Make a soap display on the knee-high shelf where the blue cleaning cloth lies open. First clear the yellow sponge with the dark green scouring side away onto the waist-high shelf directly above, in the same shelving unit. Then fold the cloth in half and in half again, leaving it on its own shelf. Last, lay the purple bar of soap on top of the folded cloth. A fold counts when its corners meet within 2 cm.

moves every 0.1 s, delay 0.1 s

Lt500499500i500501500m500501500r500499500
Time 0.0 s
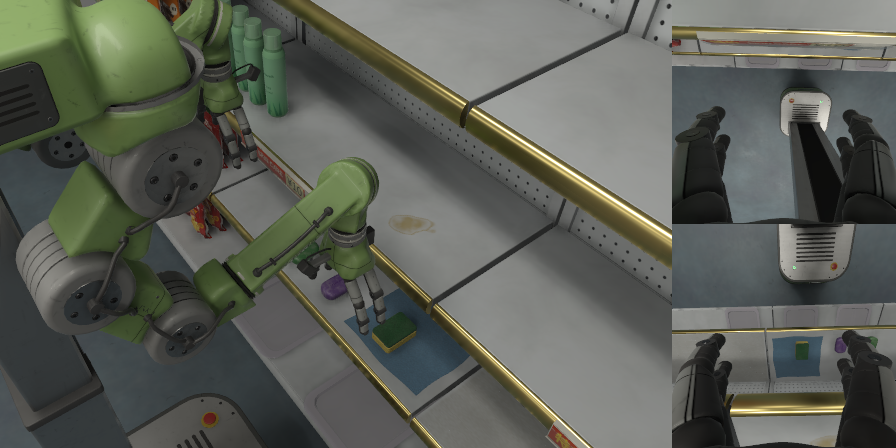C545 R506715417500600500440500580126t518426647i518574647m482574647r482426647e447671373 L447691496500600500560500420126t518574647i518426647m482426647r482574647e389654453

R500495499500494498500t500506500i500494500m500494500r500506500 L503493497501501497500t500494500i500506500m500506500r500494500
R501488499500486496500t500512500i500489500m500489500r500511500 L508484493503502494500t500488500i500512500m500512500r500488500e496505499
R502481499500477494500t500511500i500489500m500489500r500511500 L512474488506502490500t500489500i500512500m500512500r500488500e494507498
R503475498499470492500t500509499i500490499m500490499r500510499 L516467485507503487500t500491500i500511500m500511500r500489500e493508498
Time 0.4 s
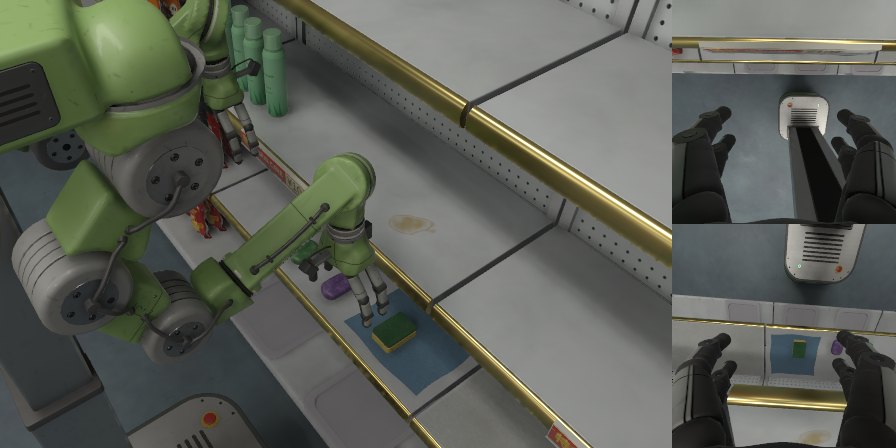C545 R507711417504600500430503571114t518435647i518565647m482565647r482435647e446670372 L450687495506600503558499419114t518565647i518435647m482435647r482565647e388655453

R504472497499467491500t500506500i500489500m500489500r500511500 L518462483508504485500t500494500i500504500m500504500r500496500e495508500
R505471498499465490500t500505500i500489500m500489500r500511500 L520460482509504484500t500495500i500504500m500504500r500496500e496508502
R505471498498465490500t500506500i500488500m500488500r500512500 L521461481509504483500t500502501i500507501m500507501r500493501e497507504
R505471499497465489500t500507500i500489500m500489500r500511500 L521461481509504483500t500489502i500527500m500527500r500473500e501509506
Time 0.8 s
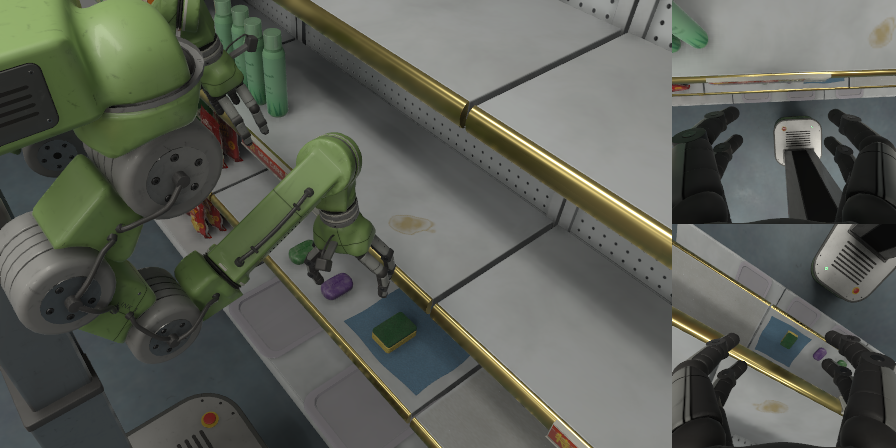C545 R510699416517598504405515528093t518443647i518552647m482552647r482448647e443665370 L459670488529595515554497416098t518557647i518442647m482442647r482558647e386658453

R504472498496465489500t500508500i500489500m500489500r500511500 L521462481510504483500t500499500i500501500m500501500r500499500
R504472498494465489500t500508500i500488500m500488500r500512500 L522462480511504483500t500491500i500508500m500508500r500492500
R505472498493465488500t500508500i500489500m500489500r500511500 L521464481510504484500t500504498i500487499m500487499r500513499
R505472498493466487500t500509500i500495500m500495500r500505500 L518469483509503486500
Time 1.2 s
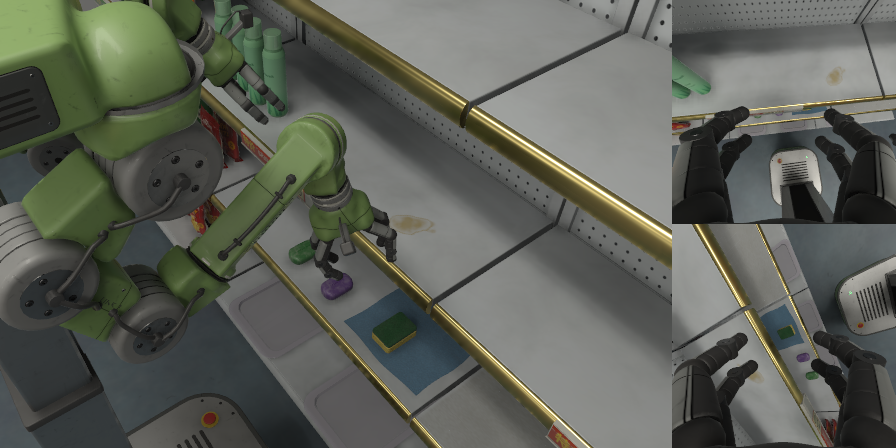C545 R512687416530595509408531476070t518453647i518539647m482539647r482461647e440660367 L469653480553581526548498412082t518551648i518454648m482454648r482546648e388662456

R505472498492467487500t500509500i500496500m500496500r500504500 L515475486508503488500
R505473498490467487500t500510500 L512480488507502490500
R505474498489467486500t500508499i500485497m500485497r500515497 L507487492504501494500
R504474498488468486500t500502500i500499500m500499500r500501500
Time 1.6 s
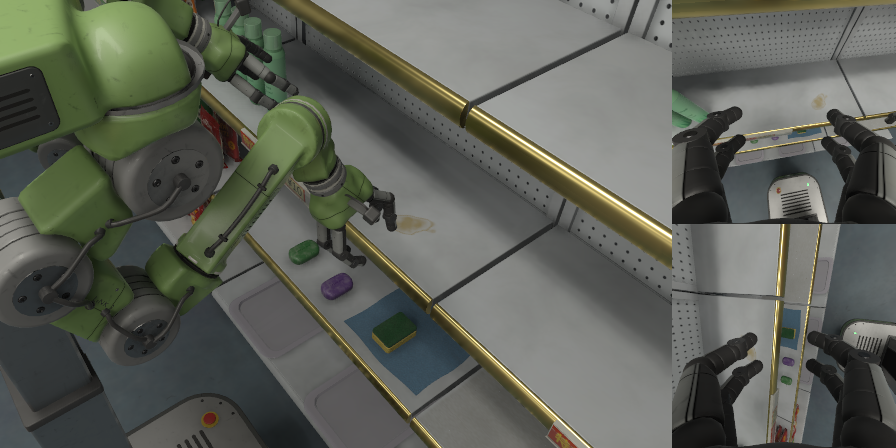C545 R514675415542590515439540431053t518464647i518534647m482534647r482466647e438659365 L475643474566568533544500410094t518556647i518445647m482445647r482555647e392665457

R504473498487469485500t500505499i500495499m500495499r500505499
R504473498486469484500t500500501i500506501m500506501r500494501
R504474498485470484500
R505474498485470484500 L500500500
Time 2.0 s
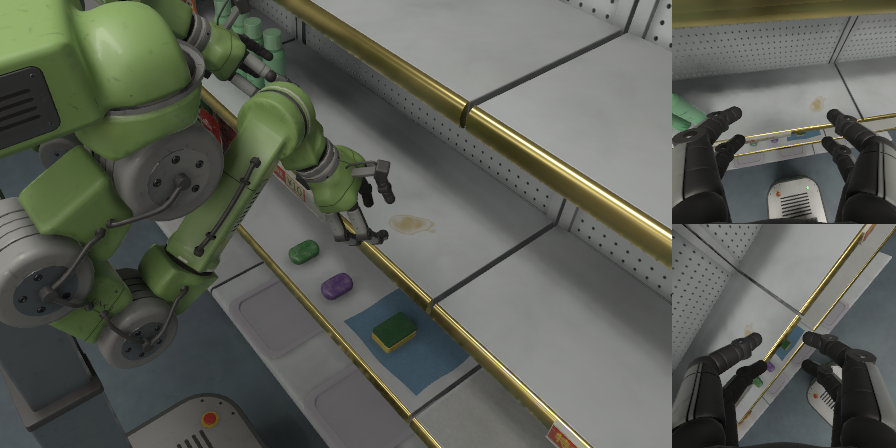C545 R517663414553582520486532406046t518468647i518530646m482530646r482470646e437660364 L476642474566567533544500410095t518556647i518445647m482445647r482555647e393665457

R505475498485472485500
R504478498486475485500t500500499
R503481498488479487500
R502485499491483491500
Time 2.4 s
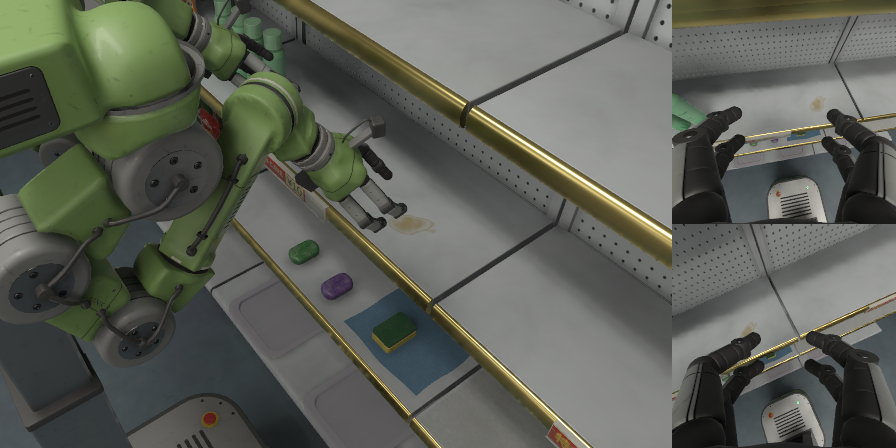C545 R519653414562574526529509405050t518467647i518533646m482533646r482467646e436660365 L476642474566567533544500410095t518556647i518445647m482445647r482555647e393665457

R501491500495490494500
R501496500498496497500
R500499500
hold
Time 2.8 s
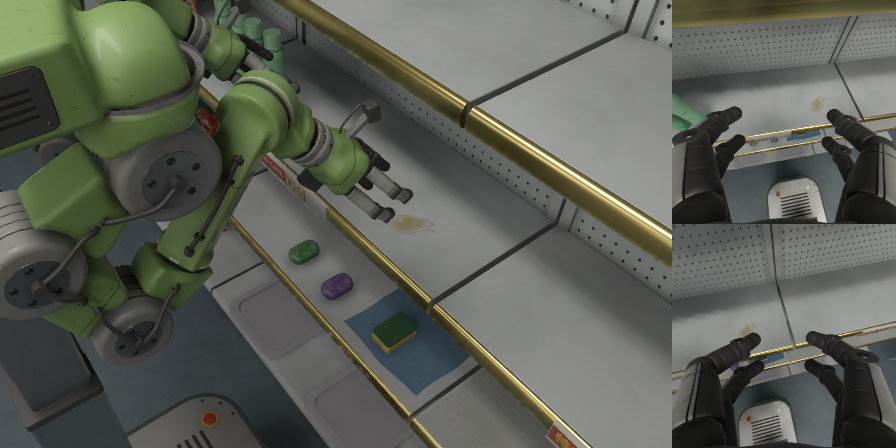C545 R520649414563572529542500409050t518467646i518533646m482533646r482467646e436660366 L476642474566567533544500410095t518556647i518445647m482445647r482555647e393665457

hold
R500501500e502503502 L500501500
R500504500e502506502 L500504500
R500509500e501510501 L499508500e499510500
R499513500e500513500 L499512500e499514500
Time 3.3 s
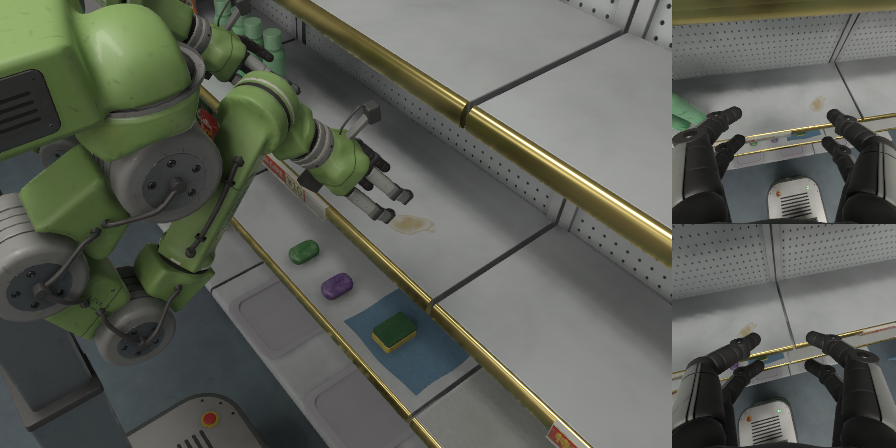C545 R520650414563572529541500409050t518467646i518533646m482533646r482467646e436661366 L476643474566567533544500410095t518556647i518445647m482445647r482555647e393666457

R499517500e500517500 L500517500e500518500
R499521500e500521500 L500520500e500522500
R500524500e500524500 L500524500e499525500
R500527500e499525499 L500527500e498527500
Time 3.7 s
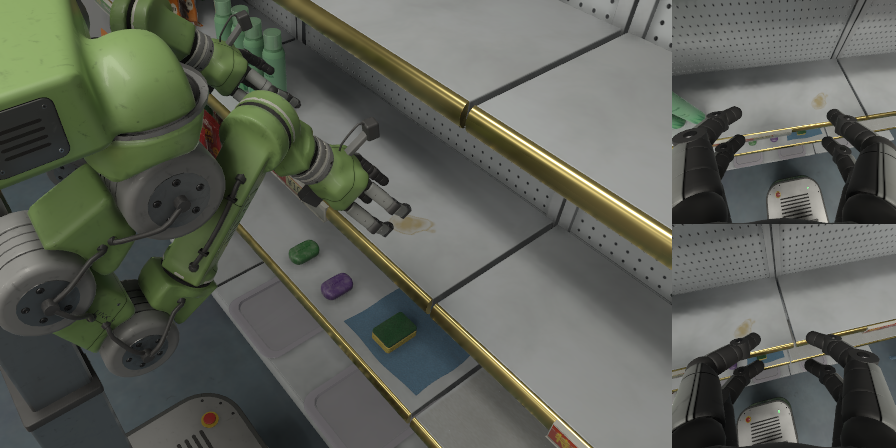C545 R519658414563572529541500409050t518467646i518533646m482533646r482467646e436668366 L476650474566567533544500410095t518556647i518445647m482445647r482555647e393673457

R500529500e498526499 L500529500e497528500
R500524500e499524500 L499525500e498525500
R500521499e500522500 L499521500e499522500
R499520499e500521500 L500520500e500522500
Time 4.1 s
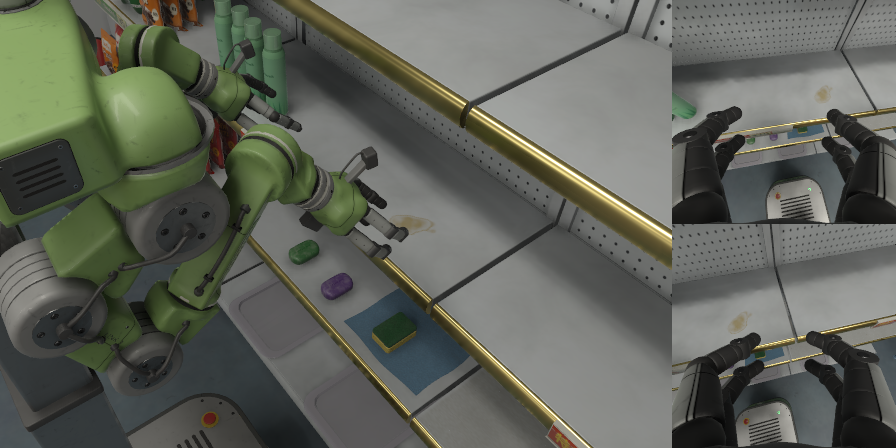C545 R520669414563572529542500409050t518467646i518533646m482533646r482467646e436679366 L476662474566567533544500410095t518556647i518445647m482445647r482555647e392684457

R499521500e500521500 L500521500e500522500
R500522500e500521500 L500522500e499523500
R500521500e501521501 L500521500e500522500
R500521500e501521500 L500521500e500522500
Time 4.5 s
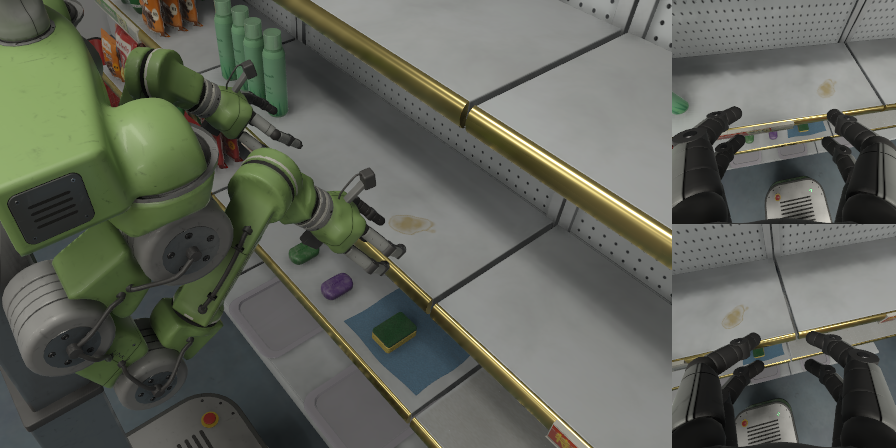C545 R519679414563572529541500409050t518467646i518533646m482533646r482467646e435689366 L476672474566567533544500410095t518556647i518445647m482445647r482555647e392694457

R500520500e501521500 L500520500e500521500
R500522500e500521500 L499521500e499522500
R500520500e500521500 L499520500e500522500
R499521500e500521500 L500521500e499522500
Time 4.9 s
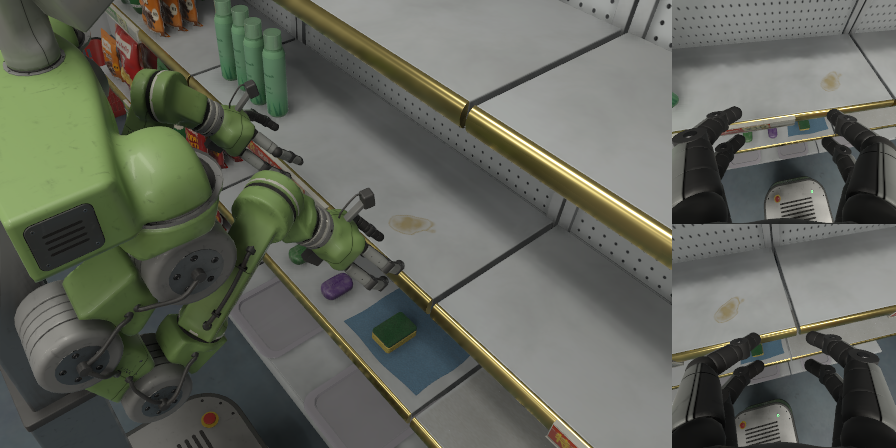C545 R520688414563572529541500409050t518467646i518533646m482533646r482467646e436698366 L476681474566567533544500410095t518556647i518445647m482445647r482555647e392703457

R499521500e500521500 L500522500e499522500
R500522500e500522500 L500522500e499523500
R500521500e500521501 L500521500e500522500
R500521500e500521500 L500520500e500522500
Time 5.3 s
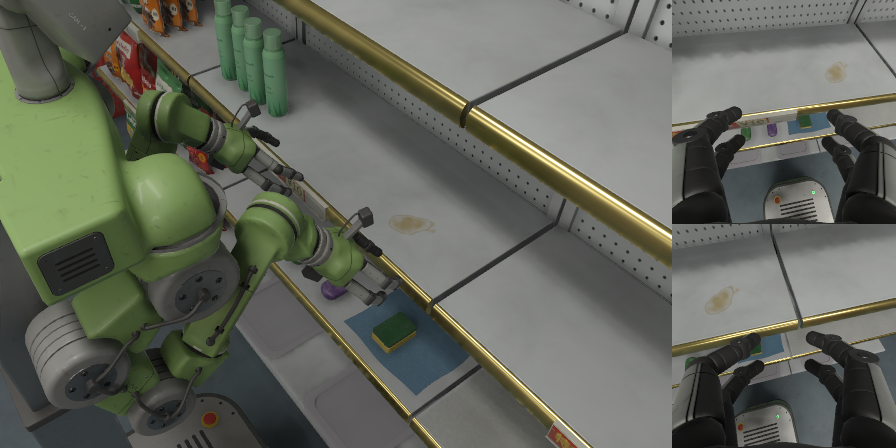C545 R519697414563572529541500409050t518467646i518533646m482533646r482467646e436707366 L476690474566567533544500410095t518556647i518445647m482445647r482555647e392712457

R500520500e500520500 L500520500e500521500
R500519500e501520500 L499519500e500521500
R499519500e500520500 L499519500e499521500
R499520500e500520500 L500519500e499520500
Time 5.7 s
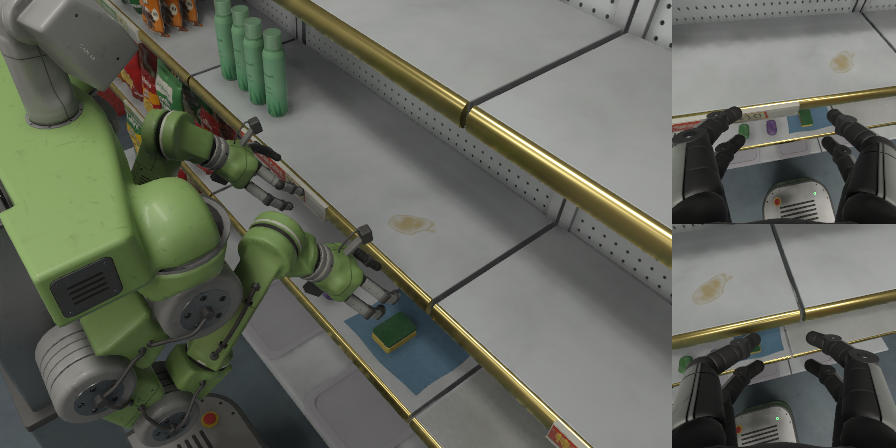C545 R520706414563572529541500409050t518467646i518533646m482533646r482467646e436716366 L476699474566567533544500410095t518556647i518445647m482445647r482555647e392721457

R500520500e500520500 L500520500e499521500
R500520500e500520501 L500520500e500521500
R500519500e500520501 L500519500e500521500
R500516500e501518501 L500517500e501518500
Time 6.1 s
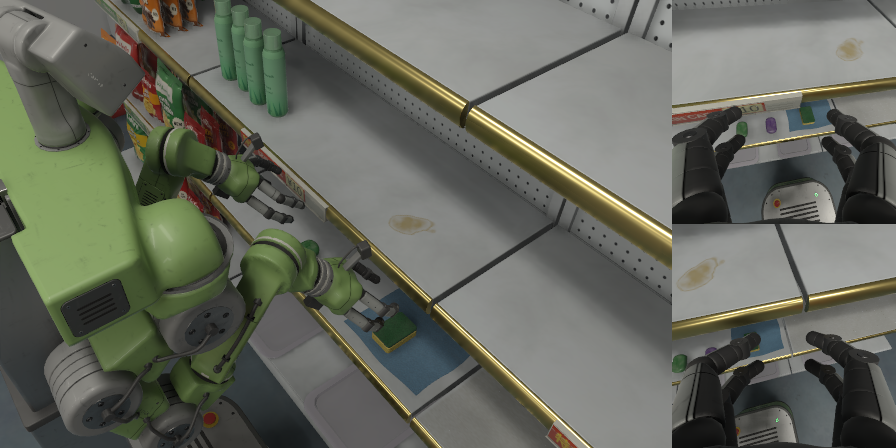C545 R519715414563572529541500409050t518467646i518533646m482533646r482467646e436725366 L476708474566567533544500410095t518556647i518445647m482445647r482555647e392730457

R500513499e502515502 L500513499e502516499
R499509500e502511502 L500508499e502511499
R499505500e501506501 L500504500e500506500
Re500501500
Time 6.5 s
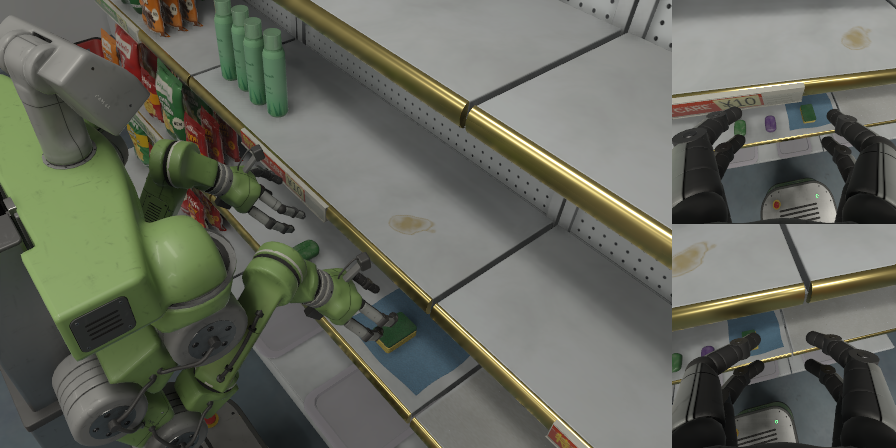C545 R519720414563572529541500409050t518467646i518533646m482533646r482467646e436732366 L476713474566567533544500410095t518556647i518445647m482445647r482555647e393736457

R500500500
R500500500
hold
hold
R500502500 L499502500
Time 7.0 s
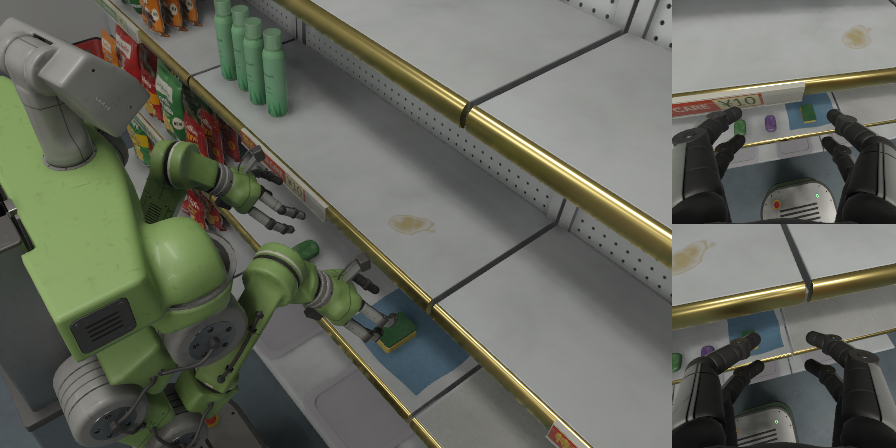C545 R519721414563572529541500409050t518467646i518533646m482533646r482467646e436732366 L476714474566567533544500410095t518556647i518445647m482445647r482555647e393736457

R500504500e500504500 L499505500e499506500
R499505500e500506500 L500505500
hold
hold
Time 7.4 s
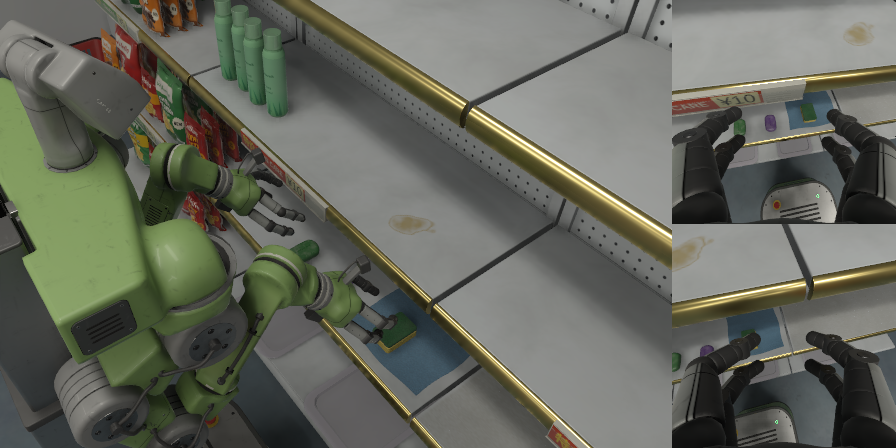C545 R519722414563572529541500409050t518467646i518533646m482533646r482467646e436733366 L476715474566567533544500410095t518556647i518445647m482445647r482555647e393738457

hold
hold
L499501500
R500501500
L500501500
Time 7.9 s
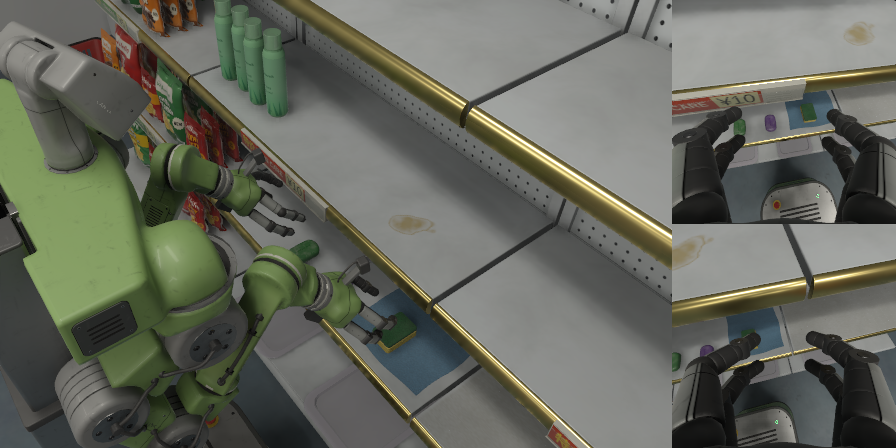C545 R519722414563572529541500409050t518467646i518533646m482533646r482467646e436734366 L476715474566567533544500410095t518556647i518445647m482445647r482555647e393738457

R500501500
hold
hold
hold
R500502500500503501500
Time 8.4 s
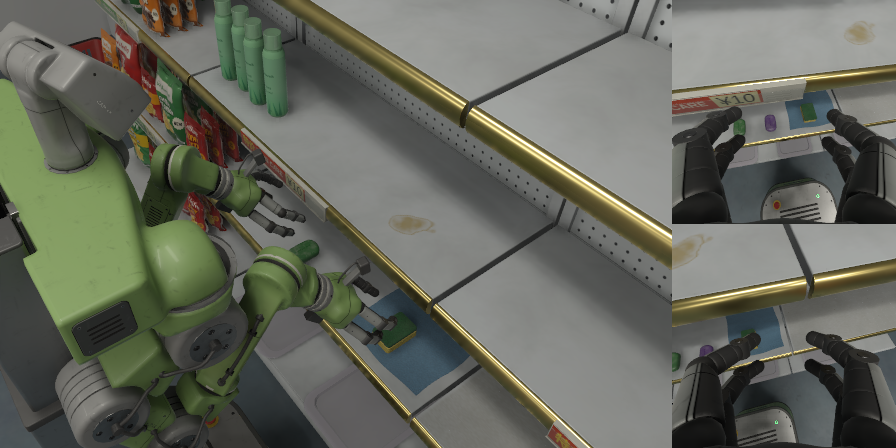C545 R519723414563572529541500409050t518467646i518533646m482533646r482467646e436734366 L476716474566567533544500410095t518556647i518445647m482445647r482555647e393738457

R500504500499507502500e508502499
R500504501499510503500e513503500
R500505501499512503500e514503502
R500506501499513503500e514502503
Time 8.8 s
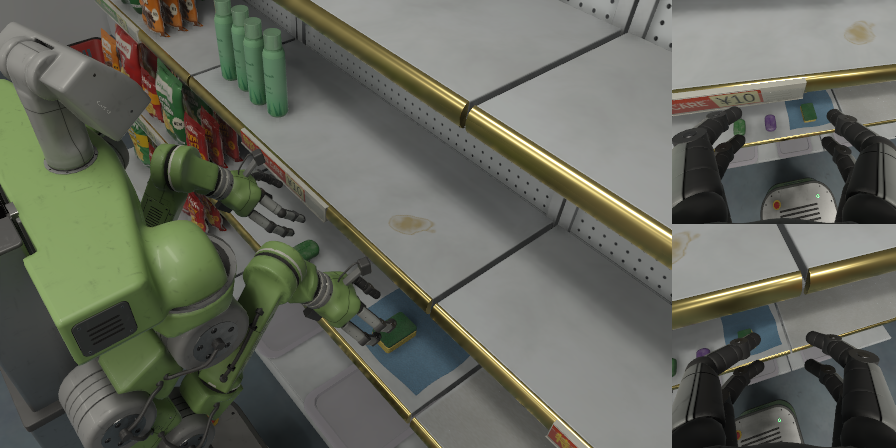C545 R519724414564574523533500406050t518467646i518533646m482533646r482467646e439734366 L476716474566567533544500410095t518556647i518445647m482445647r482555647e393738457

R499507501499514503500e513501505
R500506501499512503500e511499506
R500505501499510503500
hold
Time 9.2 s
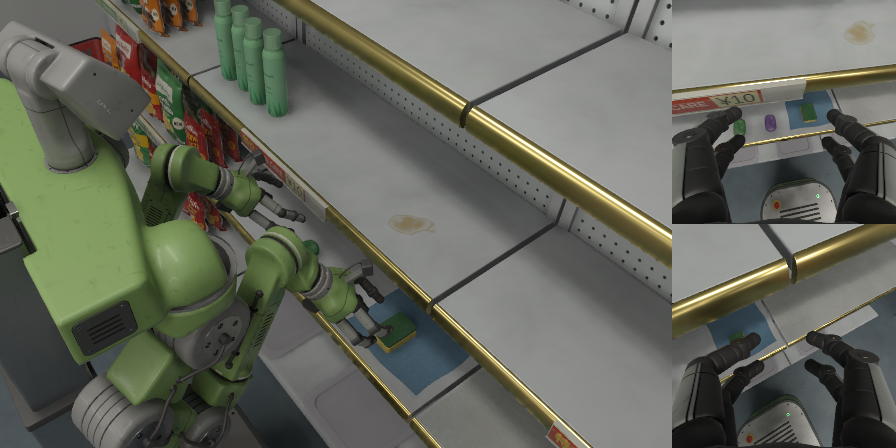C545 R520727414564577509515500401050t518467646i518533646m482533646r482467646e445735368 L476716474566567533544500410095t518556647i518445647m482445647r482555647e393738457

hold
R499500499500500500500
hold
hold
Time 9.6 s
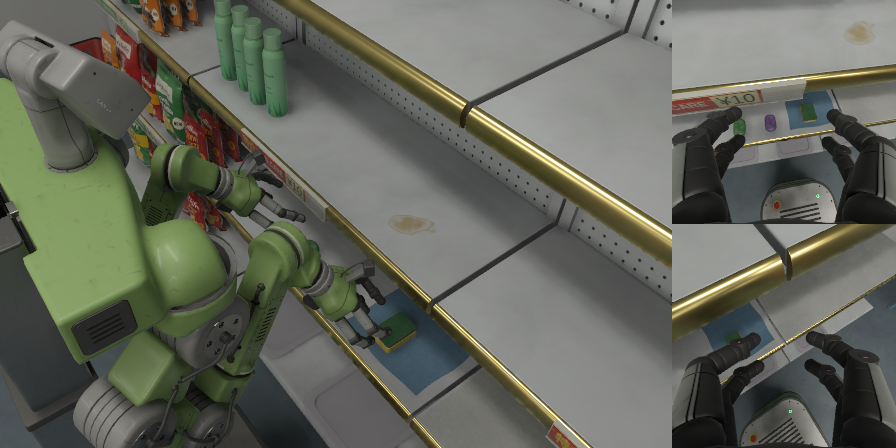C545 R519728414563578506510500400050t518467646i518533646m482533646r482467646e446734368 L476716474566567533544500410095t518556647i518445647m482445647r482555647e393738457

hold
R500500500e501502502 L500501499e501503500
R500503500e501505502 L500504499e501506500
R500508500e500508500 L500508500e500510500
R500512500e500511499 L499512500e499513500
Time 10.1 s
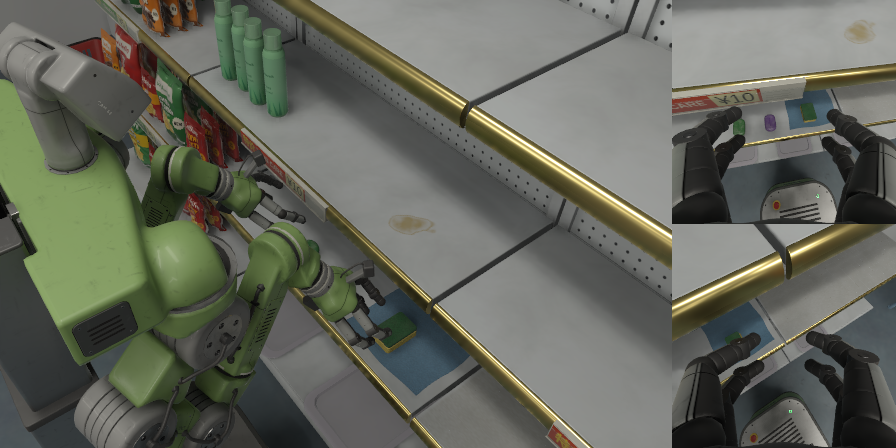C545 R519729414563578506510500400050t518467646i518533646m482533646r482467646e446735369 L476717474566567533544500410095t518556647i518445647m482445647r482555647e393739457

R499516500e500515499 L499516500e498516500
R499520500e499519499 L500520500e497520500
R500522500e499521499 L500522500e498522500
R500523500e500522500 L500523500e499523500
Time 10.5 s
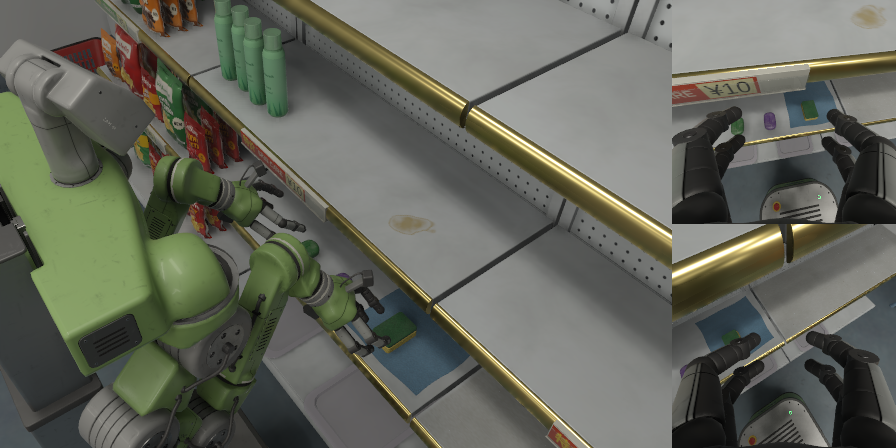C545 R519736414563578506510500400050t518467646i518533646m482533646r482467646e445741368 L476724474566567533544500410095t518556647i518445647m482445647r482555647e392746457

R500522500e500522500 L500521500e499523500
R500522500e500522500 L499522500e499523500
R500521500e500522501 L499521500e500523500
R499522500e500523500 L500522500e500523500
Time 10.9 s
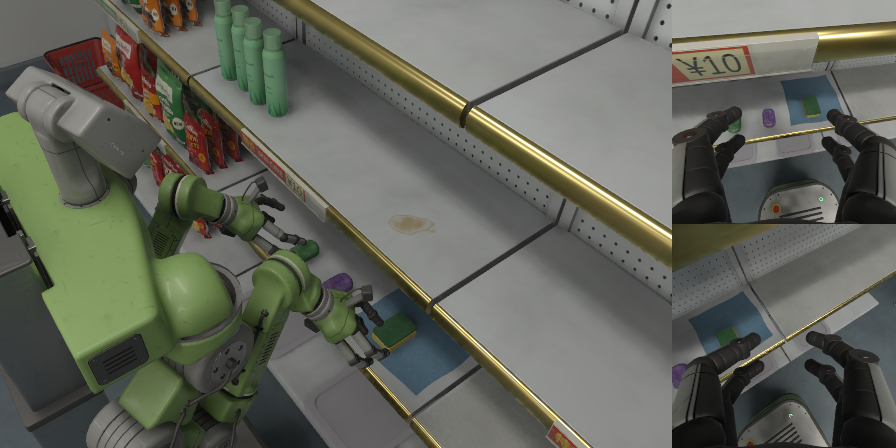C545 R520745414563578506510500400050t518467646i518533646m482533646r482467646e445751368 L476733474566567533544500410095t518556647i518445647m482445647r482555647e392755457

R499522500e500522500 L500522500e500523500
R500522500e500522500 L500522500e499523500
R500520500e500521501 L500520500e500521500
R500521500e500521500 L499520500e499522500
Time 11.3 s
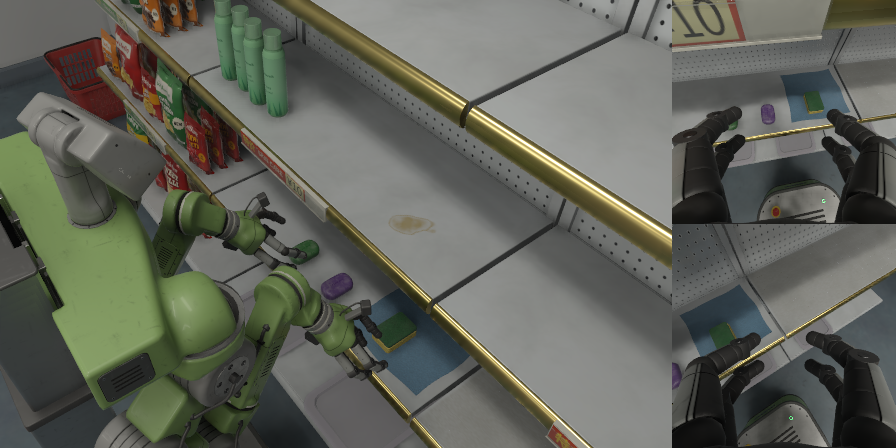C545 R519755414563578506510500400050t518467646i518533646m482533646r482467646e445761368 L476743474566567533544500410095t518556647i518445647m482445647r482555647e392765457

R499520500e500521500 L499520500e500522500
R499521499e500521500 L500521500e500522500
R500522500e500522500 L500522500e499523500
R500523500e500523500 L500523500e499524500
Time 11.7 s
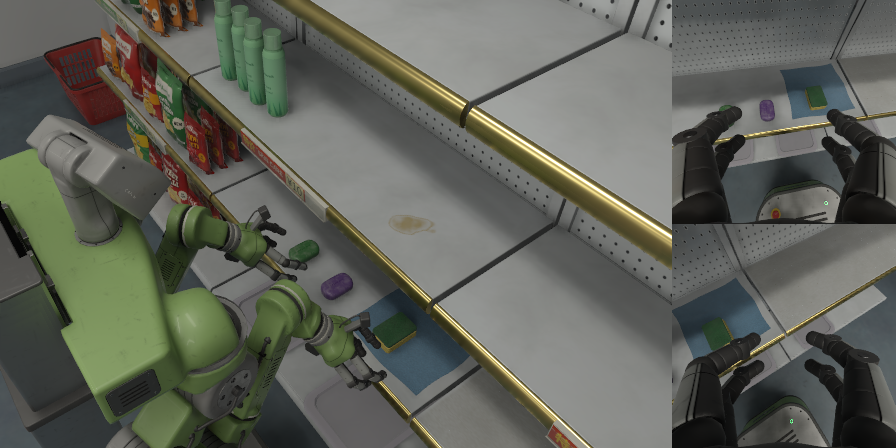C545 R519764414563578506510500400050t518467646i518533646m482533646r482467646e445770368 L476752474566567533544500410095t518556647i518445647m482445647r482555647e392774457

R500522500e500522500 L500522500e499523500
R500520500e500521500 L500520500e500522500
R500520500e500521500 L499520500e500522500
R500521500e500521500 L500521499e499522500
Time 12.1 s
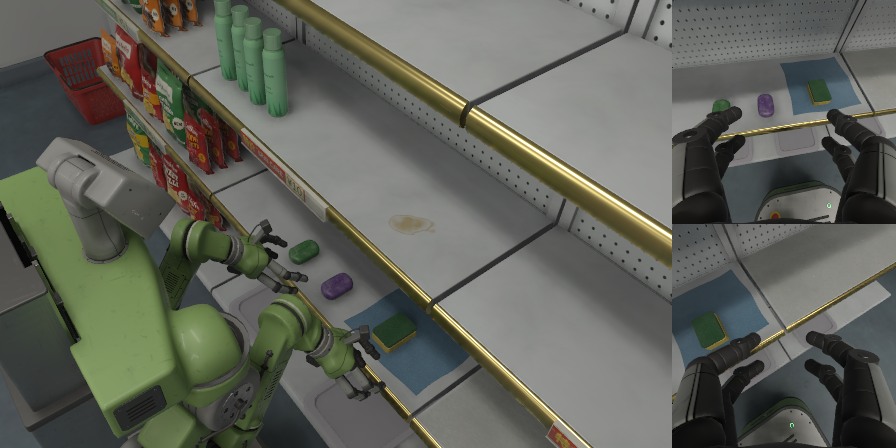C545 R520774414563578506510500400050t518467646i518533646m482533646r482467646e445779368 L476762474566567533544500410095t518556647i518445647m482445647r482555647e392784457

R499521500e500521500 L500521500e499521500
R499520499e500520500 L500520500e500521500
R500520500e500520500 L499520500e500522500
R500520500e500520500 L500520500e499522500
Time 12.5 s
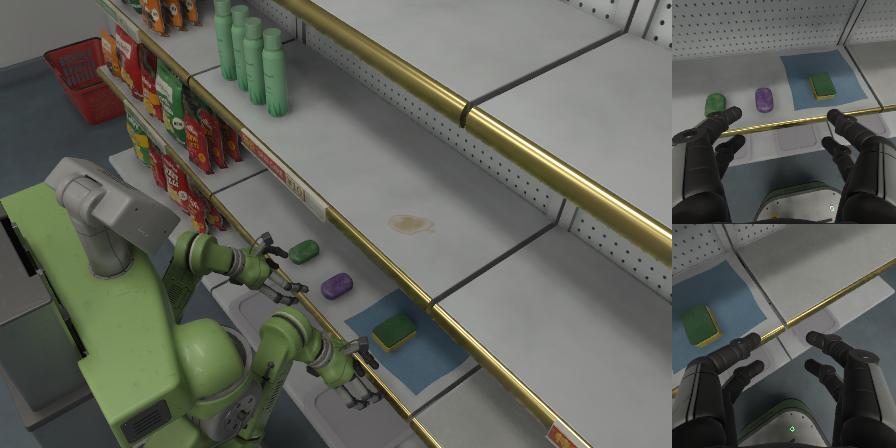C545 R519783414563578506510500400050t518467646i518533646m482533646r482467646e445788368 L476771474566567533544500410095t518556647i518445647m482445647r482555647e392793457

R500520500e500520501 L500520500e499521500
R500519500e500520501 L500519500e500520500
R500519500e500520500 L499519500e500520500
R499518500e500519500 L500518500e500520500
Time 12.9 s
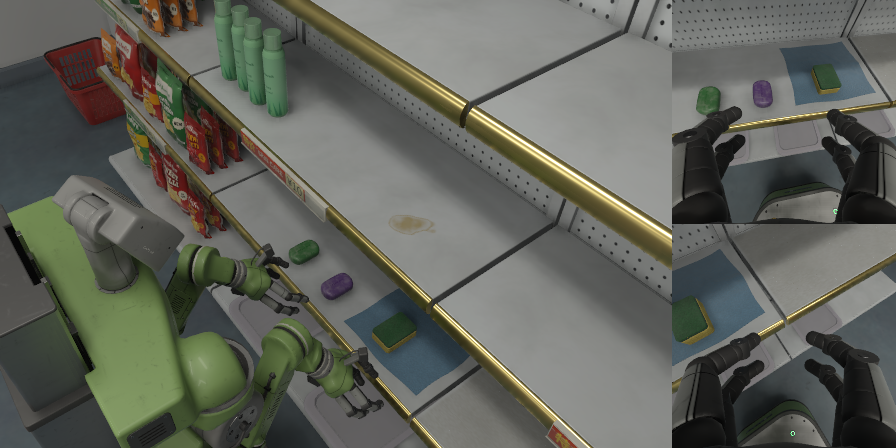C545 R520792414563578506510500400050t518467646i518533646m482533646r482467646e445797368 L476780474566567533544500410095t518556647i518445647m482445647r482555647e392802457

R499516500e501517501 L500516500e501518500
R500512500e502514502 L500512499e502515499
R500508500e501509502 L500507499e501510499
Re500504501 L500503500e500505500
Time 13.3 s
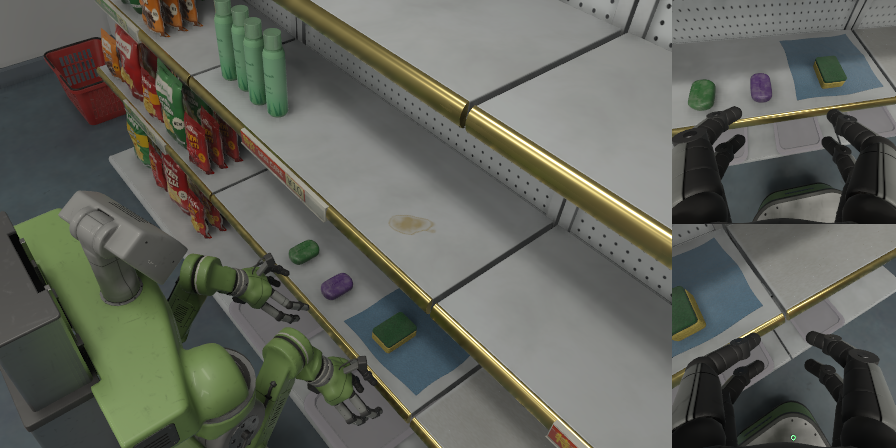C545 R519798414563578506510500400050t518467646i518533646m482533646r482467646e446805369 L476787474566567533544500410095t518556647i518445647m482445647r482555647e393809457

Le499502500
hold
hold
L511504498500499500500
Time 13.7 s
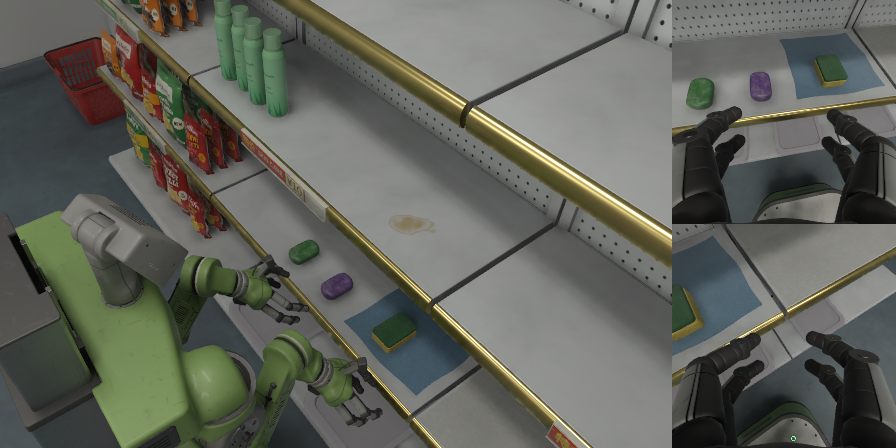C545 R519799414563578506510500400050t518467646i518533646m482533646r482467646e446805369 L476787474566567533544500410095t518556647i518445647m482445647r482555647e393810457

L523508497500498500500
L532512495500497500500
L538514494500497500500
L542513494500497500500
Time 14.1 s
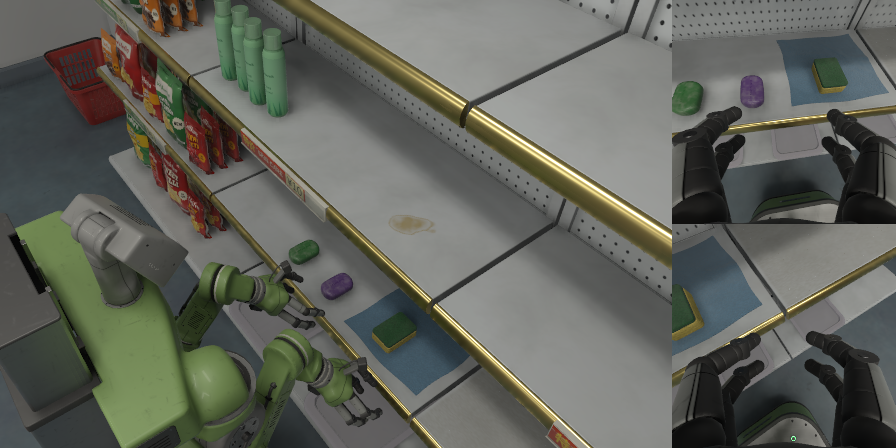C545 R519799414563578506510500400050t518467646i518533646m482533646r482467646e446806369 L486791472565568535547500412095t518556647i518445647m482445647r482555647e400811456

L545512494500496499500
L546511494500496499500
L547509494500496500500
L547507494500495500500
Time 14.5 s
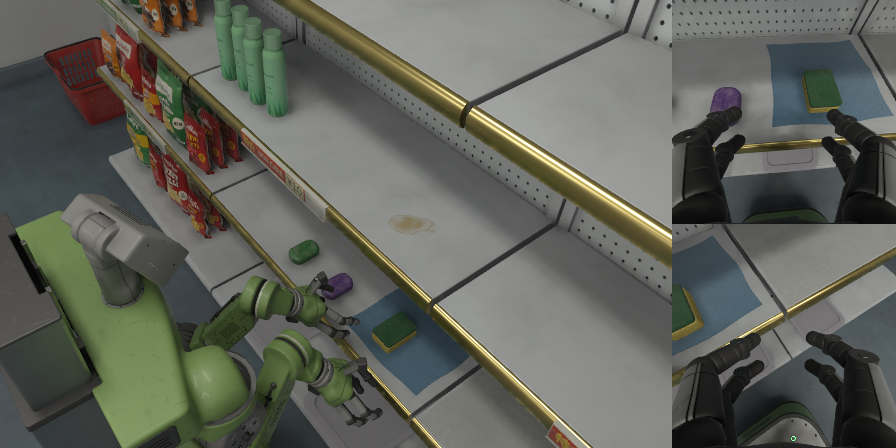C545 R519799414563578506510500400050t518467646i518533646m482533646r482467646e446806369 L506796470562568539553501415095t518556647i518445647m482445647r482555647e414812454

L547506493500495499500
L545504493500496499500
L542502494500496499500
L536501495499497499500
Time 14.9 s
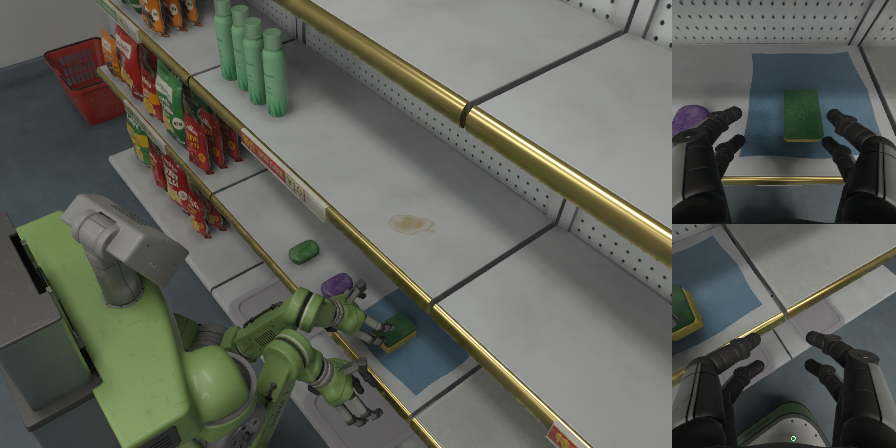C545 R520799414563578506510500400050t518467646i518533646m482533646r482467646e446806369 L524799467559568543558501419095t518556647i518445647m482445647r482555647e431808450

L528500496499497499500
L516499498
hold
hold
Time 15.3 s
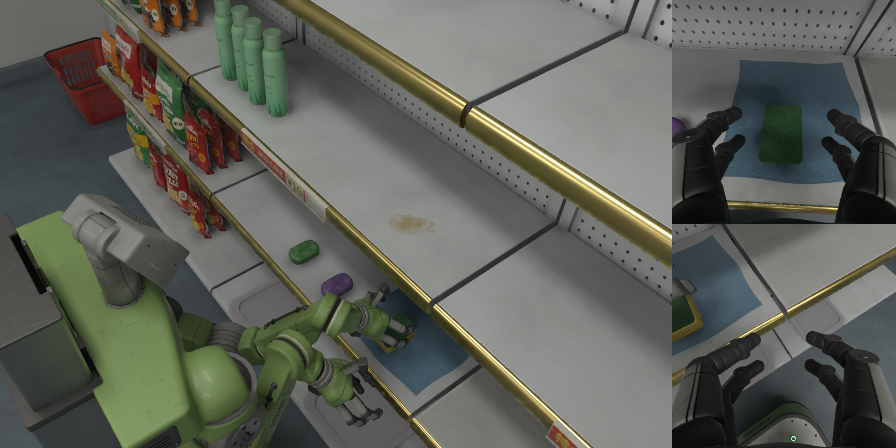C545 R520799414563578506510500400050t518467646i518533646m482533646r482467646e446806369 L536799466557568546562501422095t518556647i518445647m482445647r482555647e440803448

hold
hold
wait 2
L498499501
hold
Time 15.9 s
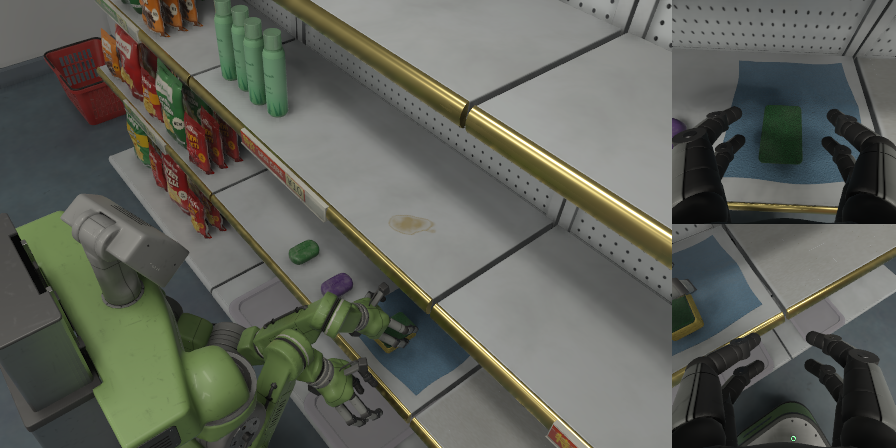C545 R520799414563578506510500400050t518467646i518533646m482533646r482467646e446806369 L536799466557568545562500421095t518556647i518445647m482445647r482555647e440804448

L499499500
hold
hold
L503506503501499500500
L507514506501498500500
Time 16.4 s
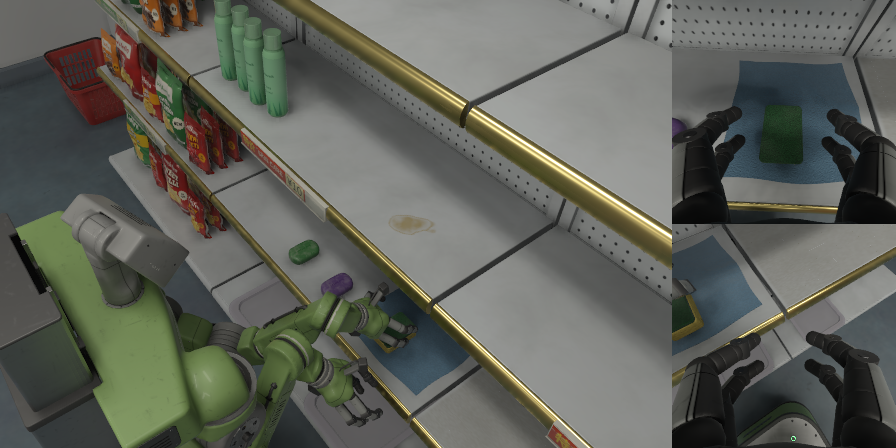C545 R520799414563578506510500400050t518467646i518533646m482533646r482467646e446806369 L536799466557568545562500421095t518556647i518445647m482445647r482555647e440804448

L507519506
L505519504500499500500
L502517502
L500513501
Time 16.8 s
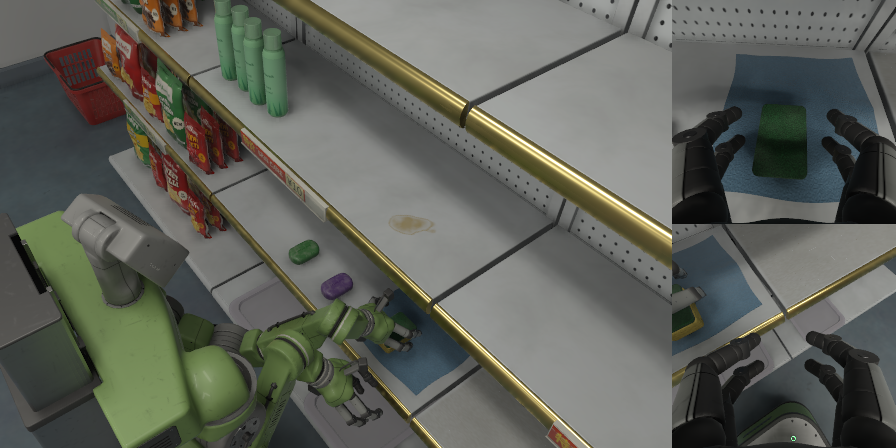C545 R520799414563578506510500400050t518467646i518533646m482533646r482467646e446806369 L539807468556568547564501423095t518556647i518445647m482445647r482555647e440806449

L499507500
hold
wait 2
Lt500492500i500505500m500505500r500495500
Lt500486500i500511500m500511500r500489500
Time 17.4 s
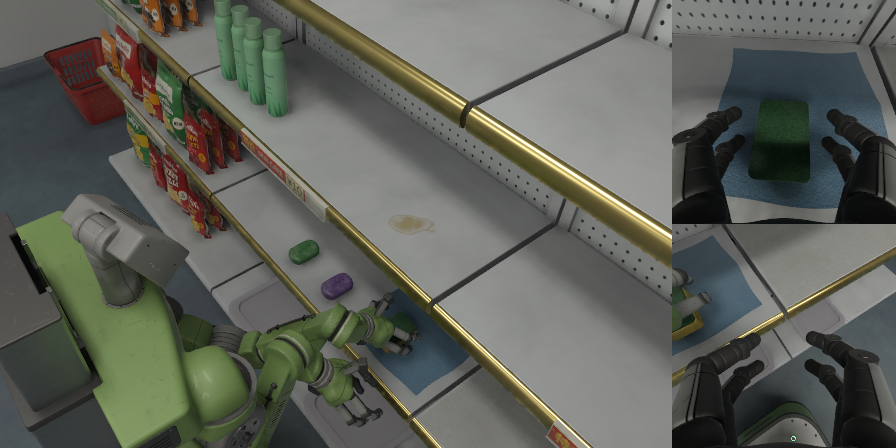C545 R520799414563578506510500400050t518467646i518533646m482533646r482467646e446806369 L539810468556568547564501423095t518556647i518445647m482445647r482555647e439807449

Lt500487500i500512500m500512500r500488500
Lt500493500i500512500m500512500r500488500
Li500512500m500512500r500488500
Lt500498500i500512500m500512500r500488500
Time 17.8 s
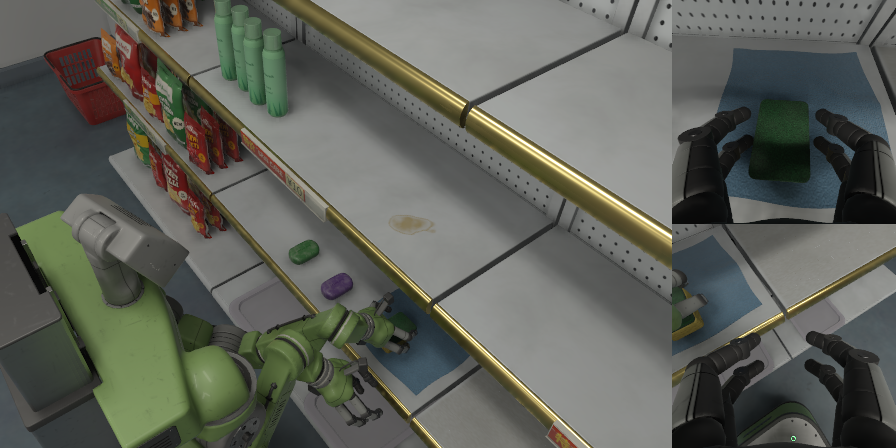C545 R520799414563578506510500400050t518467646i518533646m482533646r482467646e446806369 L539810468556568547564501423069t518542647i518456647m482456647r482544647e439807449

Lt500496500i500505500m500505500r500495500
Lt500491500i500505500m500505500r500495500
Lt500495500i500503500m500505500r500495500
Lt500495500
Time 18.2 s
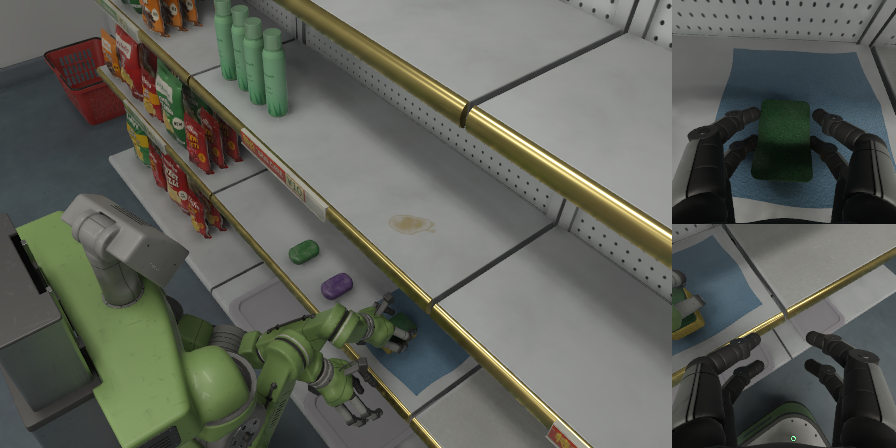C545 R520799414563578506510500400050t518467646i518533646m482533646r482467646e446806369 L539810468556568547564501423055t518538647i518466647m482463647r482537647e439807449

Lt500499500m500502500r500498500
Lt500495499i500507498m500508498r500492498
Lt500498500i500501500m500503499r500497499
Lt500498500i500503500m500504499r500496499
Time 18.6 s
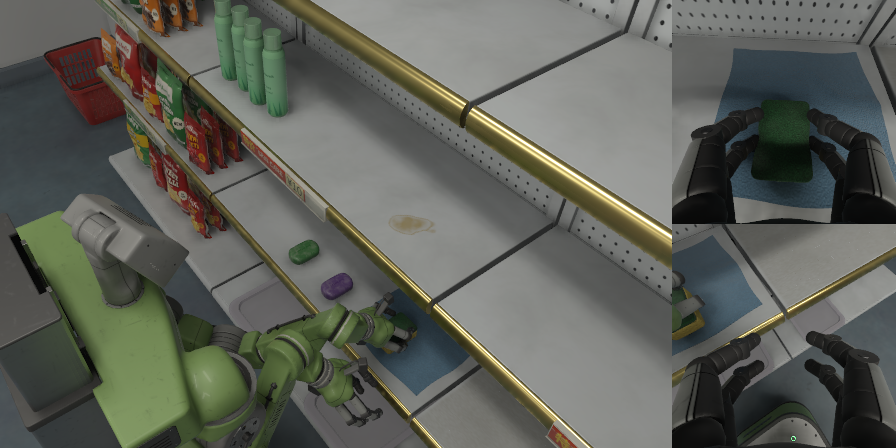C545 R520799414563578506510500400050t518467646i518533646m482533646r482467646e446806369 L539810468556568547564501423044t518532646i518471646m482466647r482534647e439807449

Lt500495500i500507499m500509499r500491499
Lt500499500i500501500m500501500r500499500
Lt500501500i500496500m500503500r500497500
Li500494501m500503500r500497500
Lm500505500r500495500
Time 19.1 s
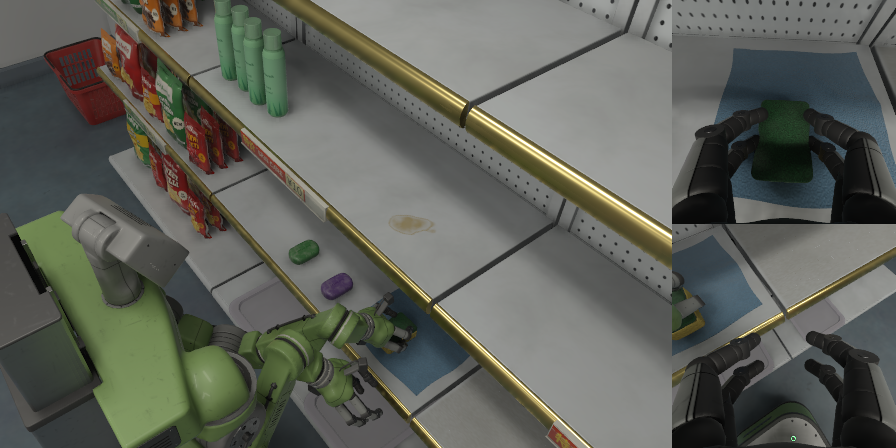C545 R520799414563578506510500400050t518467646i518533646m482533646r482467646e446806369 L539810468556568547564501423040t518530646i518473646m482465647r482535647e439807449

hold
Lm500506499r500494499
L498494499t500498500i500502500
L496485498t500497500i500506499m500506499r500494499
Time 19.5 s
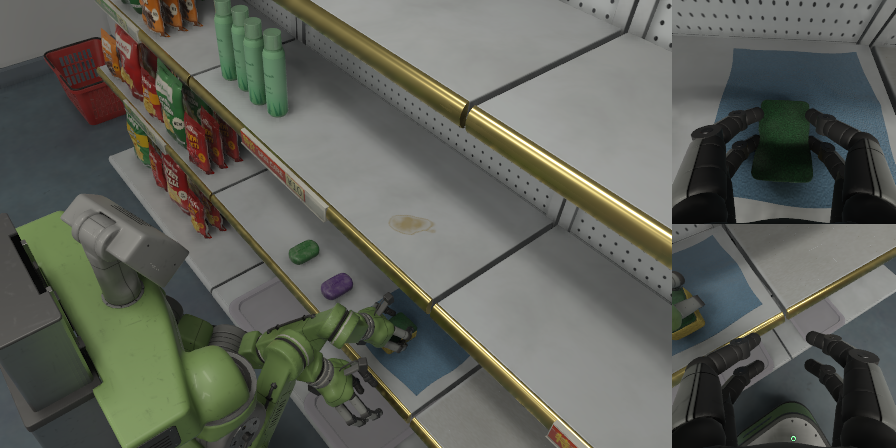C545 R520799414563578506510500400050t518467646i518533646m482533646r482467646e446806369 L539810468556568547564501423045t518531646i518469647m482467647r482534647e439807449

L491474495500502498500t500498500i500501500m500503500r500497500
L485466490500506496500t500498500i500503500m500504500r500496500
L477464486500511493500t500495499i500507498m500510498r500490498
L469464482500517490500t500501500i500501500m500501499r500499499
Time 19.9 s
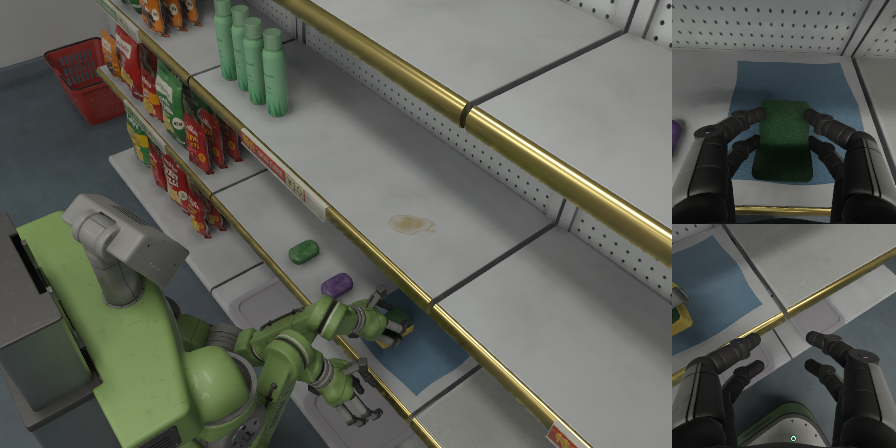C545 R520799414563578506510500400050t518467646i518533646m482533646r482467646e446806369 L535799465562566543559498419039t518528646i518473646m482467647r482534647e438806449

L464465479499521488500i500497500m500504499r500495499
L462465478500522487500m500504500
L463465478500522487500m500506500r500493500
L464464479500521487500m500507500e476510507
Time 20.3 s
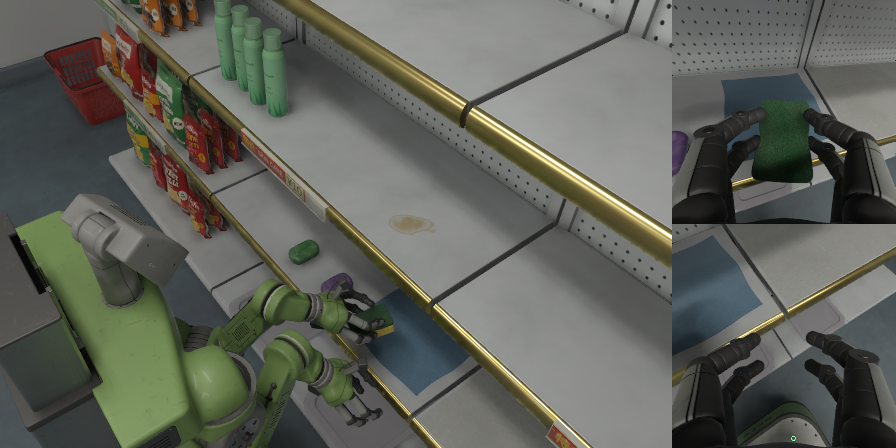C545 R520799414563578506510500400050t518467646i518533646m482533646r482467646e446806369 L520783455582553521531490405041t518529646i518472646m482467647r482533647e424811451

L466461481499520487500r500492499
L469459483499518488500m500508499r500492499
L472455486499515489500m500508499r500492498
L475453490499512490500m500508499r500492499
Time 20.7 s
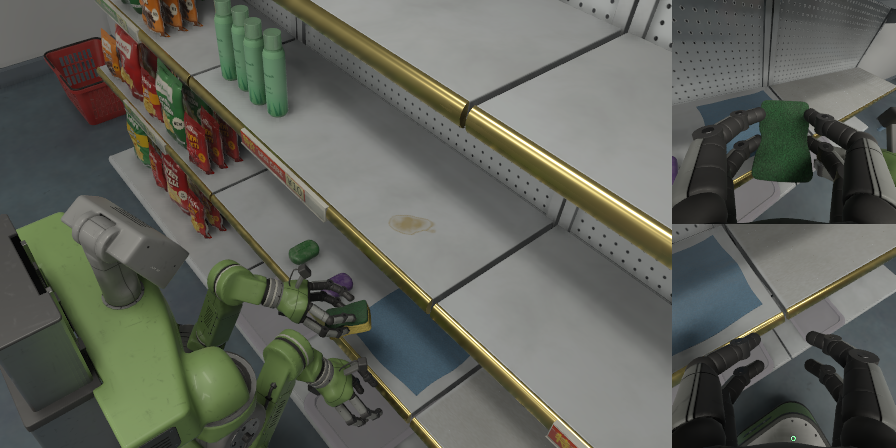C545 R519799414563578506510500400050t518467646i518533646m482533646r482467646e446806369 L506766447593536496501486401041t518529646i518471646m482468647r482532647e416813454

L478451493498510491500m500508499r500491499
L481449496498507492500
L485447498498504493500m500508498r500491498
L487446500497502494500
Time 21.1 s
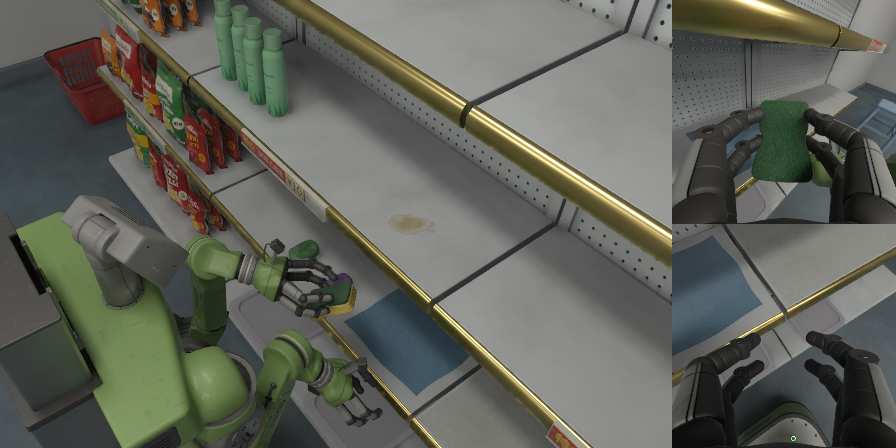C545 R519799414563578506510500400050t518467646i518533646m482533646r482467646e446806369 L497744444596524483487485402042t518529646i518471646m482470647r482530647e422806455

L489446503497500494500m500508498
L491446505497498495500e524460502
L493446507497497496500m500508498
L495446509497495497500
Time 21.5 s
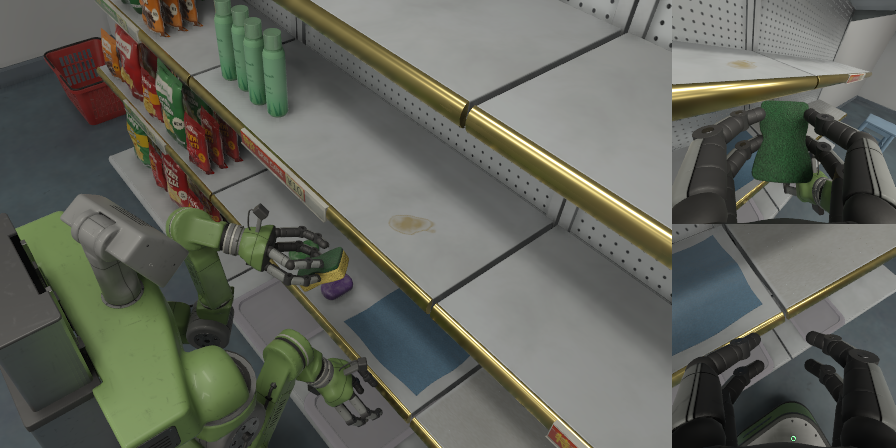C545 R520799414563578506510500400050t518467646i518533646m482533646r482467646e446806369 L493720445597516483486481403042t518529646i518471646m482471647r482529647e432790456

L500450514497491500500
L506453521497486503500
L512464527497481507500m500507499
L518479530497478511500r500492498
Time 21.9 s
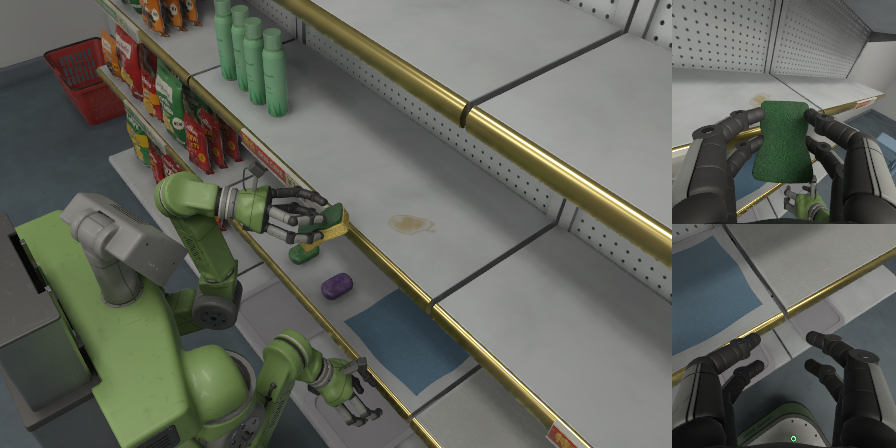C545 R519799414563578506510500400050t518467646i518533646m482533646r482467646e446805369 L495700453598518498503477403042t518529646i518471646m482471646r482529647e439767455

L522491532497477513500
L523497532498477514500
L524499532498477514500
L525500531498478514500r500493498
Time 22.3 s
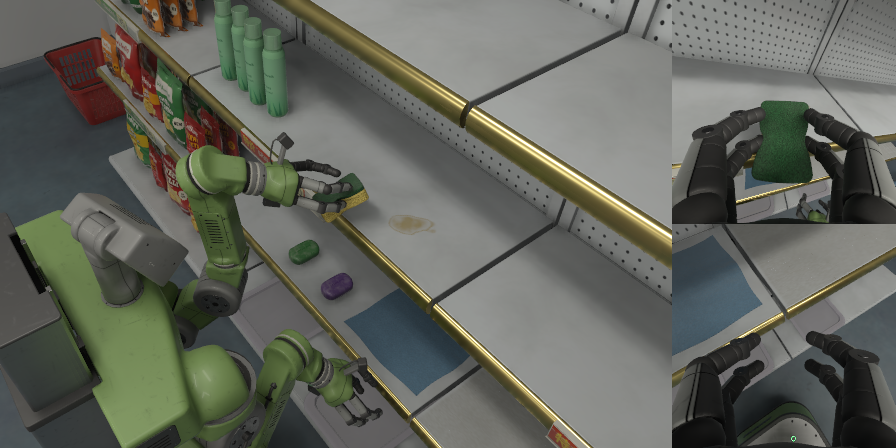C545 R520799414563578506510500400050t518467646i518533646m482533646r482467646e446805369 L504696468588538528538477411042t518529646i518471646m482471647r482529647e443750451

L525501531498478515500
L525501532498477515500
L525501532498477514500
L526501532499478514500
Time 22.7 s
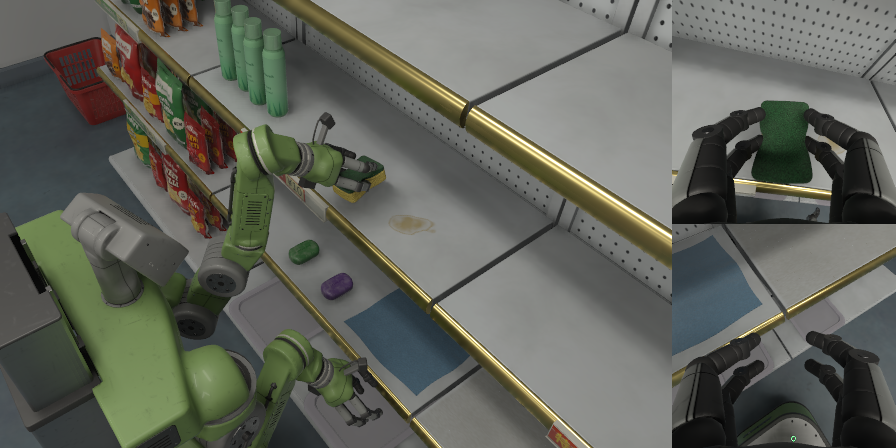C545 R520799414563578506510500400050t518467646i518533646m482533646r482467646e446805368 L514697482564557552569486429042t518529646i518471646m482471647r482529646e448735452

L523508530499480513500
L518520524499484510500
L512526516500489507500
L506525508
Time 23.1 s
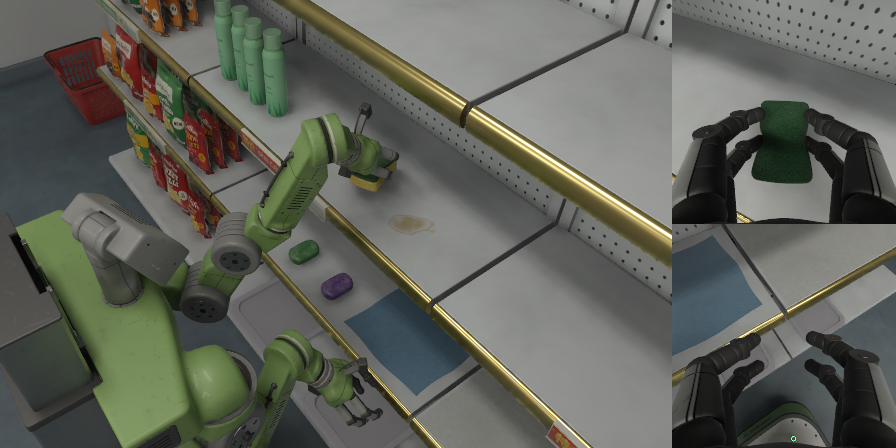C545 R520800414563578506510500400050t518467646i518533646m482533646r482467646e446805368 L522702494537568564587499451042t518529646i518471646m482471647r482529646e455722455

L501518502
L499508501500500500500m500508499
hold
L499500500
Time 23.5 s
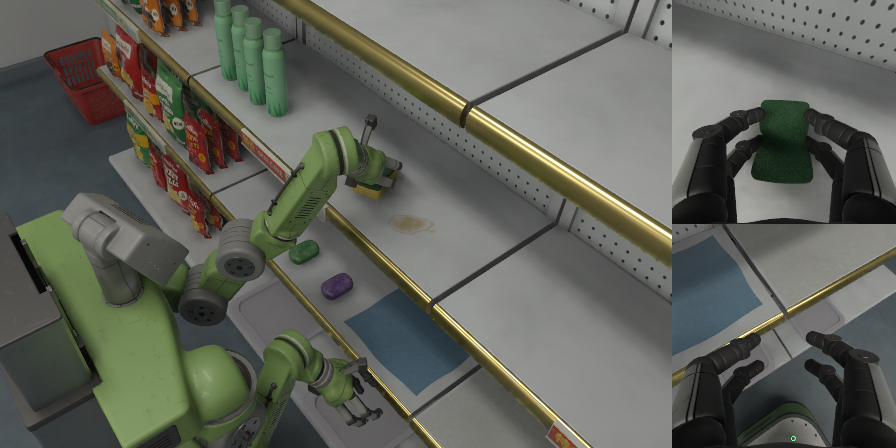C545 R520799414563578506510500400050t518467646i518533646m482533646r482467646e446805368 L523708495534568565588501453042t518529646i518471646m482471647r482529646e456727455

Lr500493499
Lt500506500i500494500m500501499r500500499
Lt500512500i500488500m500494499r500507499
Lt500516500i500483500m500486499r500515499
Lt500514500i500484500m500482499r500518499
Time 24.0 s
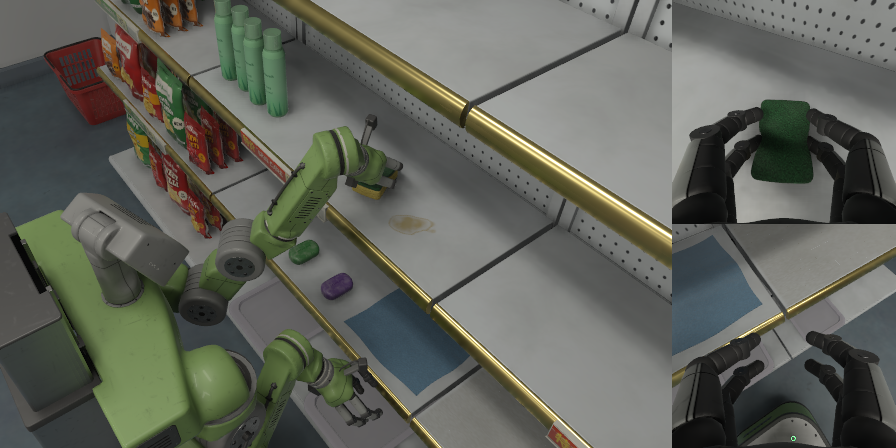C545 R520799414563578506510500400050t518467646i518533646m482533646r482467646e446805368 L523708495534568565588501453052t518535646i518467646m482468647r482533646e456727455

Lt500509500m500483499r500517500
Li500495500m500491500r500508500
Lm500498500r500501500
Lm500501501r500498501
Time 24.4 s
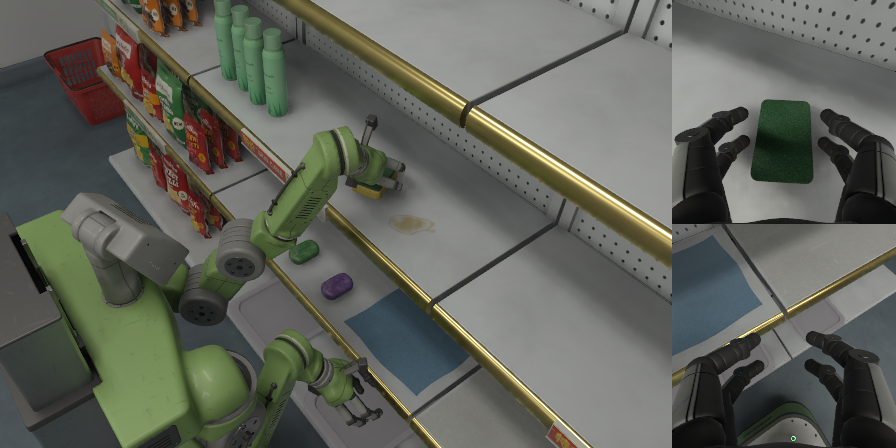C545 R520799414563578506510500400050t518467646i518533646m482533646r482467646e446805368 L523709495534568565588501453081t518548646i518452646m482450646r482551646e456727455

L498495499
L497487497
L492478492501503498500m500501500
L486473485502508496500
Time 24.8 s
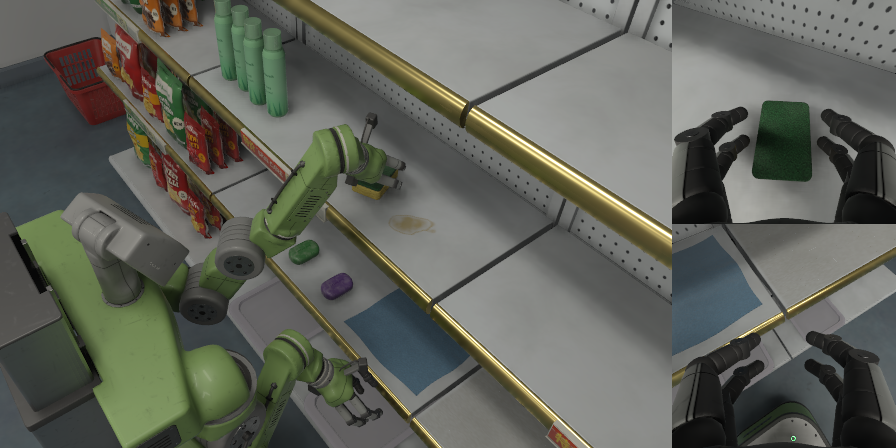C545 R520799414563578506510500400050t518467646i518533646m482533646r482467646e446805368 L523706494534568565588501453081t518549646i518451646m482450647r482550647e456725455

L481478480504514493500
L477490477505519490500
L475500476506522489500
L474502476506523489500
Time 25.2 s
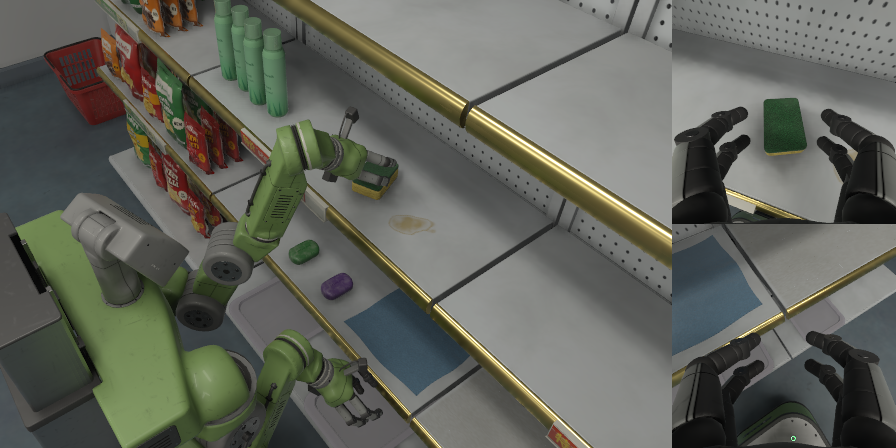C545 R520799414563578506510500400050t518467646i518533646m482533646r482467646e446805368 L517698486552561560577496437081t518549646i518451646m482451647r482549647e450729452

L474503476506523489500
L474503476506523489500
L474503476506523490500
L475503476506523490500
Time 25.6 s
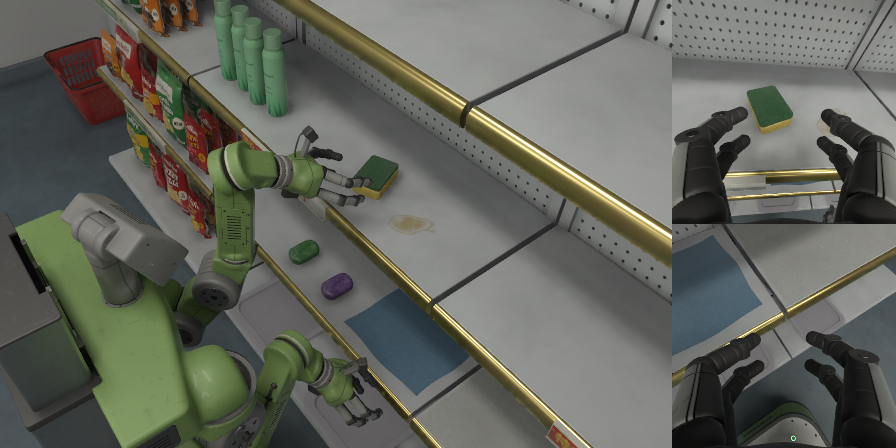C545 R520799414563578506510500400050t518467646i518533646m482533646r482467646e446805369 L506699475579544542550492414081t518549646i518451646m482451647r482549647e444747450

L475504476506523489500
L476505476506524489500
L476513475506524491500
L477525475506522494500
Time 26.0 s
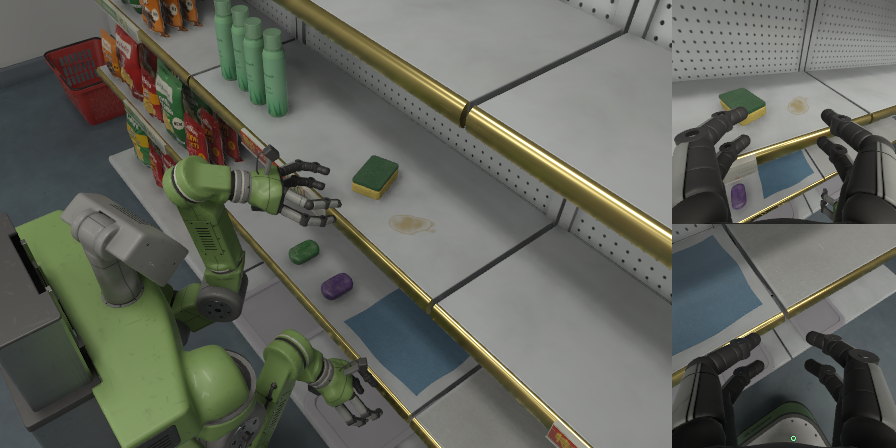C545 R520799414563578506510500400050t518467646i518533646m482533646r482467646e446805369 L496700464595526515517495402081t518549646i518451646m482451647r482549647e443760454

Re500499500 L481538478504518498500e487541516
L488548484502511504500
L495553489501504508500
L500554493500500510500
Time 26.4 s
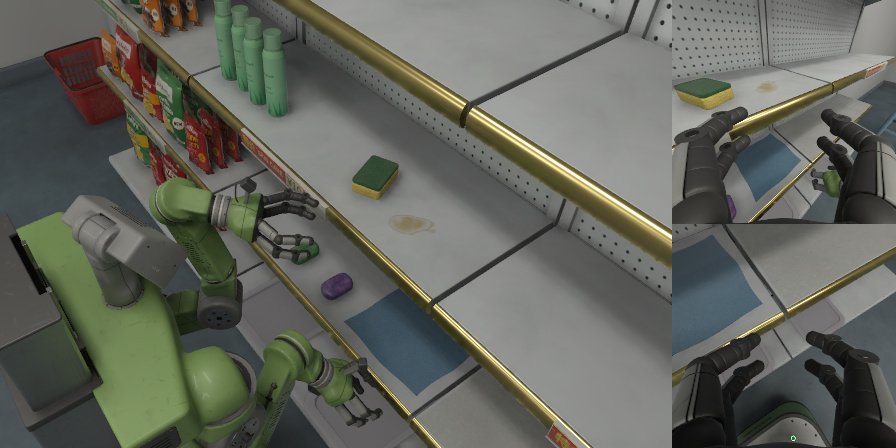C545 R520800414563578506510500400050t518467646i518533646m482533646r482467646e446805368 L489714455597522493492502400081t518549646i518451646m482451647r482549647e438777460

L503555497499497511500
Re500499500 L505554501499496511500e468533493
L507553504499494511500
L508552507499493511500e468526498
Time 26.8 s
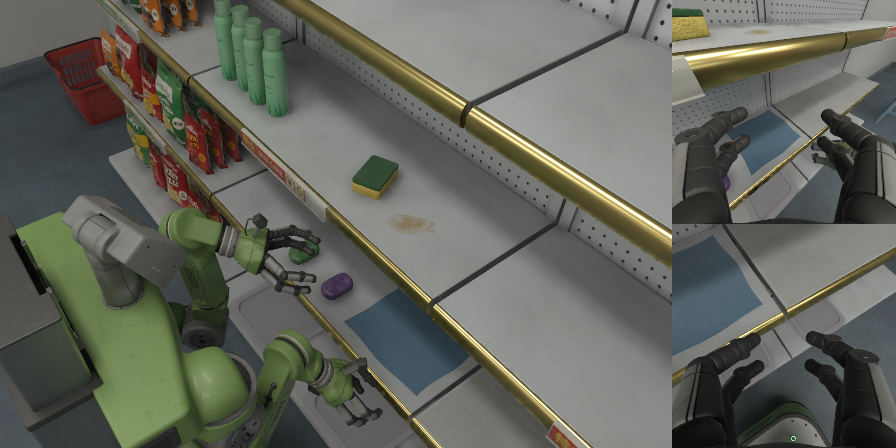C545 R520799414563578506510500400050t518467646i518533646m482533646r482467646e446805368 L489738453594535495495500400081t518549646i518451646m482451647r482549647e427793456

L511552510499493510500
L513551513499492510500e477519501
L515548516500491510500
L516546518500490509500
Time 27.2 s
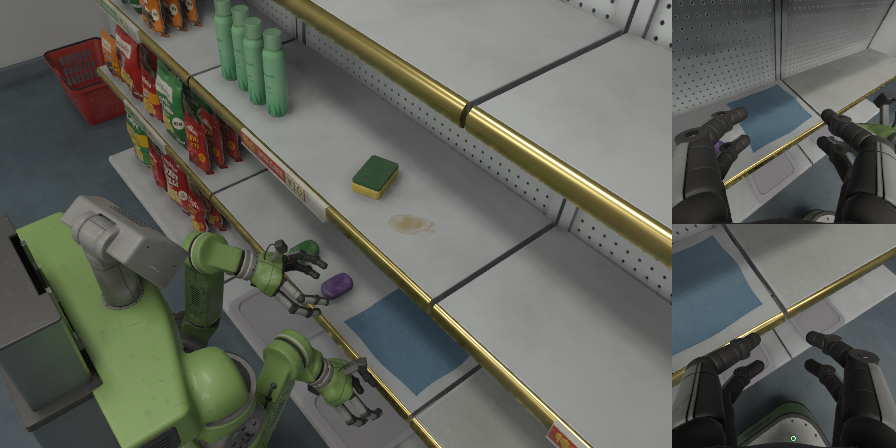C545 R519799414563578506510500400050t518467646i518533646m482533646r482467646e446805368 L494761457587549504506498400081t518549646i518451646m482451647r482549647e416803456

L516540519500491508500
L514532517500492506500
L510521512500494504500
L504509505
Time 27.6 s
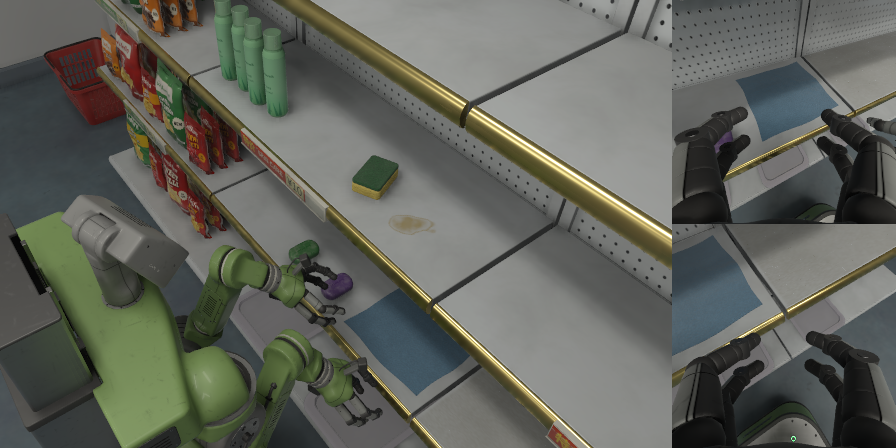C545 R520799414563578506510500400050t518467646i518533646m482533646r482467646e446805368 L501779465579559515519500402081t518549646i518451646m482451647r482549647e413809457

hold
hold
hold
hold
L511504503500499499500t500495500i500506500m500506500r500495500
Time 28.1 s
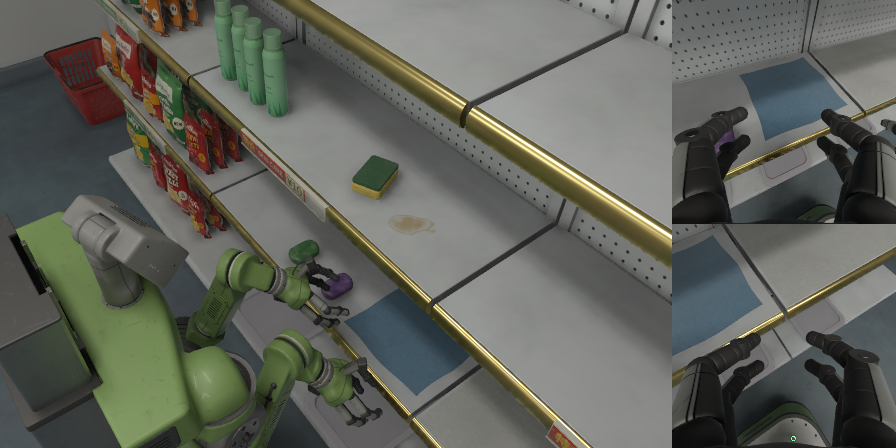C545 R519799414563578506510500400050t518467646i518533646m482533646r482467646e446805368 L502781467578560517521500402081t518549646i518451646m482451647r482549647e413810457

R500500501 L525509507500498498500t500489500i500512500m500511500r500489500
R502500507501497498500 L535513510501497498500t500489500i500512500m500512500r500488500
R505500514502492496500 L541515512501497497500t500492500i500511500m500511500r500488500
R507500521503488494500 L545517514501496496500t500496500i500505500m500505500r500495500
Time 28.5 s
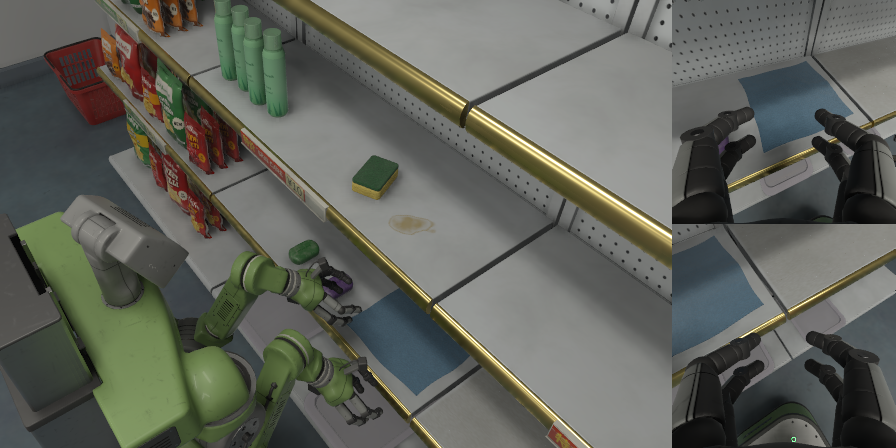C545 R520800415563577507511500401050t518467646i518533646m482533646r482467646e446806369 L511785469579559520524500403063t518540647i518461646m482460647r482541647e418811457

R508500525504487493500 L547518514501496496500t500496500i500504500m500504500r500495500
R508500528504485493500 L547518514501496496500i500505499m500505499r500495499
R509500529504484492500 L547517514501496496500t500489498i500516497m500516497r500484497
R510501529505484492500 L547517514501496496500t500498500i500503500m500503500r500497500
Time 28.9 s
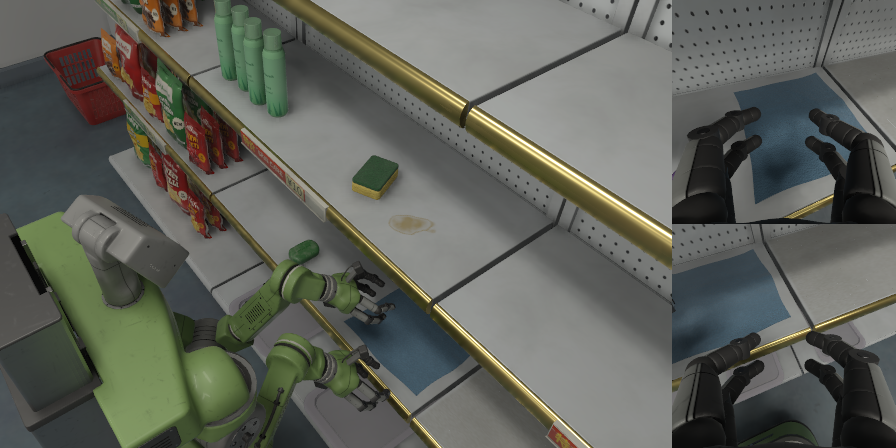C545 R524800426567570523530503405050t518467646i518533646m482533646r482467646e448813372 L531792475580555525530500405051t518535647i518467646m482466646r482534647e428813458

R510503530505485492500 L547518514501497496500i500496501m500497501r500503501
R510506532505485491500 L547518514501497496500t500504501
R511509534505485491500 L546518514501497496500
R511512534504485492500 L543517513501498496500m500498500
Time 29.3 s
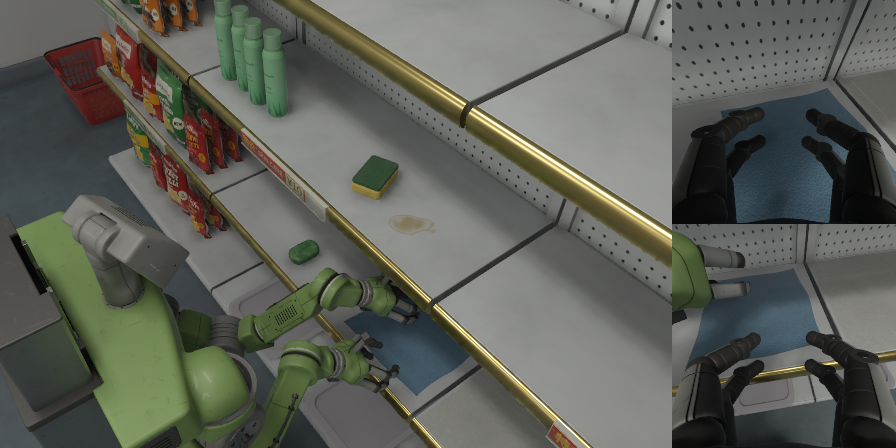C545 R529801440568560543551503414050t518467646i518533646m482533646r482467646e450819374 L552800482580551530535500406047t518532646i518469646m482469646r482531647e438811459

R511514533504487492500 L539515512501498497500
R509514527504491493500 L532512509501498498500
R506512520503494495500 L523509507501499498500
R502507511501496497500 L512504504
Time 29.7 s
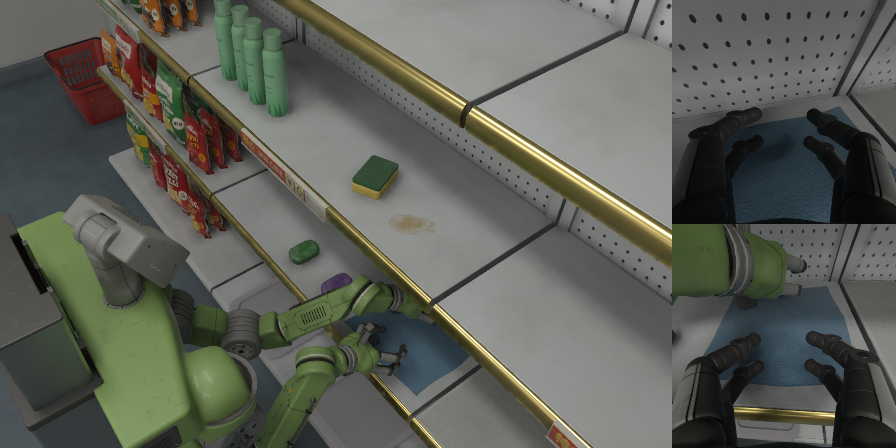C545 R534807454565550557566501425050t518467646i518533646m482533646r482467646e451824375 L569807486581548533538500408049t518533647i518467646m482467647r482532647e448807461

L503500502500500499500
hold
hold
hold
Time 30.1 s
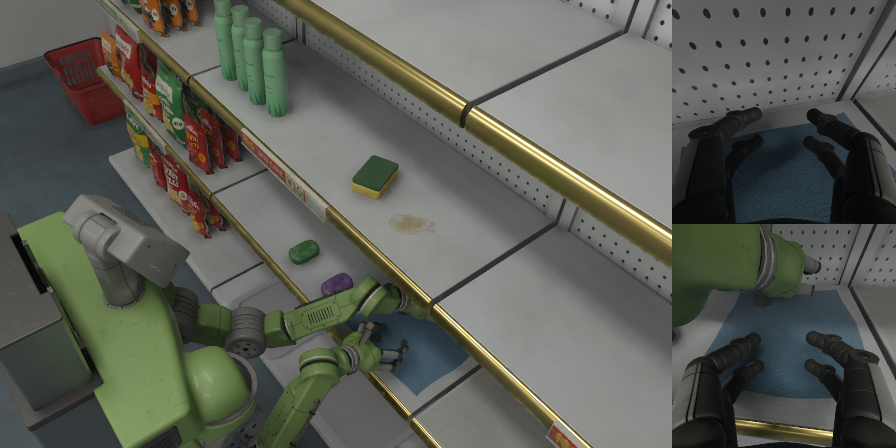C545 R534808457564548560568500427050t518467646i518533646m482533646r482467646e451824375 L573809488581547534538500408049t518533647i518467646m482467647r482532647e450806461

hold
R500504500 L499504500
R500508500 L499508501
R499509500 L499509501
R499508500 L499507500
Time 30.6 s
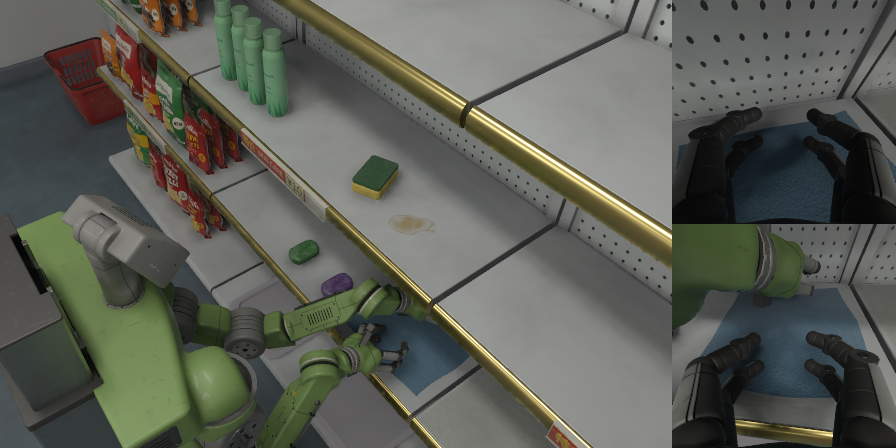C545 R534810457564548560569500427050t518467646i518533646m482533646r482467646e450825374 L573811488581547534538500408049t518533647i518467646m482467647r482532647e449807461

R499507500 L499507500
R499506500 L499506500
R499503500500499500500 L499504500
hold
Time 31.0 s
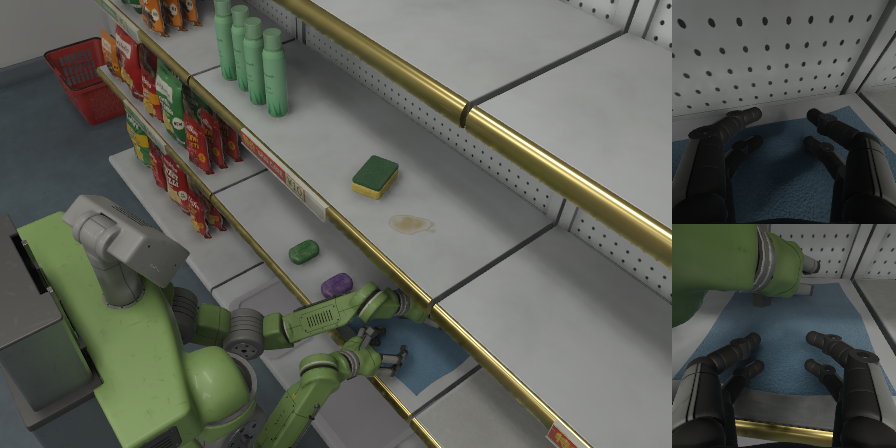C545 R534813457564547560568500427050t518467646i518533646m482533646r482467646e449825373 L573813488582547534538500408049t518533647i518467646m482467646r482532647e448808461

Lr500501500
hold
Rt500502500i500497500m500497500r500502500 Lt500497500i500503500m500502500r500497500
Rt500504500i500495500m500495500r500505500 Lt500495500i500505500m500505500r500495500
hold
Rt500504500i500495500m500495500r500505500 Lt500495500i500505500m500505500r500495500
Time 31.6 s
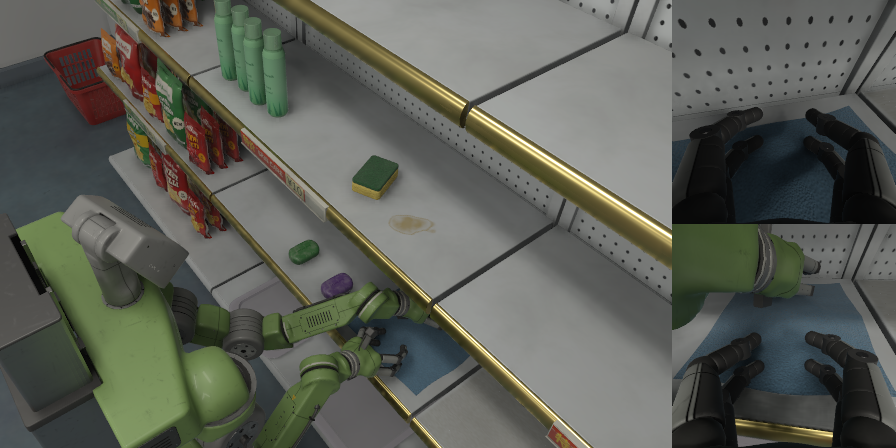C545 R534813457564547561569500428046t518468646i518531647m482532646r482468646e449825373 L573813488582547534538500408045t518530647i518469646m482468646r482532647e448808461

Rt500504500i500495500m500495500r500505500 Lt500495500i500505500m500505500r500494500
Rt500504500i500495500m500495500r500505500 Lt500495500i500505500m500505500
Rt500504500i500495500m500495500r500505500 Lt500495500i500505500m500505500r500494500
Rt500504500i500495500m500495500r500505500 Lt500495500i500505500m500505500r500494499
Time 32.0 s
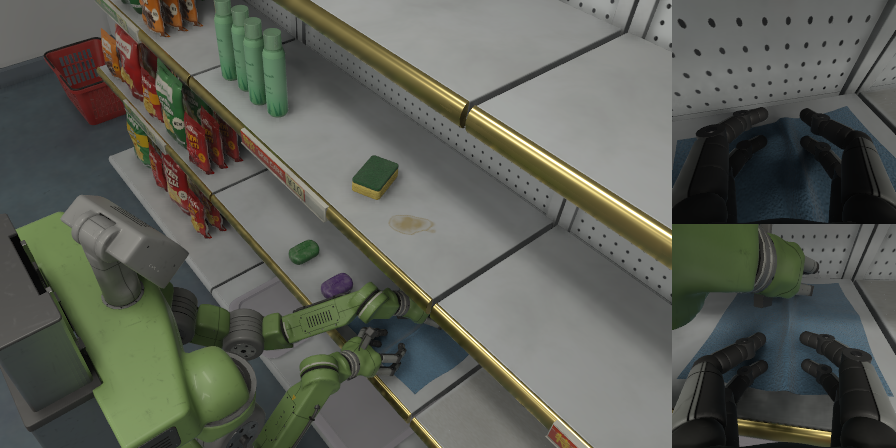C545 R534813457564547561569500428035t518473646i518525646m482528647r482472647e449825373 L573813488582547534538500408033t518524647i518475646m482473647r482528647e448808461

Rt500504500i500495500m500495500r500505500 Lt500495500i500505500m500505500r500494499
Rt500504500i500495500m500494500r500505500 Lt500495500i500505500m500505500r500494500
Rt500504500i500495500m500494500r500505500 Lt500495500i500505500m500505500r500495500
Rt500504501i500495500m500494500r500505500 Lt500495500i500505500m500505500r500495500
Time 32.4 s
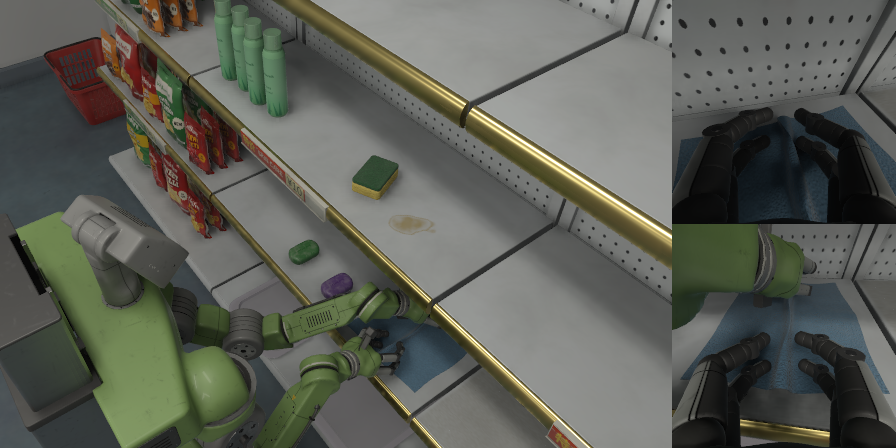C545 R534813457564547561569500428025t518478646i518519646m482524647r482477647e449825373 L572813488582547534538500408021t518518646i518481646m482476647r482522646e448808461

Rt500504500i500495500m500494499r500505500 Lt500495500i500505500m500506500r500495500
Rt500504500i500495500m500493499r500505500 Lt500495500i500505500m500506500r500495500
Rt500505500i500495500m500493499r500506500 Lt500495500i500505500m500506500r500495500
Rt500505500i500495500r500506500 Lt500495500i500505500m500506499r500495500
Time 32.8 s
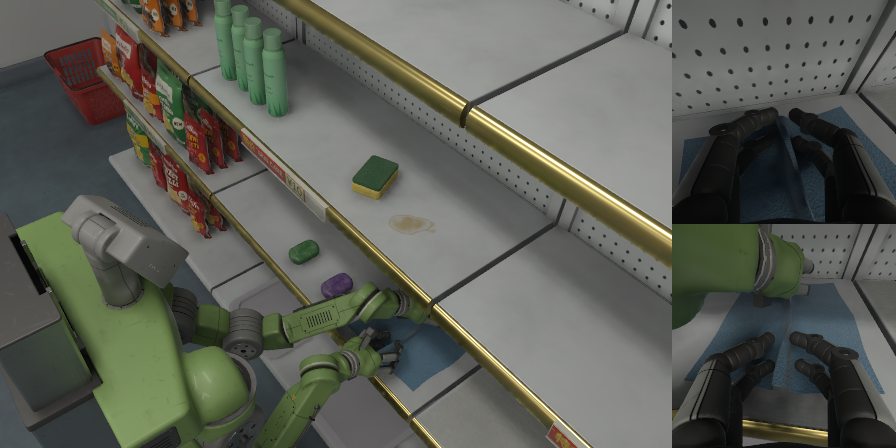C545 R534813457564547561569500428014t518483646i518514647m482519647r482481647e449825373 L572813488582547534538500408009t518512646i518486647m482480647r482517647e448808461

R500503500t500505500i500495500m500495500r500506500 Lt500495500i500505500m500507499r500495500
Rt500505500i500495500m500496500r500506499 Lt500495500i500505500r500495500
Rt500505500i500495500m500496500r500507499 Lt500495500i500505500m500506500r500495500
Rt500505500i500495500m500495500 Lt500495500i500506500m500505500r500494500
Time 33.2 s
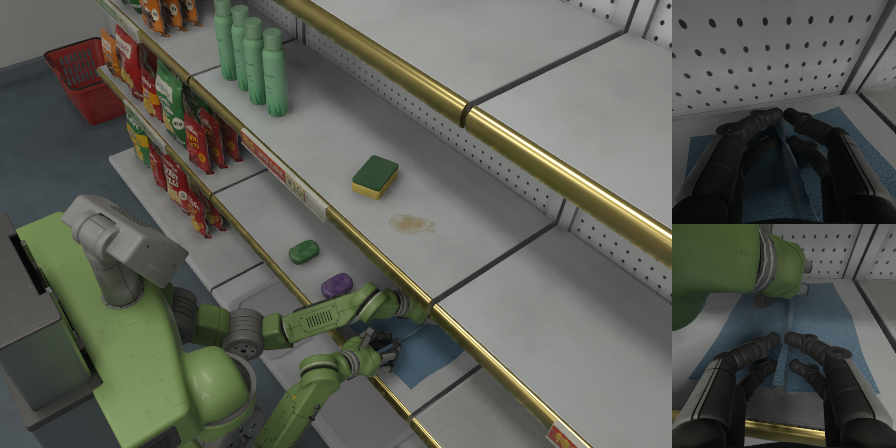C545 R534813457564547561569500428002t518489647i518508647m482513647r482486647e449825373 L572813488582547534538500408000t518506647i518491647m482486647r482512647e448808461

Rt500505500i500495500m500495500r500506500 Lt500495499i500507499m500505500r500494499
Rt500505500i500494500m500495500r500505500 Li500508499m500506500r500494500
Rt500506499i500494499m500495500r500505500 Lm500506500r500494500
Rt500507499m500494500r500506500 Lm500506500r500494500
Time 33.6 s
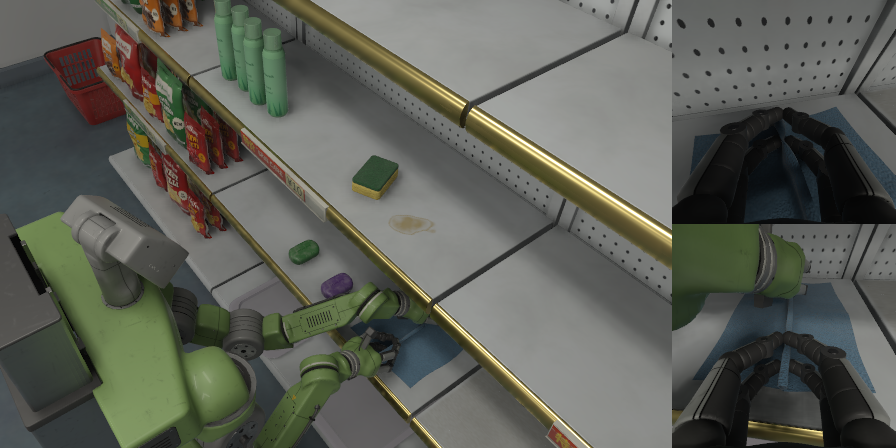C545 R534813457564547561569500428000t518493648i518506648m482509647r482491647e449825373 L573813488582547534538500408000t518504648i518492649m482491647r482508647e448808461

Rm500494500r500506500 Lm500507499r500495499
Rm500495499r500505499 Lt500492496i500513494m500510495r500490495
Rt500512494i500482492m500485493r500516493 Lt500482491i500527485m500524487r500476487
Rt500523486i500467479m500469481r500531481 Lt500472482i500541471m500538473r500461473
Rt500533477i500454464m500456466r500544466 Lt500465475i500548460m500546463r500454462
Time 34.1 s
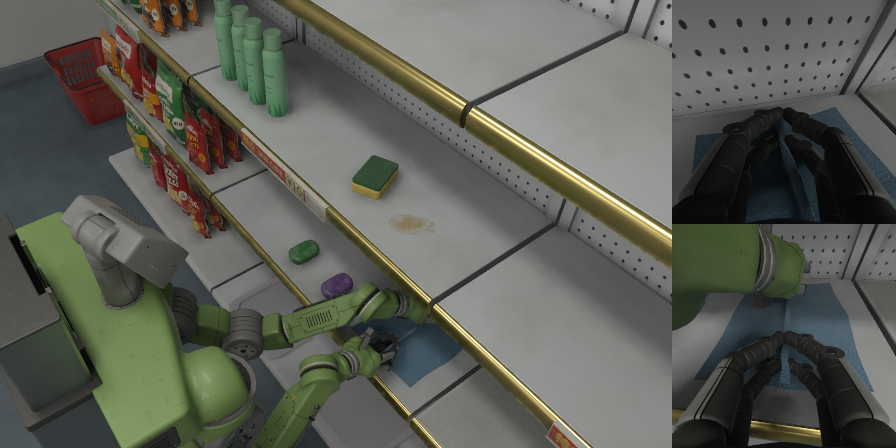C545 R534813457564547561569500428000t518496648i518506649m482508648r482492648e449825373 L572813488582547534538500408000t518503647i518494649m482492648r482507648e448808461

Rt500535475i500452459m500453462r500547462
Lt500467476i500548460
Rt500533476
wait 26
R502496496 L502496496
R504488491499501501500 L504488491
R506478486499501501500 L506477486
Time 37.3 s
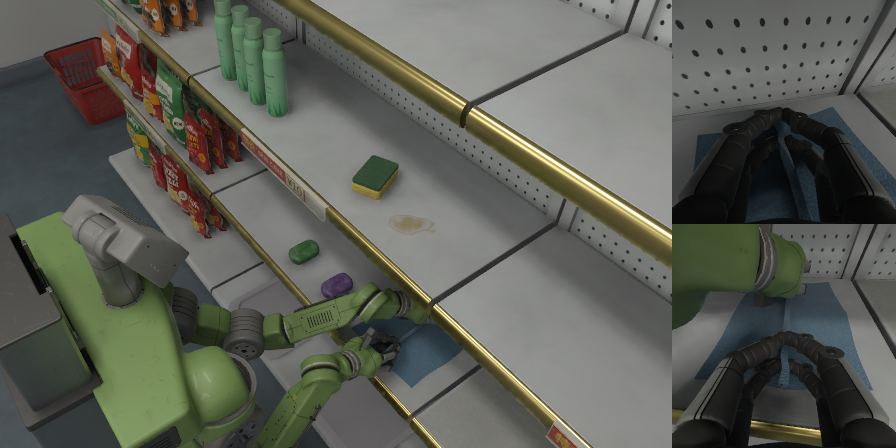C545 R535812456563548561569500428000t518497647i518506649m482508648r482493648e449825373 L573812487581547534538500408000t518502647i518494649m482492648r482507648e449807461

R507472483 L507471483
R509471481499500501500 L508471480
R510472480 L509471480
R510473479499501501500 L510473479500501501500
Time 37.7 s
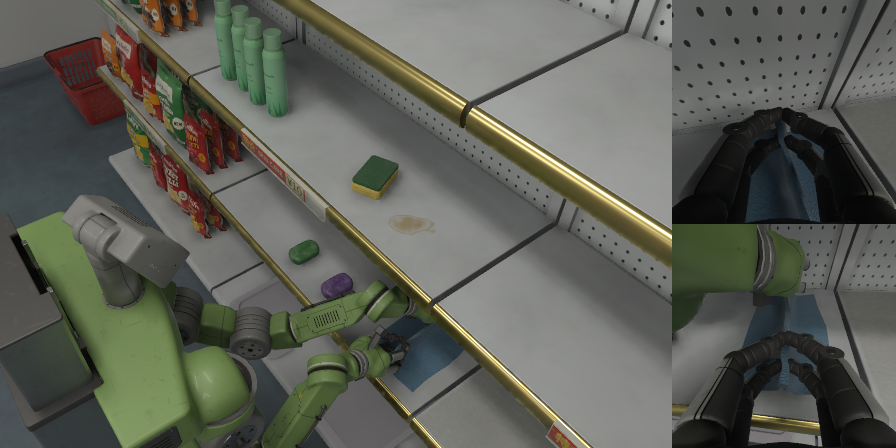C545 R539801448563550560569500427000t518497647i518506649m482508648r482493648e453823377 L577801479581547534538500408000t518502647i518494649m482492648r482507648e454802458

R510473478499501501500 L510474478
R510474478 L509474477
R509475478499500501500 L508474478
R505478484 L505477484
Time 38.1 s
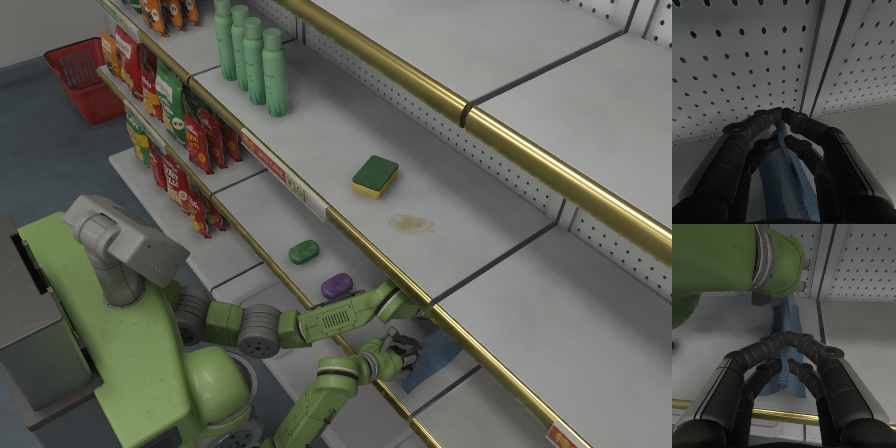C545 R543790439562551559568501427000t518497647i518506649m482508648r482493648e460819381 L581790469581548533538500407000t518502647i518494649m482492648r482507648e460794453

R499483493499501500500 L499483493
R490493507 L489494507500501500500
R481504520 L481503520
R478509527 L478509527
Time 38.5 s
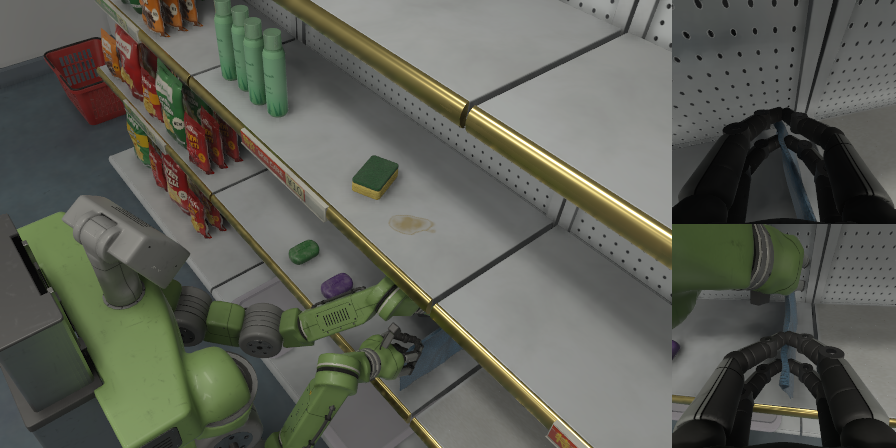C545 R541785438563552558568500427000t518497647i518506649m482508648r482493648e464816383 L579785469581548533537501407000t518502647i518494649m482492648r482507648e461790452

R477509527 L477509527
R477509526 L478510526
R478509526 L478509526
R478510526 L477510527
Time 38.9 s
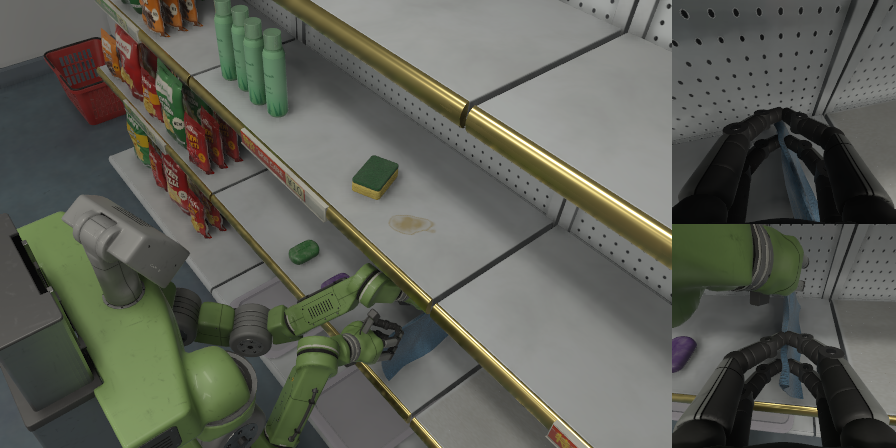C545 R532789450563552558568500426000t518497647i518506649m482508648r482493648e459818382 L570789480582548532537500407000t518502647i518494649m482492648r482507648e454798458

R476512525501500500500 L477512525
R475514522 L476514522500501500500
R475517518 L476516518
R475520516 L476519516
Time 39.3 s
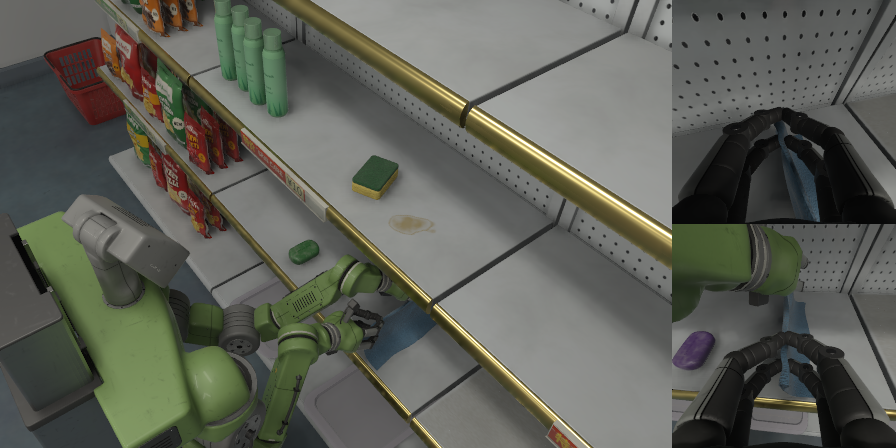C545 R522795460563552558567500426000t518497647i518506649m482508648r482493648e456820381 L560795491582548532536500407000t518502647i518494649m482492648r482507648e446806462

R476521514500500499500 L476521515
R478523513 L478524513
R479525511 L480525511499500501500
R483523509 L483523509
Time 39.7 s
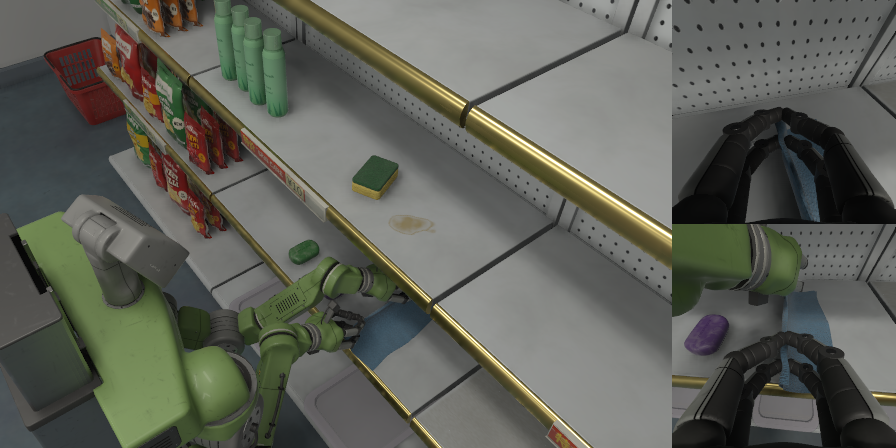C545 R512805466564551558567500426000t518497647i518506649m482508648r482493648e453823376 L550805497582548531536500407000t518502647i518494649m482492648r482507648e435813464

R487518507 L486518507
R492510504 L492510504
hold
hold
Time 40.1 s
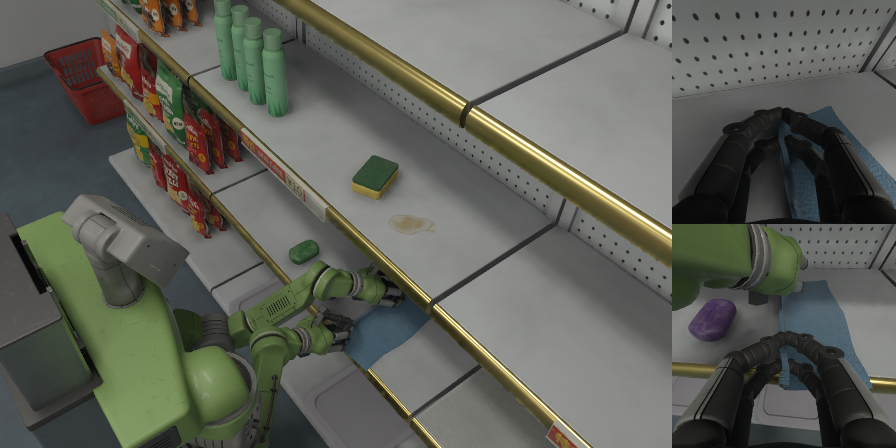C545 R508811469564551558567500426000t518497647i518506649m482508648r482493648e452824372 L546811499582549531536500407000t518502647i518494649m482492648r482507648e428817465

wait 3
L500499499
hold
hold
L500499500
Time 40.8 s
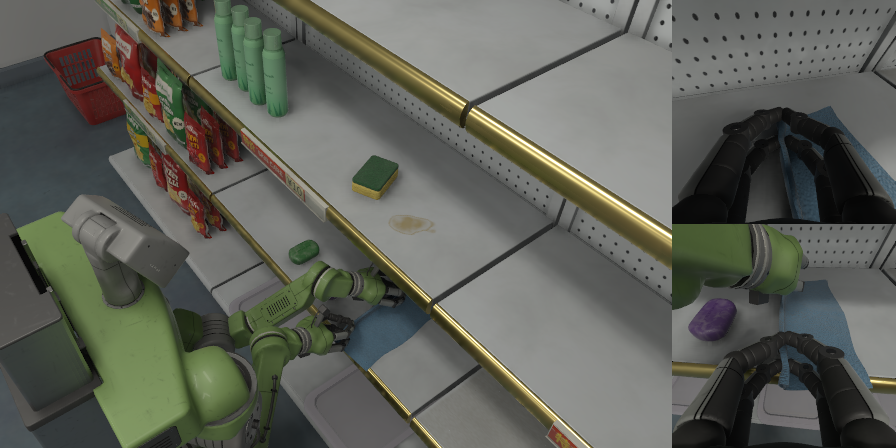C545 R508811469564551558567500426000t518497647i518506649m482508648r482493648e452824372 L546811499581549531536500407000t518502647i518494649m482492648r482507648e429817465

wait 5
Rt500528480i500457466m500459468r500541468 Lt500473481i500543467m500541470r500459469
Rt500509492i500479485m500480486r500520486 Lt500491492i500521485m500520487r500480487
Rt500488499i500507496m500505497r500494497 Lt500512498i500494496m500495497r500506497
Rt500482500i500516498m500514499r500486499 Lt500518500i500484498m500487499r500514499
Rm500516501r500484501 Lm500484500r500517500
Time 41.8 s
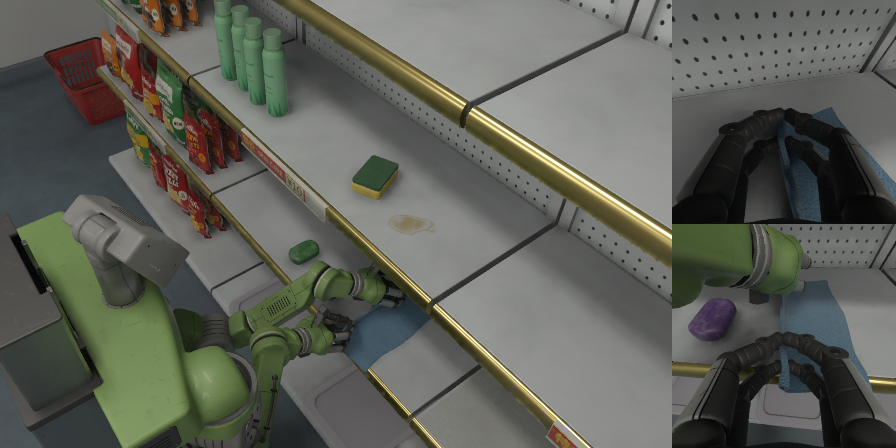C545 R508811469564551558567500426000t518491645i518507645m482509645r482491645e452824372 L546811499581549531536500407000t518508645i518493645m482491645r482508645e429817465

Rt500491501i500512502m500512502 Li500488502m500487502r500513502
Rm500504501r500496501 Lm500495501r500505501
hold
Rr500501500e501504502 Lm500501500r500499500e500499500
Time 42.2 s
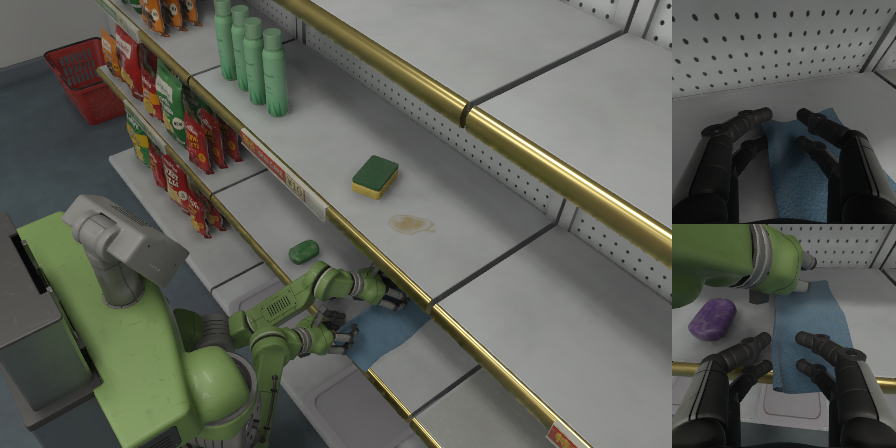C545 R508811469564551558567500426026t518479647i518521647m482522647r482478647e452824372 L546811499581549531536500407026t518521647i518479647m482477647r482523647e429817465

hold
Lm500501500
hold
R499497500 L498497500
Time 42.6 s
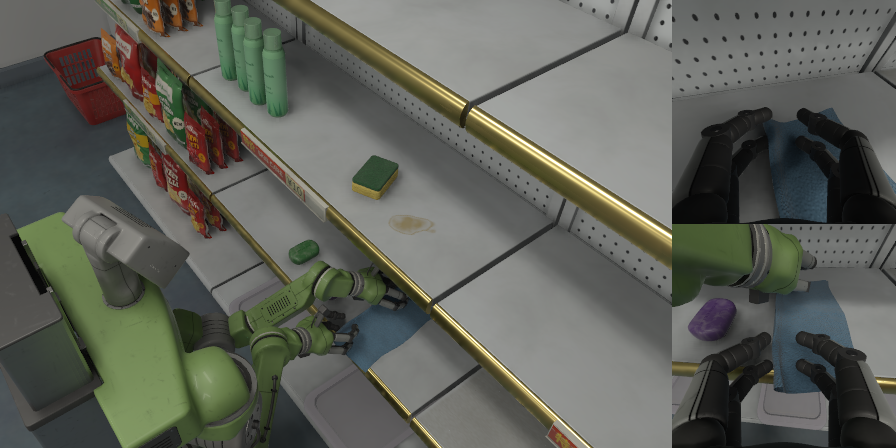C545 R508811468564551558567500426027t518479647i518521647m482522647r482478647e452825372 L546811499581549531536500407026t518521647i518479647m482478647r482522647e429817465

R498490501 L496490502
R497482501500501500500 L493483502498499499500
R501477493500503501500 L488479495494495499500
R506475483499505502500 L482481486489491499500
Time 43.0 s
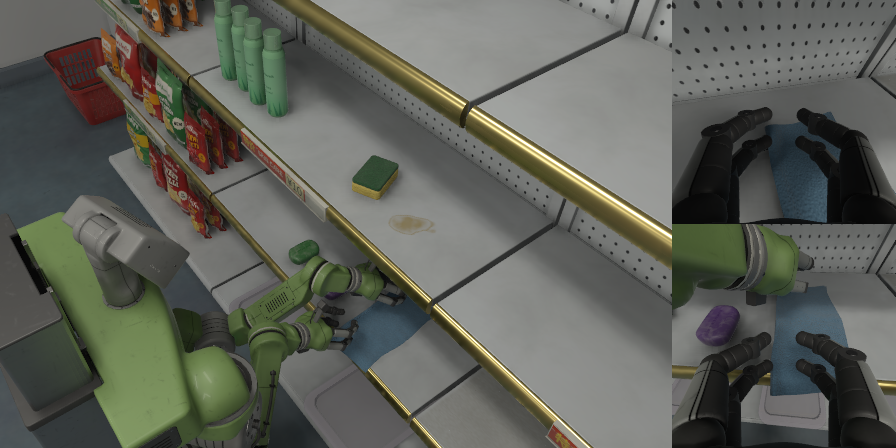C545 R507806469564551557567500425027t518479647i518521647m482522647r482478647e453824375 L544807500581549531537497407026t518521647i518479647m482478647r482522647e429816465

R513478471498506503500 L479486478485487498500
R518482462498508504500 L477492472482485497500
R520484459498509504500 L477495469481484497500
R520484459497509504500 L477496470481484498500e498502489
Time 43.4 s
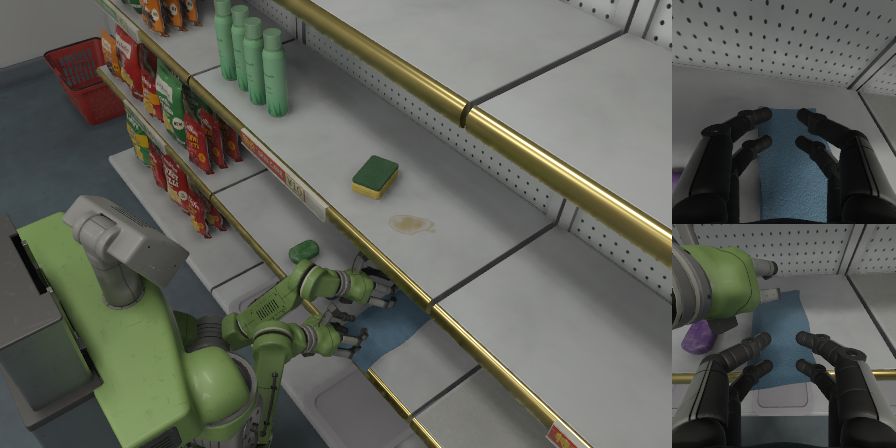C545 R514798455567556550559502419027t518479647i518521647m482522647r482478647e453821377 L535802490577554535553476419026t518521647i518479647m482478647r482522647e427815461

R520484458497509504500 L478497471481484498500
R520484458497509503500 L479498472481484497500
R520484459497509503500 L480501473482483497500
R519485460497508504500 L481502474483482497500
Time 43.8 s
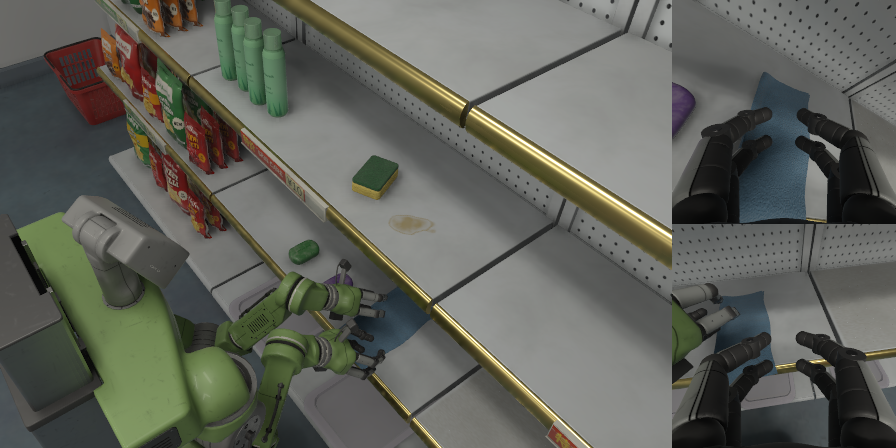C545 R522791437569561539549502413027t518479647i518521647m482522647r482478647e453816377 L525801478571560536568454444026t518521647i518479647m482478647r482522647e425816457

R518487463497508503500 L482504476484482497500
R515488469498507502500 L483505477484481497500
R512490475498506502500 L484507478484481497500
R508493482499504502500 L484508479484481497500
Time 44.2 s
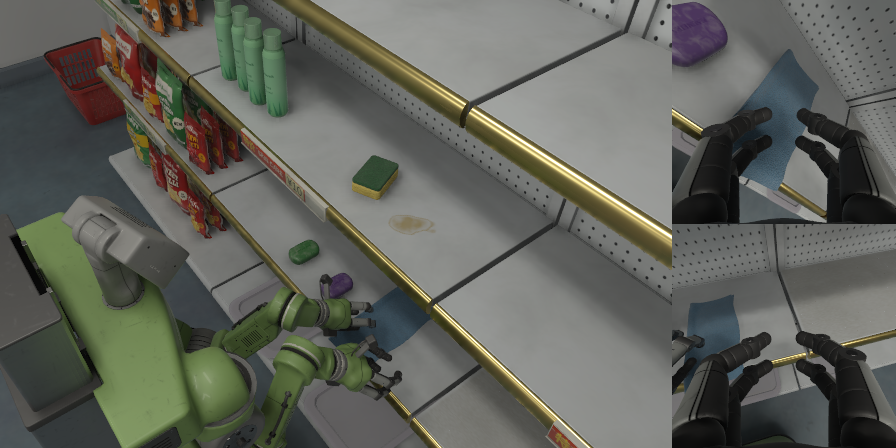C545 R529786422569566530539501408027t518479647i518521647m482522647r482478647e454811378 L517803468564566539577440477026t518521647i518479647m482478647r482522647e423815453

R504496491499502501500 L484508480485481496500
R501498497 L485507480485481496500
L485507480485481497500
L485507481485482497500
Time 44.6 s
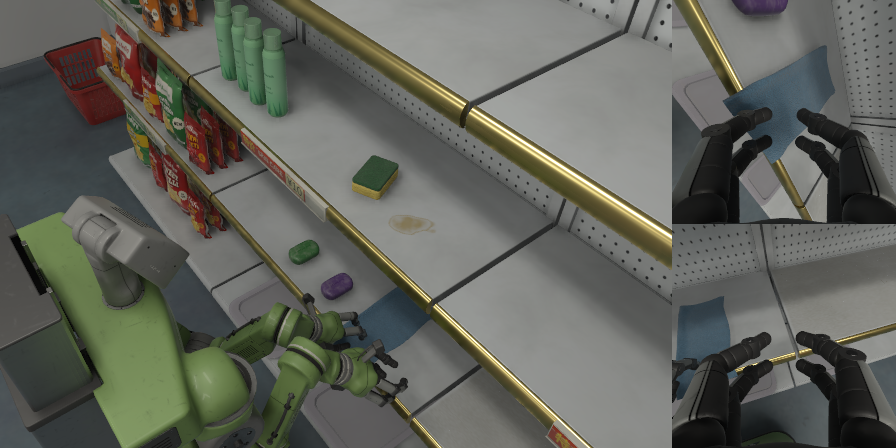C545 R531785418569567528537501407027t518479647i518521647m482522647r482478647e455808379 L510807459556572541574434513026t518521647i518479647m482478647r482522647e422815449

L486507483487483497500
L487506485488485497500
L490504488491489498500
L493503491493492499500
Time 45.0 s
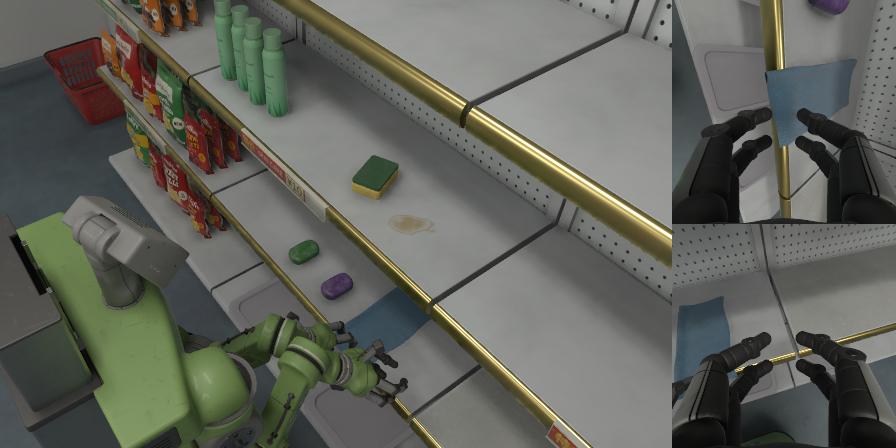C545 R531785418569567528537501407027t518479647i518521647m482522647r482478647e455808378 L505810452550577539564436542026t518521647i518479647m482478647r482522647e421814447

hold
hold
L499499500500500500500
L499499500
L500501501499499500500
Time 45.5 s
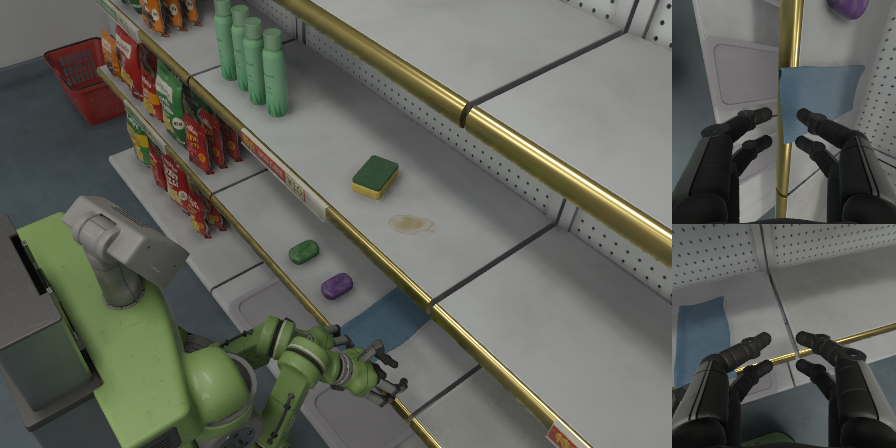C545 R531785418569567528537501407027t518479647i518521647m482522647r482478647e455808378 L503810450549578539562438548026t518521647i518479647m482478647r482522647e421814446

L501509504498498502500
L503515506497498503500
L507516507
L510512508
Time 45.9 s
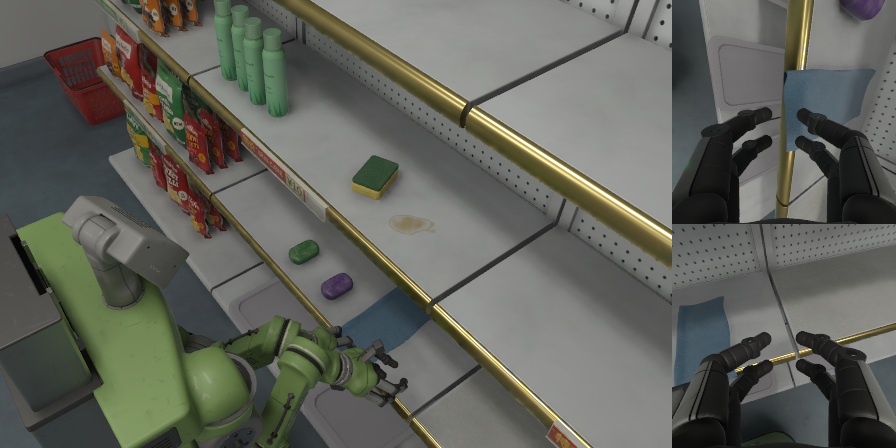C545 R531785418569567528537501407027t518479647i518521647m482522647r482478647e455808378 L504815452545581537562441552026t518521647i518479647m482478647r482522647e421815447

L511508509
L511505509
L508505506
L504506504
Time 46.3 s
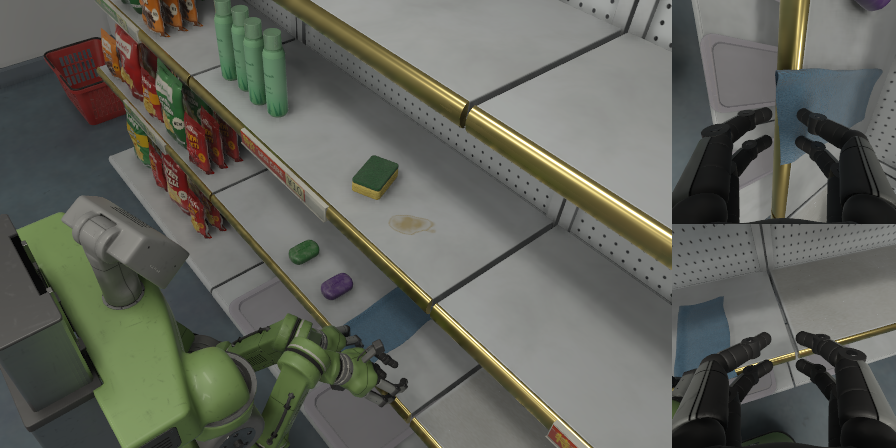C545 R531785418569567528537501407027t518479647i518521647m482522647r482478647e455808378 L509819456545581537562441552026t518521647i518479647m482478647r482522647e424817448

L500505502
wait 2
Lr500499500
Lt500497500i500502500m500502500r500497500
L499501499t500495500i500505500m500505500r500495500
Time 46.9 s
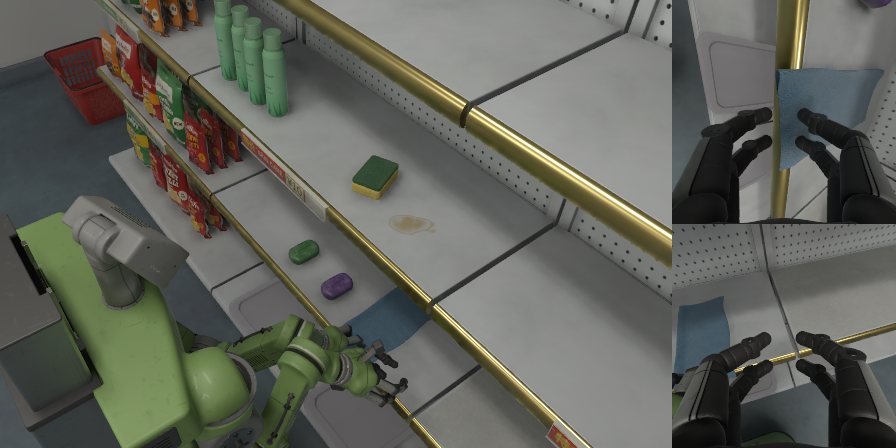C545 R531785418569567528537501407027t518479647i518521647m482522647r482478647e455808378 L510820456546581537562441552027t518522647i518479647m482478647r482522647e424818449

Lm500505500r500495500
L499501498500500501500t500494500i500505500m500505500r500494500
L499500498t500499499i500505500m500505500r500494499
Li500505500m500505500r500493499
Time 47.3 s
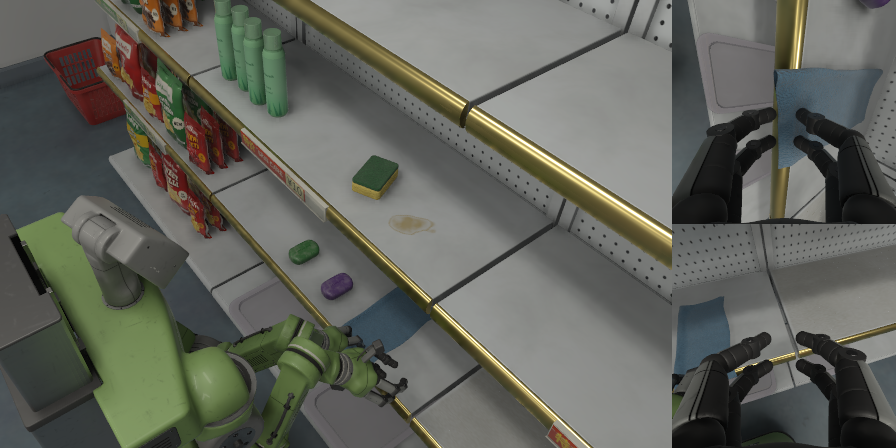C545 R531785418569567528537500407027t518479647i518521647m482522647r482478647e455808378 L510819456546581538562441551020t518520648i518484647m482484647r482520647e424817449

L498500499i500505500m500505500r500493499
L498499499i500505500m500505500r500498499
L498498499i500505500m500505500r500498499
L498498499i500505500m500506500
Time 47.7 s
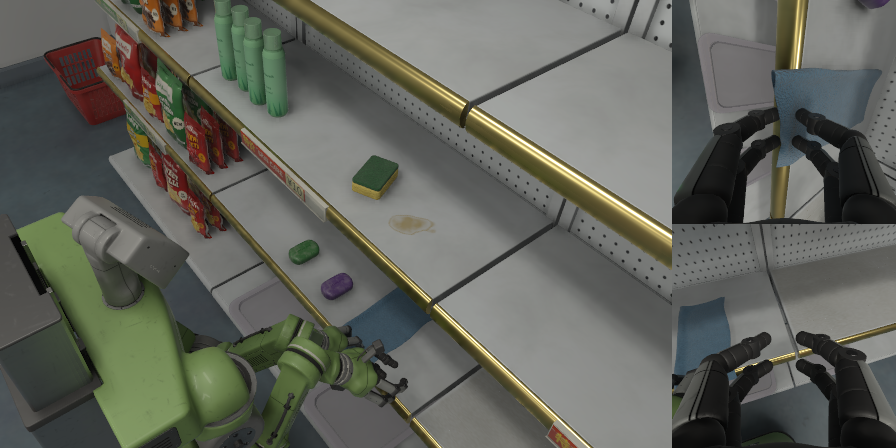C545 R531785418569567528537501407027t518479647i518521647m482522647r482478647e455808378 L510819456545581538562441552014t518520646i518490647m482489647r482518647e424817448

L498498499i500506500m500506500
Li500506500m500506500
Li500506500m500506500
Lt500495499i500507497m500508497r500492498
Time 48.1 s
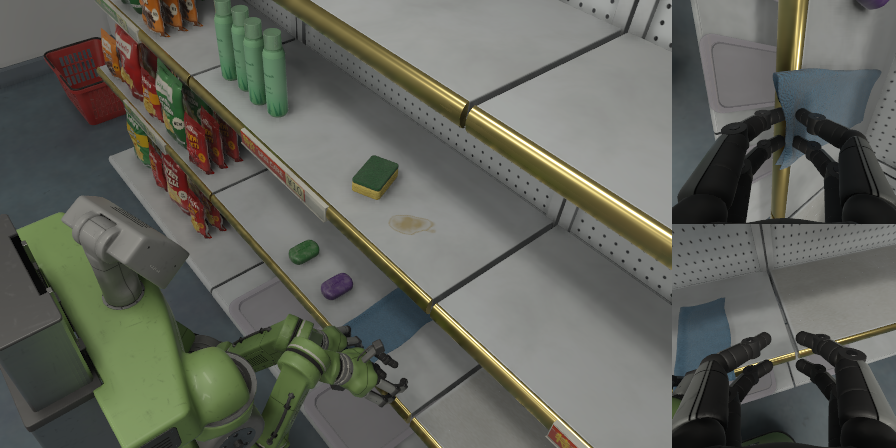C545 R531785418569567528537501407027t518479647i518521647m482522647r482478647e455808378 L509819455545581537563441552008t518520646i518496647m482495647r482517647e424817448

Lt500482493i500523485m500524485r500474488
Lt500471485i500535471m500537470r500460475
Lt500469483i500539467m500542464r500456470
hold
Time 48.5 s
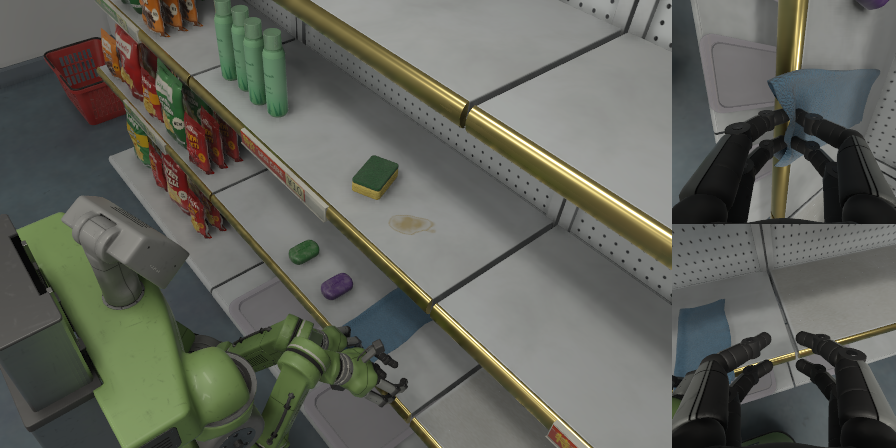C545 R531785418569567528537501407027t518479647i518521647m482522647r482478647e455808378 L509818455545581537563441552000t518516645i518500645m482498646r482514645e424817448

Lm500541465
Li500539467
hold
L500498501
L502492502501499498500
L504485505503499496500
L508478508505500494500
L512473510505500493500r500457471
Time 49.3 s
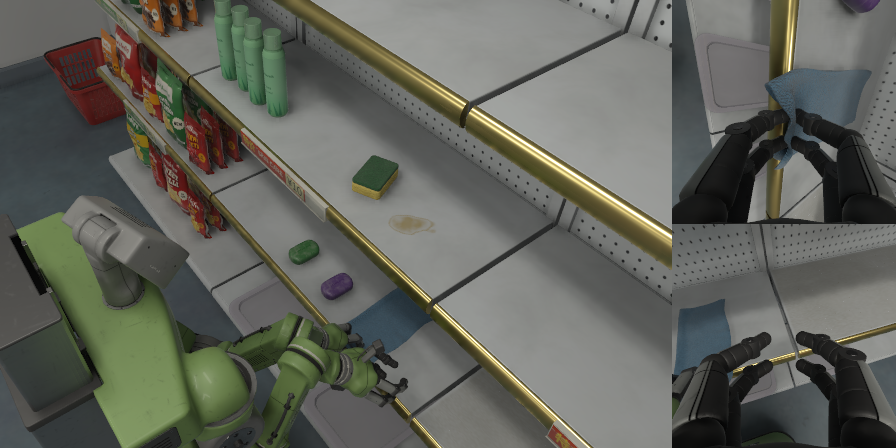C545 R531785418569567528537501407027t518479647i518521647m482522647r482478647e455808378 L510816456546580539561440551000t518515645i518500645m482498646r482514645e425816448

L515471513506499493500
L517473515506499493500
L520477518505499494500
L523481520503499496500
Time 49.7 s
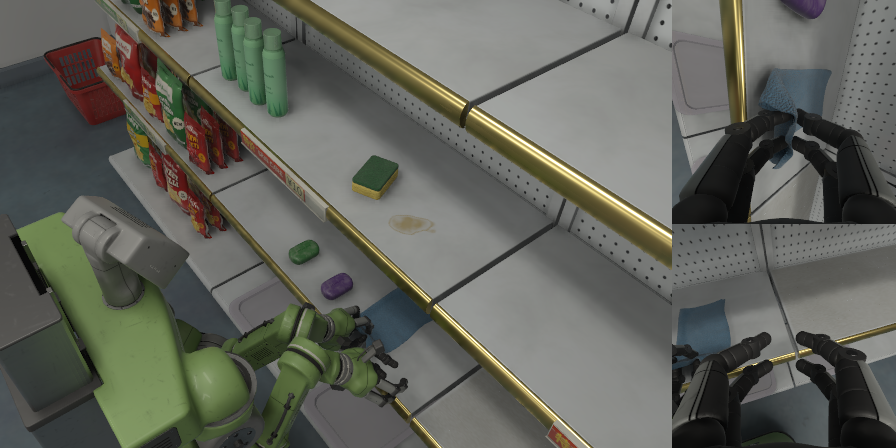C545 R531785418569567528537501407027t518479647i518521647m482522647r482478647e455808378 L517804462554571546554429546000t518515645i518500645m482498646r482514645e431813447

L525487522501499499500
L526492523499499501500
L526501523495499505500
L526508523492499508500
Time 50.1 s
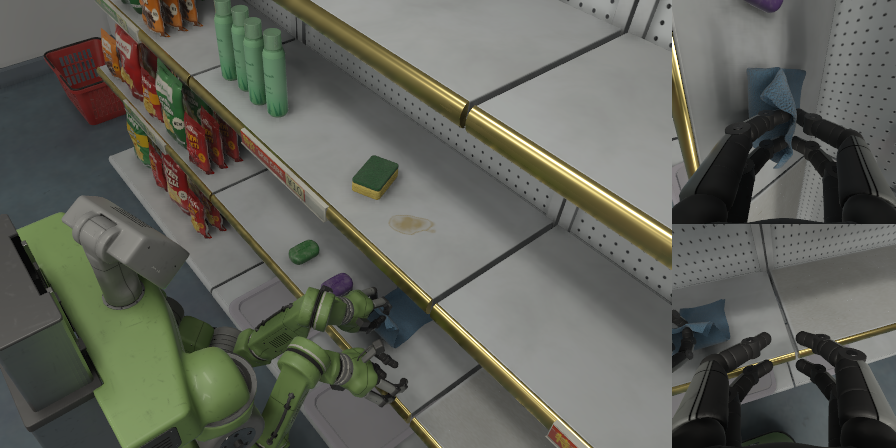C545 R531785418569567528537501407027t518479647i518521647m482522647r482478647e455808378 L528798471554569548552428546000t518515645i518500645m482498646r482514645e440809450

L524514522491500510500
L523518520490500510500
L521521519489499511500
L519521517489499511500
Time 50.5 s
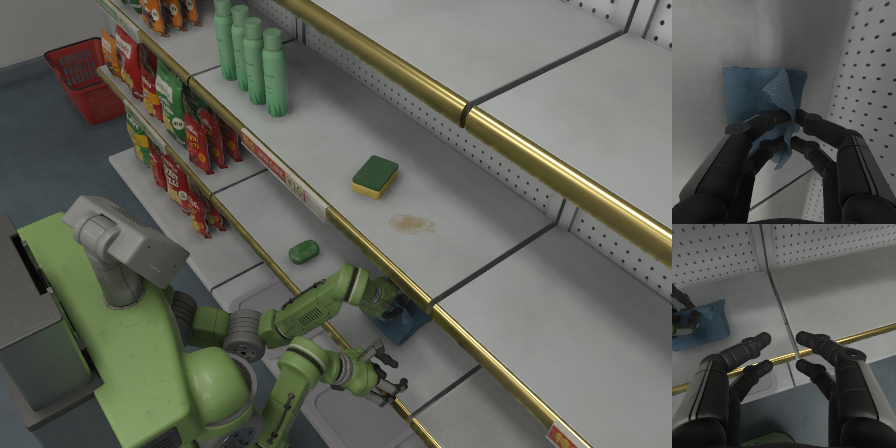C545 R531785418569567528537500407027t518479647i518521647m482522647r482478647e454808378 L539804481543582539561442555000t518515645i518500645m482498646r482514645e452800456

L515518514491500509500
L511514510493500506500
L505508505496500503500
L501503502
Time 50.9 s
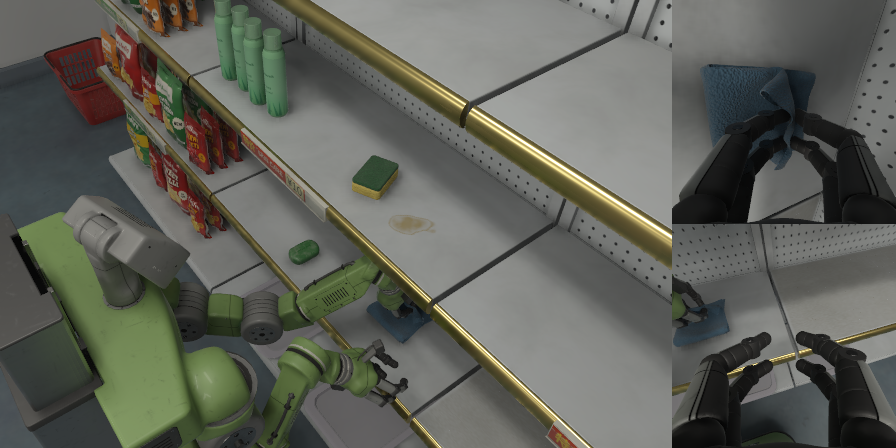C545 R531785418569567528537500407027t518479647i518521647m482522647r482478647e454808378 L546812487530591528567459562000t518515645i518500645m482498646r482514645e460793463

L499500500
hold
L499499500
L501499501t500477488i500529477m500531476r500466480
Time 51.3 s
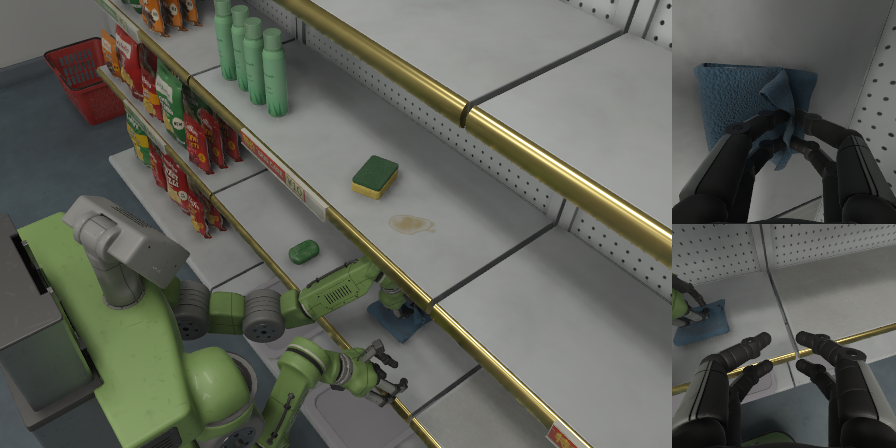C545 R531785418569567528537501407027t518479647i518521647m482522647r482478647e454808378 L547813487529592527567460562000t518515645i518500645m482498646r482514645e461792463

L502499503t500493497i500503494m500505493r500487494
L504495504t500506501i500481501m500483500r500506501
L505491505t500509502i500477502m500479501r500510502
L506487506t500511503i500476503m500479502r500514503
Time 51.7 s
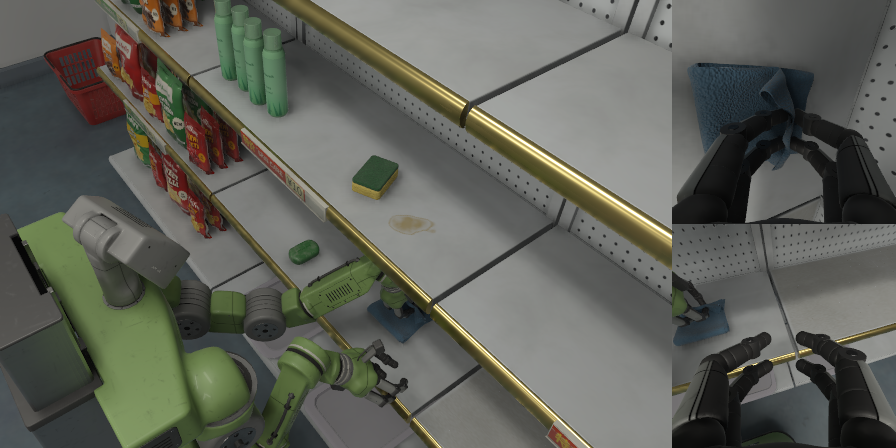C545 R531785418569567528537501407027t518479647i518521647m482522647r482478647e454808378 L548812488529592527567460562002t518514644i518496644m482494645r482512644e462791464

L507484507t500505501i500489501m500489501r500508501
L506480506t500501500i500497500m500497500r500502500
L504479504t500499500m500501500
L502485502
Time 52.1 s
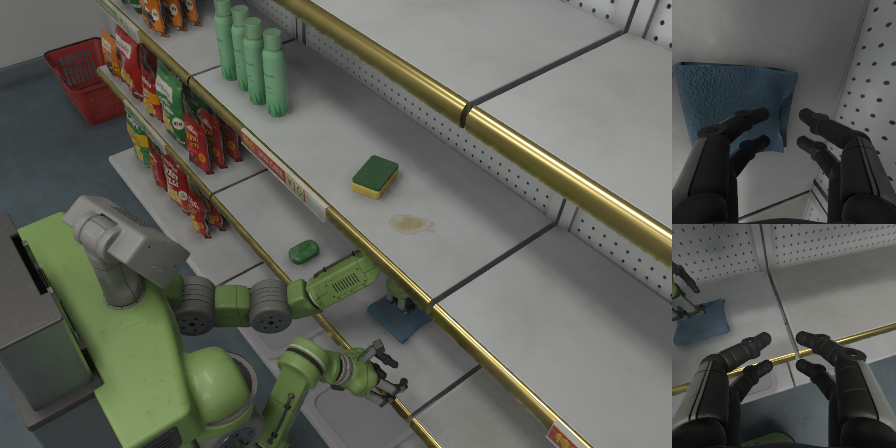C545 R531785418569567528537501407027t518479647i518521647m482522647r482478647e454808378 L551806491529592527567460562032t518524647i518476646m482475647r482524647e465785465

L500493501i500501500m500501500
hold
hold
L490500502498494498500t500502500i500498500m500498500r500502500
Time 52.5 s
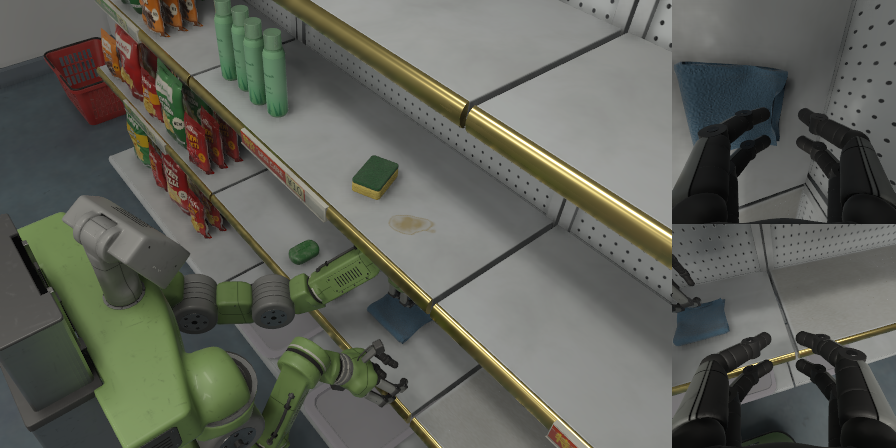C545 R531785418569567528537501407027t518479647i518521647m482522647r482478647e454808378 L552802491529592527567460562030t518523647i518476646m482477647r482523647e466782466

L480501505496487495500t500508500i500492500m500493500r500508500
L471502507495481493500t500513500i500487500m500487500r500513500
L467501509495478493500t500517500i500483500m500483500r500517500
L464501509493475494500t500517500i500482500m500482500r500518500
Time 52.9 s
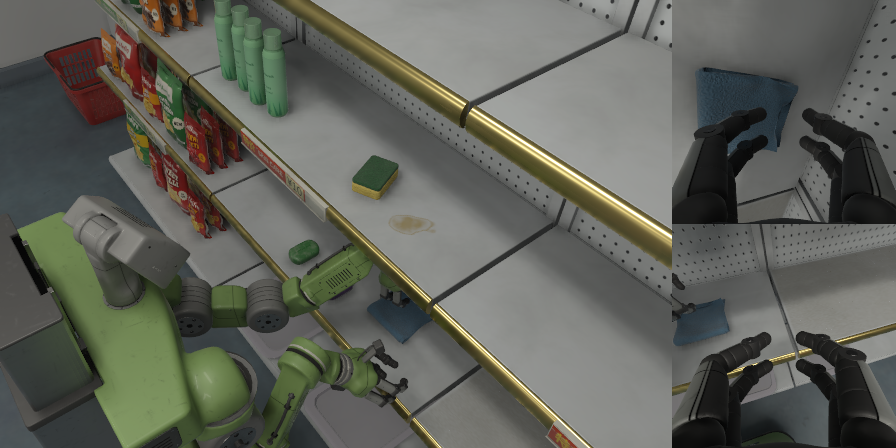C545 R531785418569567528537501407027t518479647i518521647m482522647r482478647e454808378 L545803493531591528553459574044t518530647i518470647m482471647r482530647e462788466

L464502509492474495500t500513500i500486500m500485500r500514500
L465503509491473497500m500491500
L466502510490473499500
L467502510489473501500
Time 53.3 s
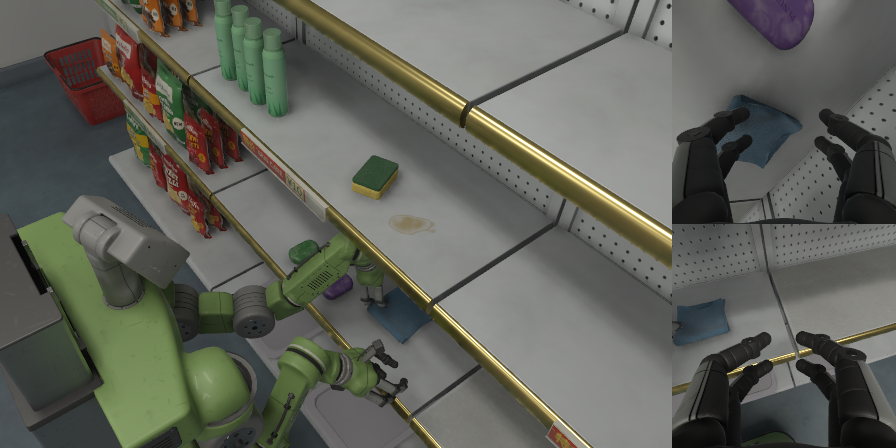C545 R531785418569567528537501407027t518479647i518521647m482522647r482478647e454808378 L530804497528592529518466592079t518548647i518453647m482452647r482547647e453794468

L468502509488474503500
L470502509487475505500
L472502509486476506500
L475502508486477506500
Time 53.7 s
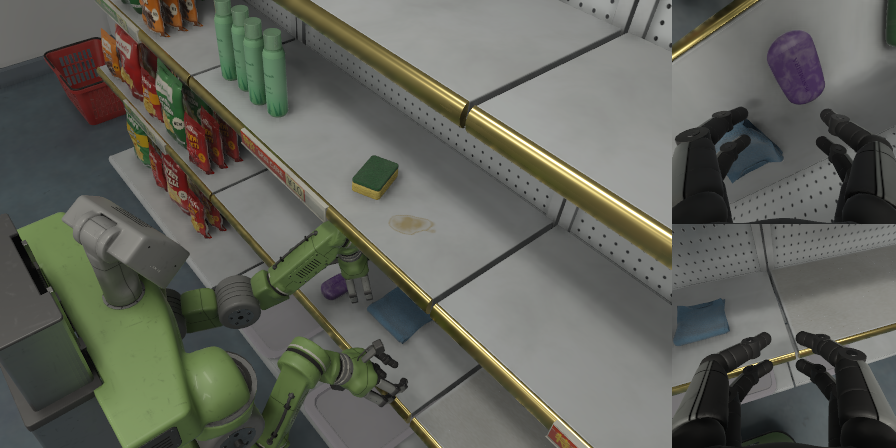C545 R531785418569567528537501407027t518479647i518521647m482522647r482478647e454808378 L516805501515597521482482597080t518548647i518452647m482451647r482548647e445787471

L477502507487479506500
L480501506489483506500
L484501505491487505500
L491500503495492503500
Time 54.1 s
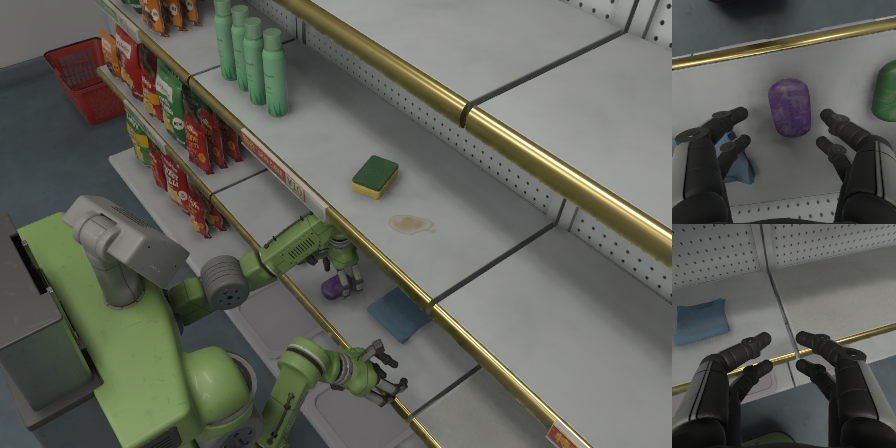C545 R531785418569567528537500407027t518479647i518521647m482522647r482478647e454808378 L506806504502600504454497589080t518548647i518452647m482451647r482548647e439774475

L497500501498497501500
hold
hold
L499509502501495500500
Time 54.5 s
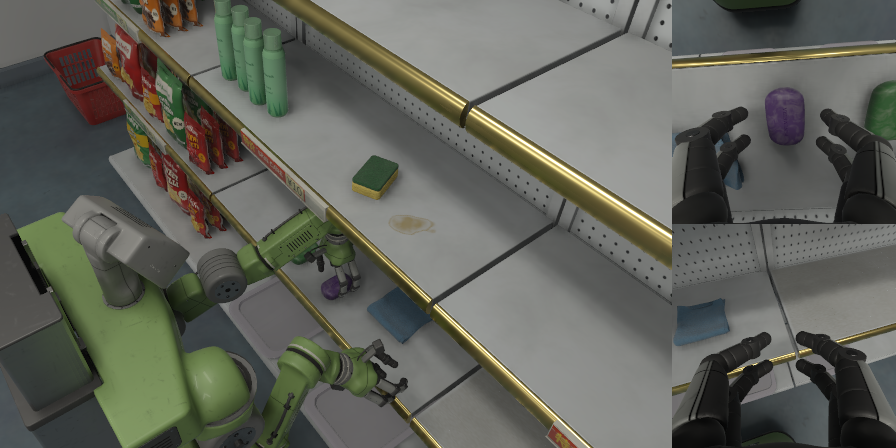C545 R531785418569567528537500407027t518479647i518521647m482522647r482478647e454808378 L504806504500600500448500585080t518548647i518452647m482451647r482548647e438771476

L500519504501490500500
L500522504500492500500e499516501
L500518503
L499510501
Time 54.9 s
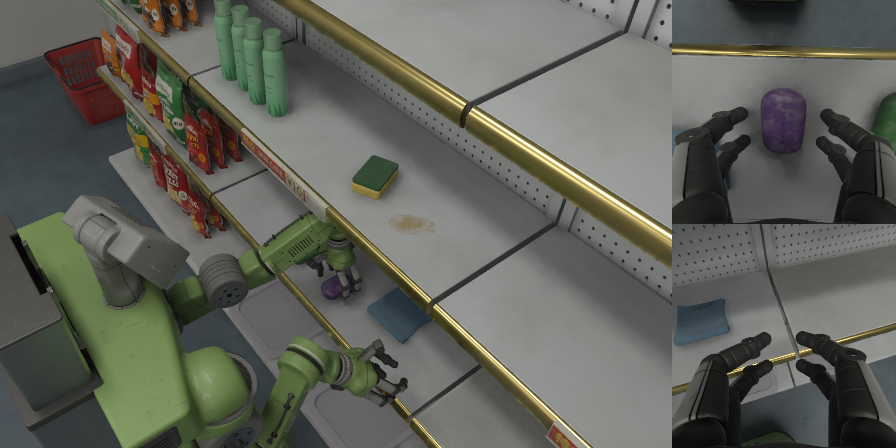C545 R531785418569567528537500407027t518479647i518521647m482522647r482478647e454808378 L504813505500600500440500580080t518548647i518452647m482451647r482548647e438777476

hold
hold
hold
Lt500494500i500506500m500505500r500495500
Lt500489500i500511500m500511500r500489500
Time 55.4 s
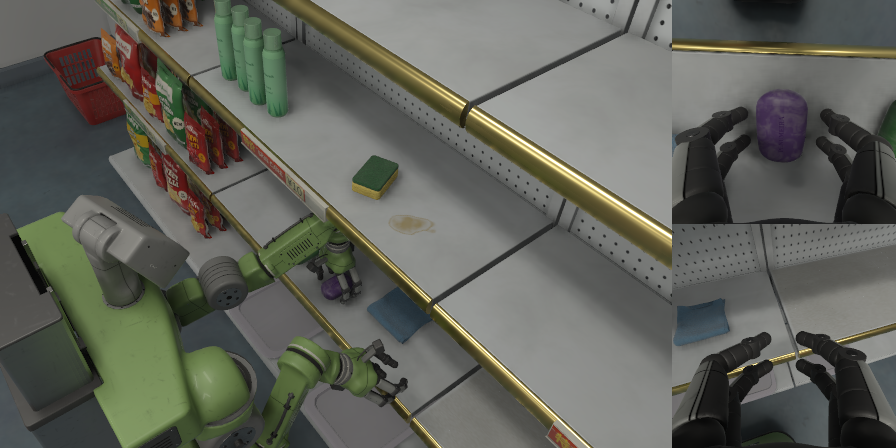C545 R531785418569567528537500407027t518479647i518521647m482522647r482478647e454808378 L504815506500600500439500580080t518548647i518452647m482451647r482548647e438779476

Lt500489500i500512500m500511500r500489500
Lt500490500i500512500m500512500r500488500
Lt500497500i500502500m500503500r500497500
Lt500495499i500507499m500507499r500493499
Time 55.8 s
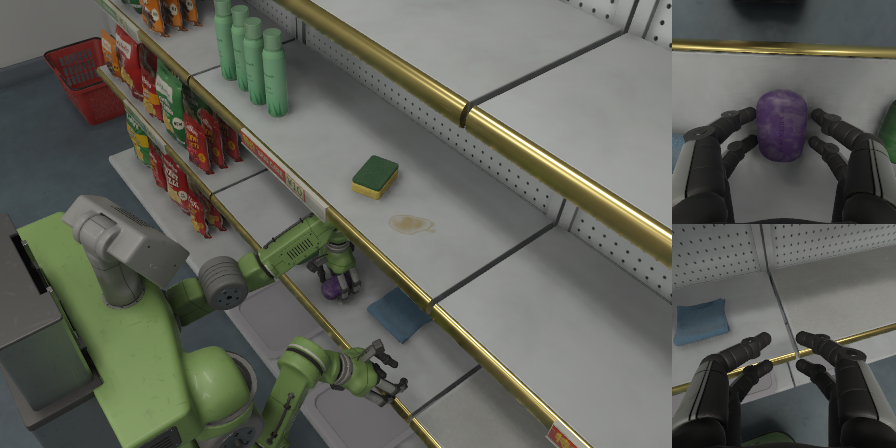C545 R531785418569567528537500407027t518479647i518521647m482522647r482478647e454808378 L504815506500600500440500580057t518536647i518463647m482462647r482537647e438779476

Lt500490498i500515497m500515497r500486497
Lt500484496i500523494m500522494r500478494
Li500521495m500520495r500480495
Li500519496
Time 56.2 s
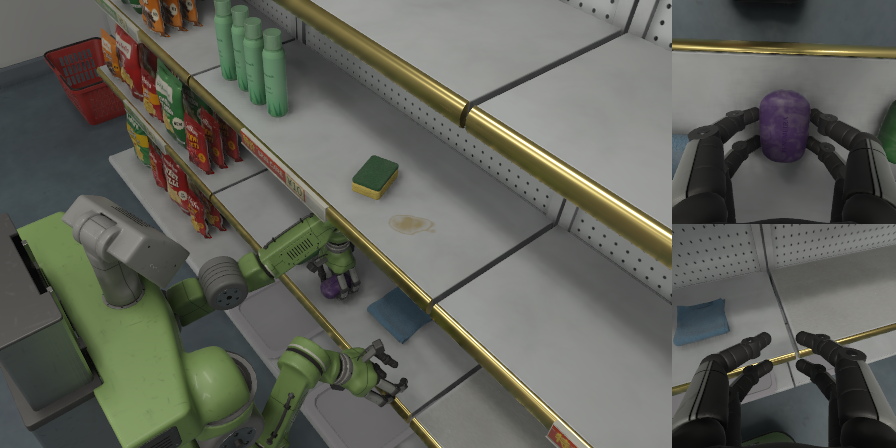C545 R531785418569567528537500407027t518479647i518521647m482522647r482478647e454808378 L504816506500600500440500580049t518533646i518468646m482468646r482532646e438779476

Lm500518496
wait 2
L500492499
L501485499
L506480496
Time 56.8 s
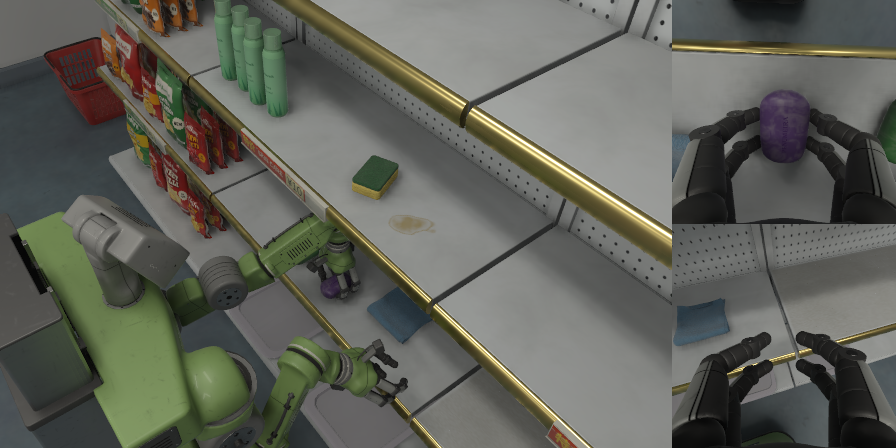C545 R531785418569567528537500407027t518479647i518521647m482522647r482478647e454808378 L504815506500600500439500580048t518532646i518468646m482468646r482532646e438778476

L513481492500499500500
L522487487
L529495482500499500500e522492497
L532498481e524494496
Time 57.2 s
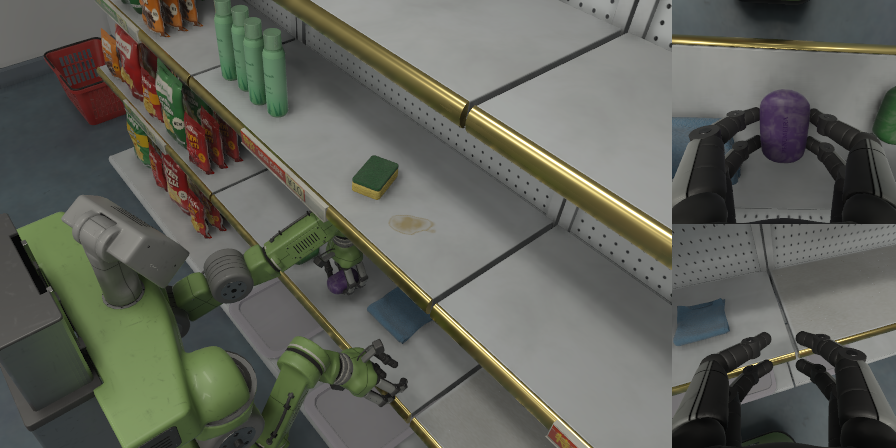C545 R531785418569567528537500407027t518479647i518521647m482522647r482478647e454808378 L510808502500600500439500579048t518532646i518468646m482468646r482532646e443772476

L533499481500499499500e525495495
L533500480e525497495
L532500480500499499500
L532499481
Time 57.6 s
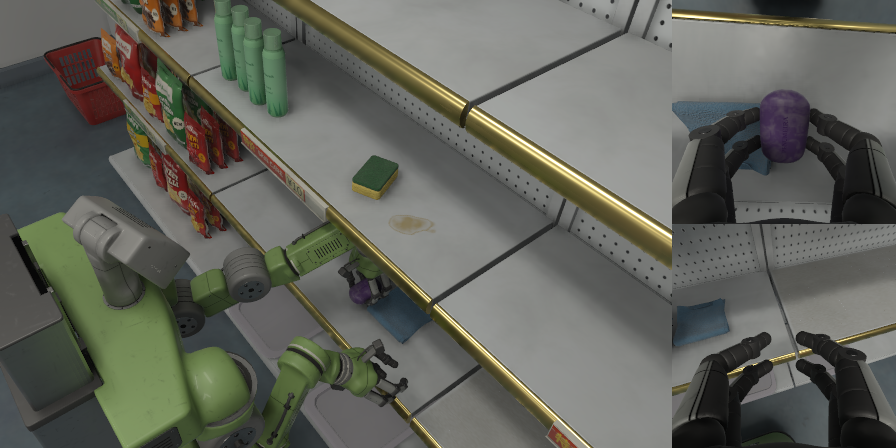C545 R531785418569567528537500407027t518479647i518521647m482522647r482478647e455808379 L524808494499600500438499578048t518532646i518468646m482468646r482532646e454769474

L533500482
L533503484500499498500
L531506488
L525509494
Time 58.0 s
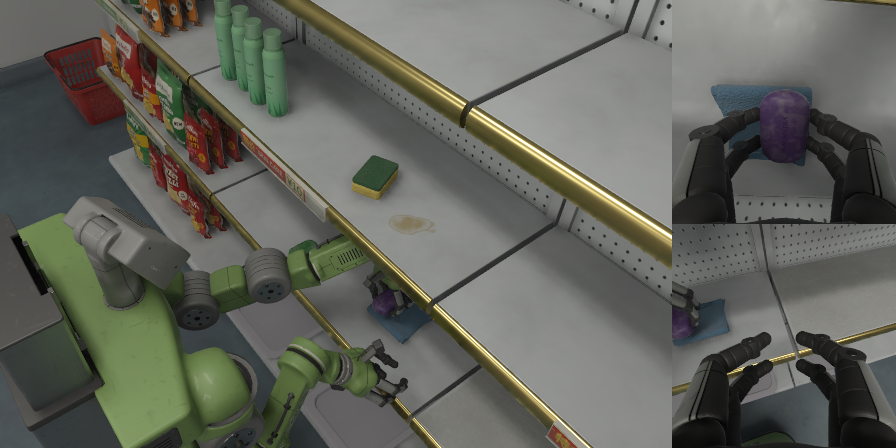C545 R531785418569567528537500407027t518479647i518521647m482522647r482478647e455808379 L538808487499600500437499577048t518532646i518468646m482468646r482532646e466766472

L520512501
L514511505
L510508506
L505504504
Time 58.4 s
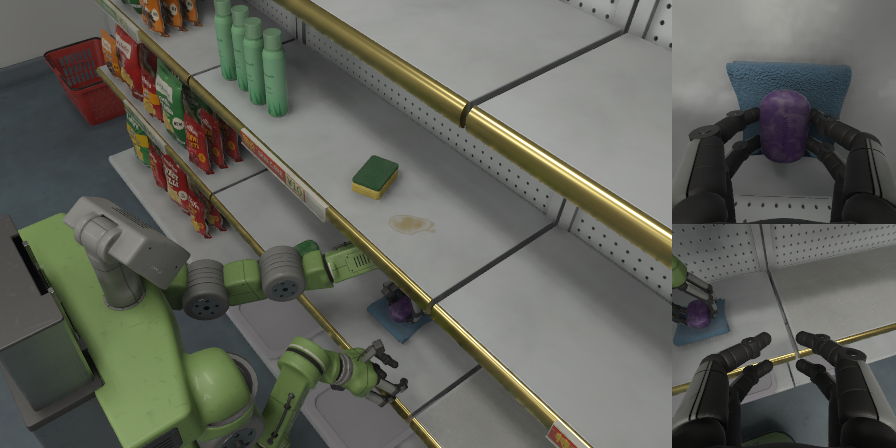C545 R531785418569567528537500407027t518479647i518521647m482522647r482478647e455808379 L547813486499600500437500577048t518532646i518468646m482468646r482532646e473764472

hold
hold
hold
hold
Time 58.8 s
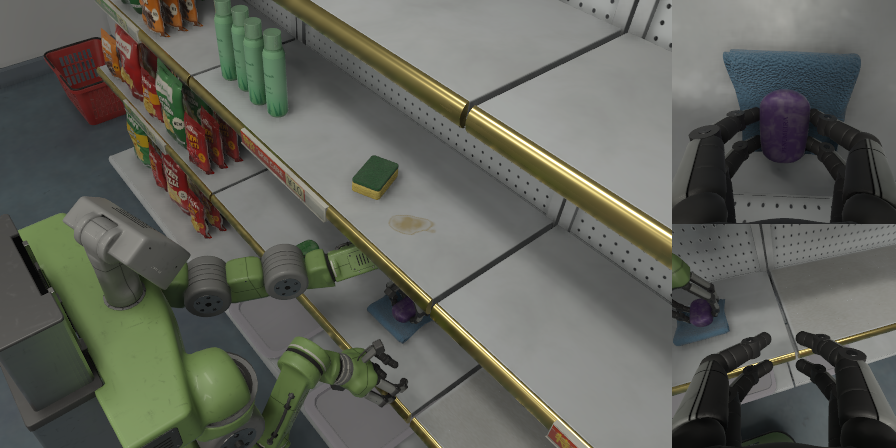C545 R531785418569567528537501407027t518479647i518521647m482522647r482478647e455808379 L549814487500600500437500577048t518532646i518468646m482468646r482532646e474764472

hold
L498499500
hold
hold
hold
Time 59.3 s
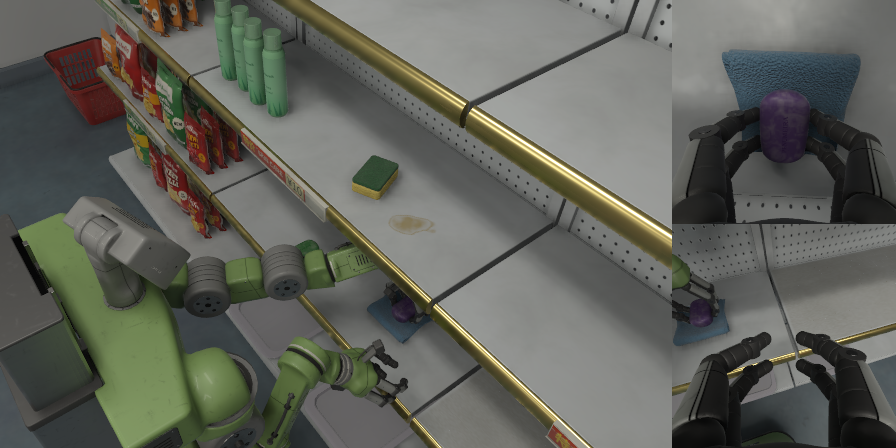C545 R531785418569567528537501407027t518479647i518521647m482522647r482478647e455808379 L549814487500600500437500577050t518533646i518468646m482467646r482533646e474764472

Lt500493498i500510498m500509498r500491498
Lt500501500i500501500m500501500r500499500
Li500499500m500499500r500501500
Lt500501500i500498500m500499500r500501500
Lt500501500i500498500m500498500r500501500
Lt500502500i500498500m500498500r500502500
Lt500509500i500491500m500491500r500509500
Lt500510500i500490500m500490500r500510500
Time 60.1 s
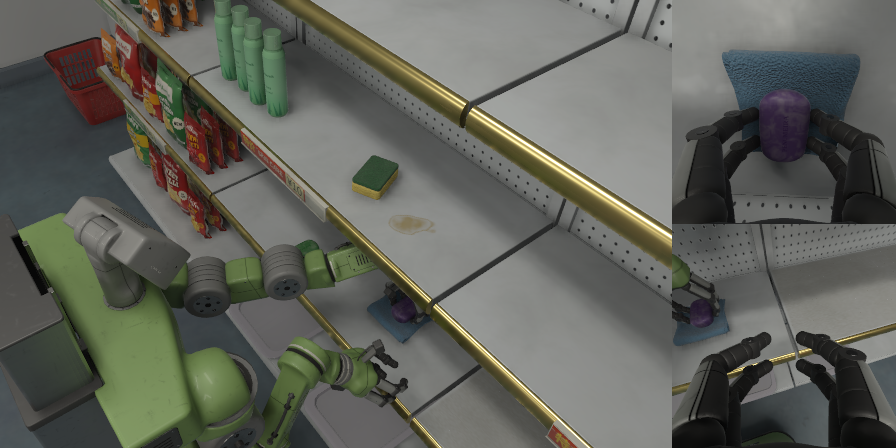C545 R531785418569567528537501407027t518479647i518521647m482522647r482478647e455808379 L549814487500600500437500577055t518536646i518465646m482465646r482535646e474764472

Lt500507500
hold
hold
hold
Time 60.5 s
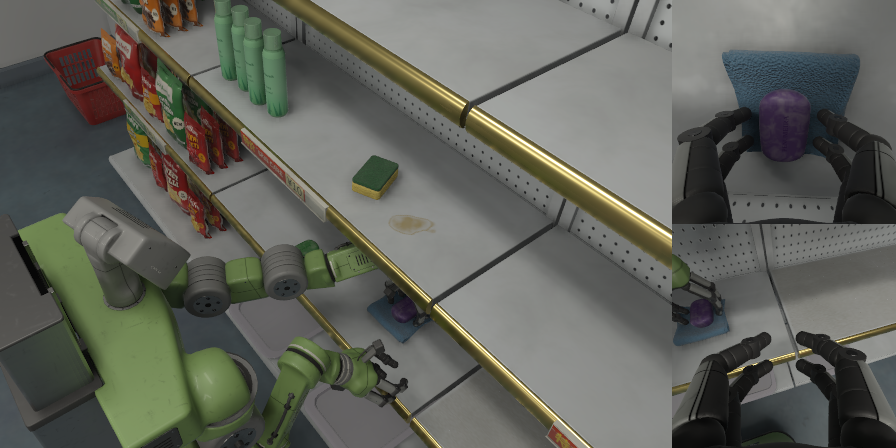C545 R531785418569567528537501407027t518479647i518521647m482522647r482478647e455808379 L549814487500600500437500577073t518545646i518455646m482455646r482544646e474764472

L499495501
L499487501
L498482499502500498500
L496483498505500494500
L495486496508500490500
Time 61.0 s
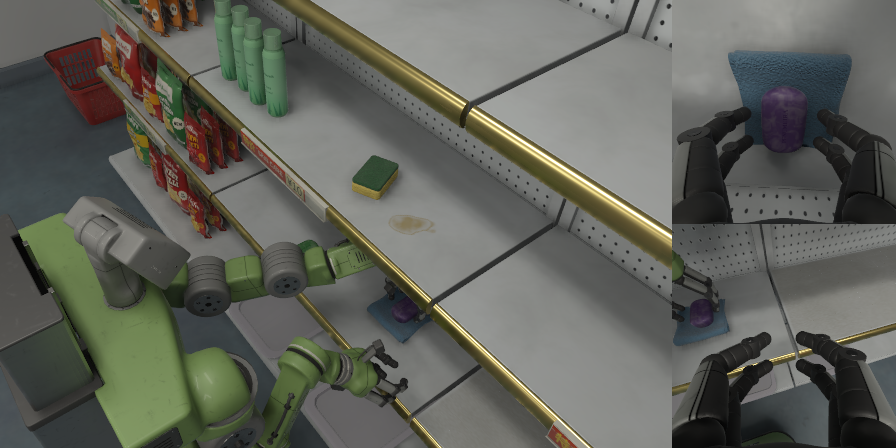C545 R531785418569567528537501407027t518479647i518521647m482522647r482478647e455808379 L549811487501600500436500577073t518545646i518455646m482455646r482544646e473762472

L493490495509500488500
L492492495510500487500
L490492494511500486500
L481490490510500487500
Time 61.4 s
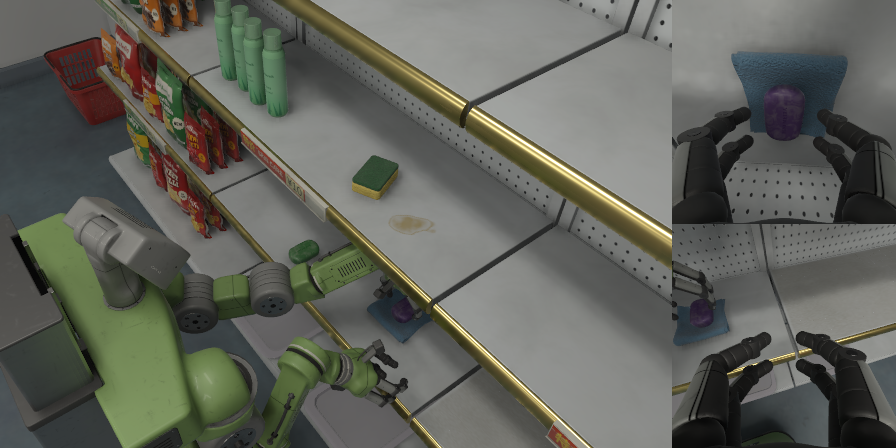C545 R531785418569567528537501407027t518479647i518521647m482522647r482478647e455808379 L547805485519597514437501577073t518545646i518455646m482455646r482544646e465775467

L467489484508500490500
L457488479506500493500
L454488477504500495500
L454488478504499496500
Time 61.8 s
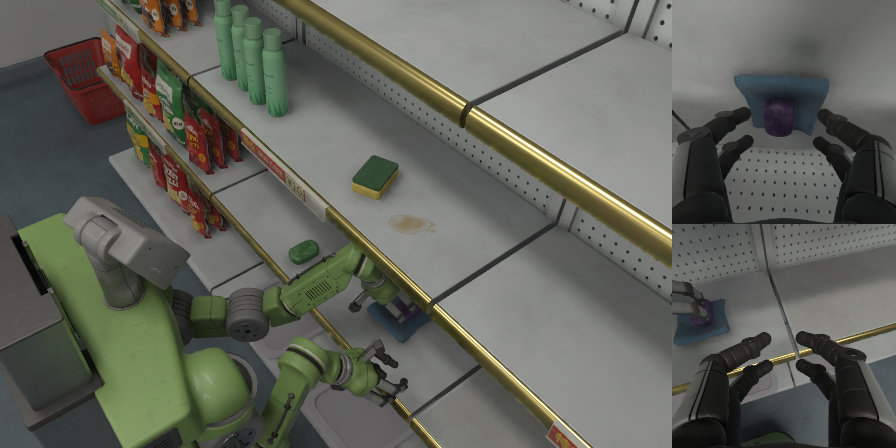C545 R531785418569567528537501407027t518479647i518521647m482522647r482478647e455808379 L535800479535590525437503578073t518545646i518455646m482455646r482544646e450789460

L455488478504499497500
L454488477503500497500
L454489477503500497500
L456489478503500497500
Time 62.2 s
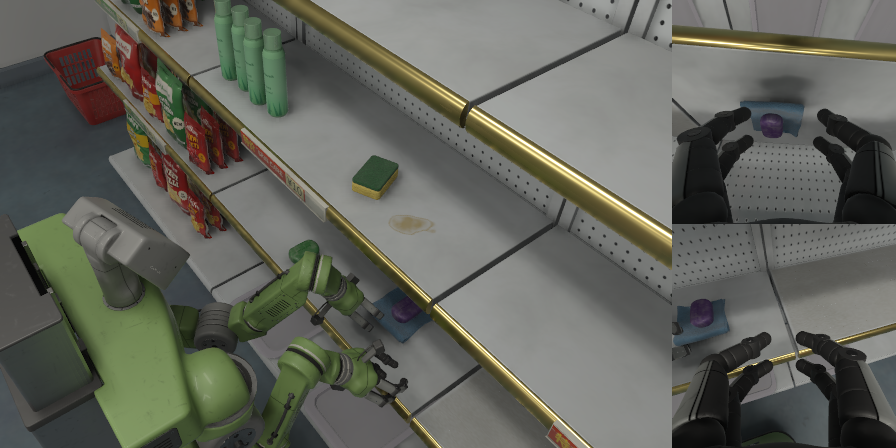C545 R531785418569567528537501407027t518479647i518521647m482522647r482478647e455808379 L515795470542586530437503578073t518545646i518455646m482455646r482544646e433794454

L459490480503499498500
L464492482503499498500
L471493485502500498500
L481496491501500499500
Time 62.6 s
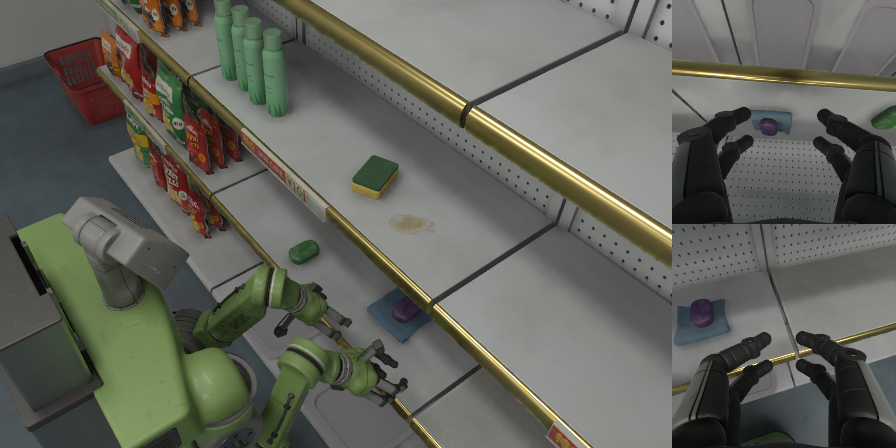C545 R531785418569567528537501407027t518479647i518521647m482522647r482478647e455808379 L497790461547581535437503578073t518545646i518455646m482455646r482544646e418796451

L492499496
hold
hold
hold
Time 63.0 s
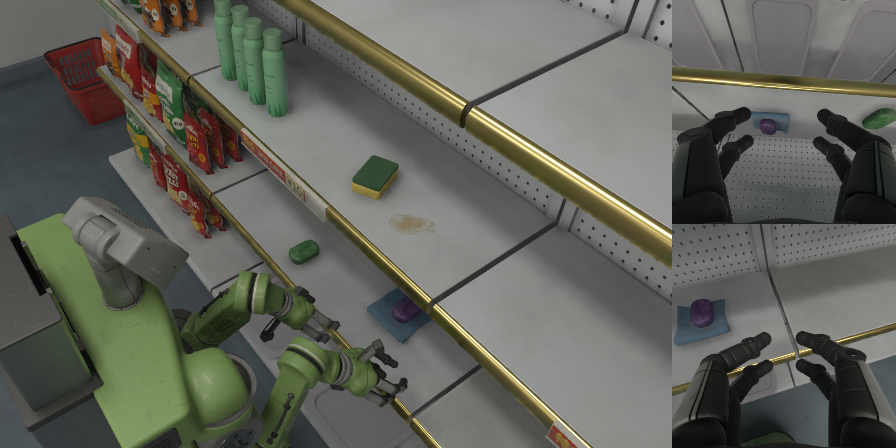C545 R531785418569567528537500407027t518479647i518521647m482522647r482478647e455808379 L492789459548580535437503578073t518545646i518455646m482455646r482544646e413795451

hold
hold
L500501499
hold
hold
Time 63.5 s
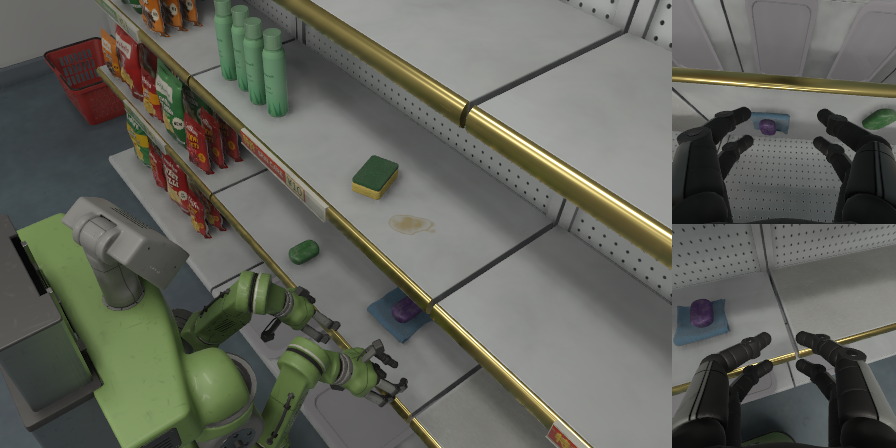C545 R531785418569567528537500407027t518479647i518521647m482522647r482478647e455808379 L493789459547581535437503578073t518545646i518455646m482455646r482544646e413795451

hold
hold
hold
hold
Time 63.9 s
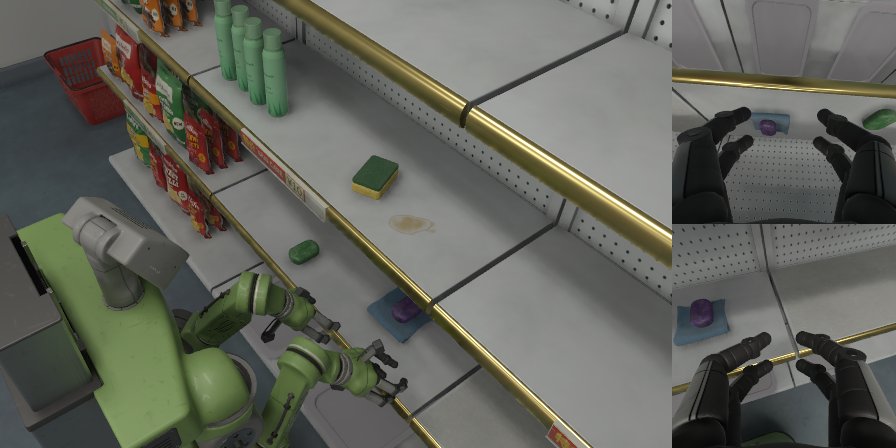C545 R531785418569567528537500407027t518479647i518521647m482522647r482478647e455808379 L493789459547581535437503578073t518545646i518455646m482455646r482544646e413795451

hold
hold
hold
hold
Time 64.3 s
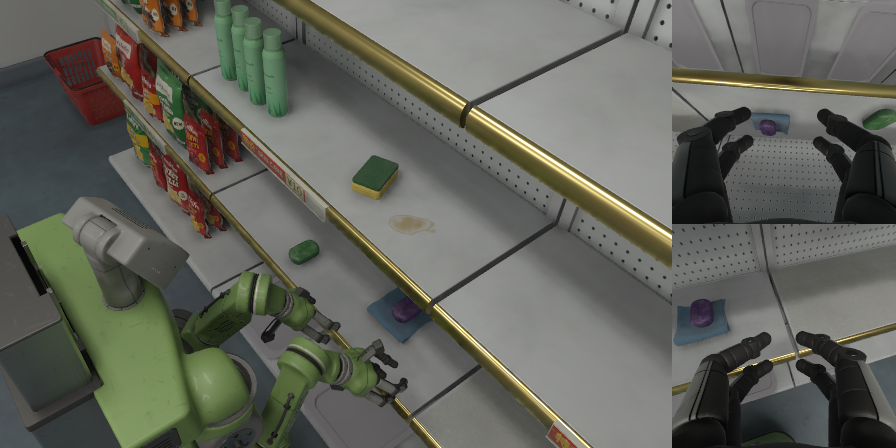C545 R531785418569567528537500407027t518479647i518521647m482522647r482478647e455808379 L493789459547581535437503578073t518545646i518455646m482455646r482544646e413795451

done
